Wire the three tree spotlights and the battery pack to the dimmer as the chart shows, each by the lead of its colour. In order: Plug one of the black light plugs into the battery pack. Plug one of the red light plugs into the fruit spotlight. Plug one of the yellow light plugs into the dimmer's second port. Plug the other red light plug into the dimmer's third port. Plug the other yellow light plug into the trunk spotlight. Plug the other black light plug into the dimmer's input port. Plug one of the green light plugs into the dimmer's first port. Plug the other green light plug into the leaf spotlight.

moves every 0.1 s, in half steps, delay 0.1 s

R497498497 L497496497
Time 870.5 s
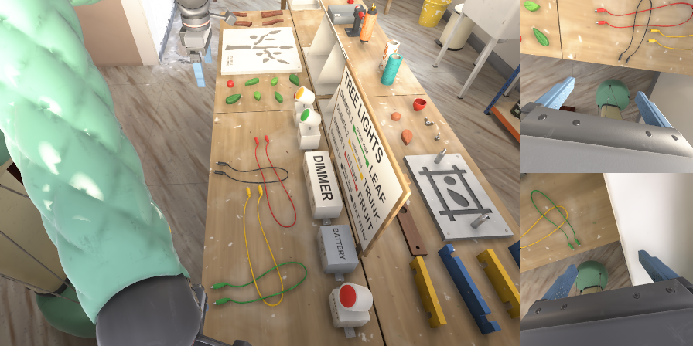C552 R472628265500600500495500400110e415495348 L458616433500600500495500400110e399583542

L497500497500496500500
L502504496500488497493
R497498500 L504514493500476494500
L509524489502464493487
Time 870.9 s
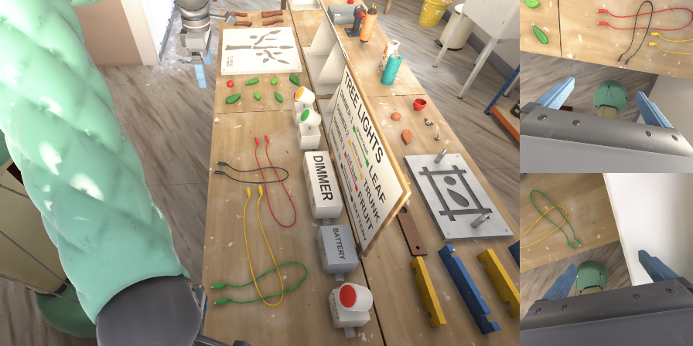C552 R472628265499600500495500400110e415495348 L459617433501600500502500400108e399583542

L512534486502452493500
L515538486502442490493
L516540485503438489500
L513540485506438489494
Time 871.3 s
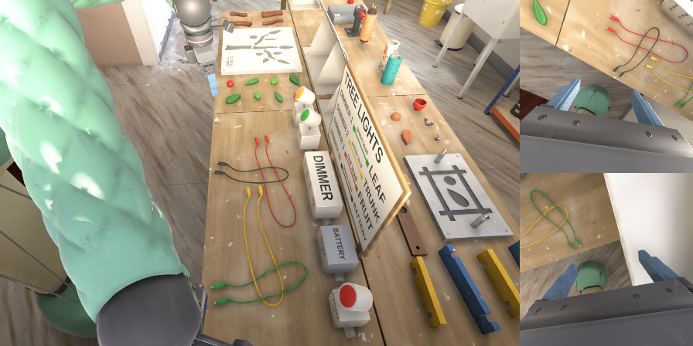C552 R472628266499600500495500400110e415495348 L462625431507600503539500408090e401587540

L515540486507438490500
L515540486507438490494
L512540486509438492500e531522466
L510540488509438492493
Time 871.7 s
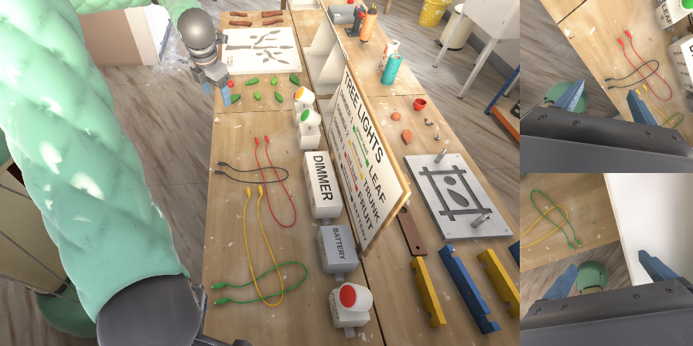C552 R472628265499600500495500400110e415495348 L466635428510599512577500436078e405592535

L513540488510438493500e534520460
L510542488510438496494e537500460
L509540486510440496500e538476465
L509538486511438498493e541474459
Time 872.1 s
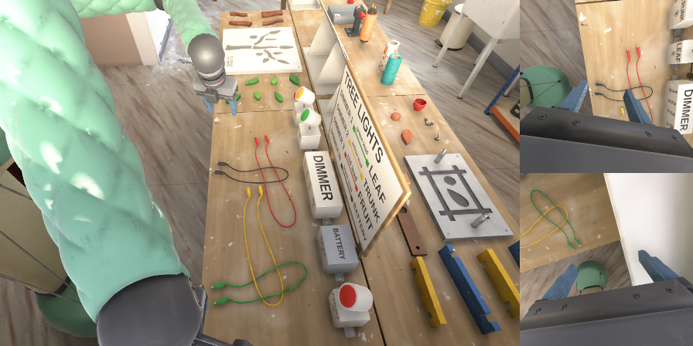C552 R472628266499600500495500400110e415495348 L469645426505597523598500478065e412594528

L509540486511436500500e544468453
L509538486511438500494e540478455
L508538485511438500500e537484455
L506542483510436502493e534494455
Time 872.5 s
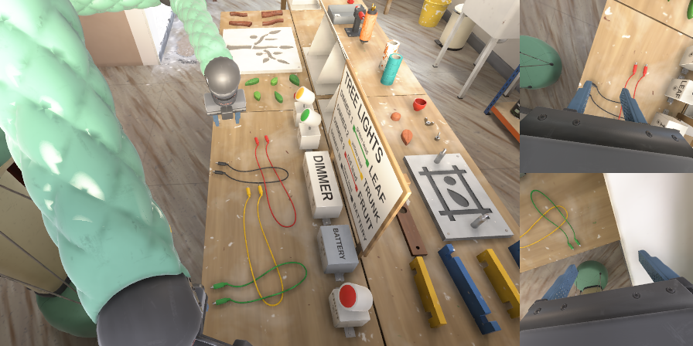C552 R472628265499600500495500400110e414495348 L471654423492595531597500525052e420587520

L509538483508438503500e528512457
L506538483508440506494
L505540482508440506500
L506540480507438507493
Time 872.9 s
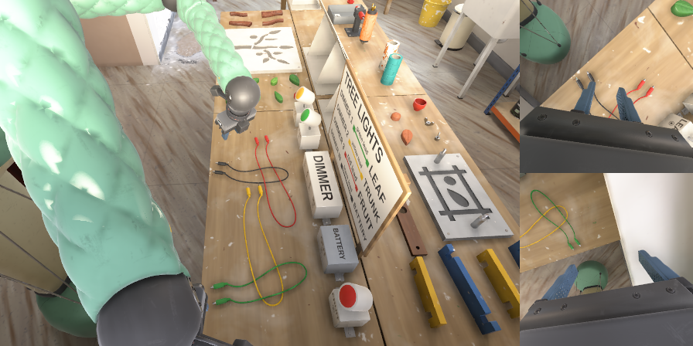C552 R472628266499600500495500400110e414495349 L473664420473592530575500566039e425588512

L506542480505436509500
L508540479505438509496
L498544480505444509500
L484548485504454507500
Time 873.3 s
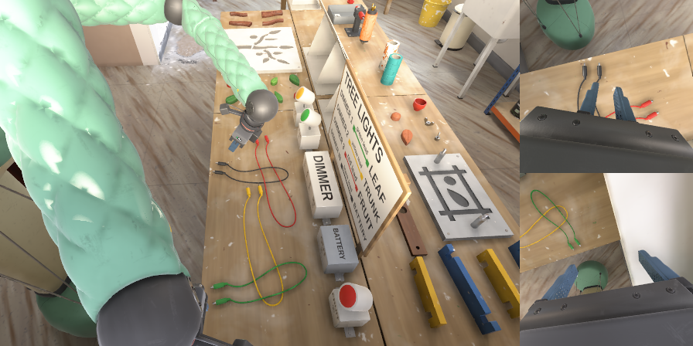C552 R472628266499600500495500400110e414495349 L475673415456588517536500593028e427597507

L473542495501470504500
L470530500
L479514501
L490504498500500500500
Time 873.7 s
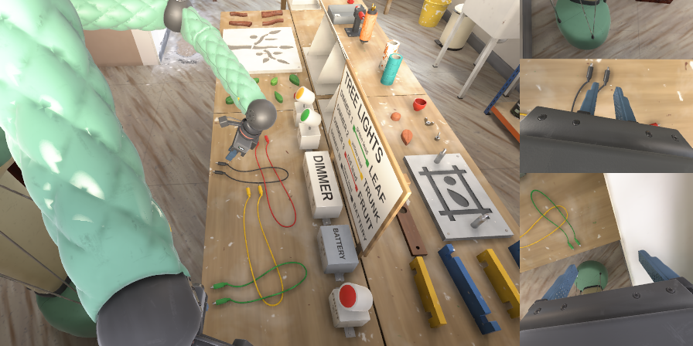C552 R472628266499600500495500400110e414495349 L470682415451586510519500598028e424604509

hold
hold
hold
hold
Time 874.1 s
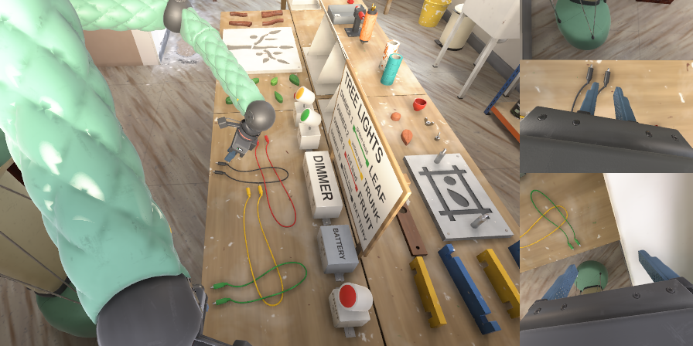C552 R472628265499600500495500400110e414495348 L470683415450586509518500598028e424604509

hold
L496492498
hold
hold
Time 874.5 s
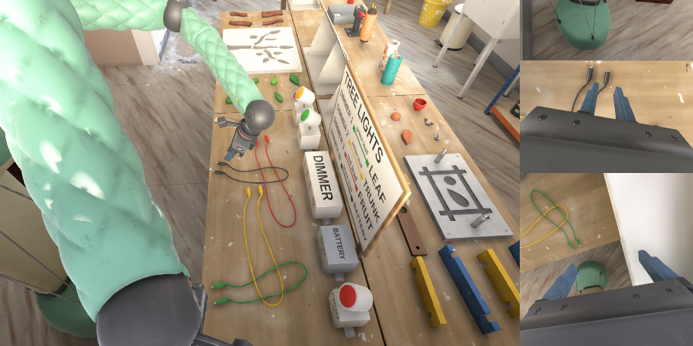C552 R472628266499600500495500400110e414495348 L469682415451586509519500598028e424604509

hold
L489506500
L479516503
L467528506
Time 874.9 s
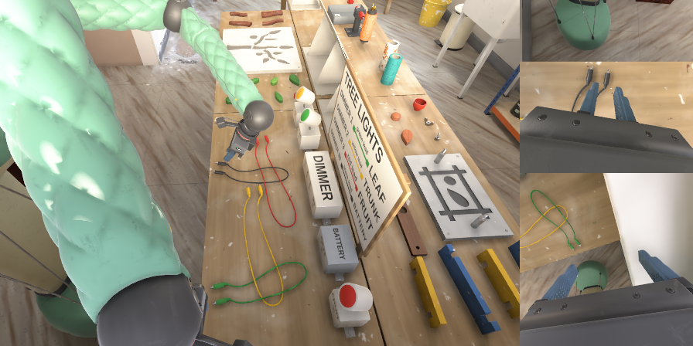C552 R472628265499600500495500400110e414495348 L468683415451586509519500598028e423604509

L462534506499498499500
L470530503
L484520501
L492516500
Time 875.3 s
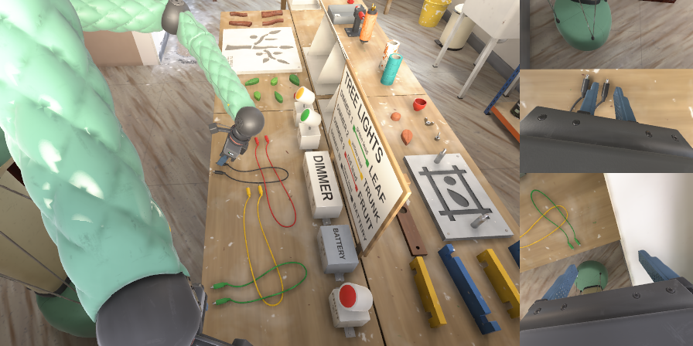C552 R472628266500600500495500400110e414495348 L462690416451587508518500598028e420608512

L494514500e508504488
L496508498e509504486
hold
hold
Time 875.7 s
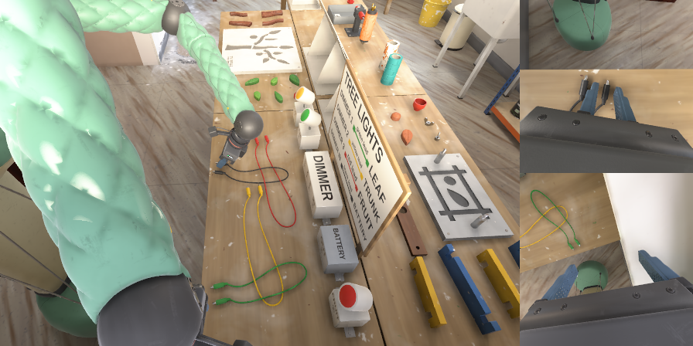C552 R472628265499600500495500400110e414495348 L461693416451587509518500598028e420608512

hold
R497498497 L499498499
L499502499
L497504497
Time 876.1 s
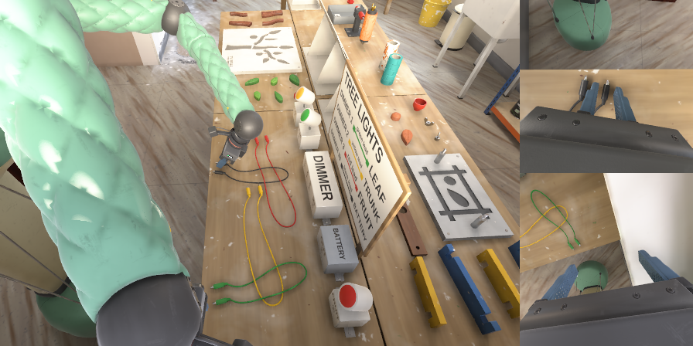C552 R472628265499600500495500400110e414495348 L461693417451587508518500598028e420608512

L497504497
L499502499
L499502499
L497504500
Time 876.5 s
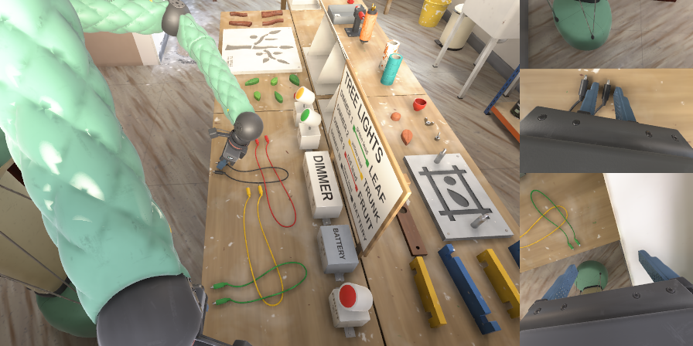C552 R472628265499600500495500400110e414495348 L461695416451587508518500598028e420609512

L497504500
L499496499
hold
hold
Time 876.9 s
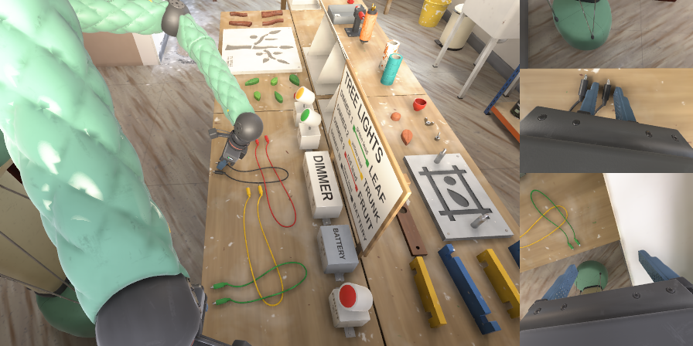C552 R472628265499600500495500400110e414495348 L461695416451587509518500598028e420609512

hold
hold
hold
L501496499
L506496497503502500472
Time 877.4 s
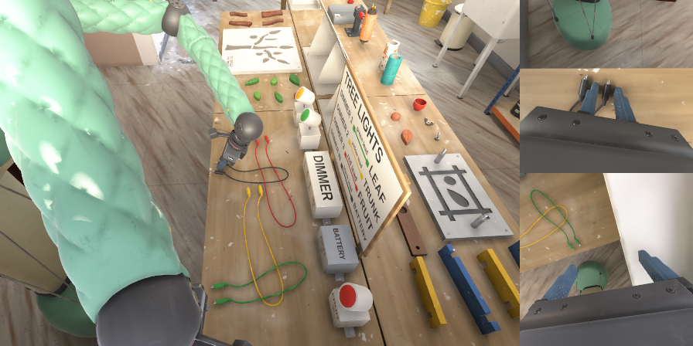C552 R472628265499600500495500400110e414495348 L461695416451587508518500598028e420609512

hold
hold
hold
hold
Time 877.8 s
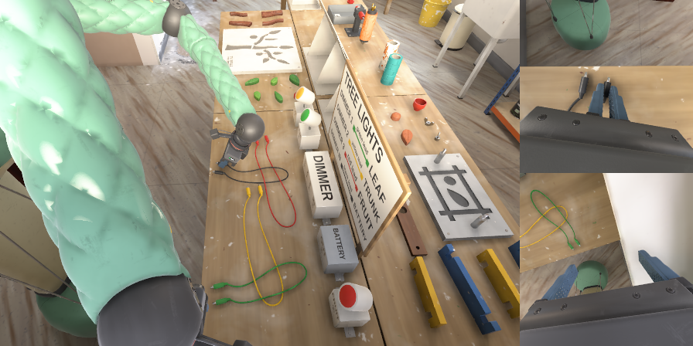C552 R472628265499600500495500400110e414495348 L462695416451586510519499598011e421609511

hold
hold
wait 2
L499482499
L499464496500502500500
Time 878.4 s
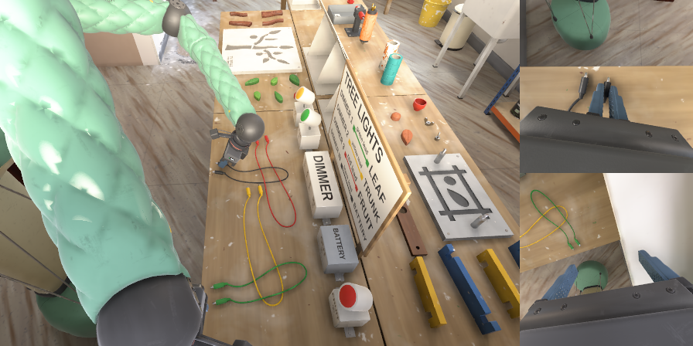C552 R472628265499600500495500400110e414495348 L462695416451586510519499598011e421609511

L506442486500514500500
L515434472500528500500
L526452454500544500500
L533482445500558500500
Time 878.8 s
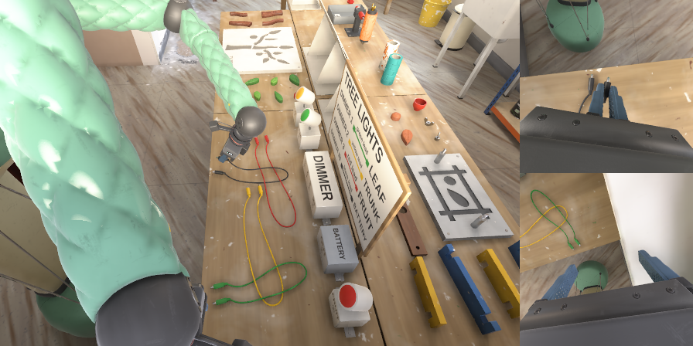C552 R472628265500600500495500400110e414495348 L465683412453587516533500595011e424605508

L538496438501566501500e562472393
L540498438501566499500e562454390
L542496439500564497500e552464394
L539498439500564500500
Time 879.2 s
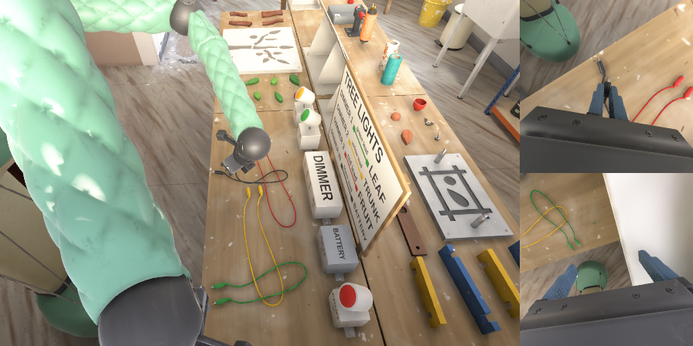C552 R472628265499600500495500400110e414495348 L474683399466586537573500568011e436597489

L538498438500564500500
L541498435499566499500
L542498436499564499500
L543500435500564500500
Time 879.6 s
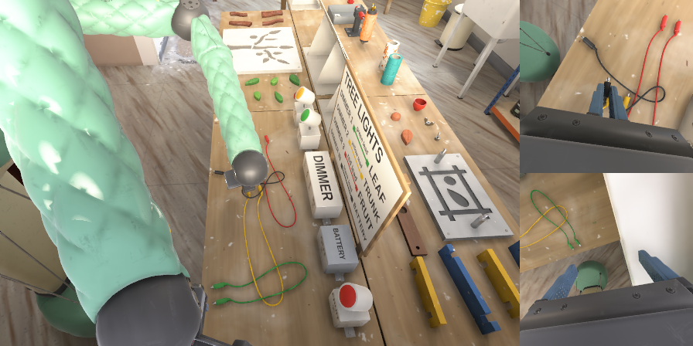C552 R472628265500600500495500400110e414495349 L483683386486586549597500526011e443593471

L542498434501566499500
L541498432499564499500
L541498432499564499500
L542496431499566499500
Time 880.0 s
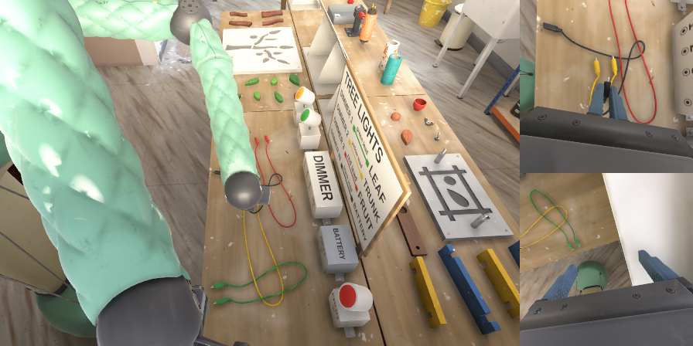C552 R472628265499600500495500400110e414495349 L493684371510586550598501478011e446589456

L541498429499566499500
L539498431500564500500e502510458
L541498429500564500500
L541500429497564500500
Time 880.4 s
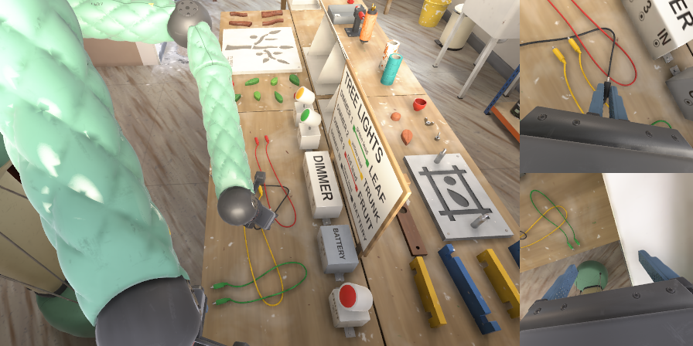C552 R472628265499600500495500400110e414495349 L502684356532586539576501435011e448586446

L539500428497566500500
L538498429499566501500
L538496429497564500500
L539500431497562500500
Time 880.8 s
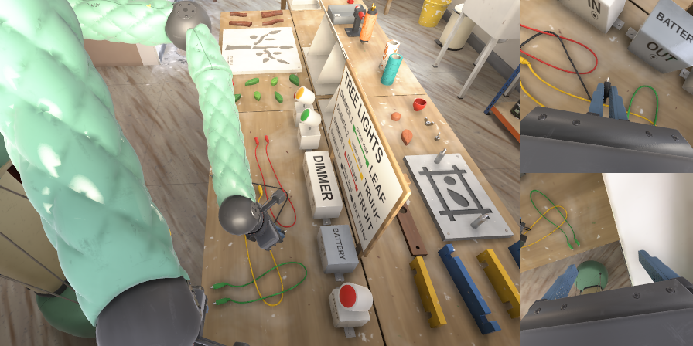C552 R472628265499600500495500400110e414495349 L511684340546587519536502407011e448584440

L551508449499548499500
L562516470497530500500
L554516488497514500500
L535510500
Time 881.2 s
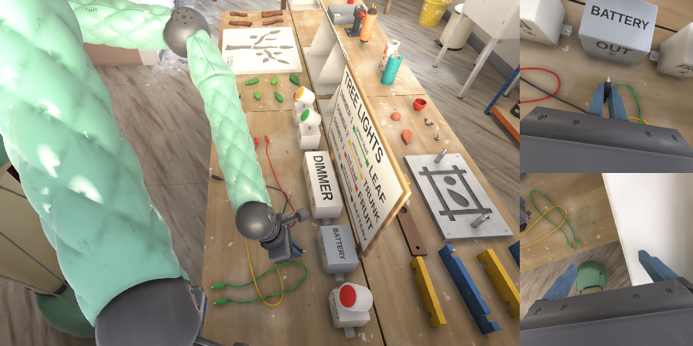C552 R472628265499600500495500400110e414495349 L523687330550587504505501400011e448586434

L517504503
L504500504500500500500
hold
hold
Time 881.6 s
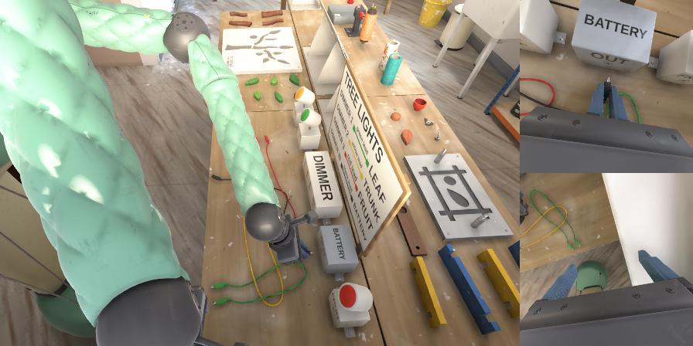C552 R472628265499600500495500400110e414495349 L527688330550586503505501400011e448588432

hold
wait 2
L497498503
hold
hold
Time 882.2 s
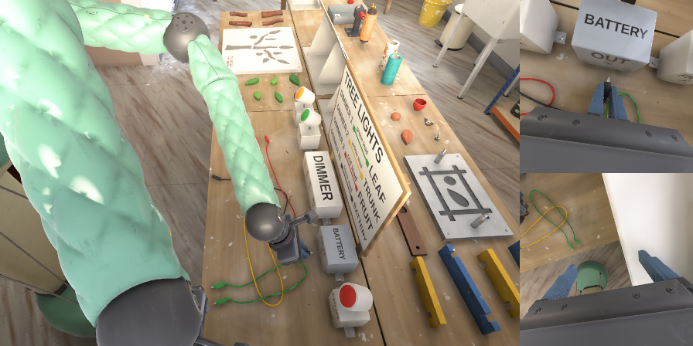C552 R472628265499600500495500400110e414495349 L527689330550587503505501400011e448588432

hold
L511494509
L522492515497500500500
L519492512
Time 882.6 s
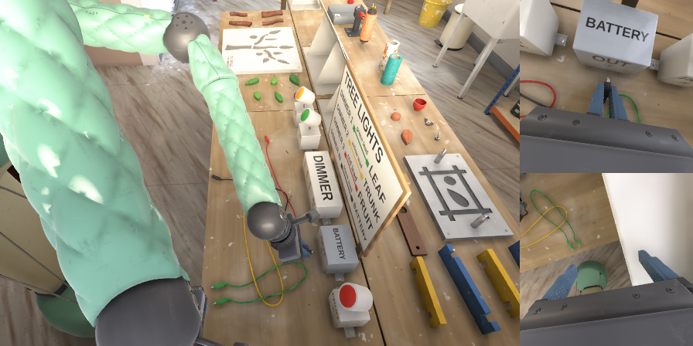C552 R472628265499600500495500400110e414495349 L529688331550587503505501400011e448588432

L514494506
L513496502
L515496502
L515496502
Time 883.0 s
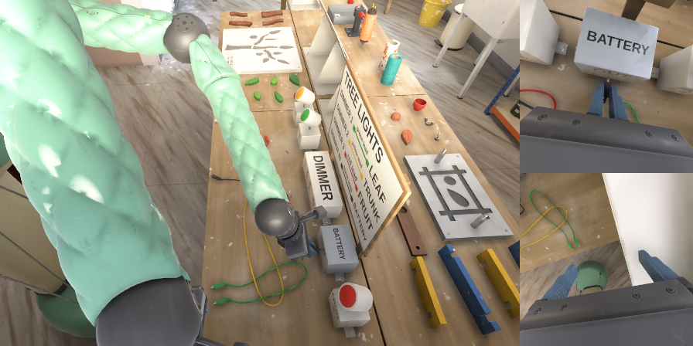C552 R472628265499600500495500400110e414495349 L533688332550587502505500400011e448588432

L515496505
L517496503
L517496503
L515496505
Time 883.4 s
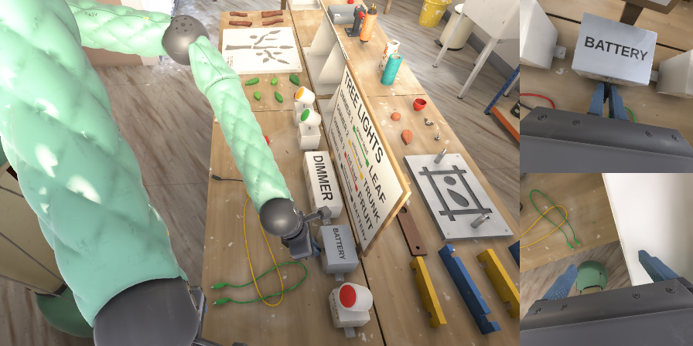C552 R472628265500600500495500400110e414495349 L535688332549587502505500400011e447589431

hold
hold
L501496504
L496496504
L494496503
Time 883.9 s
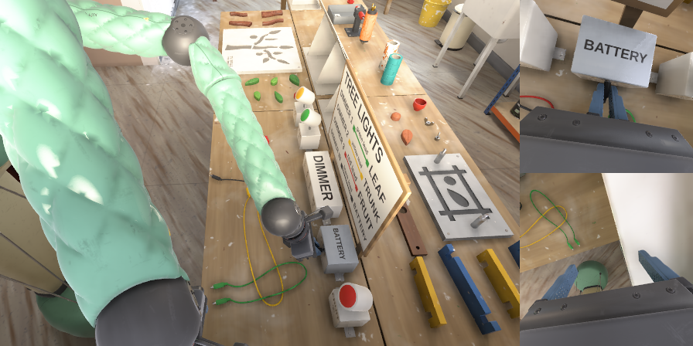C552 R472628265499600500495500400110e414495349 L535688332549587502504500400011e447589431

hold
hold
hold
L497494503500500500500
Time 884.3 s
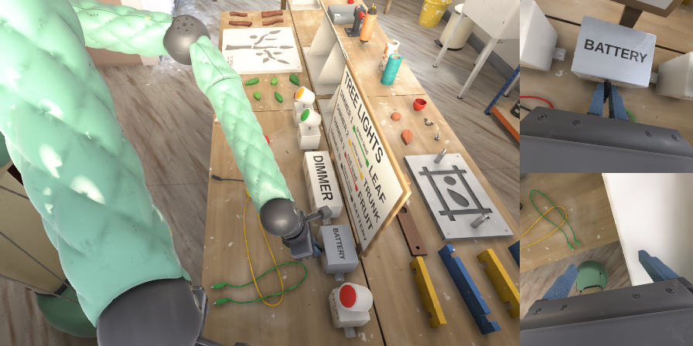C552 R472628265499600500495500400110e414495349 L535688332550586502504499400011e448589431

hold
hold
hold
L497496503
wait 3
L497496503500500500517
hold
hold
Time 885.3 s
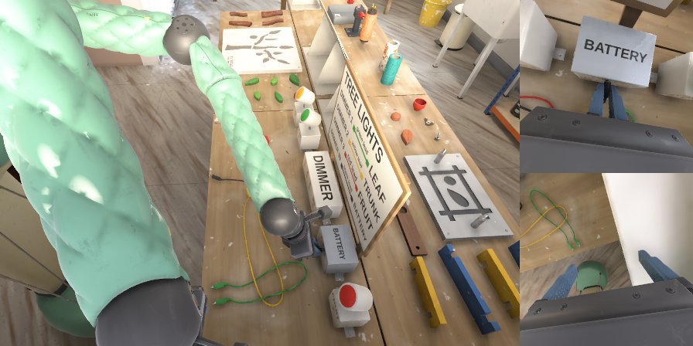C552 R472628265499600500495500400110e414495349 L535688332550587501504499400011e447589431

hold
hold
L492488500
L484478501500498500500
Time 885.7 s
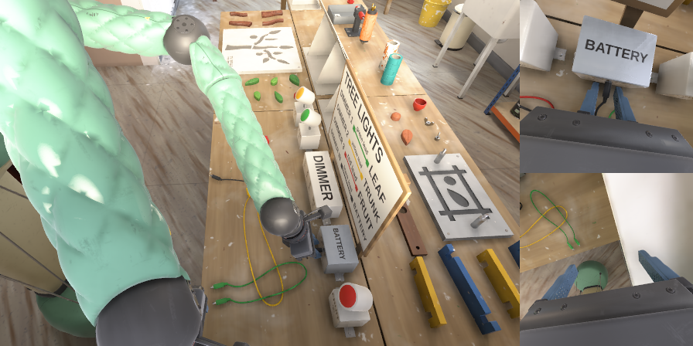C552 R472628265499600500495500400110e414495349 L535688332550587502504499400028e447589432

L471460507500496500500
L453442517500492500500
L447444549500478500500
L449462589500458500500
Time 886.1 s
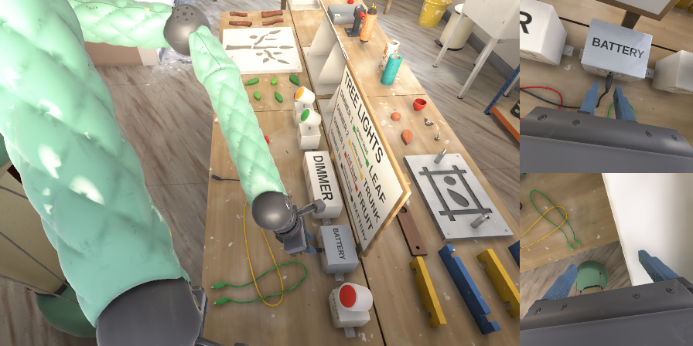C552 R472628265499600500495500400110e414495349 L529681333550586503507499400028e448583436

L456482617501444501500
L463494625501440501500
L463502630501438501500
L461502629500436503500
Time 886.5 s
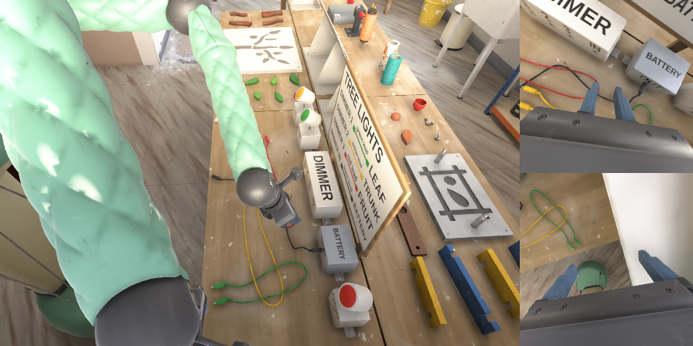C552 R472628265499600500495500400110e414495349 L520675355546586521542499409028e448578451

L462500626500438500500
L460500625501438501500
L457502627501436501500
L459502626501436501500
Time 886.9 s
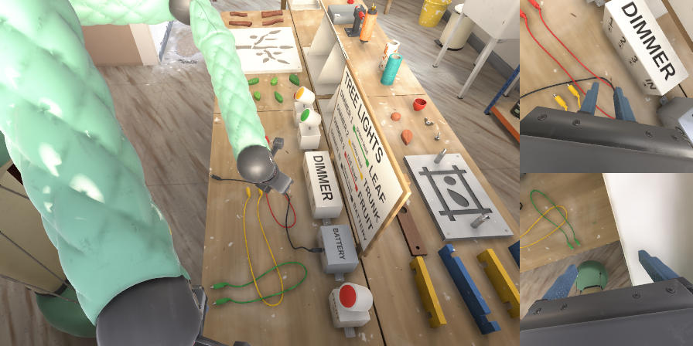C552 R472628265499600500495500400110e414495349 L512676382532587538578499438028e445579467

L459502623501438501500
L457500622501438501500
L457500622500438500500
L460502619500440500500e471514568
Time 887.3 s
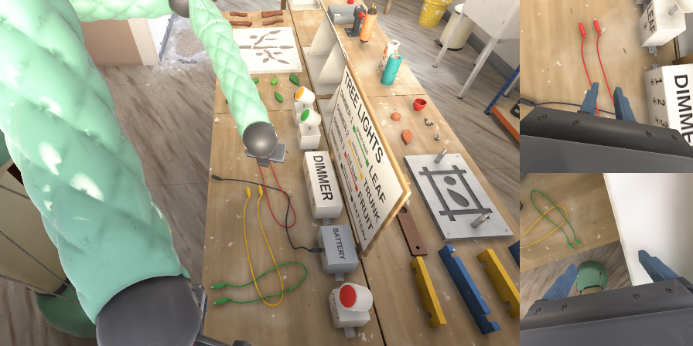C552 R472628265499600500495500400110e414495349 L503676409510587548598500480028e440581485

L464510608501450501500
L471518590501464501500
L479524563501480501500
L489520538
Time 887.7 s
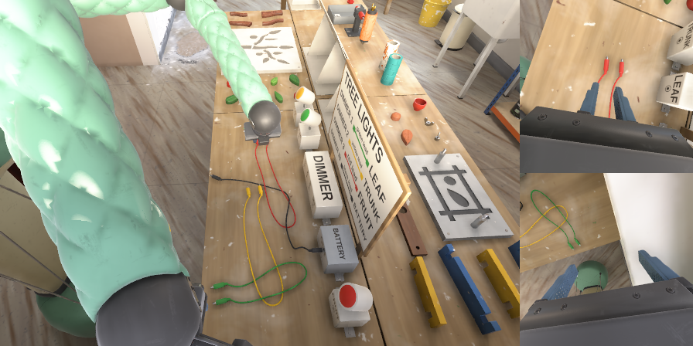C552 R472628266500600500495500400110e414495349 L496679432492587549599500516028e432583501

L494510517500498500500
L497502506
L497498500
hold
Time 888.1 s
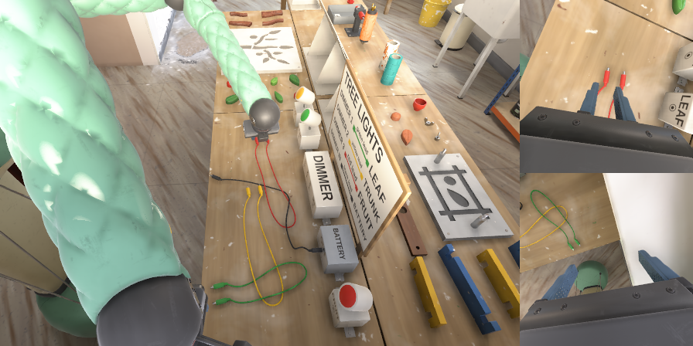C552 R472628265499600500495500400110e414495348 L495683438490587548598500520028e430584505

hold
hold
hold
L497496494
hold
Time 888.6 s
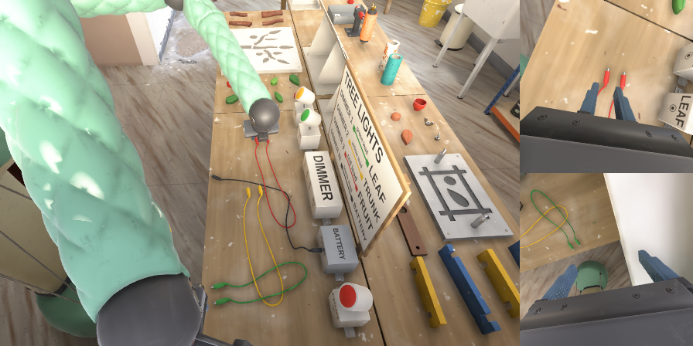C552 R472628265499600500495500400110e414495349 L495683438490587548598500520028e430585505

hold
L499496499
hold
L497498500
L496508507
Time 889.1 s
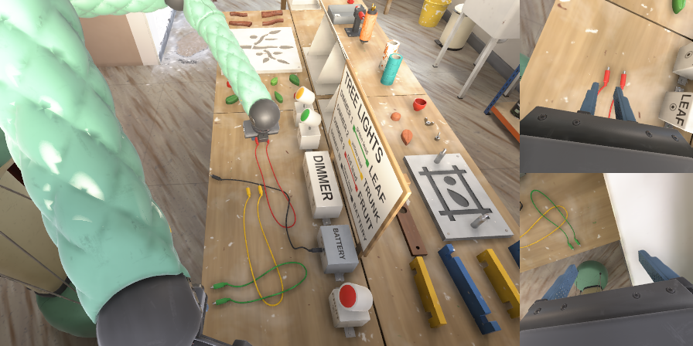C552 R472628265499600500495500400110e414495348 L495683437490587549598500520028e430585505

L495520515
L492532527500498500500
L492538532
L494532522
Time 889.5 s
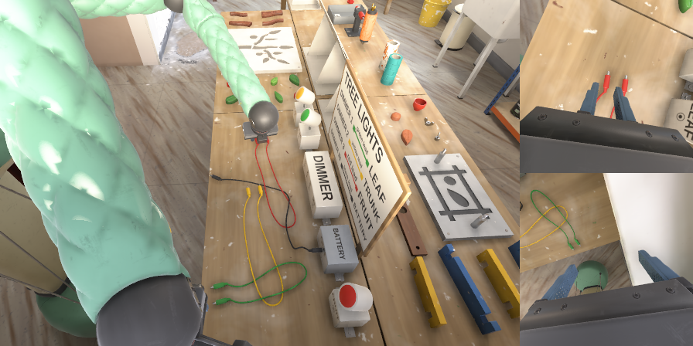C552 R472628265499600500495500400110e414495349 L494689442490587548598500521028e429587506

L495522510
L497516503
L499512501
hold
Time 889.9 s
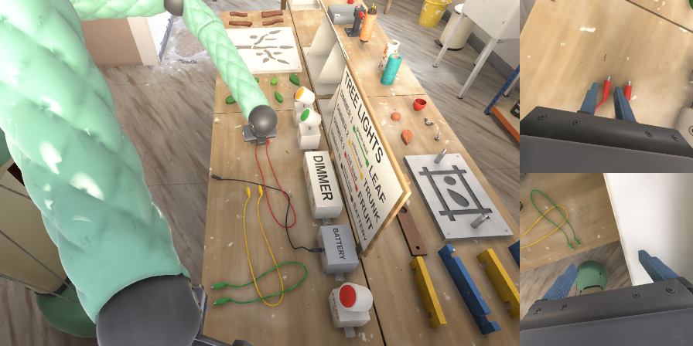C552 R472628265499600500495500400110e414495348 L493694444489587548598500521028e428590507

hold
L497496500
hold
L499496499501500499472
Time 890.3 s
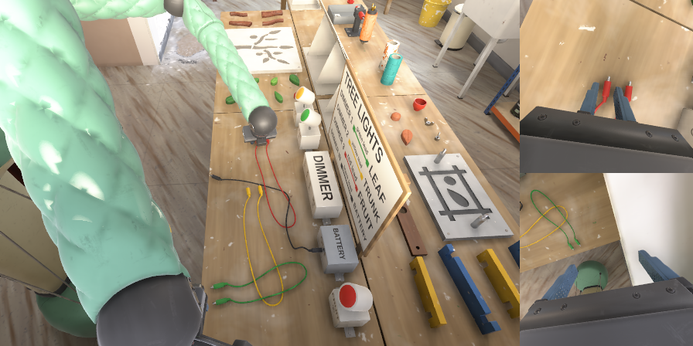C552 R472628265499600500495500400110e414495348 L493695445490587548598500521028e428590507

hold
hold
hold
hold
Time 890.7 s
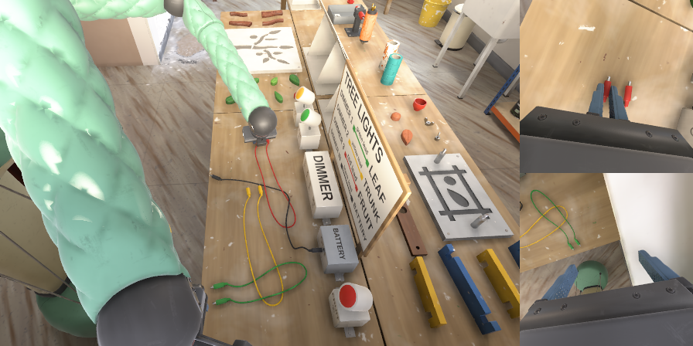C552 R472628265499600500495500400110e414495348 L493695445490587549598500521011e428590507

hold
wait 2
L497484497
L497466494
L502444479500506500500
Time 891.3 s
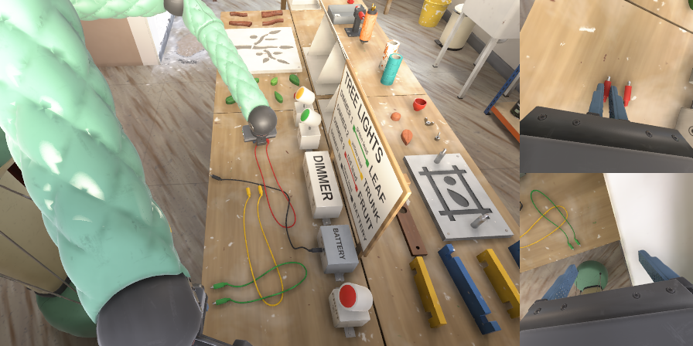C552 R472628265499600500495500400110e414495348 L493693445490587549598500521011e428590507

L506434454501516501500
L512450416501528501500
L518478387500536500500
L520496372500542500500e549504400
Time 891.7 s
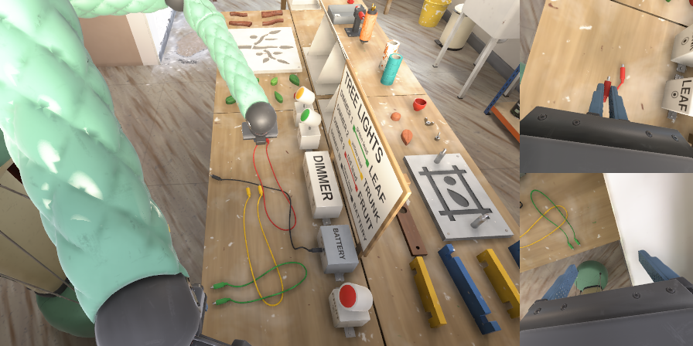C552 R472628265500600500495500400110e414495348 L496683432497587550600500506011e431584503

L522498368500544500500
L523498372500542500500
L520496369499544499500
L519496368499544499500
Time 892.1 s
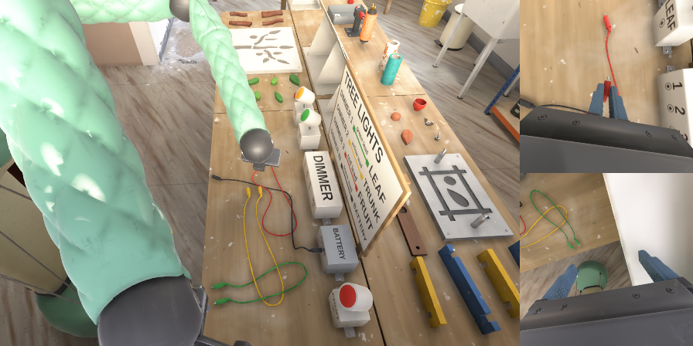C552 R472628265499600500495500400110e414495349 L501683403513587548596501473011e440584483

L520496372499542499500
L520498369499542499500
L522500368500544500500
L520500372500542500500
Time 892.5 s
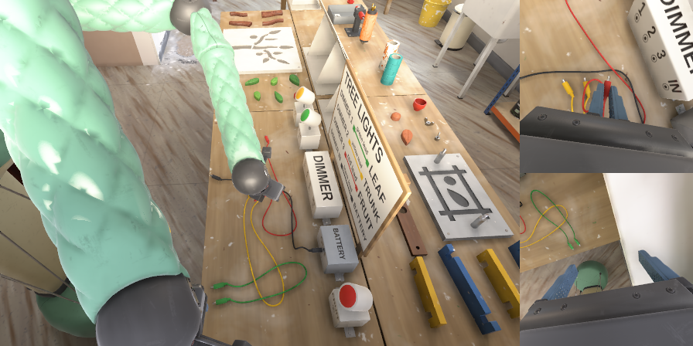C552 R472628265499600500495500400110e414495349 L506683375528587541583500444011e446584462

L519498368499544499500
L517496369499544499500
L517496372499544499500
L517498369499544499500
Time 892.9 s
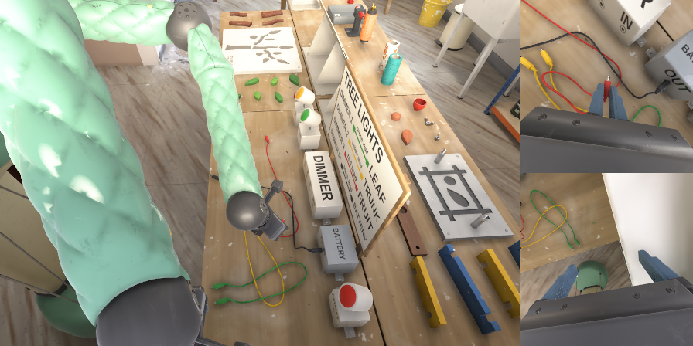C552 R472628265499600500495500400110e414495349 L511683346539587531560501420011e448585441

L519498370499542499500
L517498372499542499500
L517498369499544499500
L520500375499542499500
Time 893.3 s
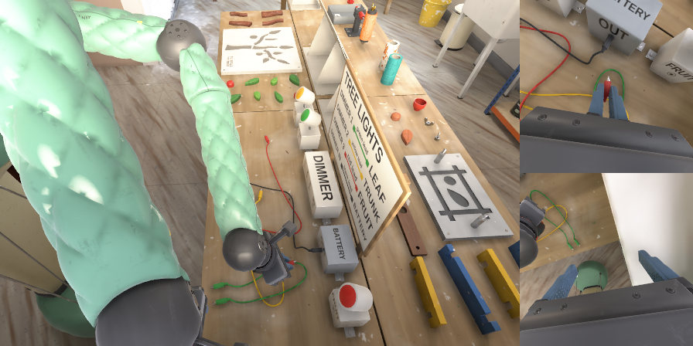C552 R472628265499600500495500400110e414495349 L515684317547587517532501405011e447587420

L524502382497540500500
L540508414497530500500
L553514454499518499500
L550514483
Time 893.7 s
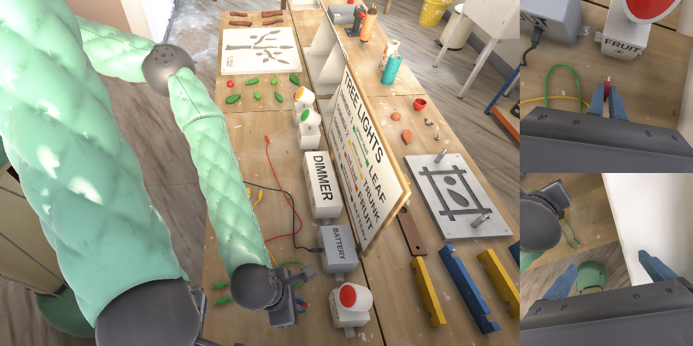C552 R472628265500600500495500400110e414495349 L522686294549587504507501400011e442591401

L535508500499502499500
L517502509
L503498506
hold
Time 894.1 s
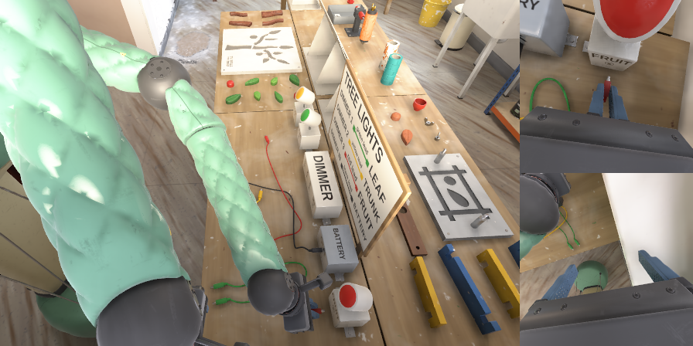C552 R472628265499600500495500400110e414495349 L529688293550587503505500400011e439596394

hold
L508496506
L518496511
L518496511
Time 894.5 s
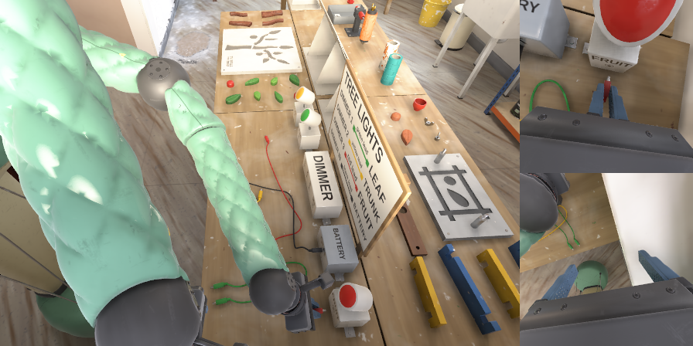C552 R472628265500600500495500400110e414495349 L530688293550587503505500400011e439596394

L514496506
L514494503
L514494503
L513496505
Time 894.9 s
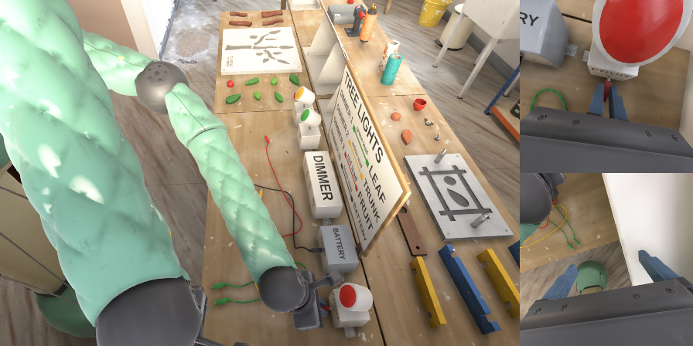C552 R472628265499600500495500400110e414495349 L534688294550587503505500400011e438597392

L515496505
L515496505
L515496505
L513496505
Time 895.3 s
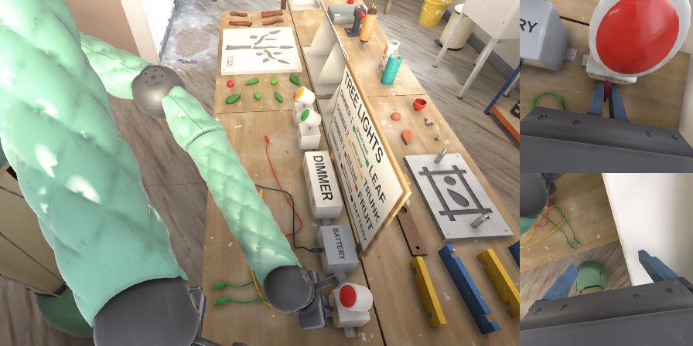C552 R472628265500600500495500400110e414495349 L537688294549587503505500400011e437598390

hold
hold
L501496504
L496496504
L493496504
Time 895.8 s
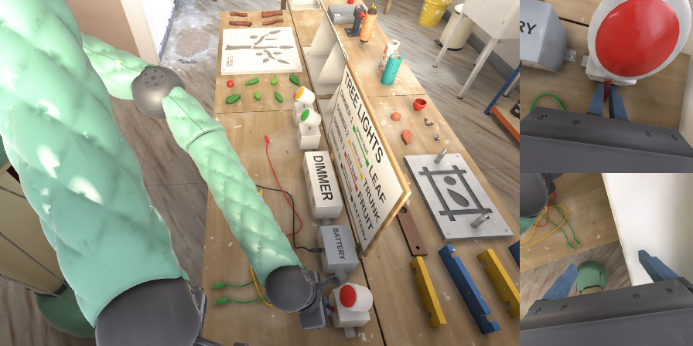C552 R472628265499600500495500400110e414495349 L537688294549587503505500400011e437598389

hold
hold
L493496504500500500517
hold
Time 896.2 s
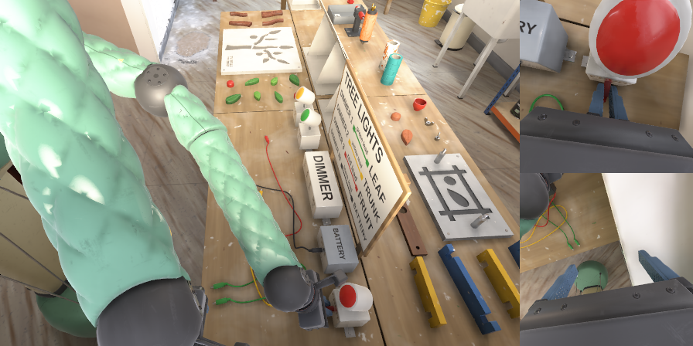C552 R472628265499600500495500400110e414495349 L537688294550586502505500400011e438598391

hold
hold
L497492503
L490484501
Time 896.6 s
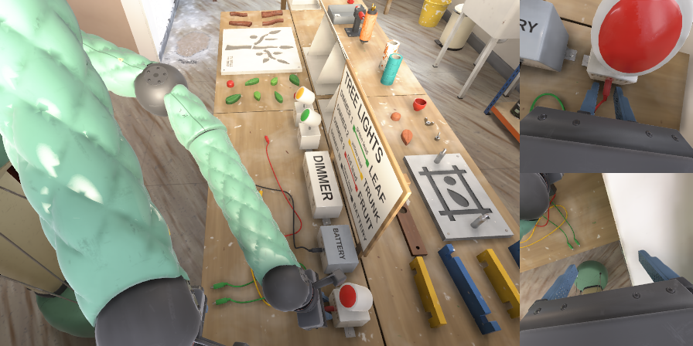C552 R472628265500600500495500400110e414495349 L536688294550586502505500400028e438598391

L479470503
L460450513500494500500
L445436529500484500500
L438450566500466500500
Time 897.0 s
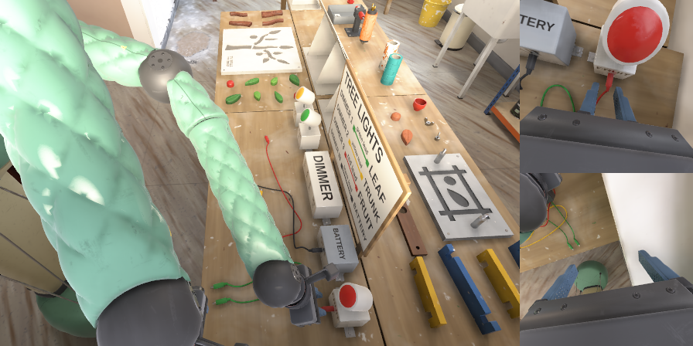C552 R472628265499600500495500400110e414495349 L530681296550586504508500400028e441592396

L438472601499448501500
L442490620499440501500
L445498623501436501500
L443502627501434501500
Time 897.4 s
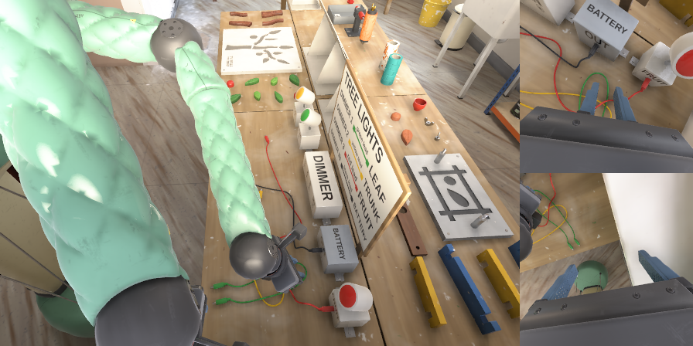C552 R472628265499600500495500400110e414495349 L518676317546586521544499410028e446583413

L442502625500434503500
L442500625500434503500
L440500624501434501500
L440502621501436501500
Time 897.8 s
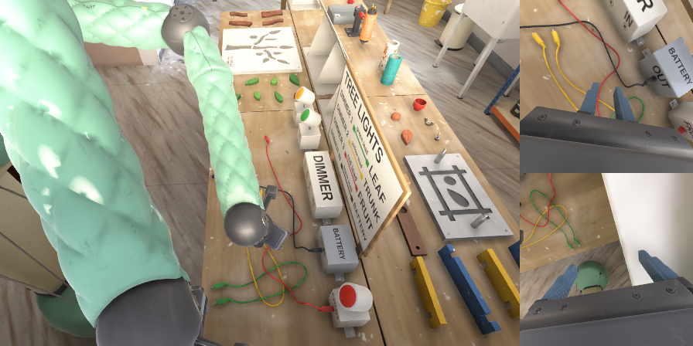C552 R472628265499600500495500400110e414495349 L506676343530587539581499441028e448583431

L442504622501436501500
L456512609501448501500
L471522592501464501500
L485526563501482501500
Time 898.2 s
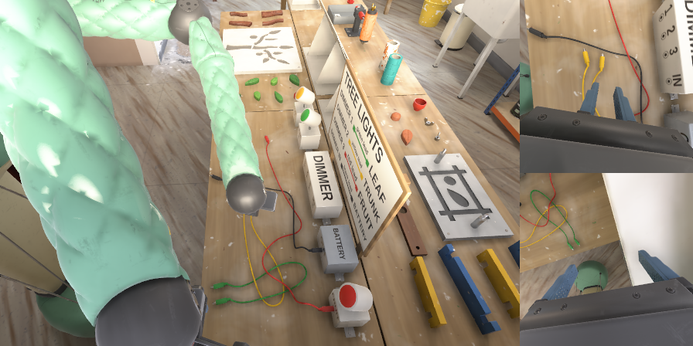C552 R472628265499600500495500400110e414495349 L496678367512587548597499478028e447585450

L494520538
L499508517500498500500
L498500504
hold
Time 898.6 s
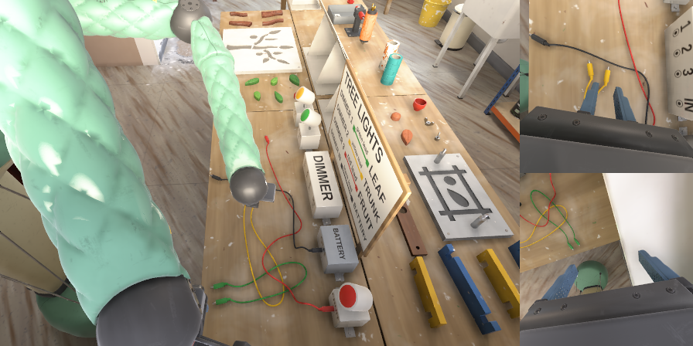C552 R472628265499600500495500400110e414495349 L495682375509587549599500483028e446588457

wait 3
L499498501
hold
hold
L499496501
hold
hold
L500508508
L501520518
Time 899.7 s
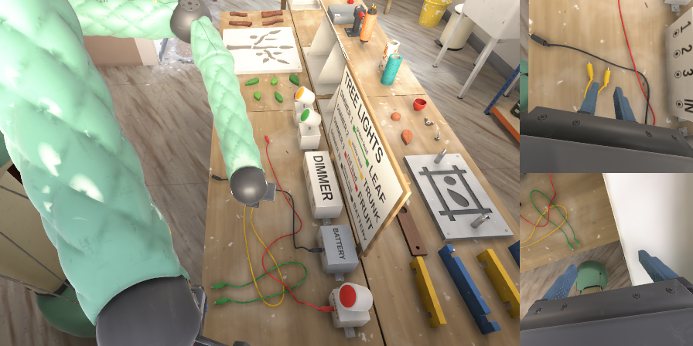C552 R472628265499600500495500400110e414495349 L495682375508587549599500483028e446588458

L503532530
L506538536
L503534527
L499526514
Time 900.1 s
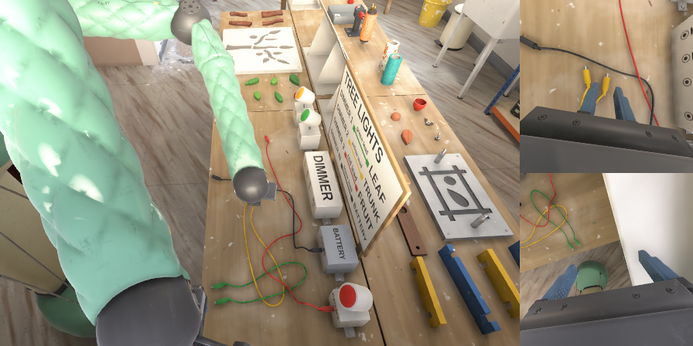C552 R472628265499600500495500400110e414495349 L496689381508587549599500483028e445591461

L498518507
L497512503
L497506500
hold
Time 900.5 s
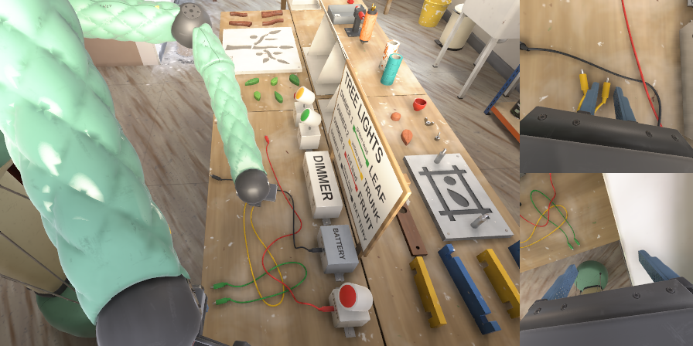C552 R472628265499600500495500400110e414495349 L497694383508587549599500483028e445594462

hold
hold
L497496500500500500472
hold
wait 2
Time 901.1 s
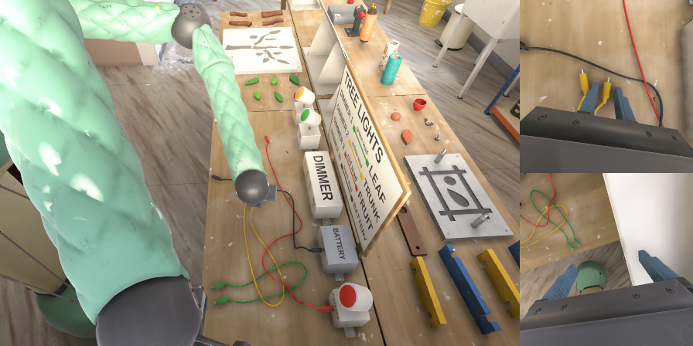C552 R472628265499600500495500400110e414495349 L497695383508587549599500483020e445594461

hold
hold
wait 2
L499484501
L499466501500502500500
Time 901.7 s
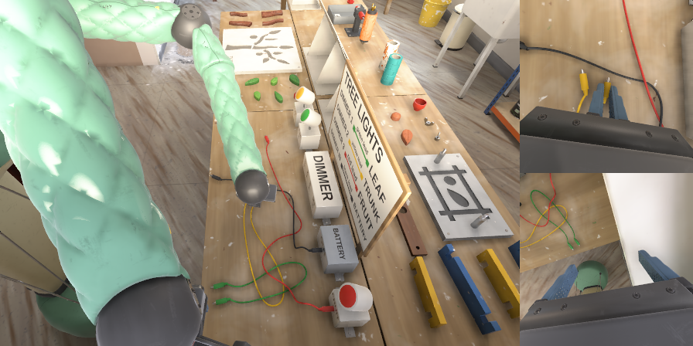C552 R472628265499600500495500400110e414495349 L496695383508587549599500483011e445594461

L504444504500512500500
L511434509500524500500
L519452515500540500500
L525480518500554500500
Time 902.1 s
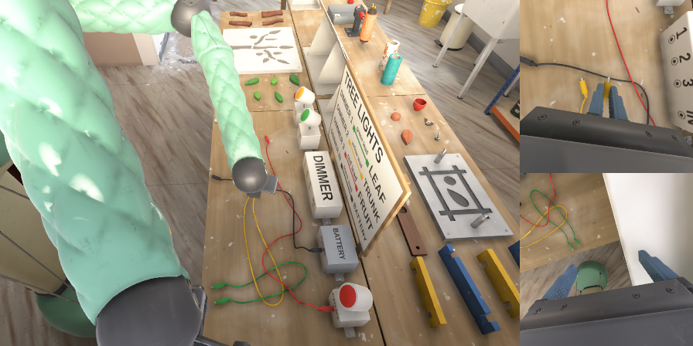C552 R472628265499600500495500400110e414495349 L499684384515587547595500470011e445587465

L526498522500560500500
L528498521501562499500
L526500519500562500500
L525498518500562500500
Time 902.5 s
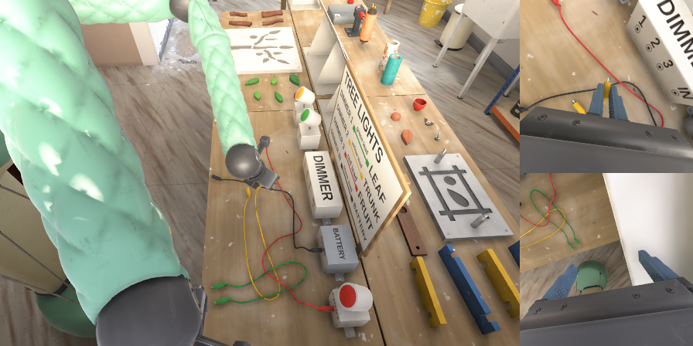C552 R472628265499600500495500400110e414495349 L505683389534587536572500431011e444581474

L523498516500560500500
L522500515500560500500
L525500515499560499500
L529502517499558499500
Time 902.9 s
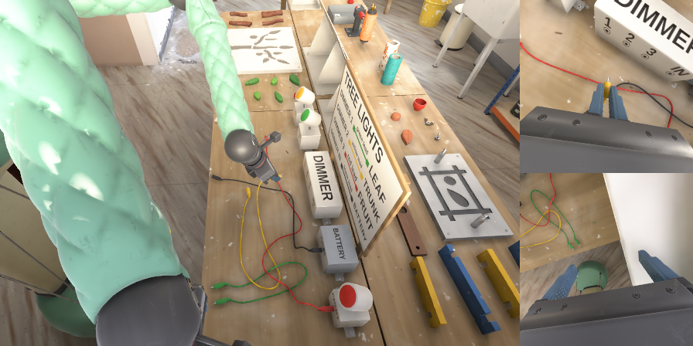C552 R472628265499600500495500400110e414495349 L511684392547587517534501406011e440576484

L543510511500542500500
L556516508500526500500
L549516503500514500500
L533510500
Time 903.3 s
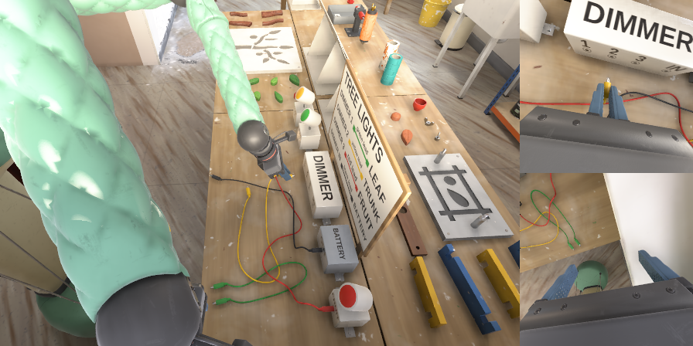C552 R472628265499600500495500400110e414495349 L521687395550587503506500400011e438576489

L516502499
hold
hold
hold
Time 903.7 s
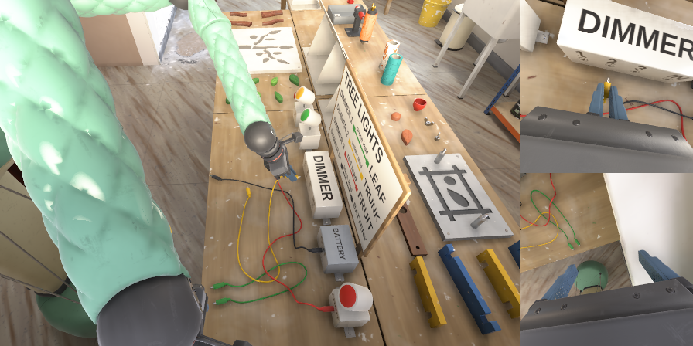C552 R472628265499600500495500400110e414495349 L524688395550587502505500400011e439577488

hold
hold
L507496502
L517494506
L517494506
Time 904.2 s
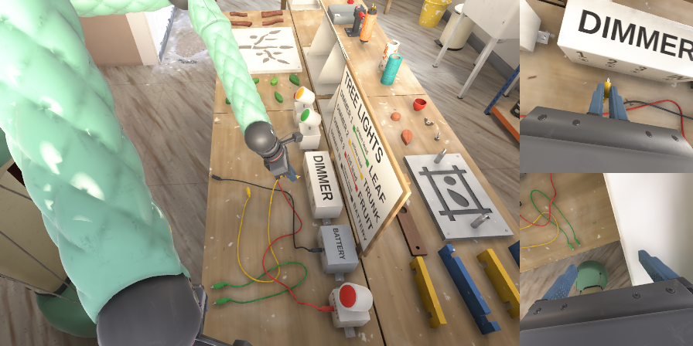C552 R472628265499600500495500400110e414495349 L525688395550587503505500400011e439577488

L511496500
L513496499e509506475
L516496499e509508475
L516496499
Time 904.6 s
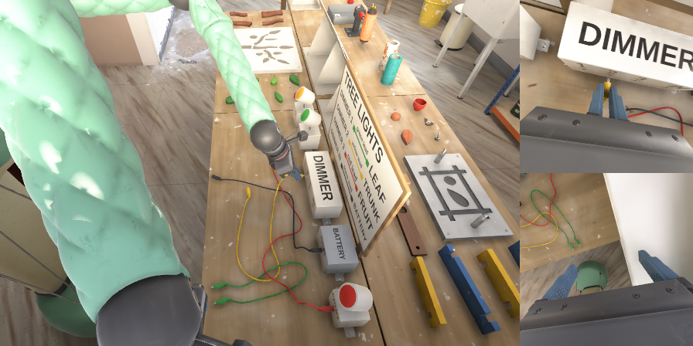C552 R472628265499600500495500400110e414495349 L529688396550587503505500400011e439577487

L516498499
L515496502
L517496503
L515496502
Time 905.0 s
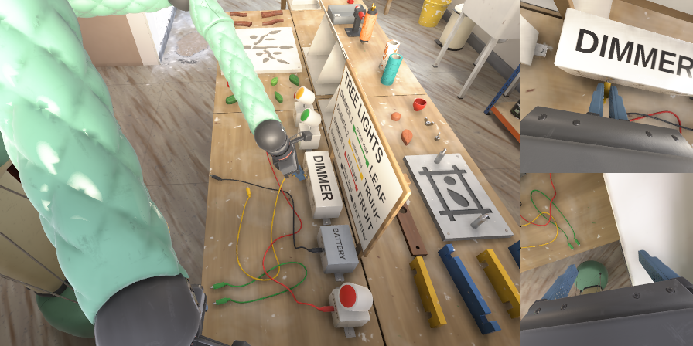C552 R472628265500600500495500400110e414495349 L531688396549587502505500400011e440577485

hold
hold
L501496501
L496496501
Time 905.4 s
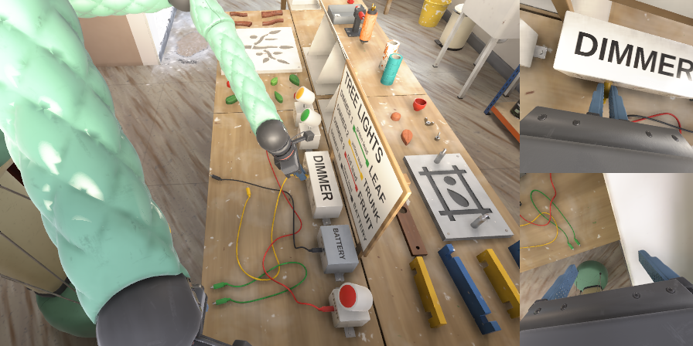C552 R472628265499600500495500400110e414495349 L532688396549587502505500400011e440577485

L494496503
hold
hold
L496494498500500500500
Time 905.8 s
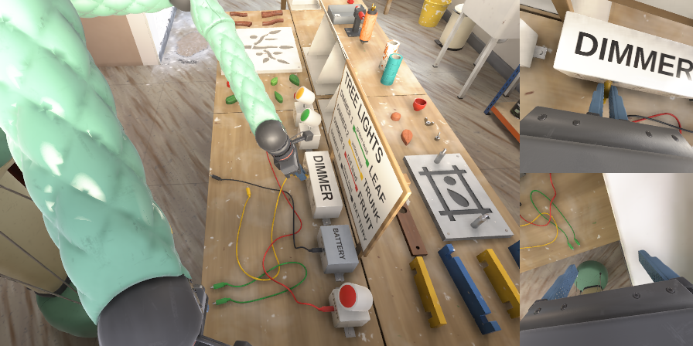C552 R472628265499600500495500400110e414495349 L532688396550587502505500400011e440577486

hold
hold
hold
L496494498501500499517
hold
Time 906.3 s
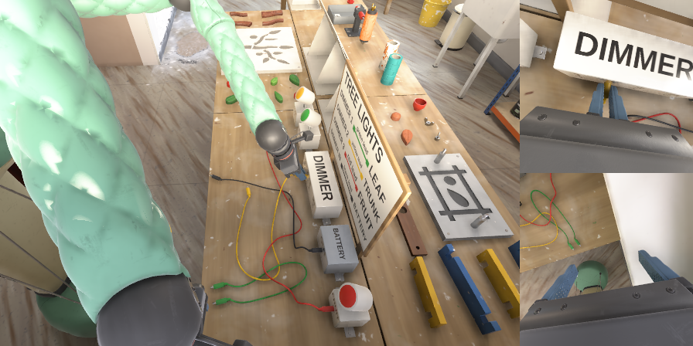C552 R472628265499600500495500400110e414495349 L532688396550587502505499400011e440577486

hold
L497498500
L494494500
L486482499
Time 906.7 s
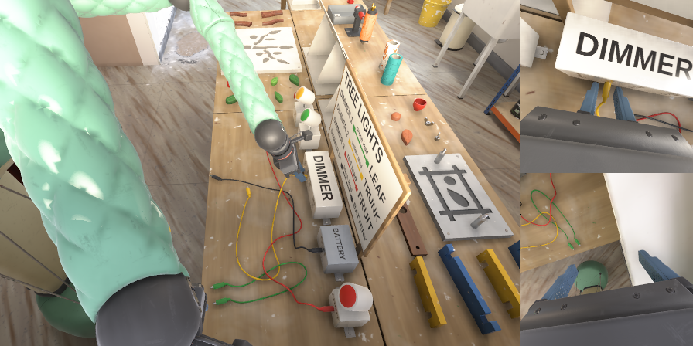C552 R472628265500600500495500400110e414495349 L532688396550586502505500400028e440577486

L472462502500496500500
L453440508501486501500
L446436518501472501500
L458458534500452500500
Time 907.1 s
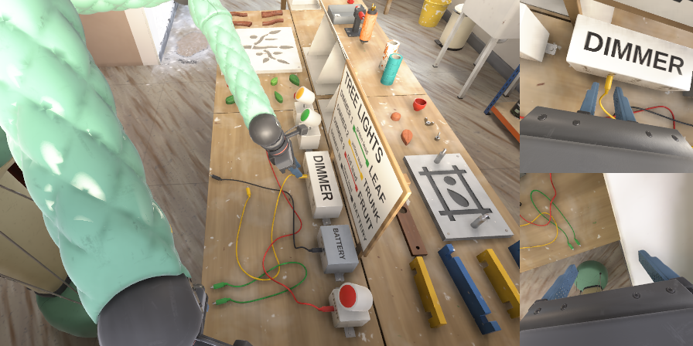C552 R472628265499600500495500400110e414495349 L526681397550587504509500400028e438573490

L470486547500438500500
L478498550501436501500e508514485
L478502550501434501500e508514482
L478500550500432500500
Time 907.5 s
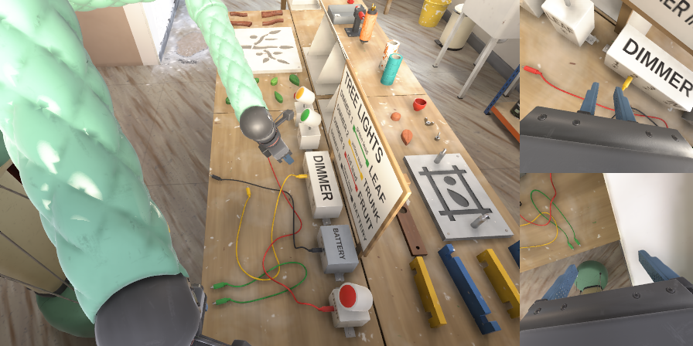C552 R472628265499600500495500400110e414495349 L519676406544587524548500412028e437571492

L476498550500432500500
L473498550501434501500
L474498546501436501500
L476498544501436499500
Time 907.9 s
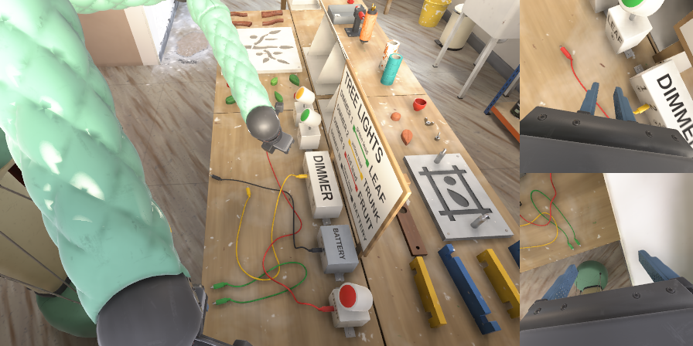C552 R472628265499600500495500400110e414495349 L514676418527587542584500446028e437574492

L474500546501434499500
L473500544501434501500
L473504544501438501500
L473512550500446500500
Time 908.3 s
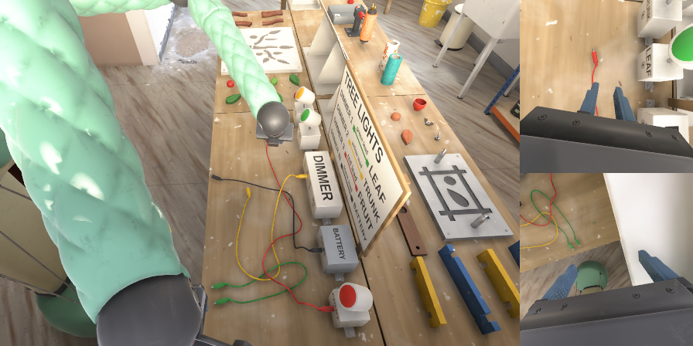C552 R472628265499600500495500400110e414495349 L509677428504587550600500493028e436578494

L477520552500460500500
L484522542500480500500
L491516522
L495506510
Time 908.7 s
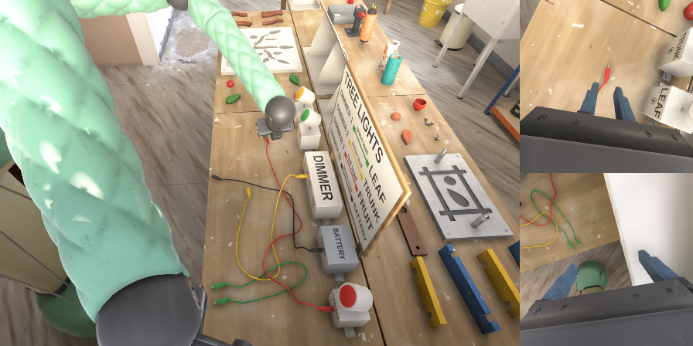C552 R472628266499600500495500400110e414495349 L505681438489587548597500523028e433582499

hold
hold
hold
hold
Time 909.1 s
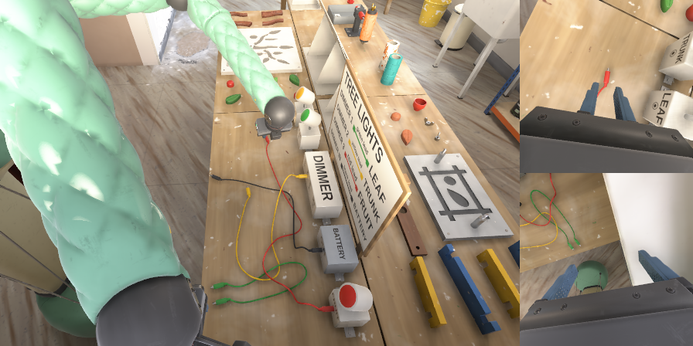C552 R472628265499600500495500400110e414495348 L505682440489587548597500523028e433583500

L496508507500498500500
L494520514
L493534525500496500500
L492538529501494499500e502524490
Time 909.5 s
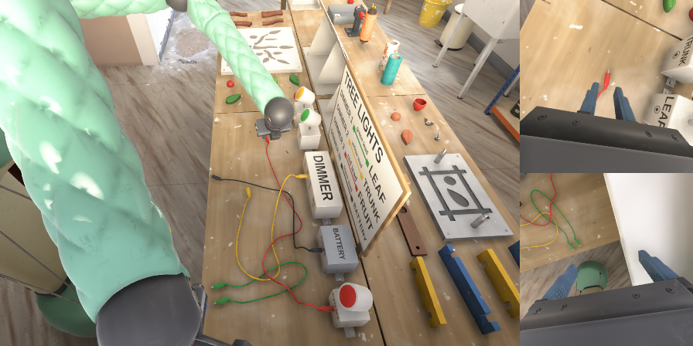C552 R472628265499600500495500400110e414495349 L504685442488587548597500524028e432584501

L492534524
L494524511
L496518504
L499510501
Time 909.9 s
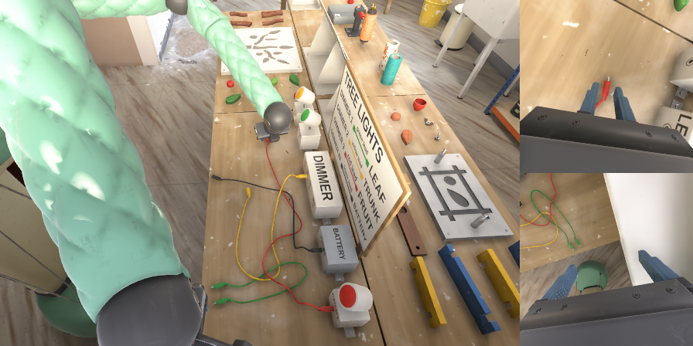C552 R472628265499600500495500400110e415495348 L503693447487587548597500526028e431587502

L497504500
L497500500
hold
hold
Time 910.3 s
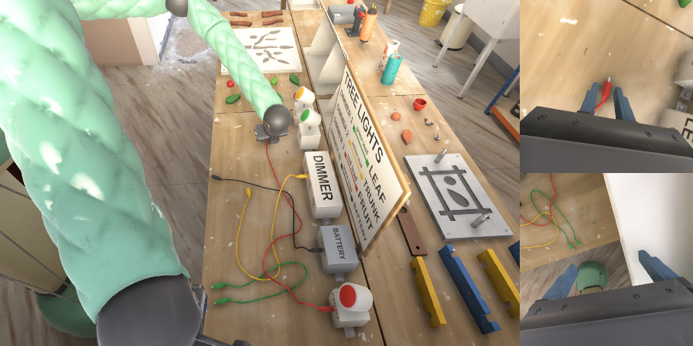C552 R472628265499600500495500400110e414495348 L503695447487587548597500526028e431588502

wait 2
L497496497
L499494496
hold
L497496497
hold
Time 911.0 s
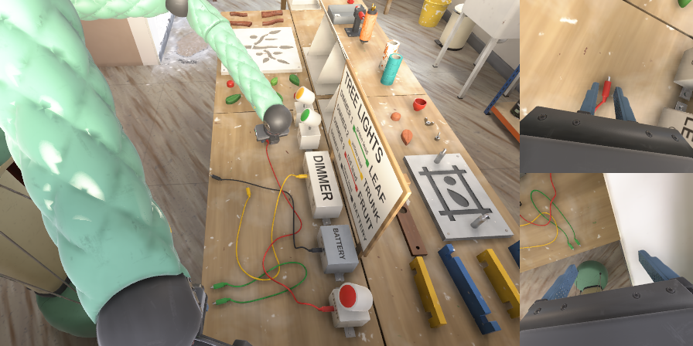C552 R472628265499600500495500400110e414495348 L503695447487587548597500526028e431588502

hold
L499496499500500500472
hold
hold
hold
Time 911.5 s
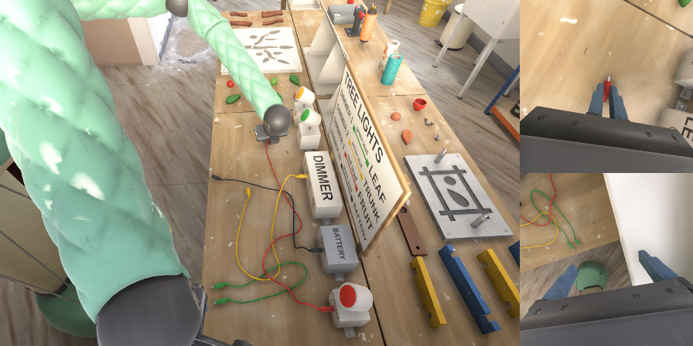C552 R472628265499600500495500400110e414495348 L503695447487587548597500526011e431588501

hold
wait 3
L497484500
L497466497500502500500
L501444486500510500500
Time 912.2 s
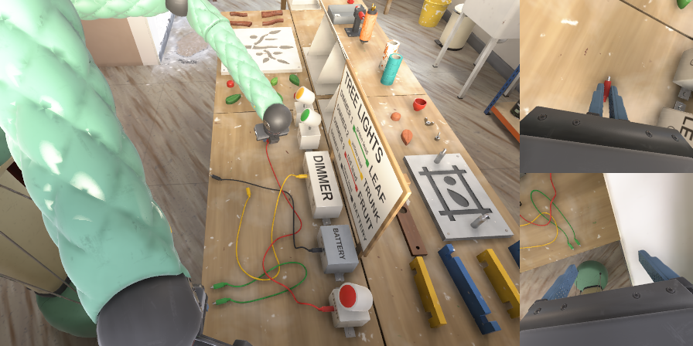C552 R472628265499600500495500400110e414495348 L503693447487587548597500526011e431588502

L504432472500522500500
L507450452500540500500
L511478435500554500500
L514496427501560501500
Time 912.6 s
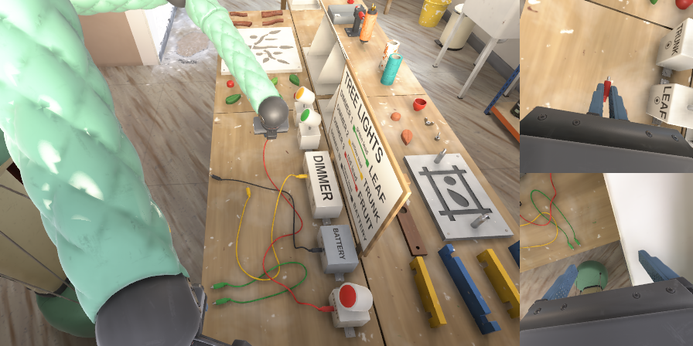C552 R472628265500600500495500400110e414495348 L505683439498587550600500504011e432581502

L515498423500562500500
L513498425500560500500
L513498425499560499500
L511498424499560499500e518492461
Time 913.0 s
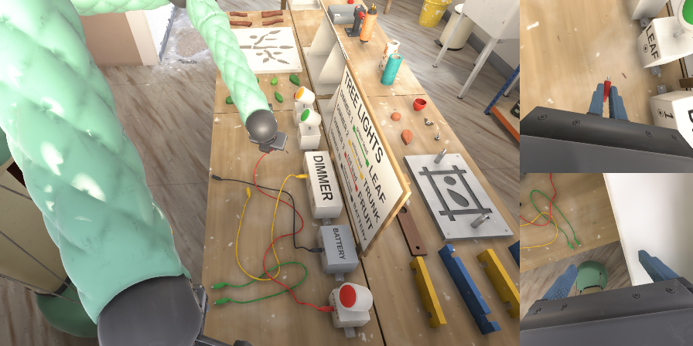C552 R472628265499600500495500400110e414495348 L508683423520587546591501459011e436579495

L510498423501560499500e518494458
L511498418500562500500
L513498420500562500500
L510500420499560499500
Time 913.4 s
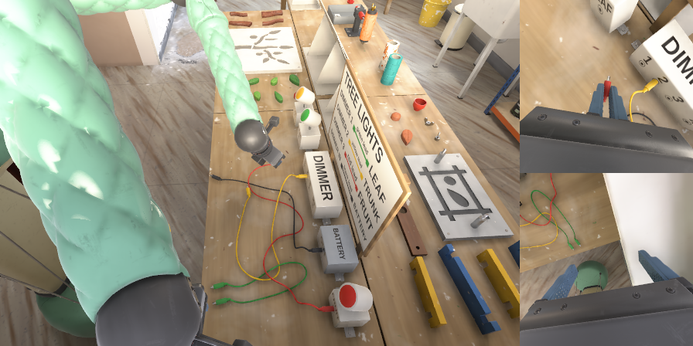C552 R472628265500600500495500400110e414495349 L511683406538587532563501422011e438575489

L508498421499560499500
L510500423500560500500
L514502427500556500500
L533508445499542501500
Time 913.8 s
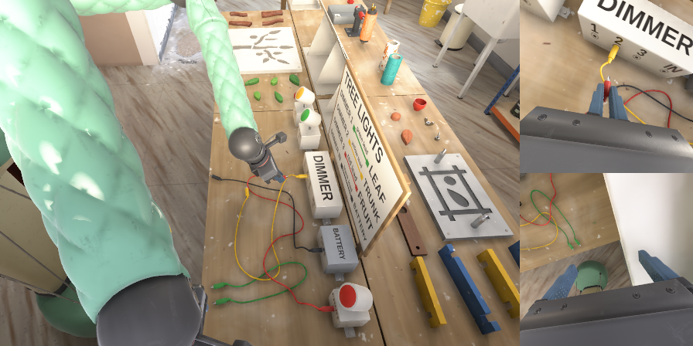C552 R472628265499600500495500400110e414495349 L514684389549586512522501402011e440574484

L549516468499526501500
L547516486499512499500
L533510497
L515502502
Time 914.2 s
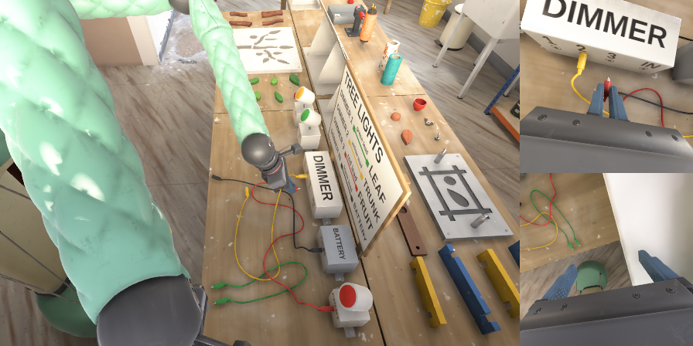C552 R472628265499600500495500400110e414495349 L524688383550587503505500400011e442577479

L501496501500500500500
hold
hold
L510498505
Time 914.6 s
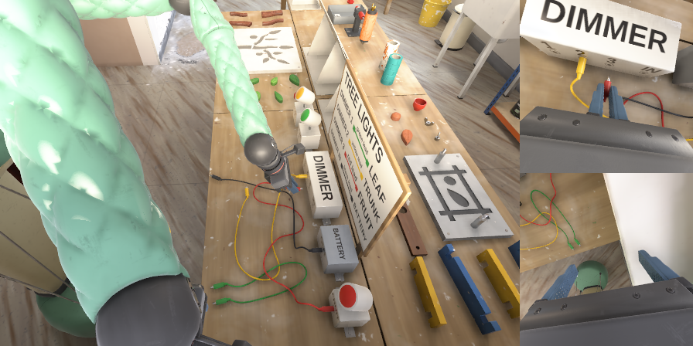C552 R472628265500600500495500400110e414495349 L525688383550587502505500400011e442577478

L521498508
L518498505e505508482
L513496502
L513494499
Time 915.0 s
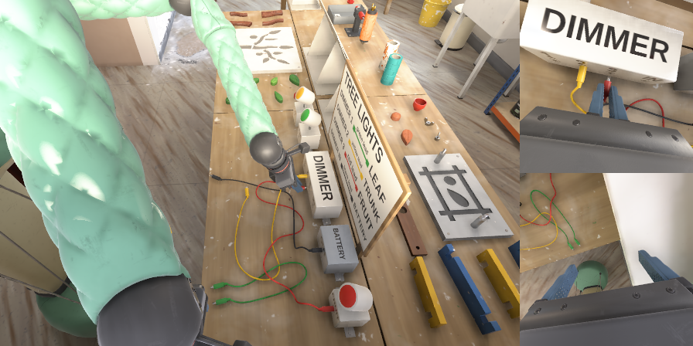C552 R472628265499600500495500400110e414495349 L529688384550587502505500400011e443577477

L514494501
L514496501
L518498502
L520498501
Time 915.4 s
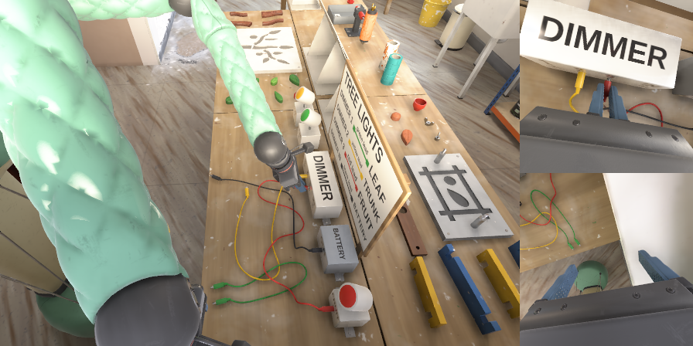C552 R472628265500600500495500400110e414495349 L531688384549587503505500400011e443577476

L521498502
hold
hold
L504496502
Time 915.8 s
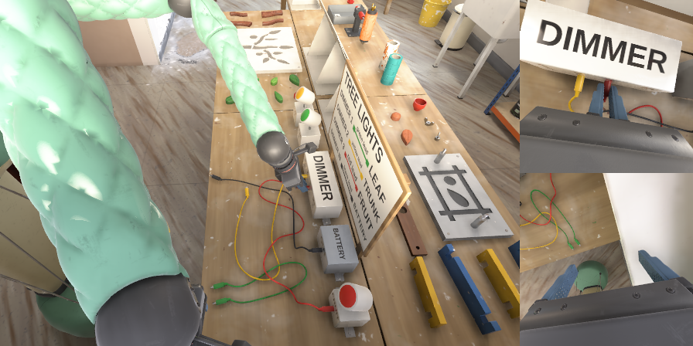C552 R472628265500600500495500400110e414495349 L532688384548588503505500400011e443578475

L496496501
hold
L494496500
hold
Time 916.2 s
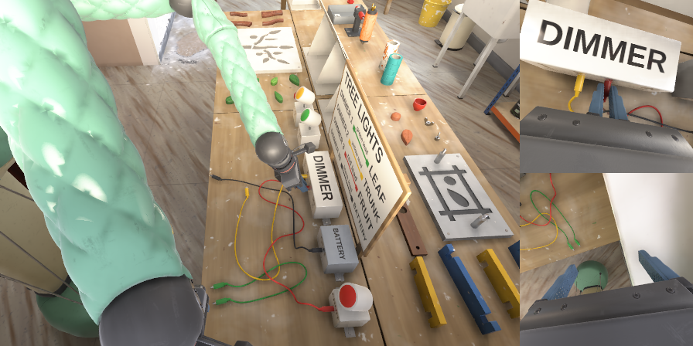C552 R472628265499600500495500400110e414495349 L532688384550587503505500400011e443578476

hold
L494496500500500500517
hold
hold
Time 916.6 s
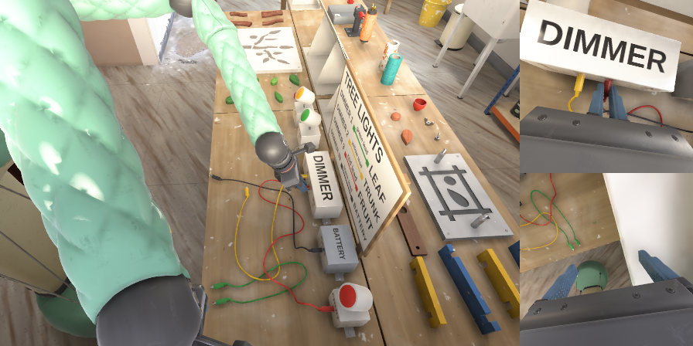C552 R472628265499600500495500400110e414495349 L532688384550587502505500400011e443578476

hold
L497496500
hold
L497496500
L490486498
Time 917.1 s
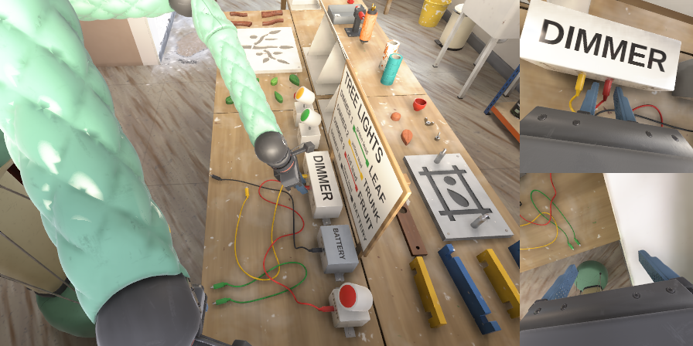C552 R472628265499600500495500400110e414495349 L532688385550587502505500400028e443578476

L479470498
L459448494500492500500
L441434492500482500500
L441450489500462500500
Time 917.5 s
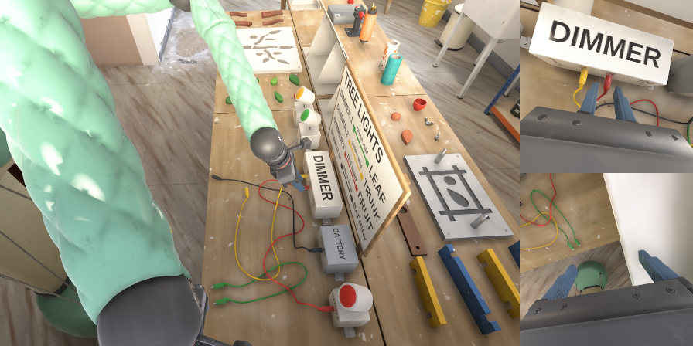C552 R472628265499600500495500400110e414495349 L527682384550587503508500400028e442574479

L447476487501444501500
L454496483501438501500e519518436
L455502481501436501500
L454500483503434500500
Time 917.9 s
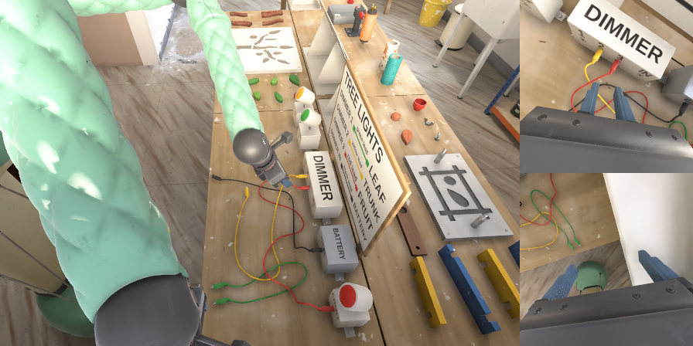C552 R472628265500600500495500400110e414495349 L516676382545587520542499409028e444571474

L452498484501436499500
L451498483500438500500
L452500484500438500500
L453500481500436500500
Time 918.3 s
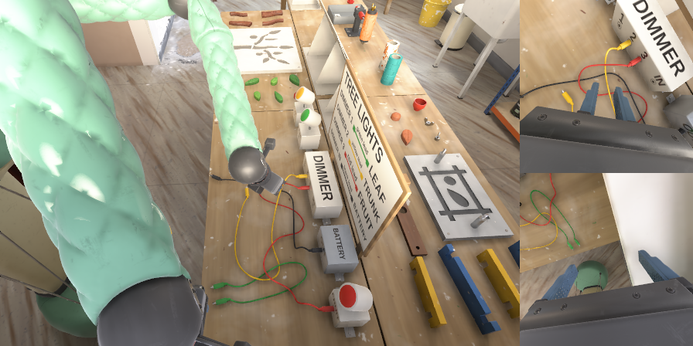C552 R472628265499600500495500400110e414495349 L506676378530587540580500439028e446575464

L453500481501436501500
L450500478501436501500
L451502483500438500500
L455510496500444500500
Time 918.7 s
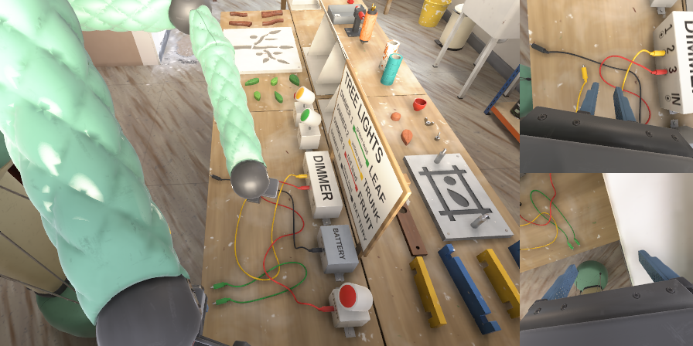C552 R472628265499600500495500400110e414495349 L496677374508587549599500483028e447582456

L460520513500456500500
L474522522500474500500
L486520524
L495510515
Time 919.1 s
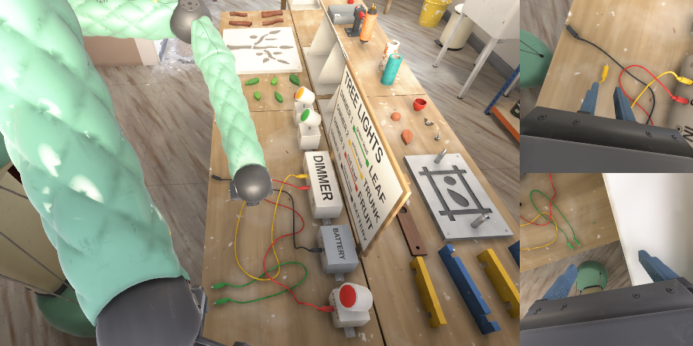C552 R472628265499600500495500400110e414495349 L488681375492587549599500516028e446589458

hold
hold
hold
hold
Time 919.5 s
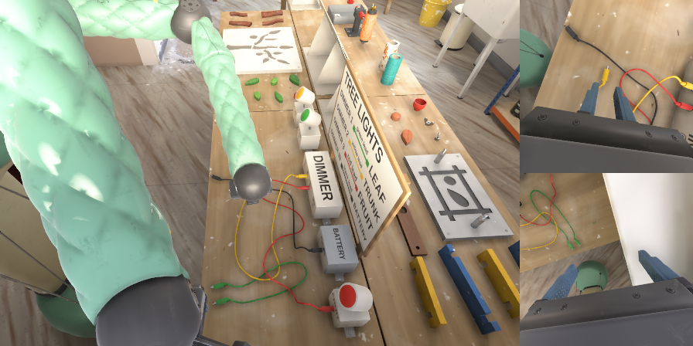C552 R472628265499600500495500400110e414495349 L488682377492587549599500516028e446589459

L499498501
L498498504
hold
hold
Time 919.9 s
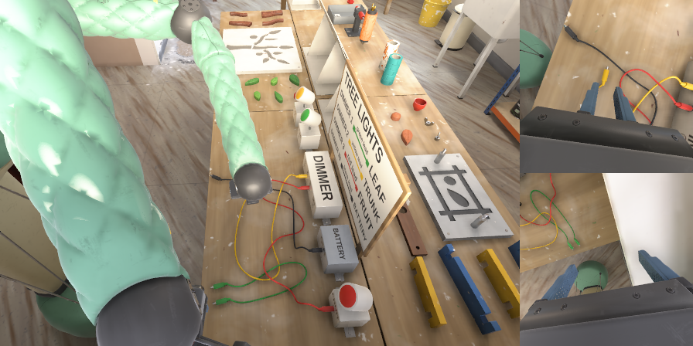C552 R472628265499600500495500400110e414495349 L488683378492587549599500516028e446589460

hold
L496506507
L492520518500504500500
L489534532500506500500
L487540536501508499500
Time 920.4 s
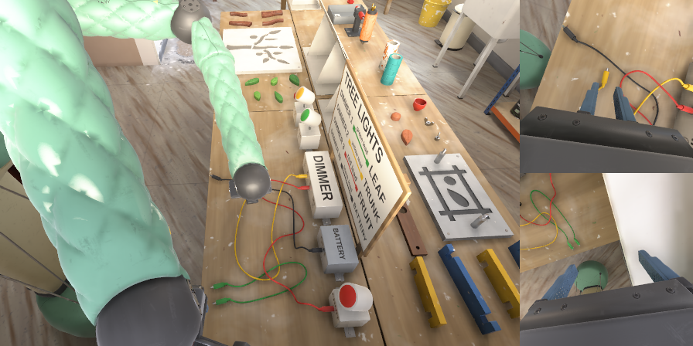C552 R472628265499600500495500400110e414495349 L487685379492587549599500515028e445590461

L491536528
L494524514500502500500
L497516506
L497514503
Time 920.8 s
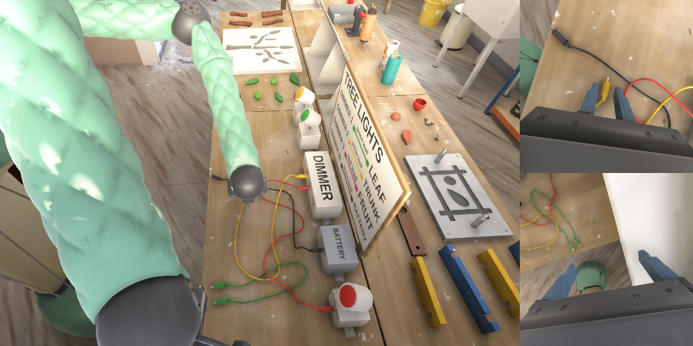C552 R472628265499600500495500400110e414495349 L486693385494586550599500512028e444593465

hold
L499500501
hold
hold
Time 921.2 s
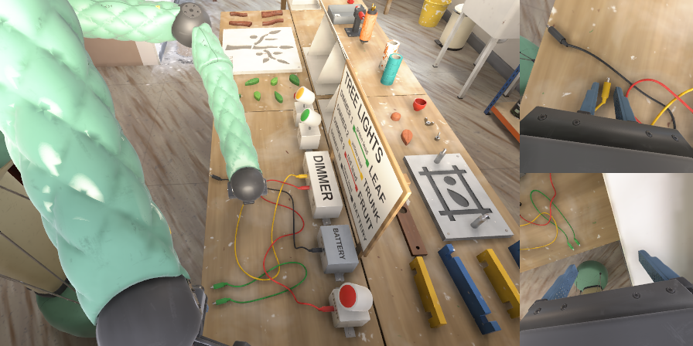C552 R472628265499600500495500400110e414495349 L486695386494586550599500512028e444595465

L497498500500500500472
hold
hold
hold
hold
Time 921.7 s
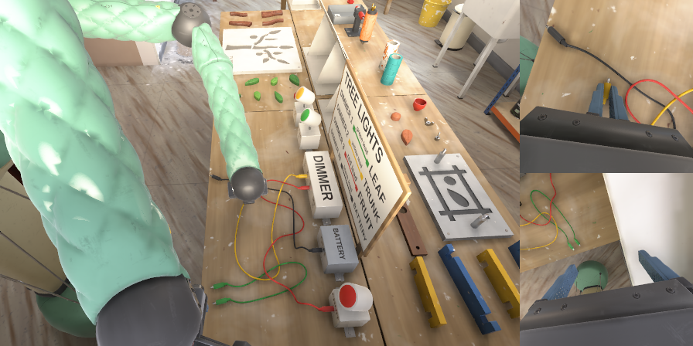C552 R472628265499600500495500400110e414495349 L486695386494586550599500512011e444595465

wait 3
L497482500
L498464504500502500500
L505442523500512500500
L512434549500526500500
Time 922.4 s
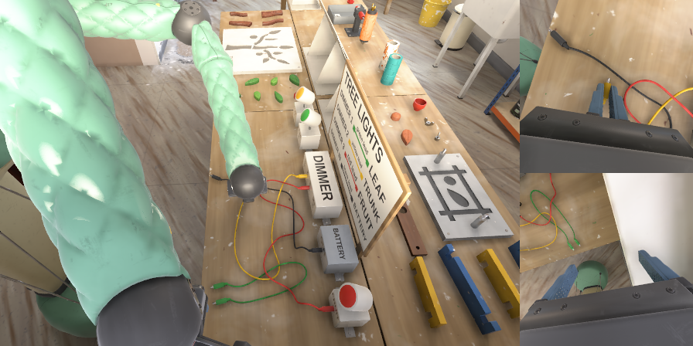C552 R472628265499600500495500400110e414495349 L486692386495586550599500511011e444593466

L522452586500542500500
L530480611500556500500e479456583
L533496620500562500500
L534498619500564500500
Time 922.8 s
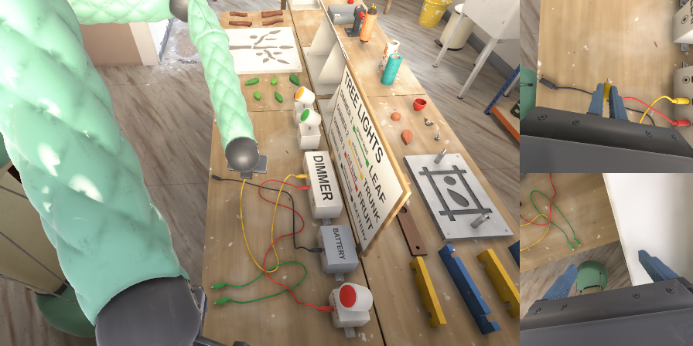C552 R472628265499600500495500400110e414495349 L491683403510587549598500481011e441581482

L533500620500564500500
L533498617500564500500
L531498616500564500500
L530498614500564500500e437482597
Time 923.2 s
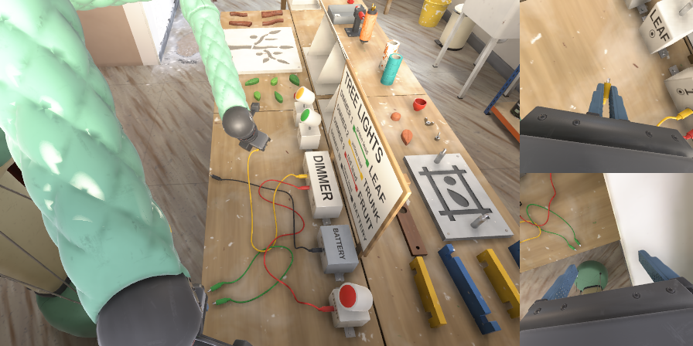C552 R472628265499600500495500400110e414495349 L498683429531587539578500437011e430574506

L529498613500564500500e433484590
L530498611500564500500e427492589
Re513520499 L531500613500562500500e420518588
L534500607499558499500
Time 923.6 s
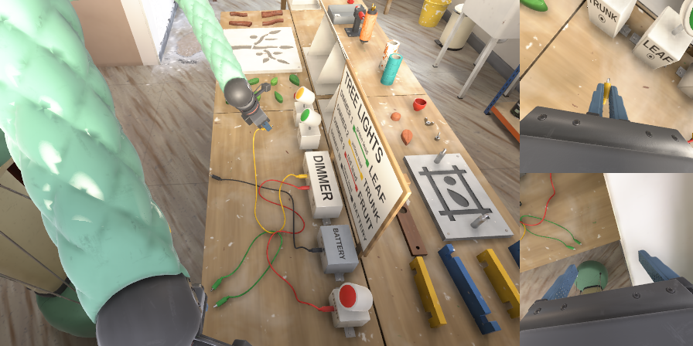C552 R472628265499600500495500400110e415495348 L505684454545587520540500408011e413569529

L544510577500544497500
Re511514500 L558510547501528499500e506520495
Re513516499 L550516519e519536482
L535512505500504500500e523536478
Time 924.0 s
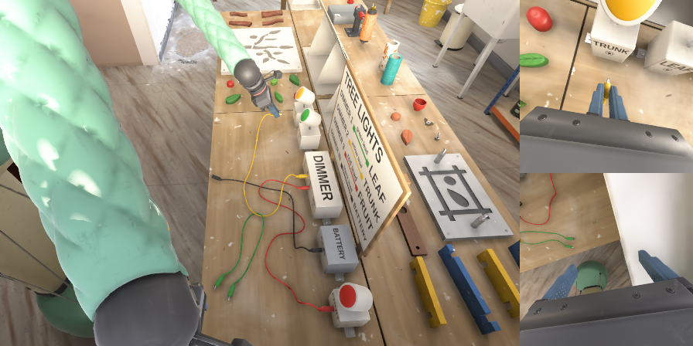C552 R472627266500600500495500400110e415495348 L515686472550587504507500400011e404572538

L516502499
L501496499
hold
hold
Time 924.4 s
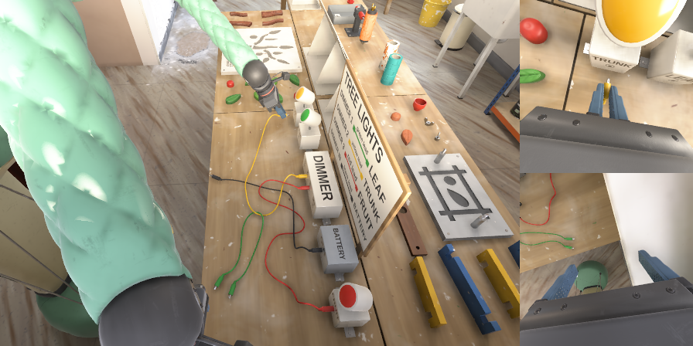C552 R472628265499600500495500400110e414495348 L521688473550587503505500400011e404575538

hold
hold
L499498496
L497496494
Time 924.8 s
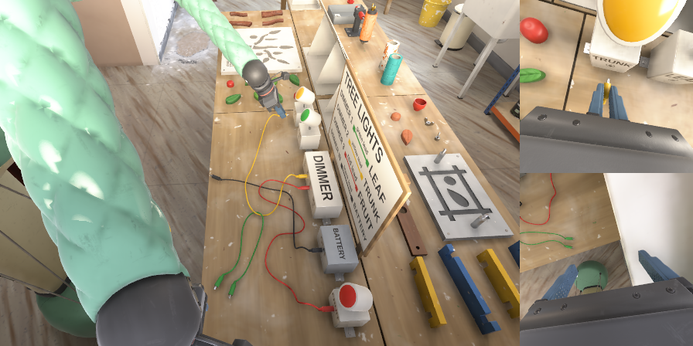C552 R472628265499600500495500400110e415495348 L520688473550587503505500400011e405575537

hold
hold
hold
L499498499
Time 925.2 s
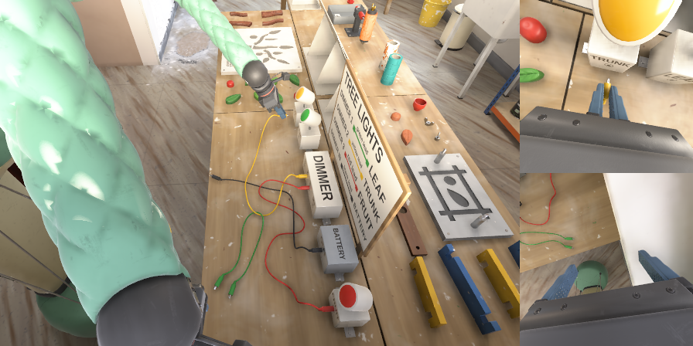C552 R472628265499600500495500400110e414495348 L520688473550587503505500400011e405575537

L503498500
L513496505
L520494506
L515496502
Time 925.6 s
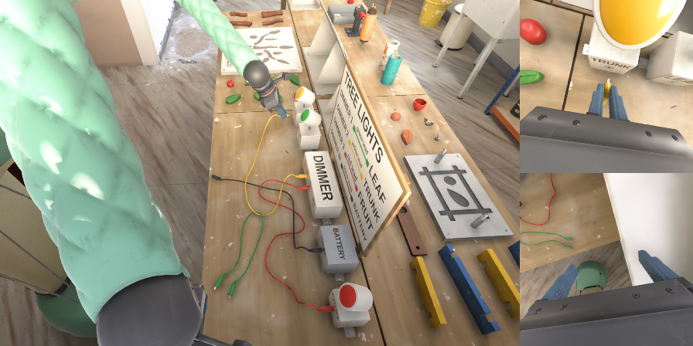C552 R472628265499600500495500400110e414495348 L522688473550587503505500400011e406575537

L511496500
L514496501
L516496499
L514496498
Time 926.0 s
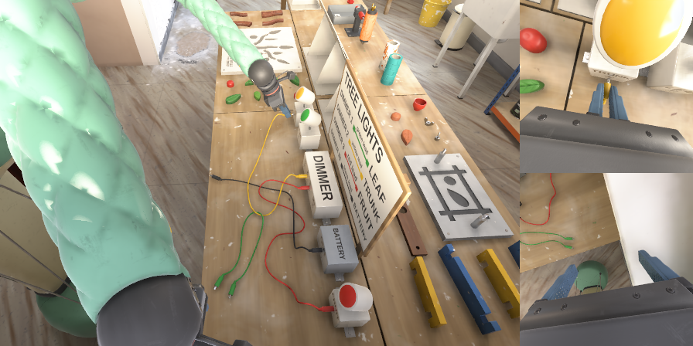C552 R472628265499600500495500400110e414495348 L526688474550587503505500400011e407576535

L516496499
L517496501
L517496501
hold
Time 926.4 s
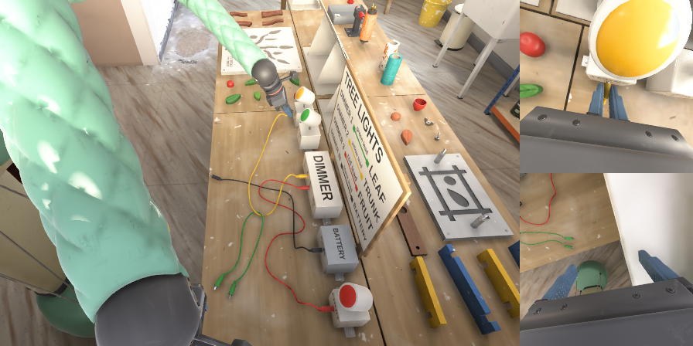C552 R472628265500600500495500400110e415495348 L528688474549587502505500400011e409576533

hold
L501496499
L496496498
hold
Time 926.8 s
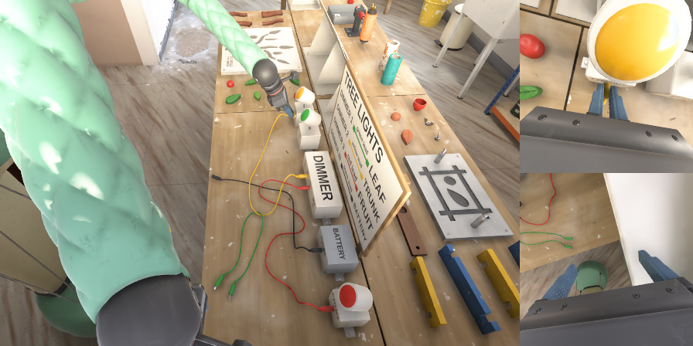C552 R472628265499600500495500400110e415496348 L528688474549587503505500400011e409576533

L496496498
hold
hold
hold
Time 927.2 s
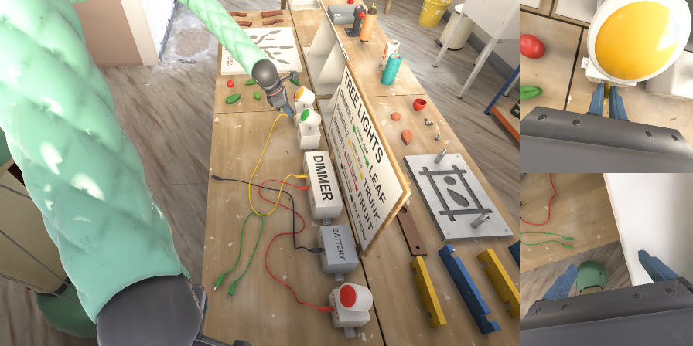C552 R472628265499600500495500400110e414495348 L528688474550587503505500400011e409576534

hold
L496496498500500500517
hold
hold
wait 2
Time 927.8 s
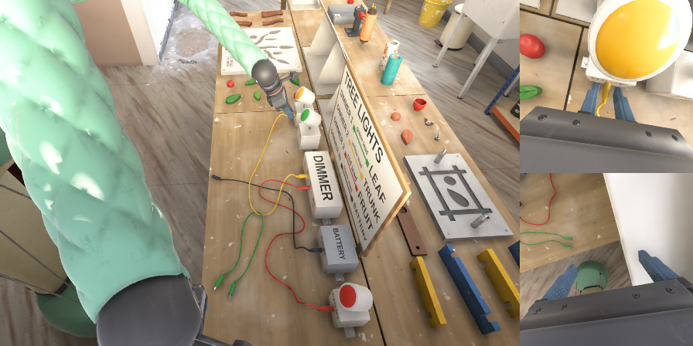C552 R472628265499600500495500400110e414495348 L528688474550587503505500400028e408576534

hold
L493490498
L486478497
L469460493500496500500e494484505
Re511516500 L451438486500490500500
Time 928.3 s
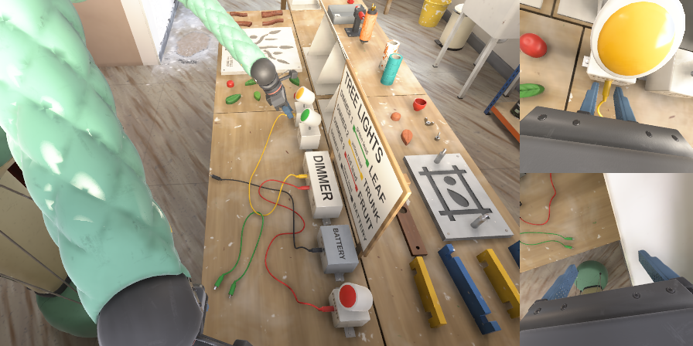C552 R472628265499600500495500400110e414495348 L527686474550587503505500400028e407575535

L443436471500474500500e497484506
L445464453500454500500e525496477
L456482438500440500500
L460498433501436501500
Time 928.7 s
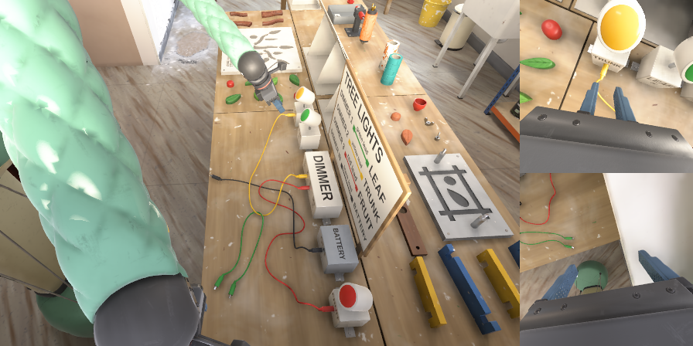C552 R472627265500600500495500400110e414495348 L516676468549586512525499403028e405570537

L461500435501436501500
L461498438500438500500
L456498435500436500500
L454496433500434500500
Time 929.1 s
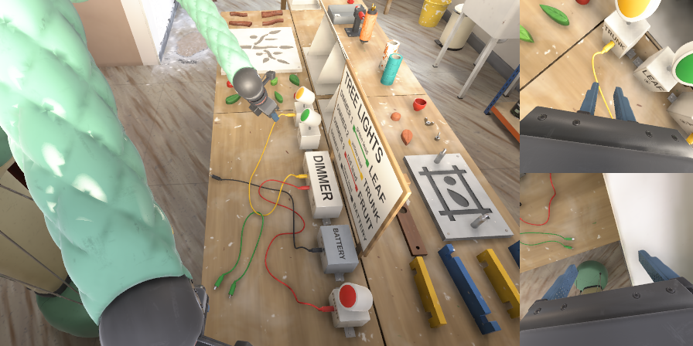C552 R472628265499600500495500400110e415495348 L508676455538587533566500425028e415573527

L456498435501436501500e557526423
L457500433501438501500e552524424
L457498431501438499500
L456498432500438500500
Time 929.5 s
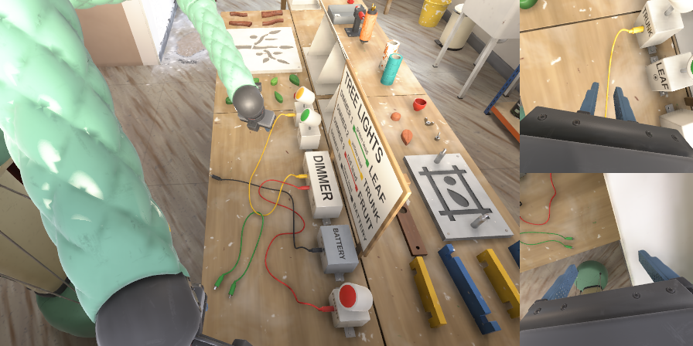C552 R472628265500600500495500400110e414495348 L499676441518587546594500465028e426577513

L457498433500438500500
L456498429500436500500
L456498429500436500500
L456498429500436500500
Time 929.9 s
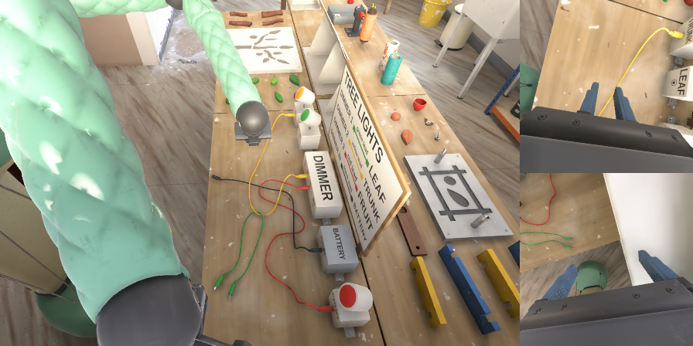C552 R472628265499600500495500400110e414495348 L490677426495587550599499512028e432584501

L456500429501438501500e523518446
L457498425500438500500e525502444
L459496424500436500500e519512453
L457498425500436500500e510530466
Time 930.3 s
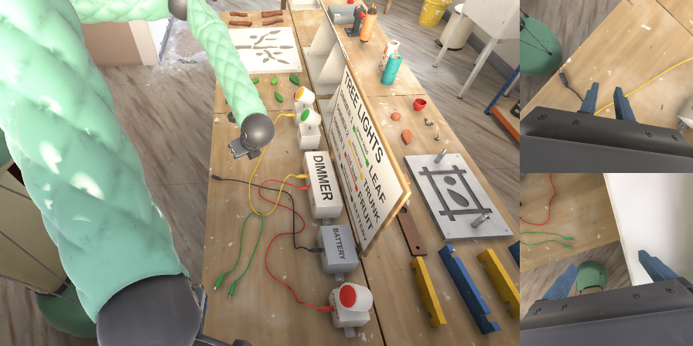C552 R472628265499600500495500400110e414495348 L480677410472587542583500556028e437587491

L454506436500442500500
L449516451499452501500
L453522473499466501500
L462524494500484500500
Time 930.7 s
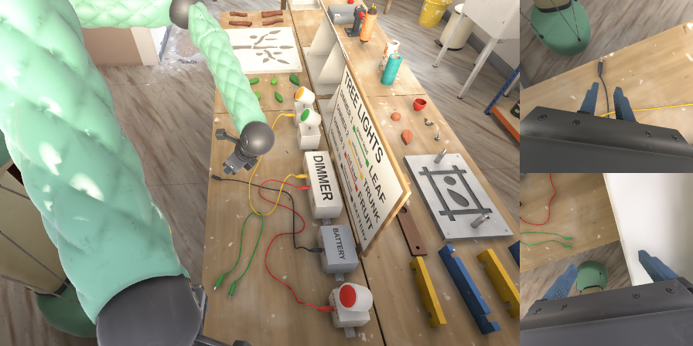C552 R472628265499600500495500400110e414495349 L471679396457586526552500586028e437593489

L479514503
L489506502
hold
hold
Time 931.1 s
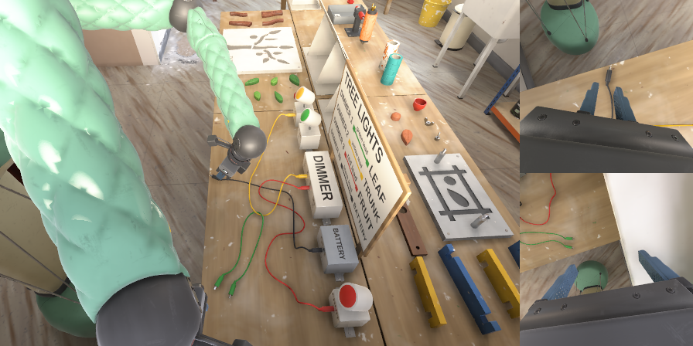C552 R472628265499600500495500400110e414495348 L466683396455586523546500589028e435596491

hold
hold
L497496500
L497496503
L497496503
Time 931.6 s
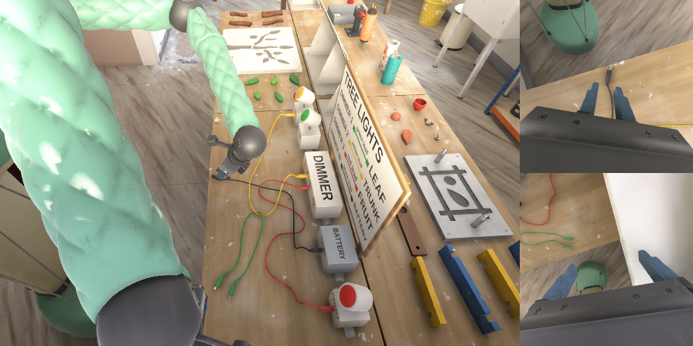C552 R472628265499600500495500400110e414495349 L466683396455586523546500589028e435596491

L497496500
hold
hold
L490508504
L481520509
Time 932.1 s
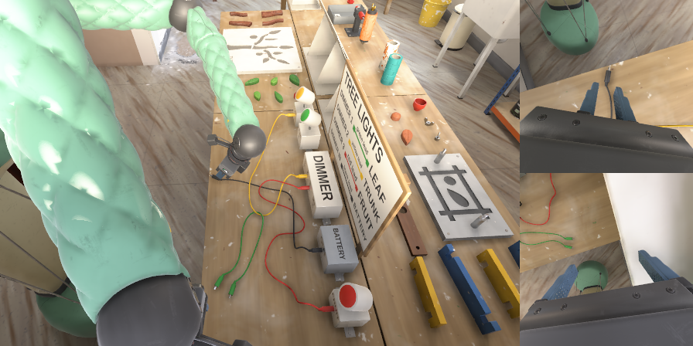C552 R472628265499600500495500400110e414495349 L466682397455586523546500589028e435596491

L473532515500498500500
L468538519
L475536515
L487526507
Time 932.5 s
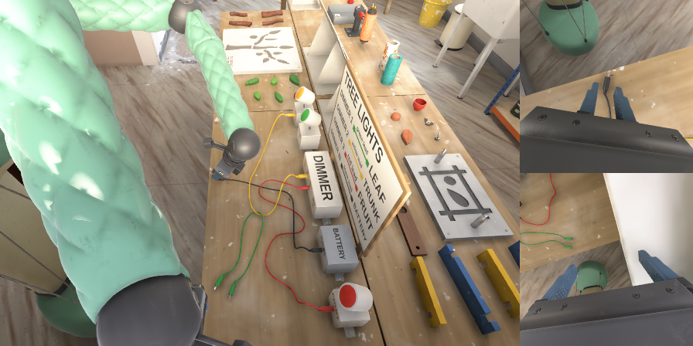C552 R472628265499600500495500400110e414495349 L461689400455586523545500589028e433599495

L493518501
L494512500
L496506498
hold
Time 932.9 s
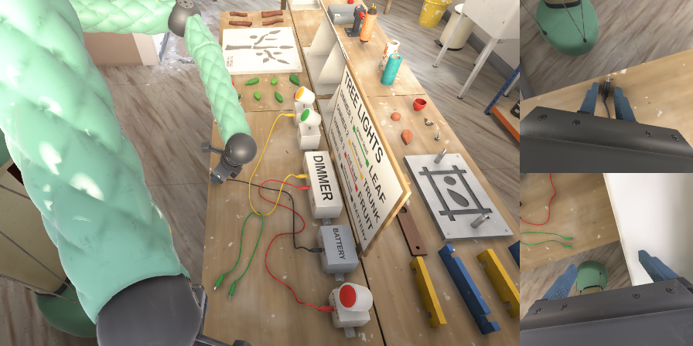C552 R472628265499600500495500400110e414495348 L459695401455586523545500589028e432602495

hold
hold
L497496500499500499472
hold
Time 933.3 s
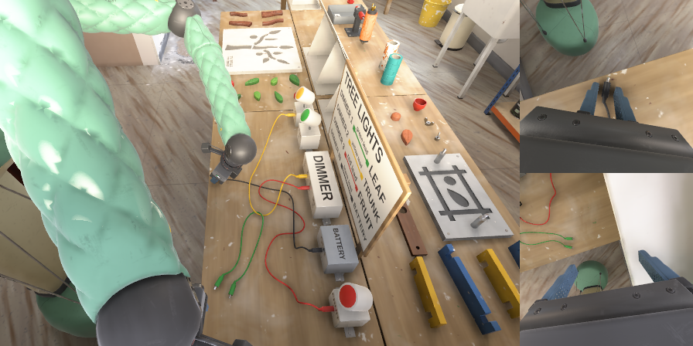C552 R472628265499600500495500400110e414495349 L459695401455586522545500589028e432602495

hold
hold
hold
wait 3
L499484499
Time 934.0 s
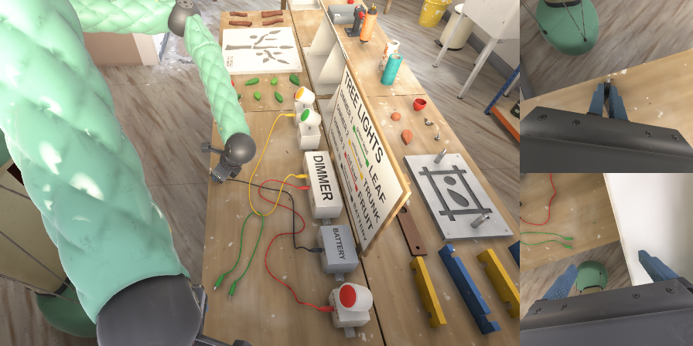C552 R472628265499600500495500400110e414495348 L459695401456587522545500589011e432602496

L500466497500502500500
L507442493500514500500
L517432489503528500500
L532452481503544500500
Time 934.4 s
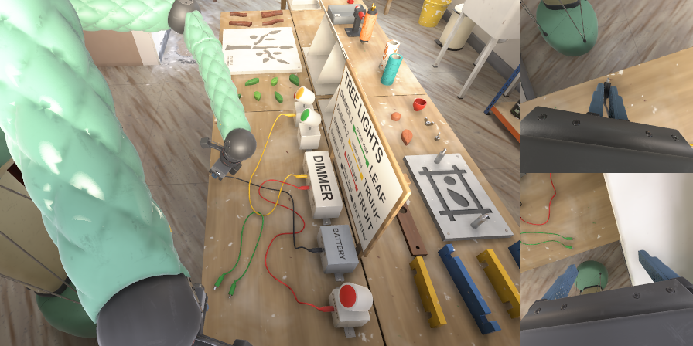C552 R472628265499600500495500400110e414495348 L459688401457587524549501587011e432599496

L542480477500558500500e535476429
L545496475500564500500
L549496476501564499500
L546500476501564499500
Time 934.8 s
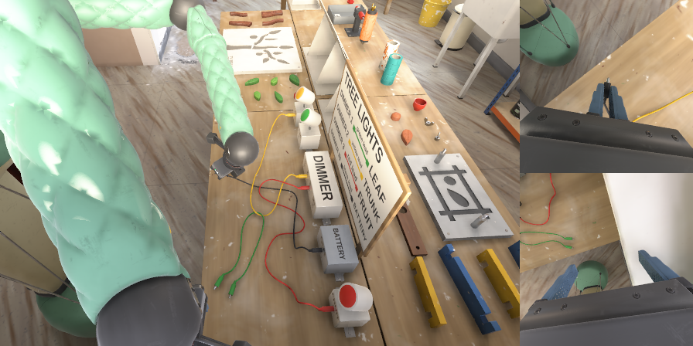C552 R472628265499600500495500400110e414495348 L468682397469587539578501562011e439592485

L546498476499564499500
L546496473499562499500
L548498472501564499500
L549498471501564499500
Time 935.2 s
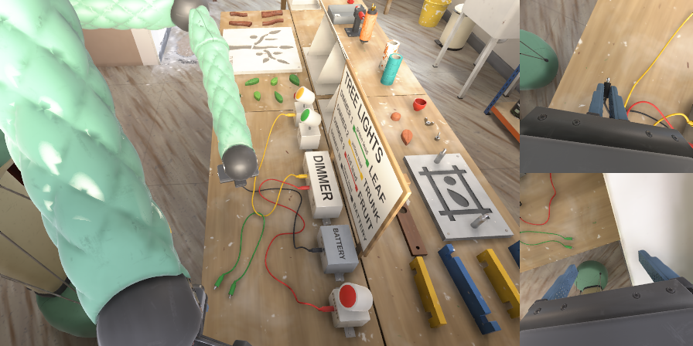C552 R472628265499600500495500400110e414495349 L479683391490587549598500519011e443587474

L548498469499564499500
L548496472499564499500
L548498469500566500500
L546498468500564500500
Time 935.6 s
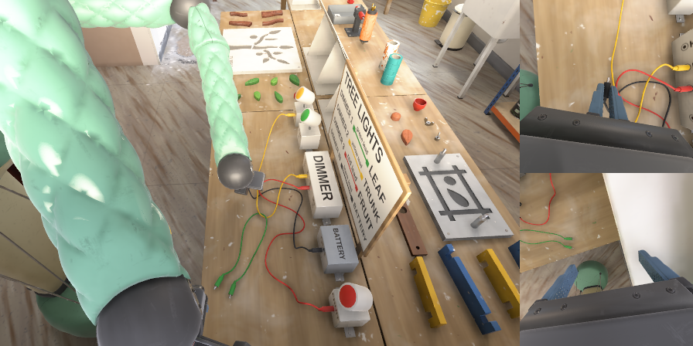C552 R472628265499600500495500400110e414495349 L490683385515586548595500470011e445582468

L545498469499562499500
L545496466499562499500
L545498466500562500500e503488486
L545498466500564500500
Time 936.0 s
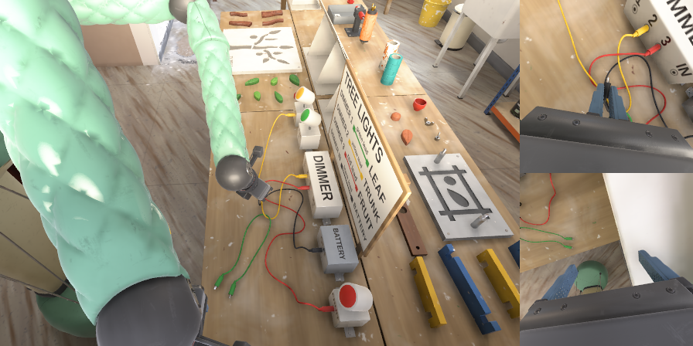C552 R472628265499600500495500400110e414495349 L501683378535586536571500429011e446578466

L542496466497564500500
L542498466497562500500
L546500468499560499500
L559508475500546500500
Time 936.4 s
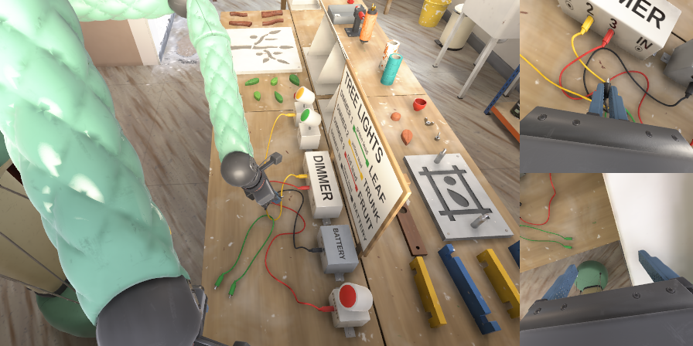C552 R472628265499600500495500400110e414495348 L511684370547587515530500405011e446574466

L566516485500530500500
L553516495499514499500
L535512500
L515502502
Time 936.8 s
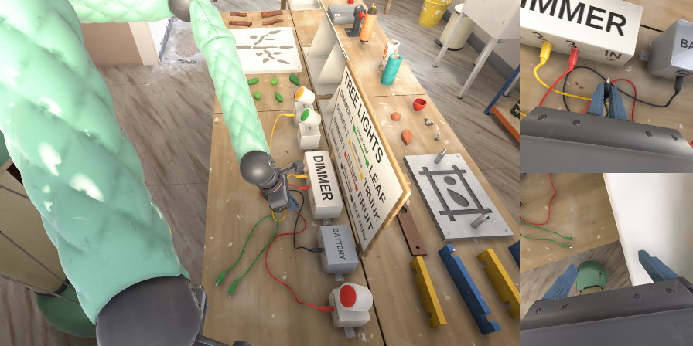C552 R472628265499600500495500400110e414495348 L524687367550587503505500400011e446577464

L501498501500500500500
hold
hold
hold
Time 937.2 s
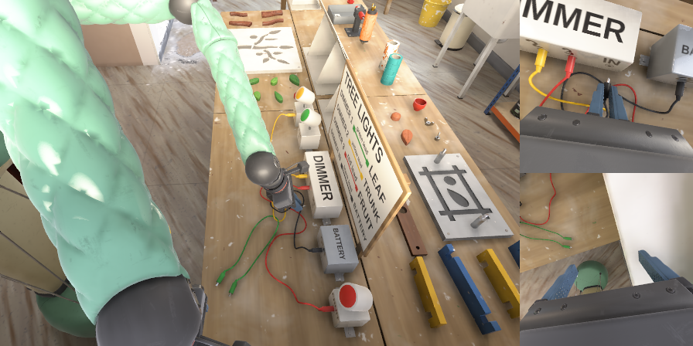C552 R472628265500600500495500400110e414494348 L526688367550587502505500400011e446577464

hold
L510496505
L518496508
L518496505
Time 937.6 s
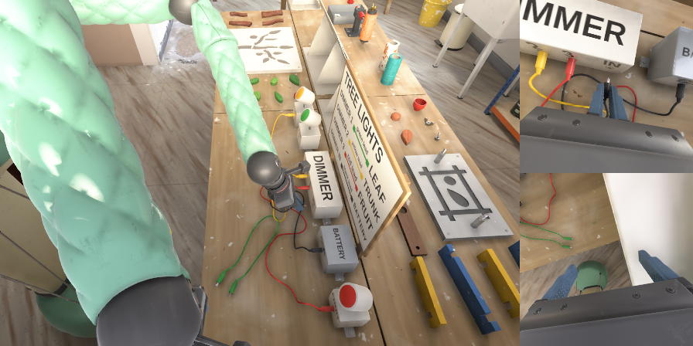C552 R472628265499600500495500400110e414495348 L528688367550587503505500400011e446578463

L513498502
L514498501
L517496501
L516496499
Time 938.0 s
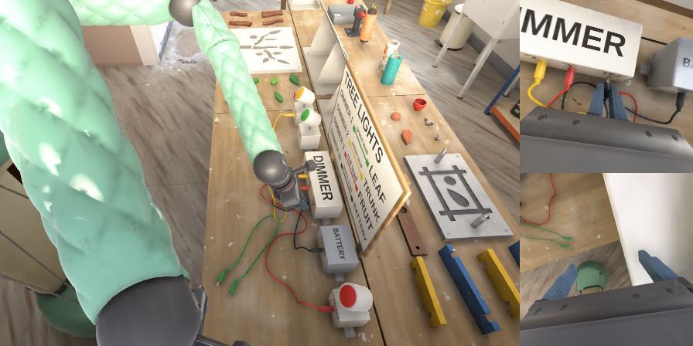C552 R472628265499600500495500400110e414495348 L531688368550587502505500400011e446578463

L515496502
L515496502
L518496502
hold
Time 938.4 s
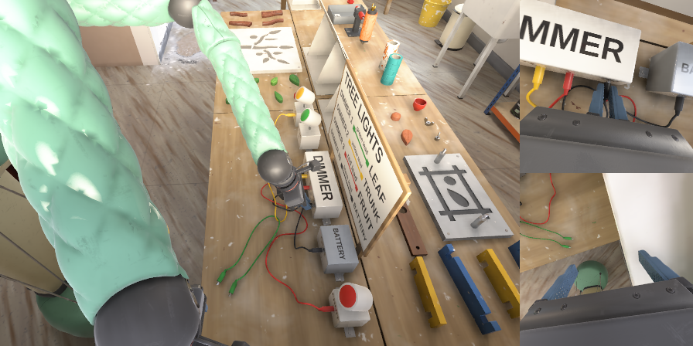C552 R472628265500600500495500400110e414495348 L533688368549587502505500400011e446579461

L510496502
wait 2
L503496503
L496496501
hold
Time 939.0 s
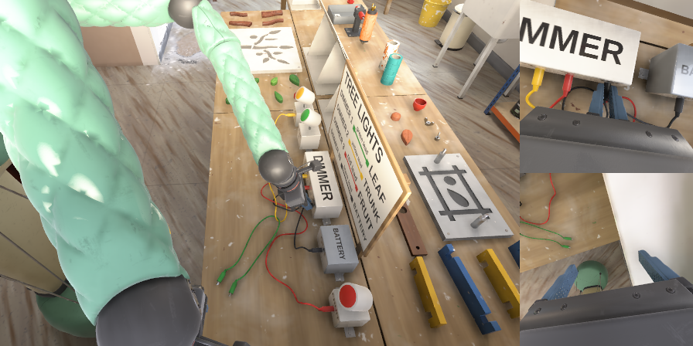C552 R472628265499600500495500400110e414495348 L534688368549587502505500400011e446579461

hold
L496496501
hold
L496496501500498500517
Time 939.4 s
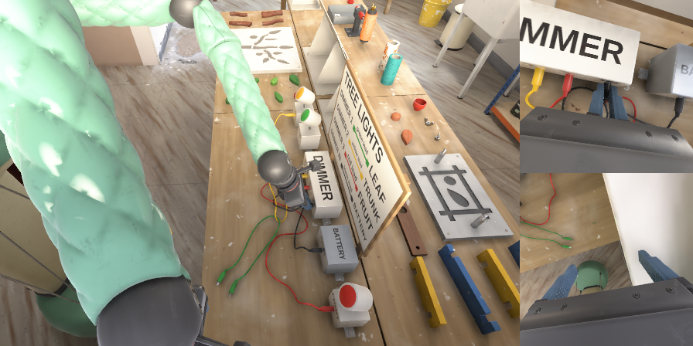C552 R472628265499600500495500400110e414494348 L534688368550587502505500400011e446579462

hold
hold
hold
L494494500
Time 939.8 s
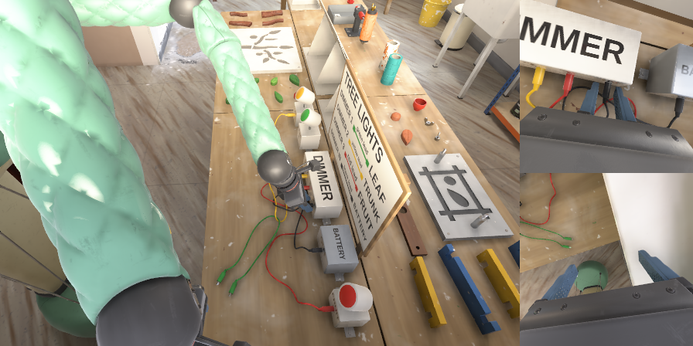C552 R472628265499600500495500400110e414494348 L533688368550587503506500400028e446579462

L490486498
L480472496500502500500
L459452491500506500500
L440438482500514500500e498460515
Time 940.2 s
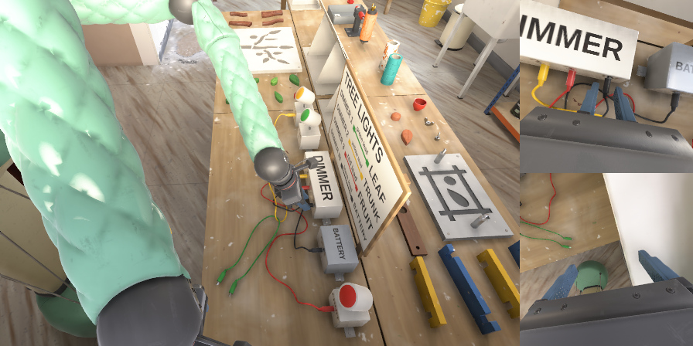C552 R472628265499600500495500400110e414495348 L530684368550587502504500400028e446577463

L426450459500532500500
L419470436500550500503
L418492426500560500500
L421500424500564500500
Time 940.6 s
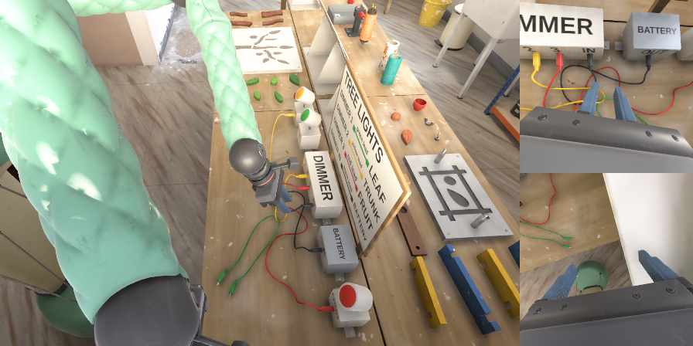C552 R472628265500600500495500400110e414495349 L514675357549586488476500403028e445568468

L421502426501562501500
L421500426500562500500
L421500426500562500500
L416500425500564500500
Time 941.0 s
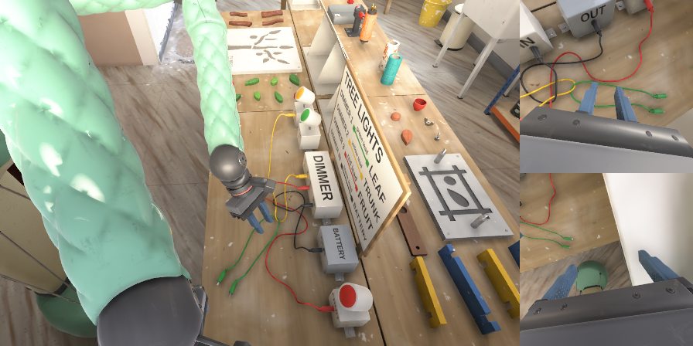C552 R472628265499600500495500400110e414495349 L498676342538586468435500424031e446566466

L415500426500564500500e507484452
L420502429499560501503
L435512427499552501500
L454522430500540500504
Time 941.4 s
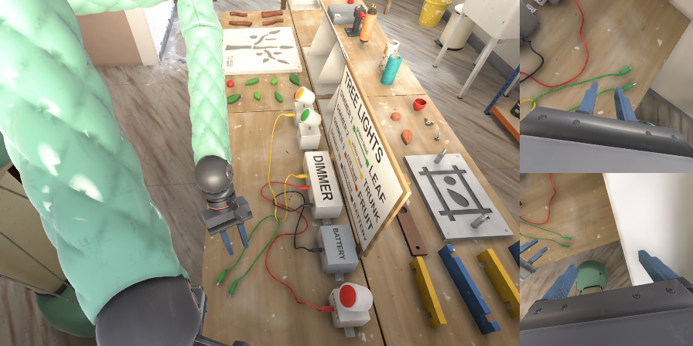C552 R472628265500600500495500400110e414495349 L481677325520586454408500461031e447562457

L478524450500520500500
L494518470
L499508487
L499500499500500500500
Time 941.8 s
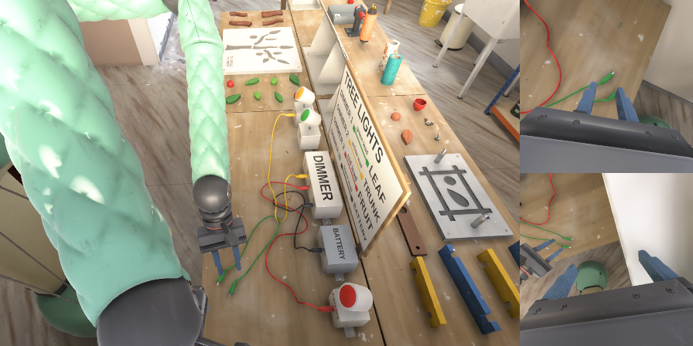C552 R472628265499600500495500400110e414495349 L477682315513586452404500474035e448566447

hold
hold
hold
hold
hold
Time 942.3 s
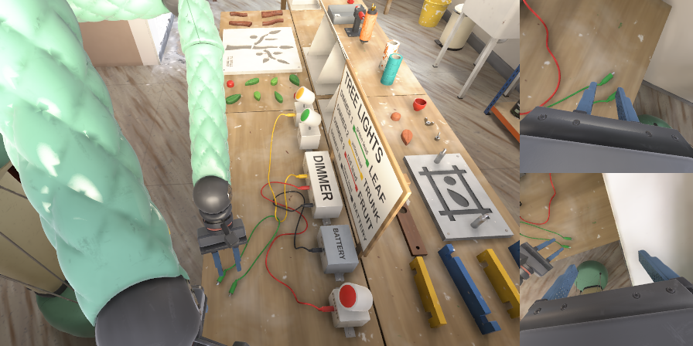C552 R472628265499600500495500400110e414495349 L477682315513587452403500474035e448567447

hold
hold
L499508496
L501520486
L504534475
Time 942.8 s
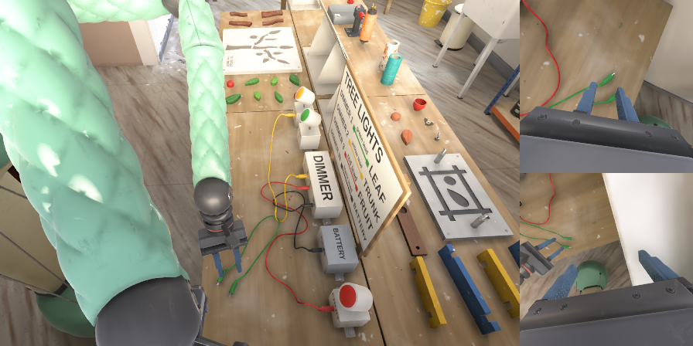C552 R472628265500600500495500400110e414495349 L477684315513587452403500474035e448567446

L508542471e502546458
L504536477e500542467
L500524489e499536482
L497516497
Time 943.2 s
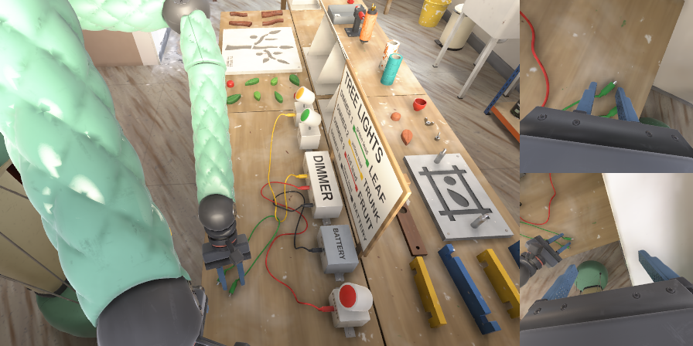C552 R472628265499600500495500400110e414495348 L479692309513587452403500474035e449574440

L496512498
L497502500
hold
L499498501
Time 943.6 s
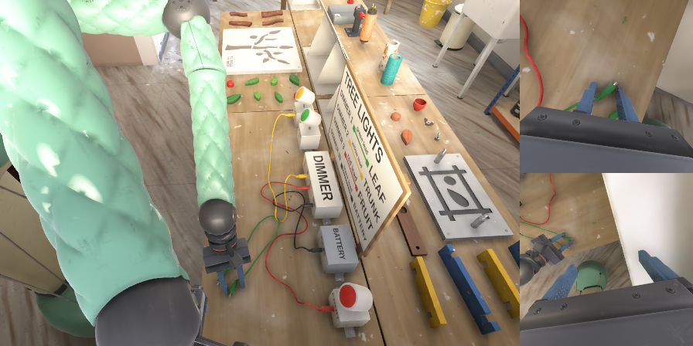C552 R472628265500600500495500400110e414495349 L479695309513587452403500474035e449576438

hold
L497498503500500500465
hold
hold
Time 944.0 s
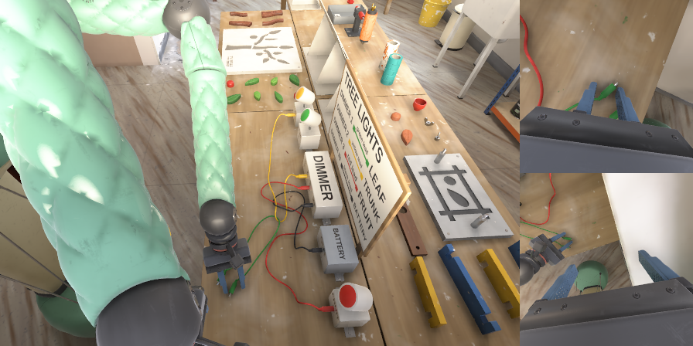C552 R472628265499600500495500400110e414495349 L479695309513587452403500474034e449576438

hold
hold
hold
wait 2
L497482500
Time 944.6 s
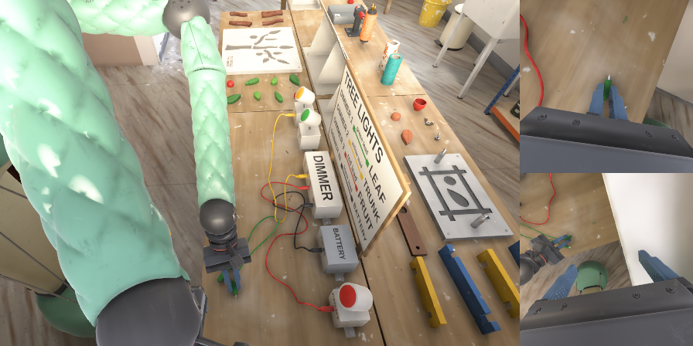C552 R472628265499600500495500400110e414495349 L479695309513587452403500474011e449576438

L498464504500498500500
L506442527500490500500
L516432556500478500500
L529454590500464500500
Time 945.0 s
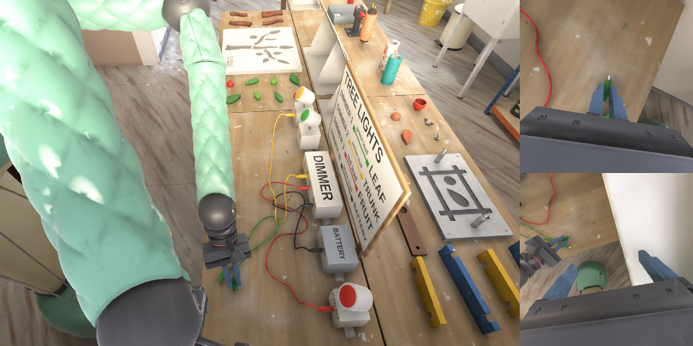C552 R472628265499600500495500400110e414495349 L480688311515587452404500470011e449571441

L540484619500454500500
L545498630500448500500
L546500635500446500500
L545502636500446500500
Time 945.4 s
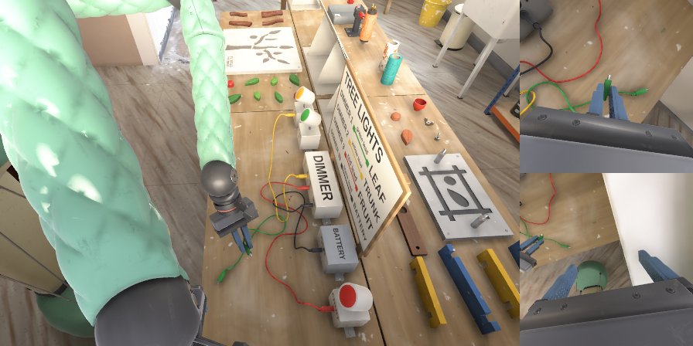C552 R472628265500600500495500400110e414495348 L489683334529587459419500442011e447567460

L542502633501448499500e480524579
L543500632501446499500e479518571
L542498630500446500500e478516567
L543500635500446500500e477516563
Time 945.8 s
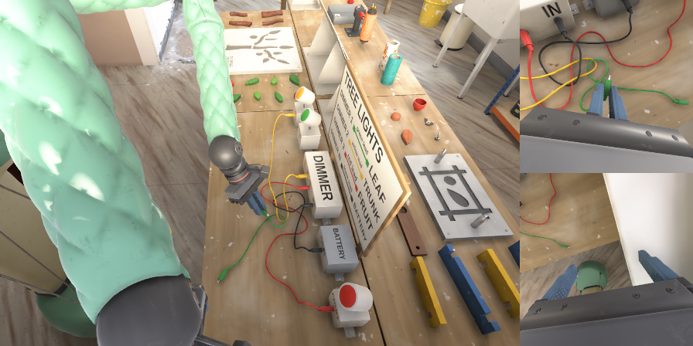C552 R472628265499600500495500400110e414495348 L499683363543587474448500414011e441570481

L542500630501448499500
L545500633503448500500
L547502623501450501500
L553510590500464500500
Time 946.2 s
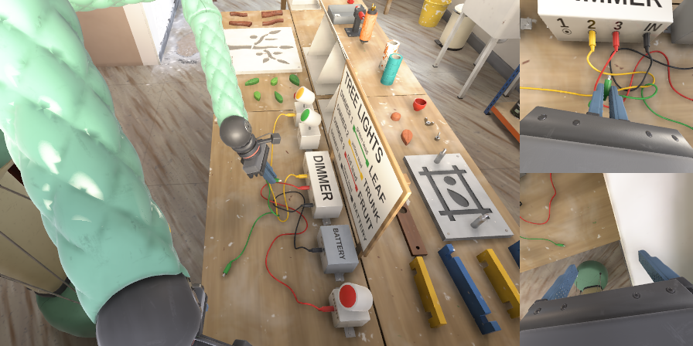C552 R472628265499600500495500400110e414495349 L509684393549587493486500401011e435572497

L559516554501478499500
L553514525
L535508505501498499500
L516502499
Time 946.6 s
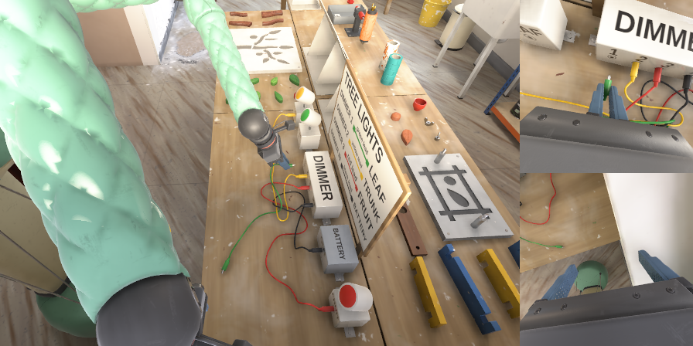C552 R472628265499600500495500400110e414495348 L521687407550587502505500400011e434576498

hold
L497496497
hold
L497498497
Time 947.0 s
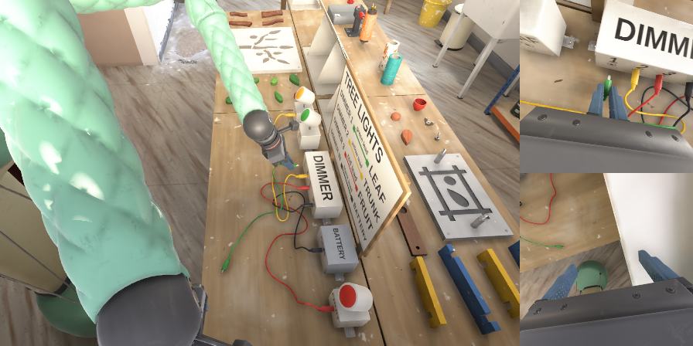C552 R472628266500600500495500400110e414495349 L523688407550587503505500400011e435576498

hold
L499498496
L497496494
hold
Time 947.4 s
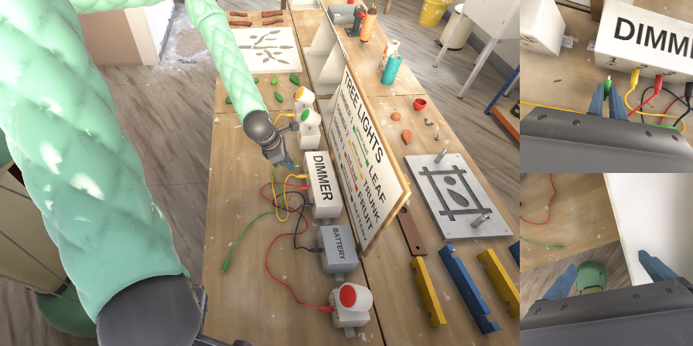C552 R472628265499600500495500400110e414495348 L523688407550587503505500400011e435576497

hold
hold
L514498503e509508481
L530498505e511510476
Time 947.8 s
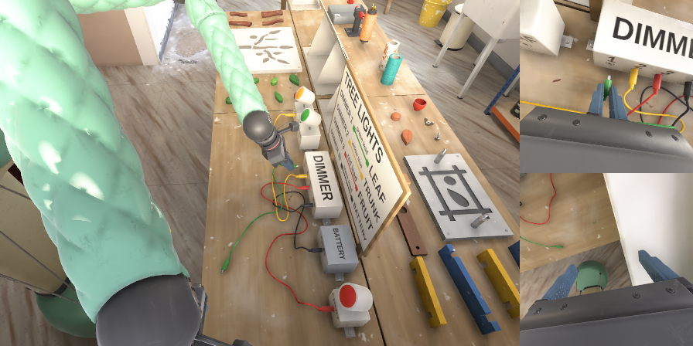C552 R472628265499600500495500400110e414495349 L523688407550587503505500400011e435576497

L528496504e511512476
L520496501e509508478
L517496501
L517496501
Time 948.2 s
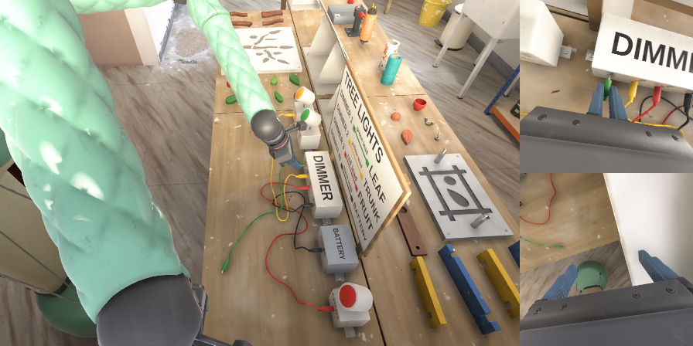C552 R472628265499600500495500400110e414495348 L529688408549587503505500400011e436576495

L518496499
L520496501
L514496501
hold
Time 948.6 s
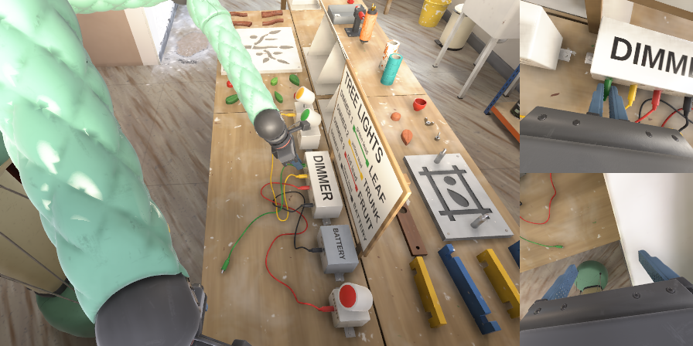C552 R472628265500600500495500400110e414495348 L530688408548588503505500400011e436576493

hold
L504496499
L496496498
L494496500
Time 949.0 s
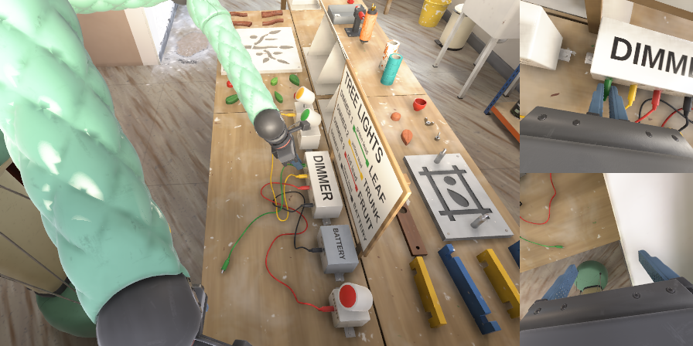C552 R472628265499600500495500400110e415495348 L530688408549587503505500400011e436576493

hold
L496496498
hold
hold
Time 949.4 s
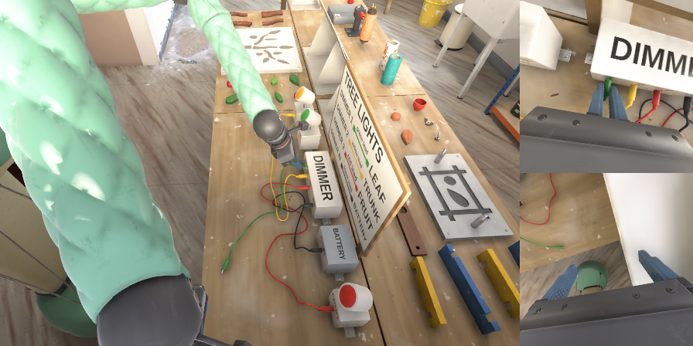C552 R472628265499600500495500400110e414495348 L530688408550587502505500400011e436576494

hold
L496496498500500500517
hold
hold
hold
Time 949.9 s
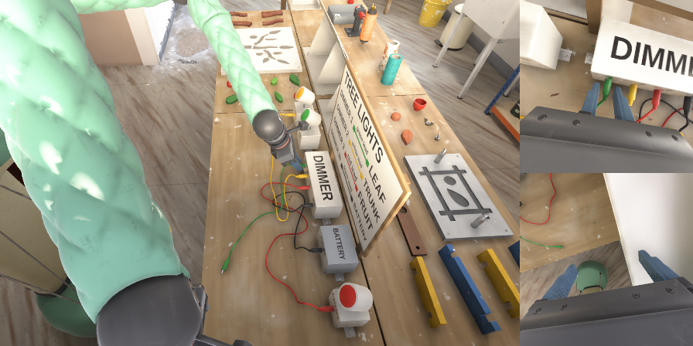C552 R472628265499600500495500400110e414495348 L530688408550587502505500400028e436576494

L493490498
L485478498
L466458490500502500500
L444440478500510500500
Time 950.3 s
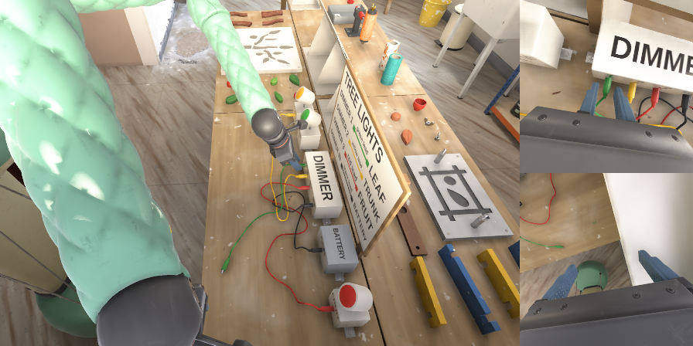C552 R472628265499600500495500400110e414495348 L529687408550587502505500400028e436575495

L429442454500526500500
L421464418500546500500
L416484392501558501500e512488475
L418496385501564501500e518488461
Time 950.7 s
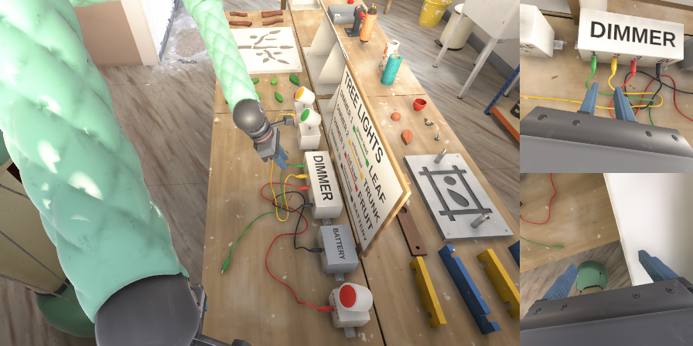C552 R472628265500600500495500400110e414495348 L515676398550586492485500401028e434568500

L418500382500566500503e521488453
L418500385500566500500
L416498387499566501500
L415500388499566501500
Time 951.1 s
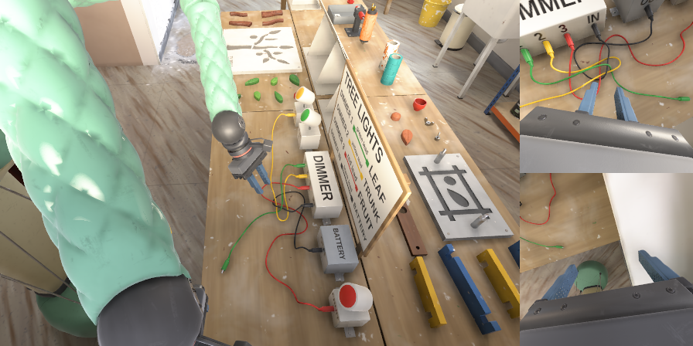C552 R472628265499600500495500400110e414495349 L497676373541587471441501419031e437564492

L413500387500566500500e530478415
L412500388500566500500e530474401
L420506391500560500503e528484401
L440518400500546500500e525510403
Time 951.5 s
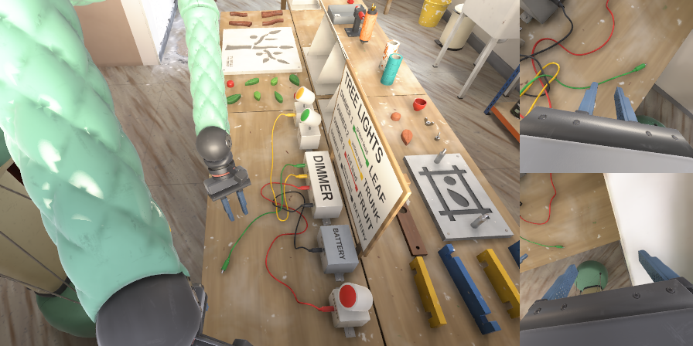C552 R472628265500600500495500400110e414495348 L479677349522587455410500457031e442558476

L466522425500528500500e518524426
L486520453499514501500
L495514474
L497506491500500500500
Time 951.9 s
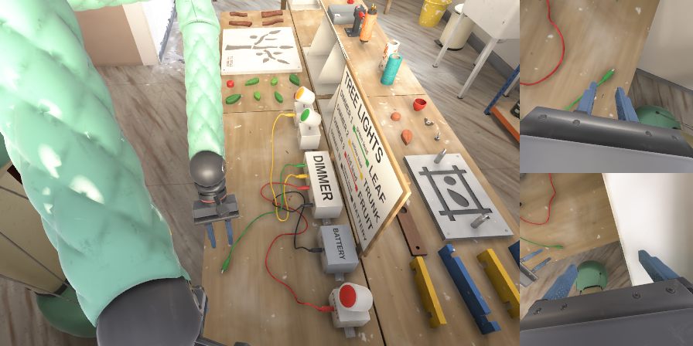C552 R472628265499600500495500400110e414495349 L471681332510587451402500481034e446560460

hold
hold
hold
hold
hold
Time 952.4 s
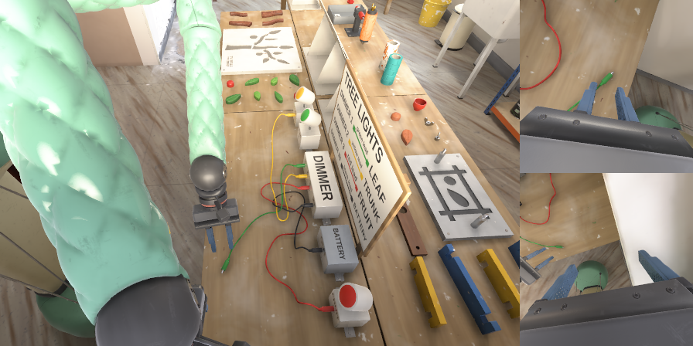C552 R472628265500600500495500400110e414495349 L471682331510587451402500481034e447561459

L497498503
hold
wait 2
L497508494
L501520486
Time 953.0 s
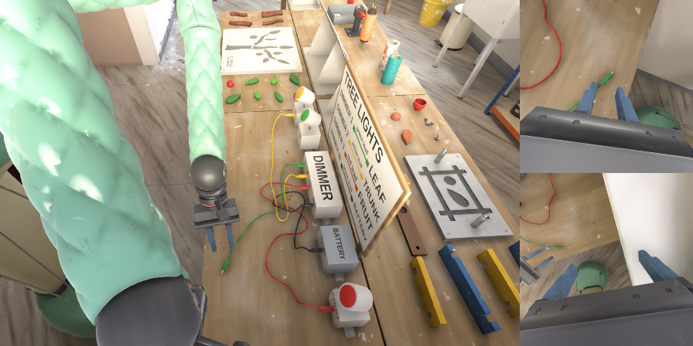C552 R472628265499600500495500400110e414495349 L471682331510587451402500481034e447561459

L504534475
L504540469
L501538477
L499524487
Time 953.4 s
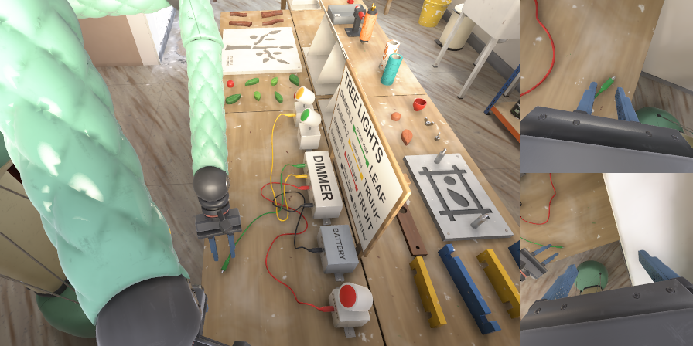C552 R472628265499600500495500400110e414495349 L473689326509587451402500481034e448567454

L497516494
L496512498
L497506500
hold
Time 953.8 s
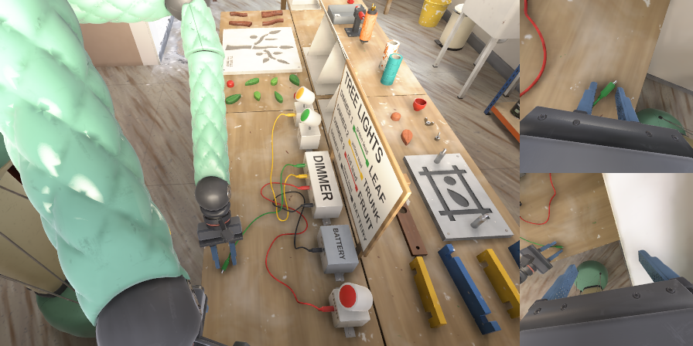C552 R472628265500600500495500400110e414495349 L473695324510587451402500481034e448571451

hold
hold
L496498501500500500466
hold
hold
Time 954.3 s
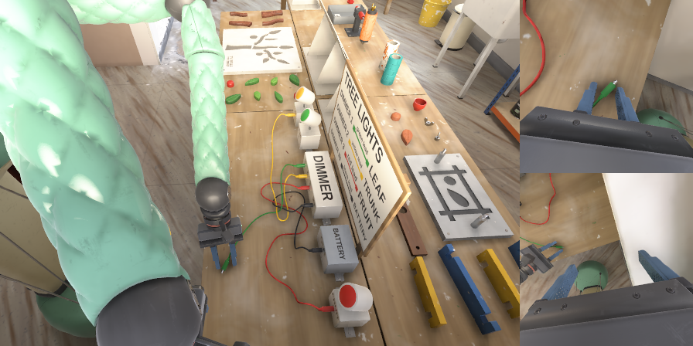C552 R472628265499600500495500400110e414495349 L473695324509587451402500481034e448571451

hold
hold
hold
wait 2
L497484500e502500496
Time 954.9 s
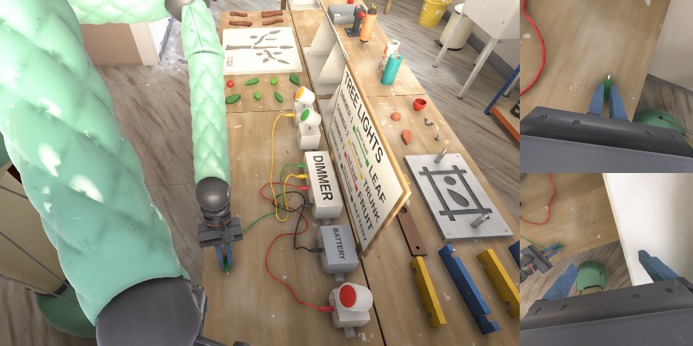C552 R472628265499600500495500400110e414495349 L473695324509586451402500481011e448571451

L498468504500498500500e500486497
L504446519500492500500e498472515
L510436543500486500500
L524450579500474500500
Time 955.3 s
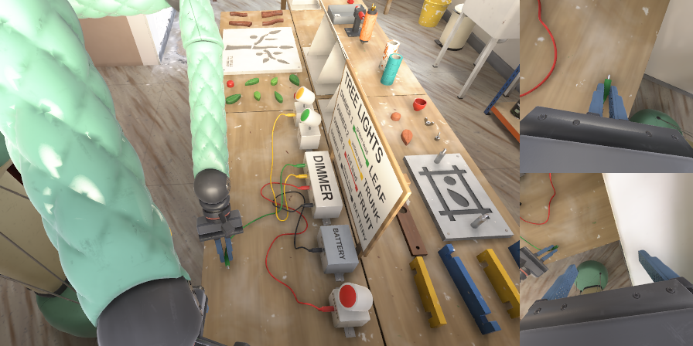C552 R472628265499600500495500400110e414495348 L474687327512587451403500476011e448566453

L531482610500462500500
L538496626500456500500
L541500629500454500500
L538500623500456500500
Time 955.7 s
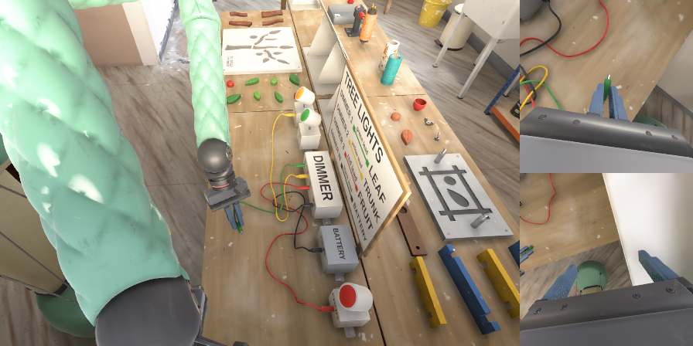C552 R472628265499600500495500400110e415494348 L482683351525587456413500450011e444563473

L538500623501456499500e469526587
L538500623501456499500e468522577
L537500622500456500500e466520572
L539498625500456500500
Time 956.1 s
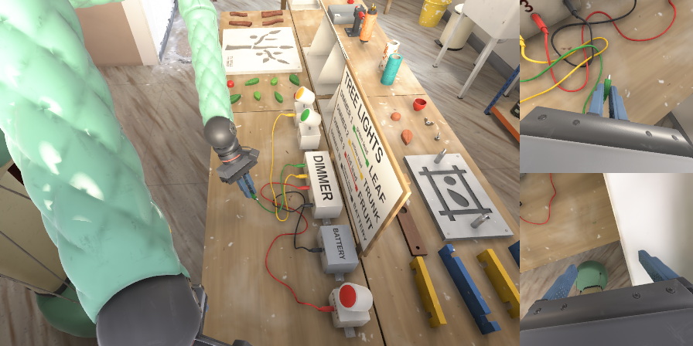C552 R472628265500600500495500400110e414495348 L491683378538586467435500424011e436568495

L538498623501458499500
L537504627503456500500
L539498625500456500500e469512548
L539498627500454500500e472506543
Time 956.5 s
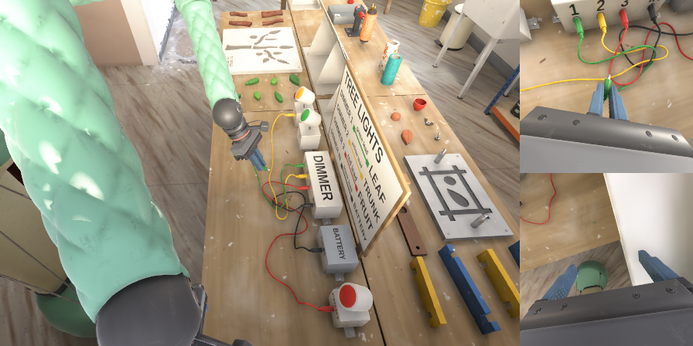C552 R472628265499600500495500400110e414495348 L500684406546587481463500407011e426571512

L538498626501456499500
L537500619503458500500
L543502610501460501500
L550508577500474500500
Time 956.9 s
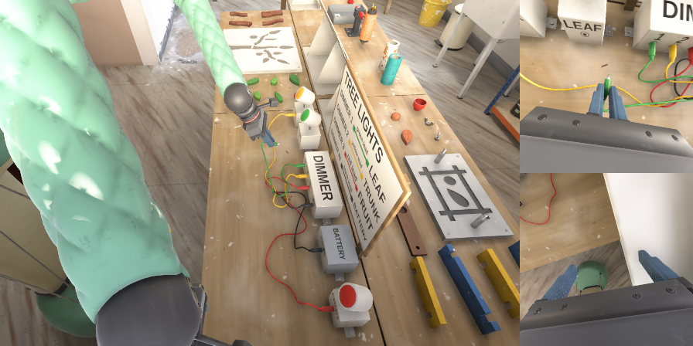C552 R472628265500600500495500400110e414495348 L509684433550587497495500400011e418572523

L556516546501484499500
L547514519e527514467
L531508504e524508470
L516500499
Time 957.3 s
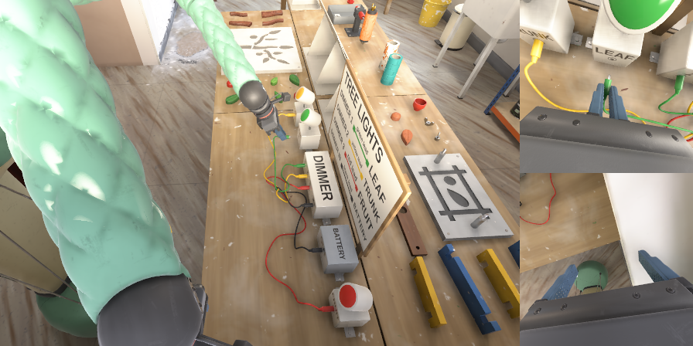C552 R472628265499600500495500400110e414495348 L520688442550587503505500400011e419574522

hold
hold
hold
hold
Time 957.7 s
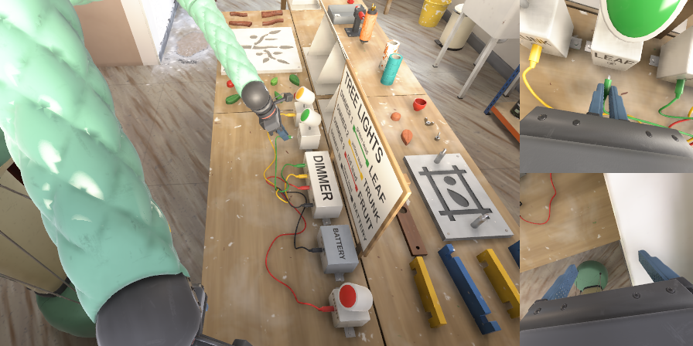C552 R472628266500600500495500400110e414495348 L521688442550587503505500400011e420574521

hold
L499498496
L499496496
hold
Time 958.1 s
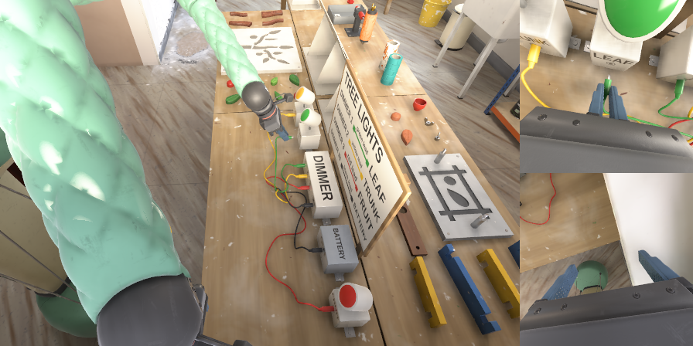C552 R472628265499600500495500400110e414495348 L521688442550587503505500400011e420574521

hold
hold
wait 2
L508496500
L518496505
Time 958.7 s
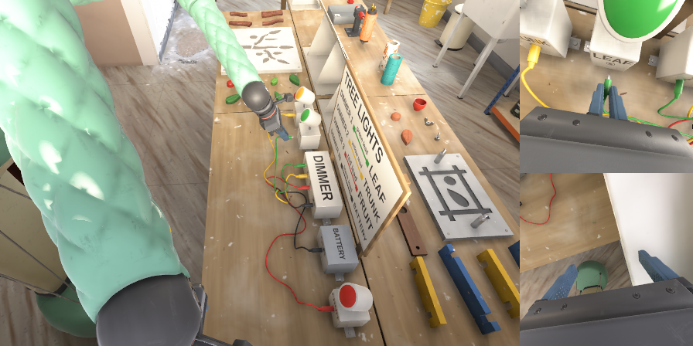C552 R472628265499600500495500400110e414495348 L521688442550587503505500400011e420574521

L517496503
L513496499
L513494499
L516496499
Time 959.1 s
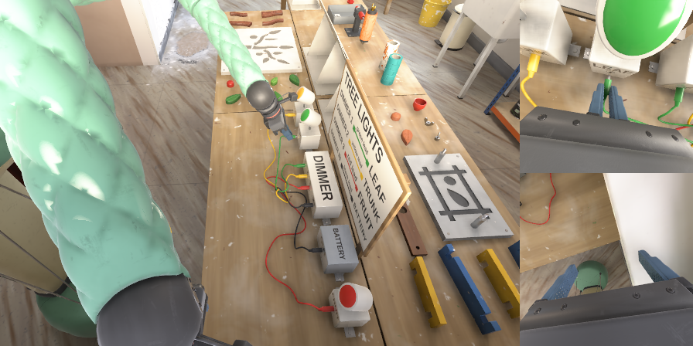C552 R472628265499600500495500400110e414495348 L525688443550587503505500400011e421574519

L516496499
L517496501
L520496501
L520496501
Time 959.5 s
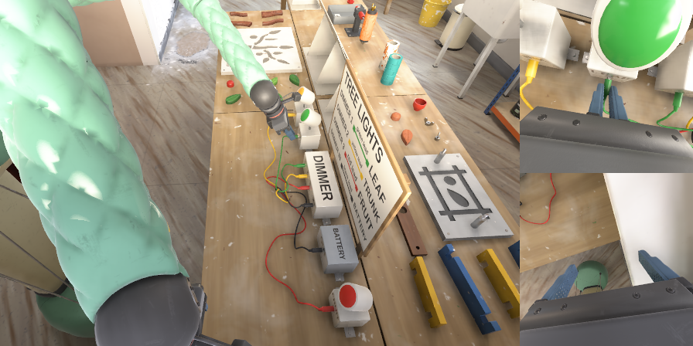C552 R472628265500600500495500400110e414495348 L527688443549587503505500400011e422575518

L514496501
hold
hold
L504496502
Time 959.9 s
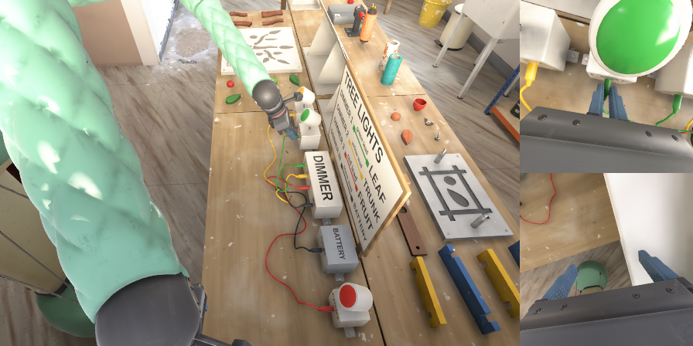C552 R472628265500600500495500400110e415495348 L528688443548588503505500400011e423575517

L497496500
L494496500
hold
hold
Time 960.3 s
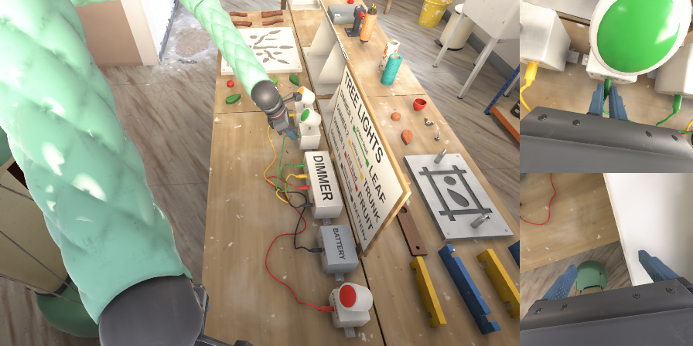C552 R472628265499600500495500400110e415495348 L528688443550587503505500400011e422575518

L496496498500500500517
hold
hold
hold
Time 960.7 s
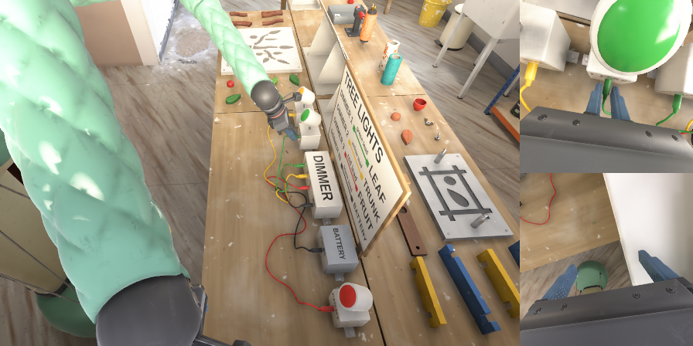C552 R472628265499600500495500400110e414495348 L528688443550587502505500400027e422575518

L493490498
L485480498
L472458499500500500503
Re513520499 L455430501e481468523
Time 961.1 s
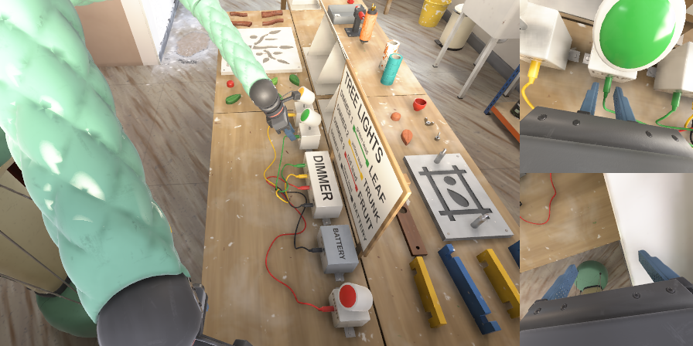C552 R472628265499600500495500400110e414495348 L527686443550587502505500400028e421574519

L444406514500500500513e467456538
L440392529e453452552
L443394539500500500512e450454549
L452402542
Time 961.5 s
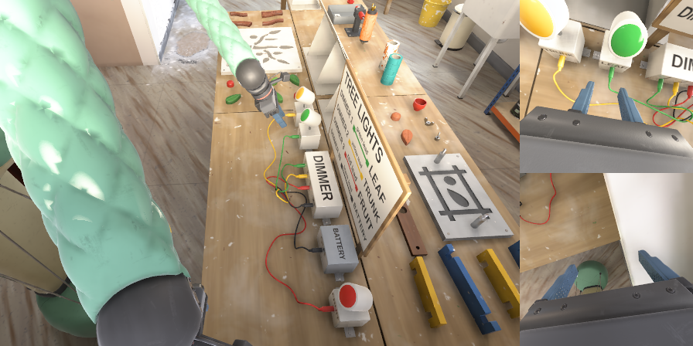C552 R472628265499600500495500400110e414495348 L516668446550587502505500400044e412564530

L463424534501500501504
L478446520
L487472509
L494486503
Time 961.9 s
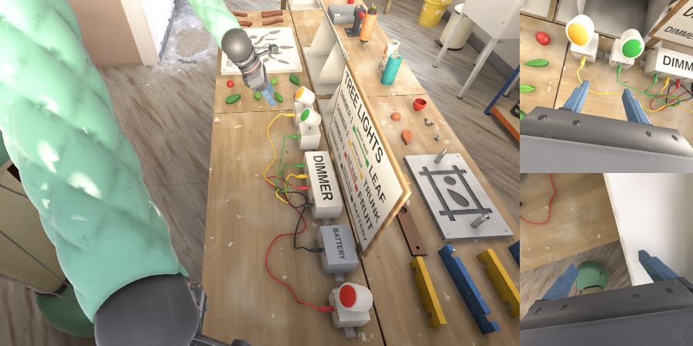C552 R472628265500600500495500400110e414495348 L508652453550587502505500400060e401557539

hold
hold
hold
hold
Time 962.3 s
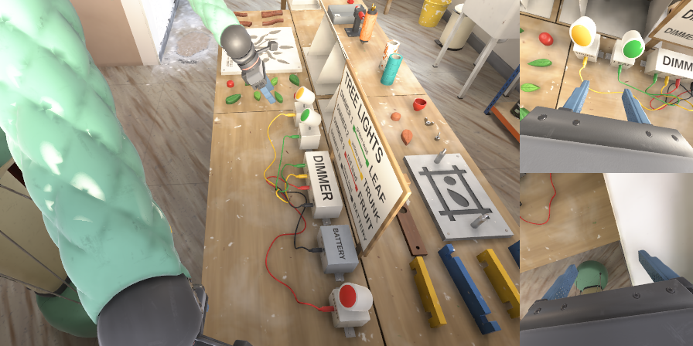C552 R472628265499600500495500400110e414495348 L507650454550587503505500400060e400556540

hold
L496496498
hold
L497496500
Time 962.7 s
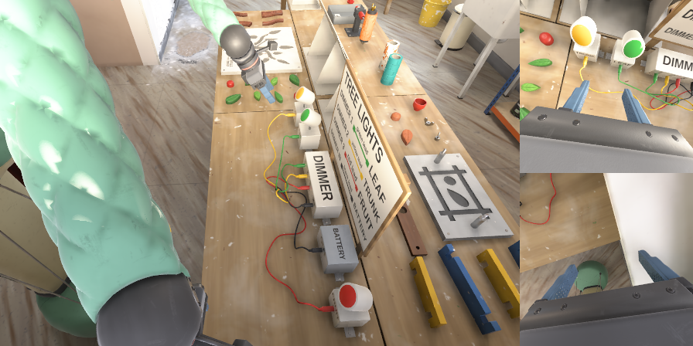C552 R472628265499600500495500400110e414495348 L507650454550587503505500400060e400556540

hold
hold
hold
hold
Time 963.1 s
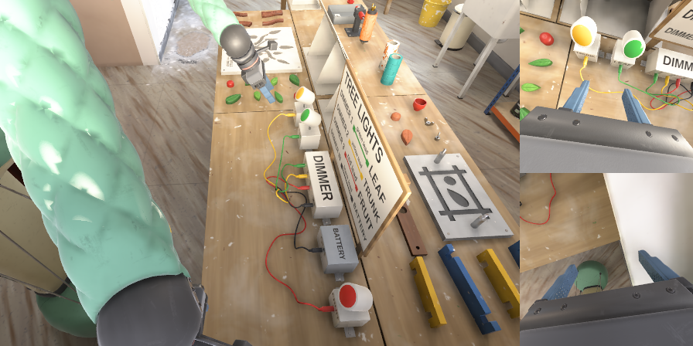C552 R472628265499600500495500400110e414495348 L507650455550587503505500400060e400556541

done
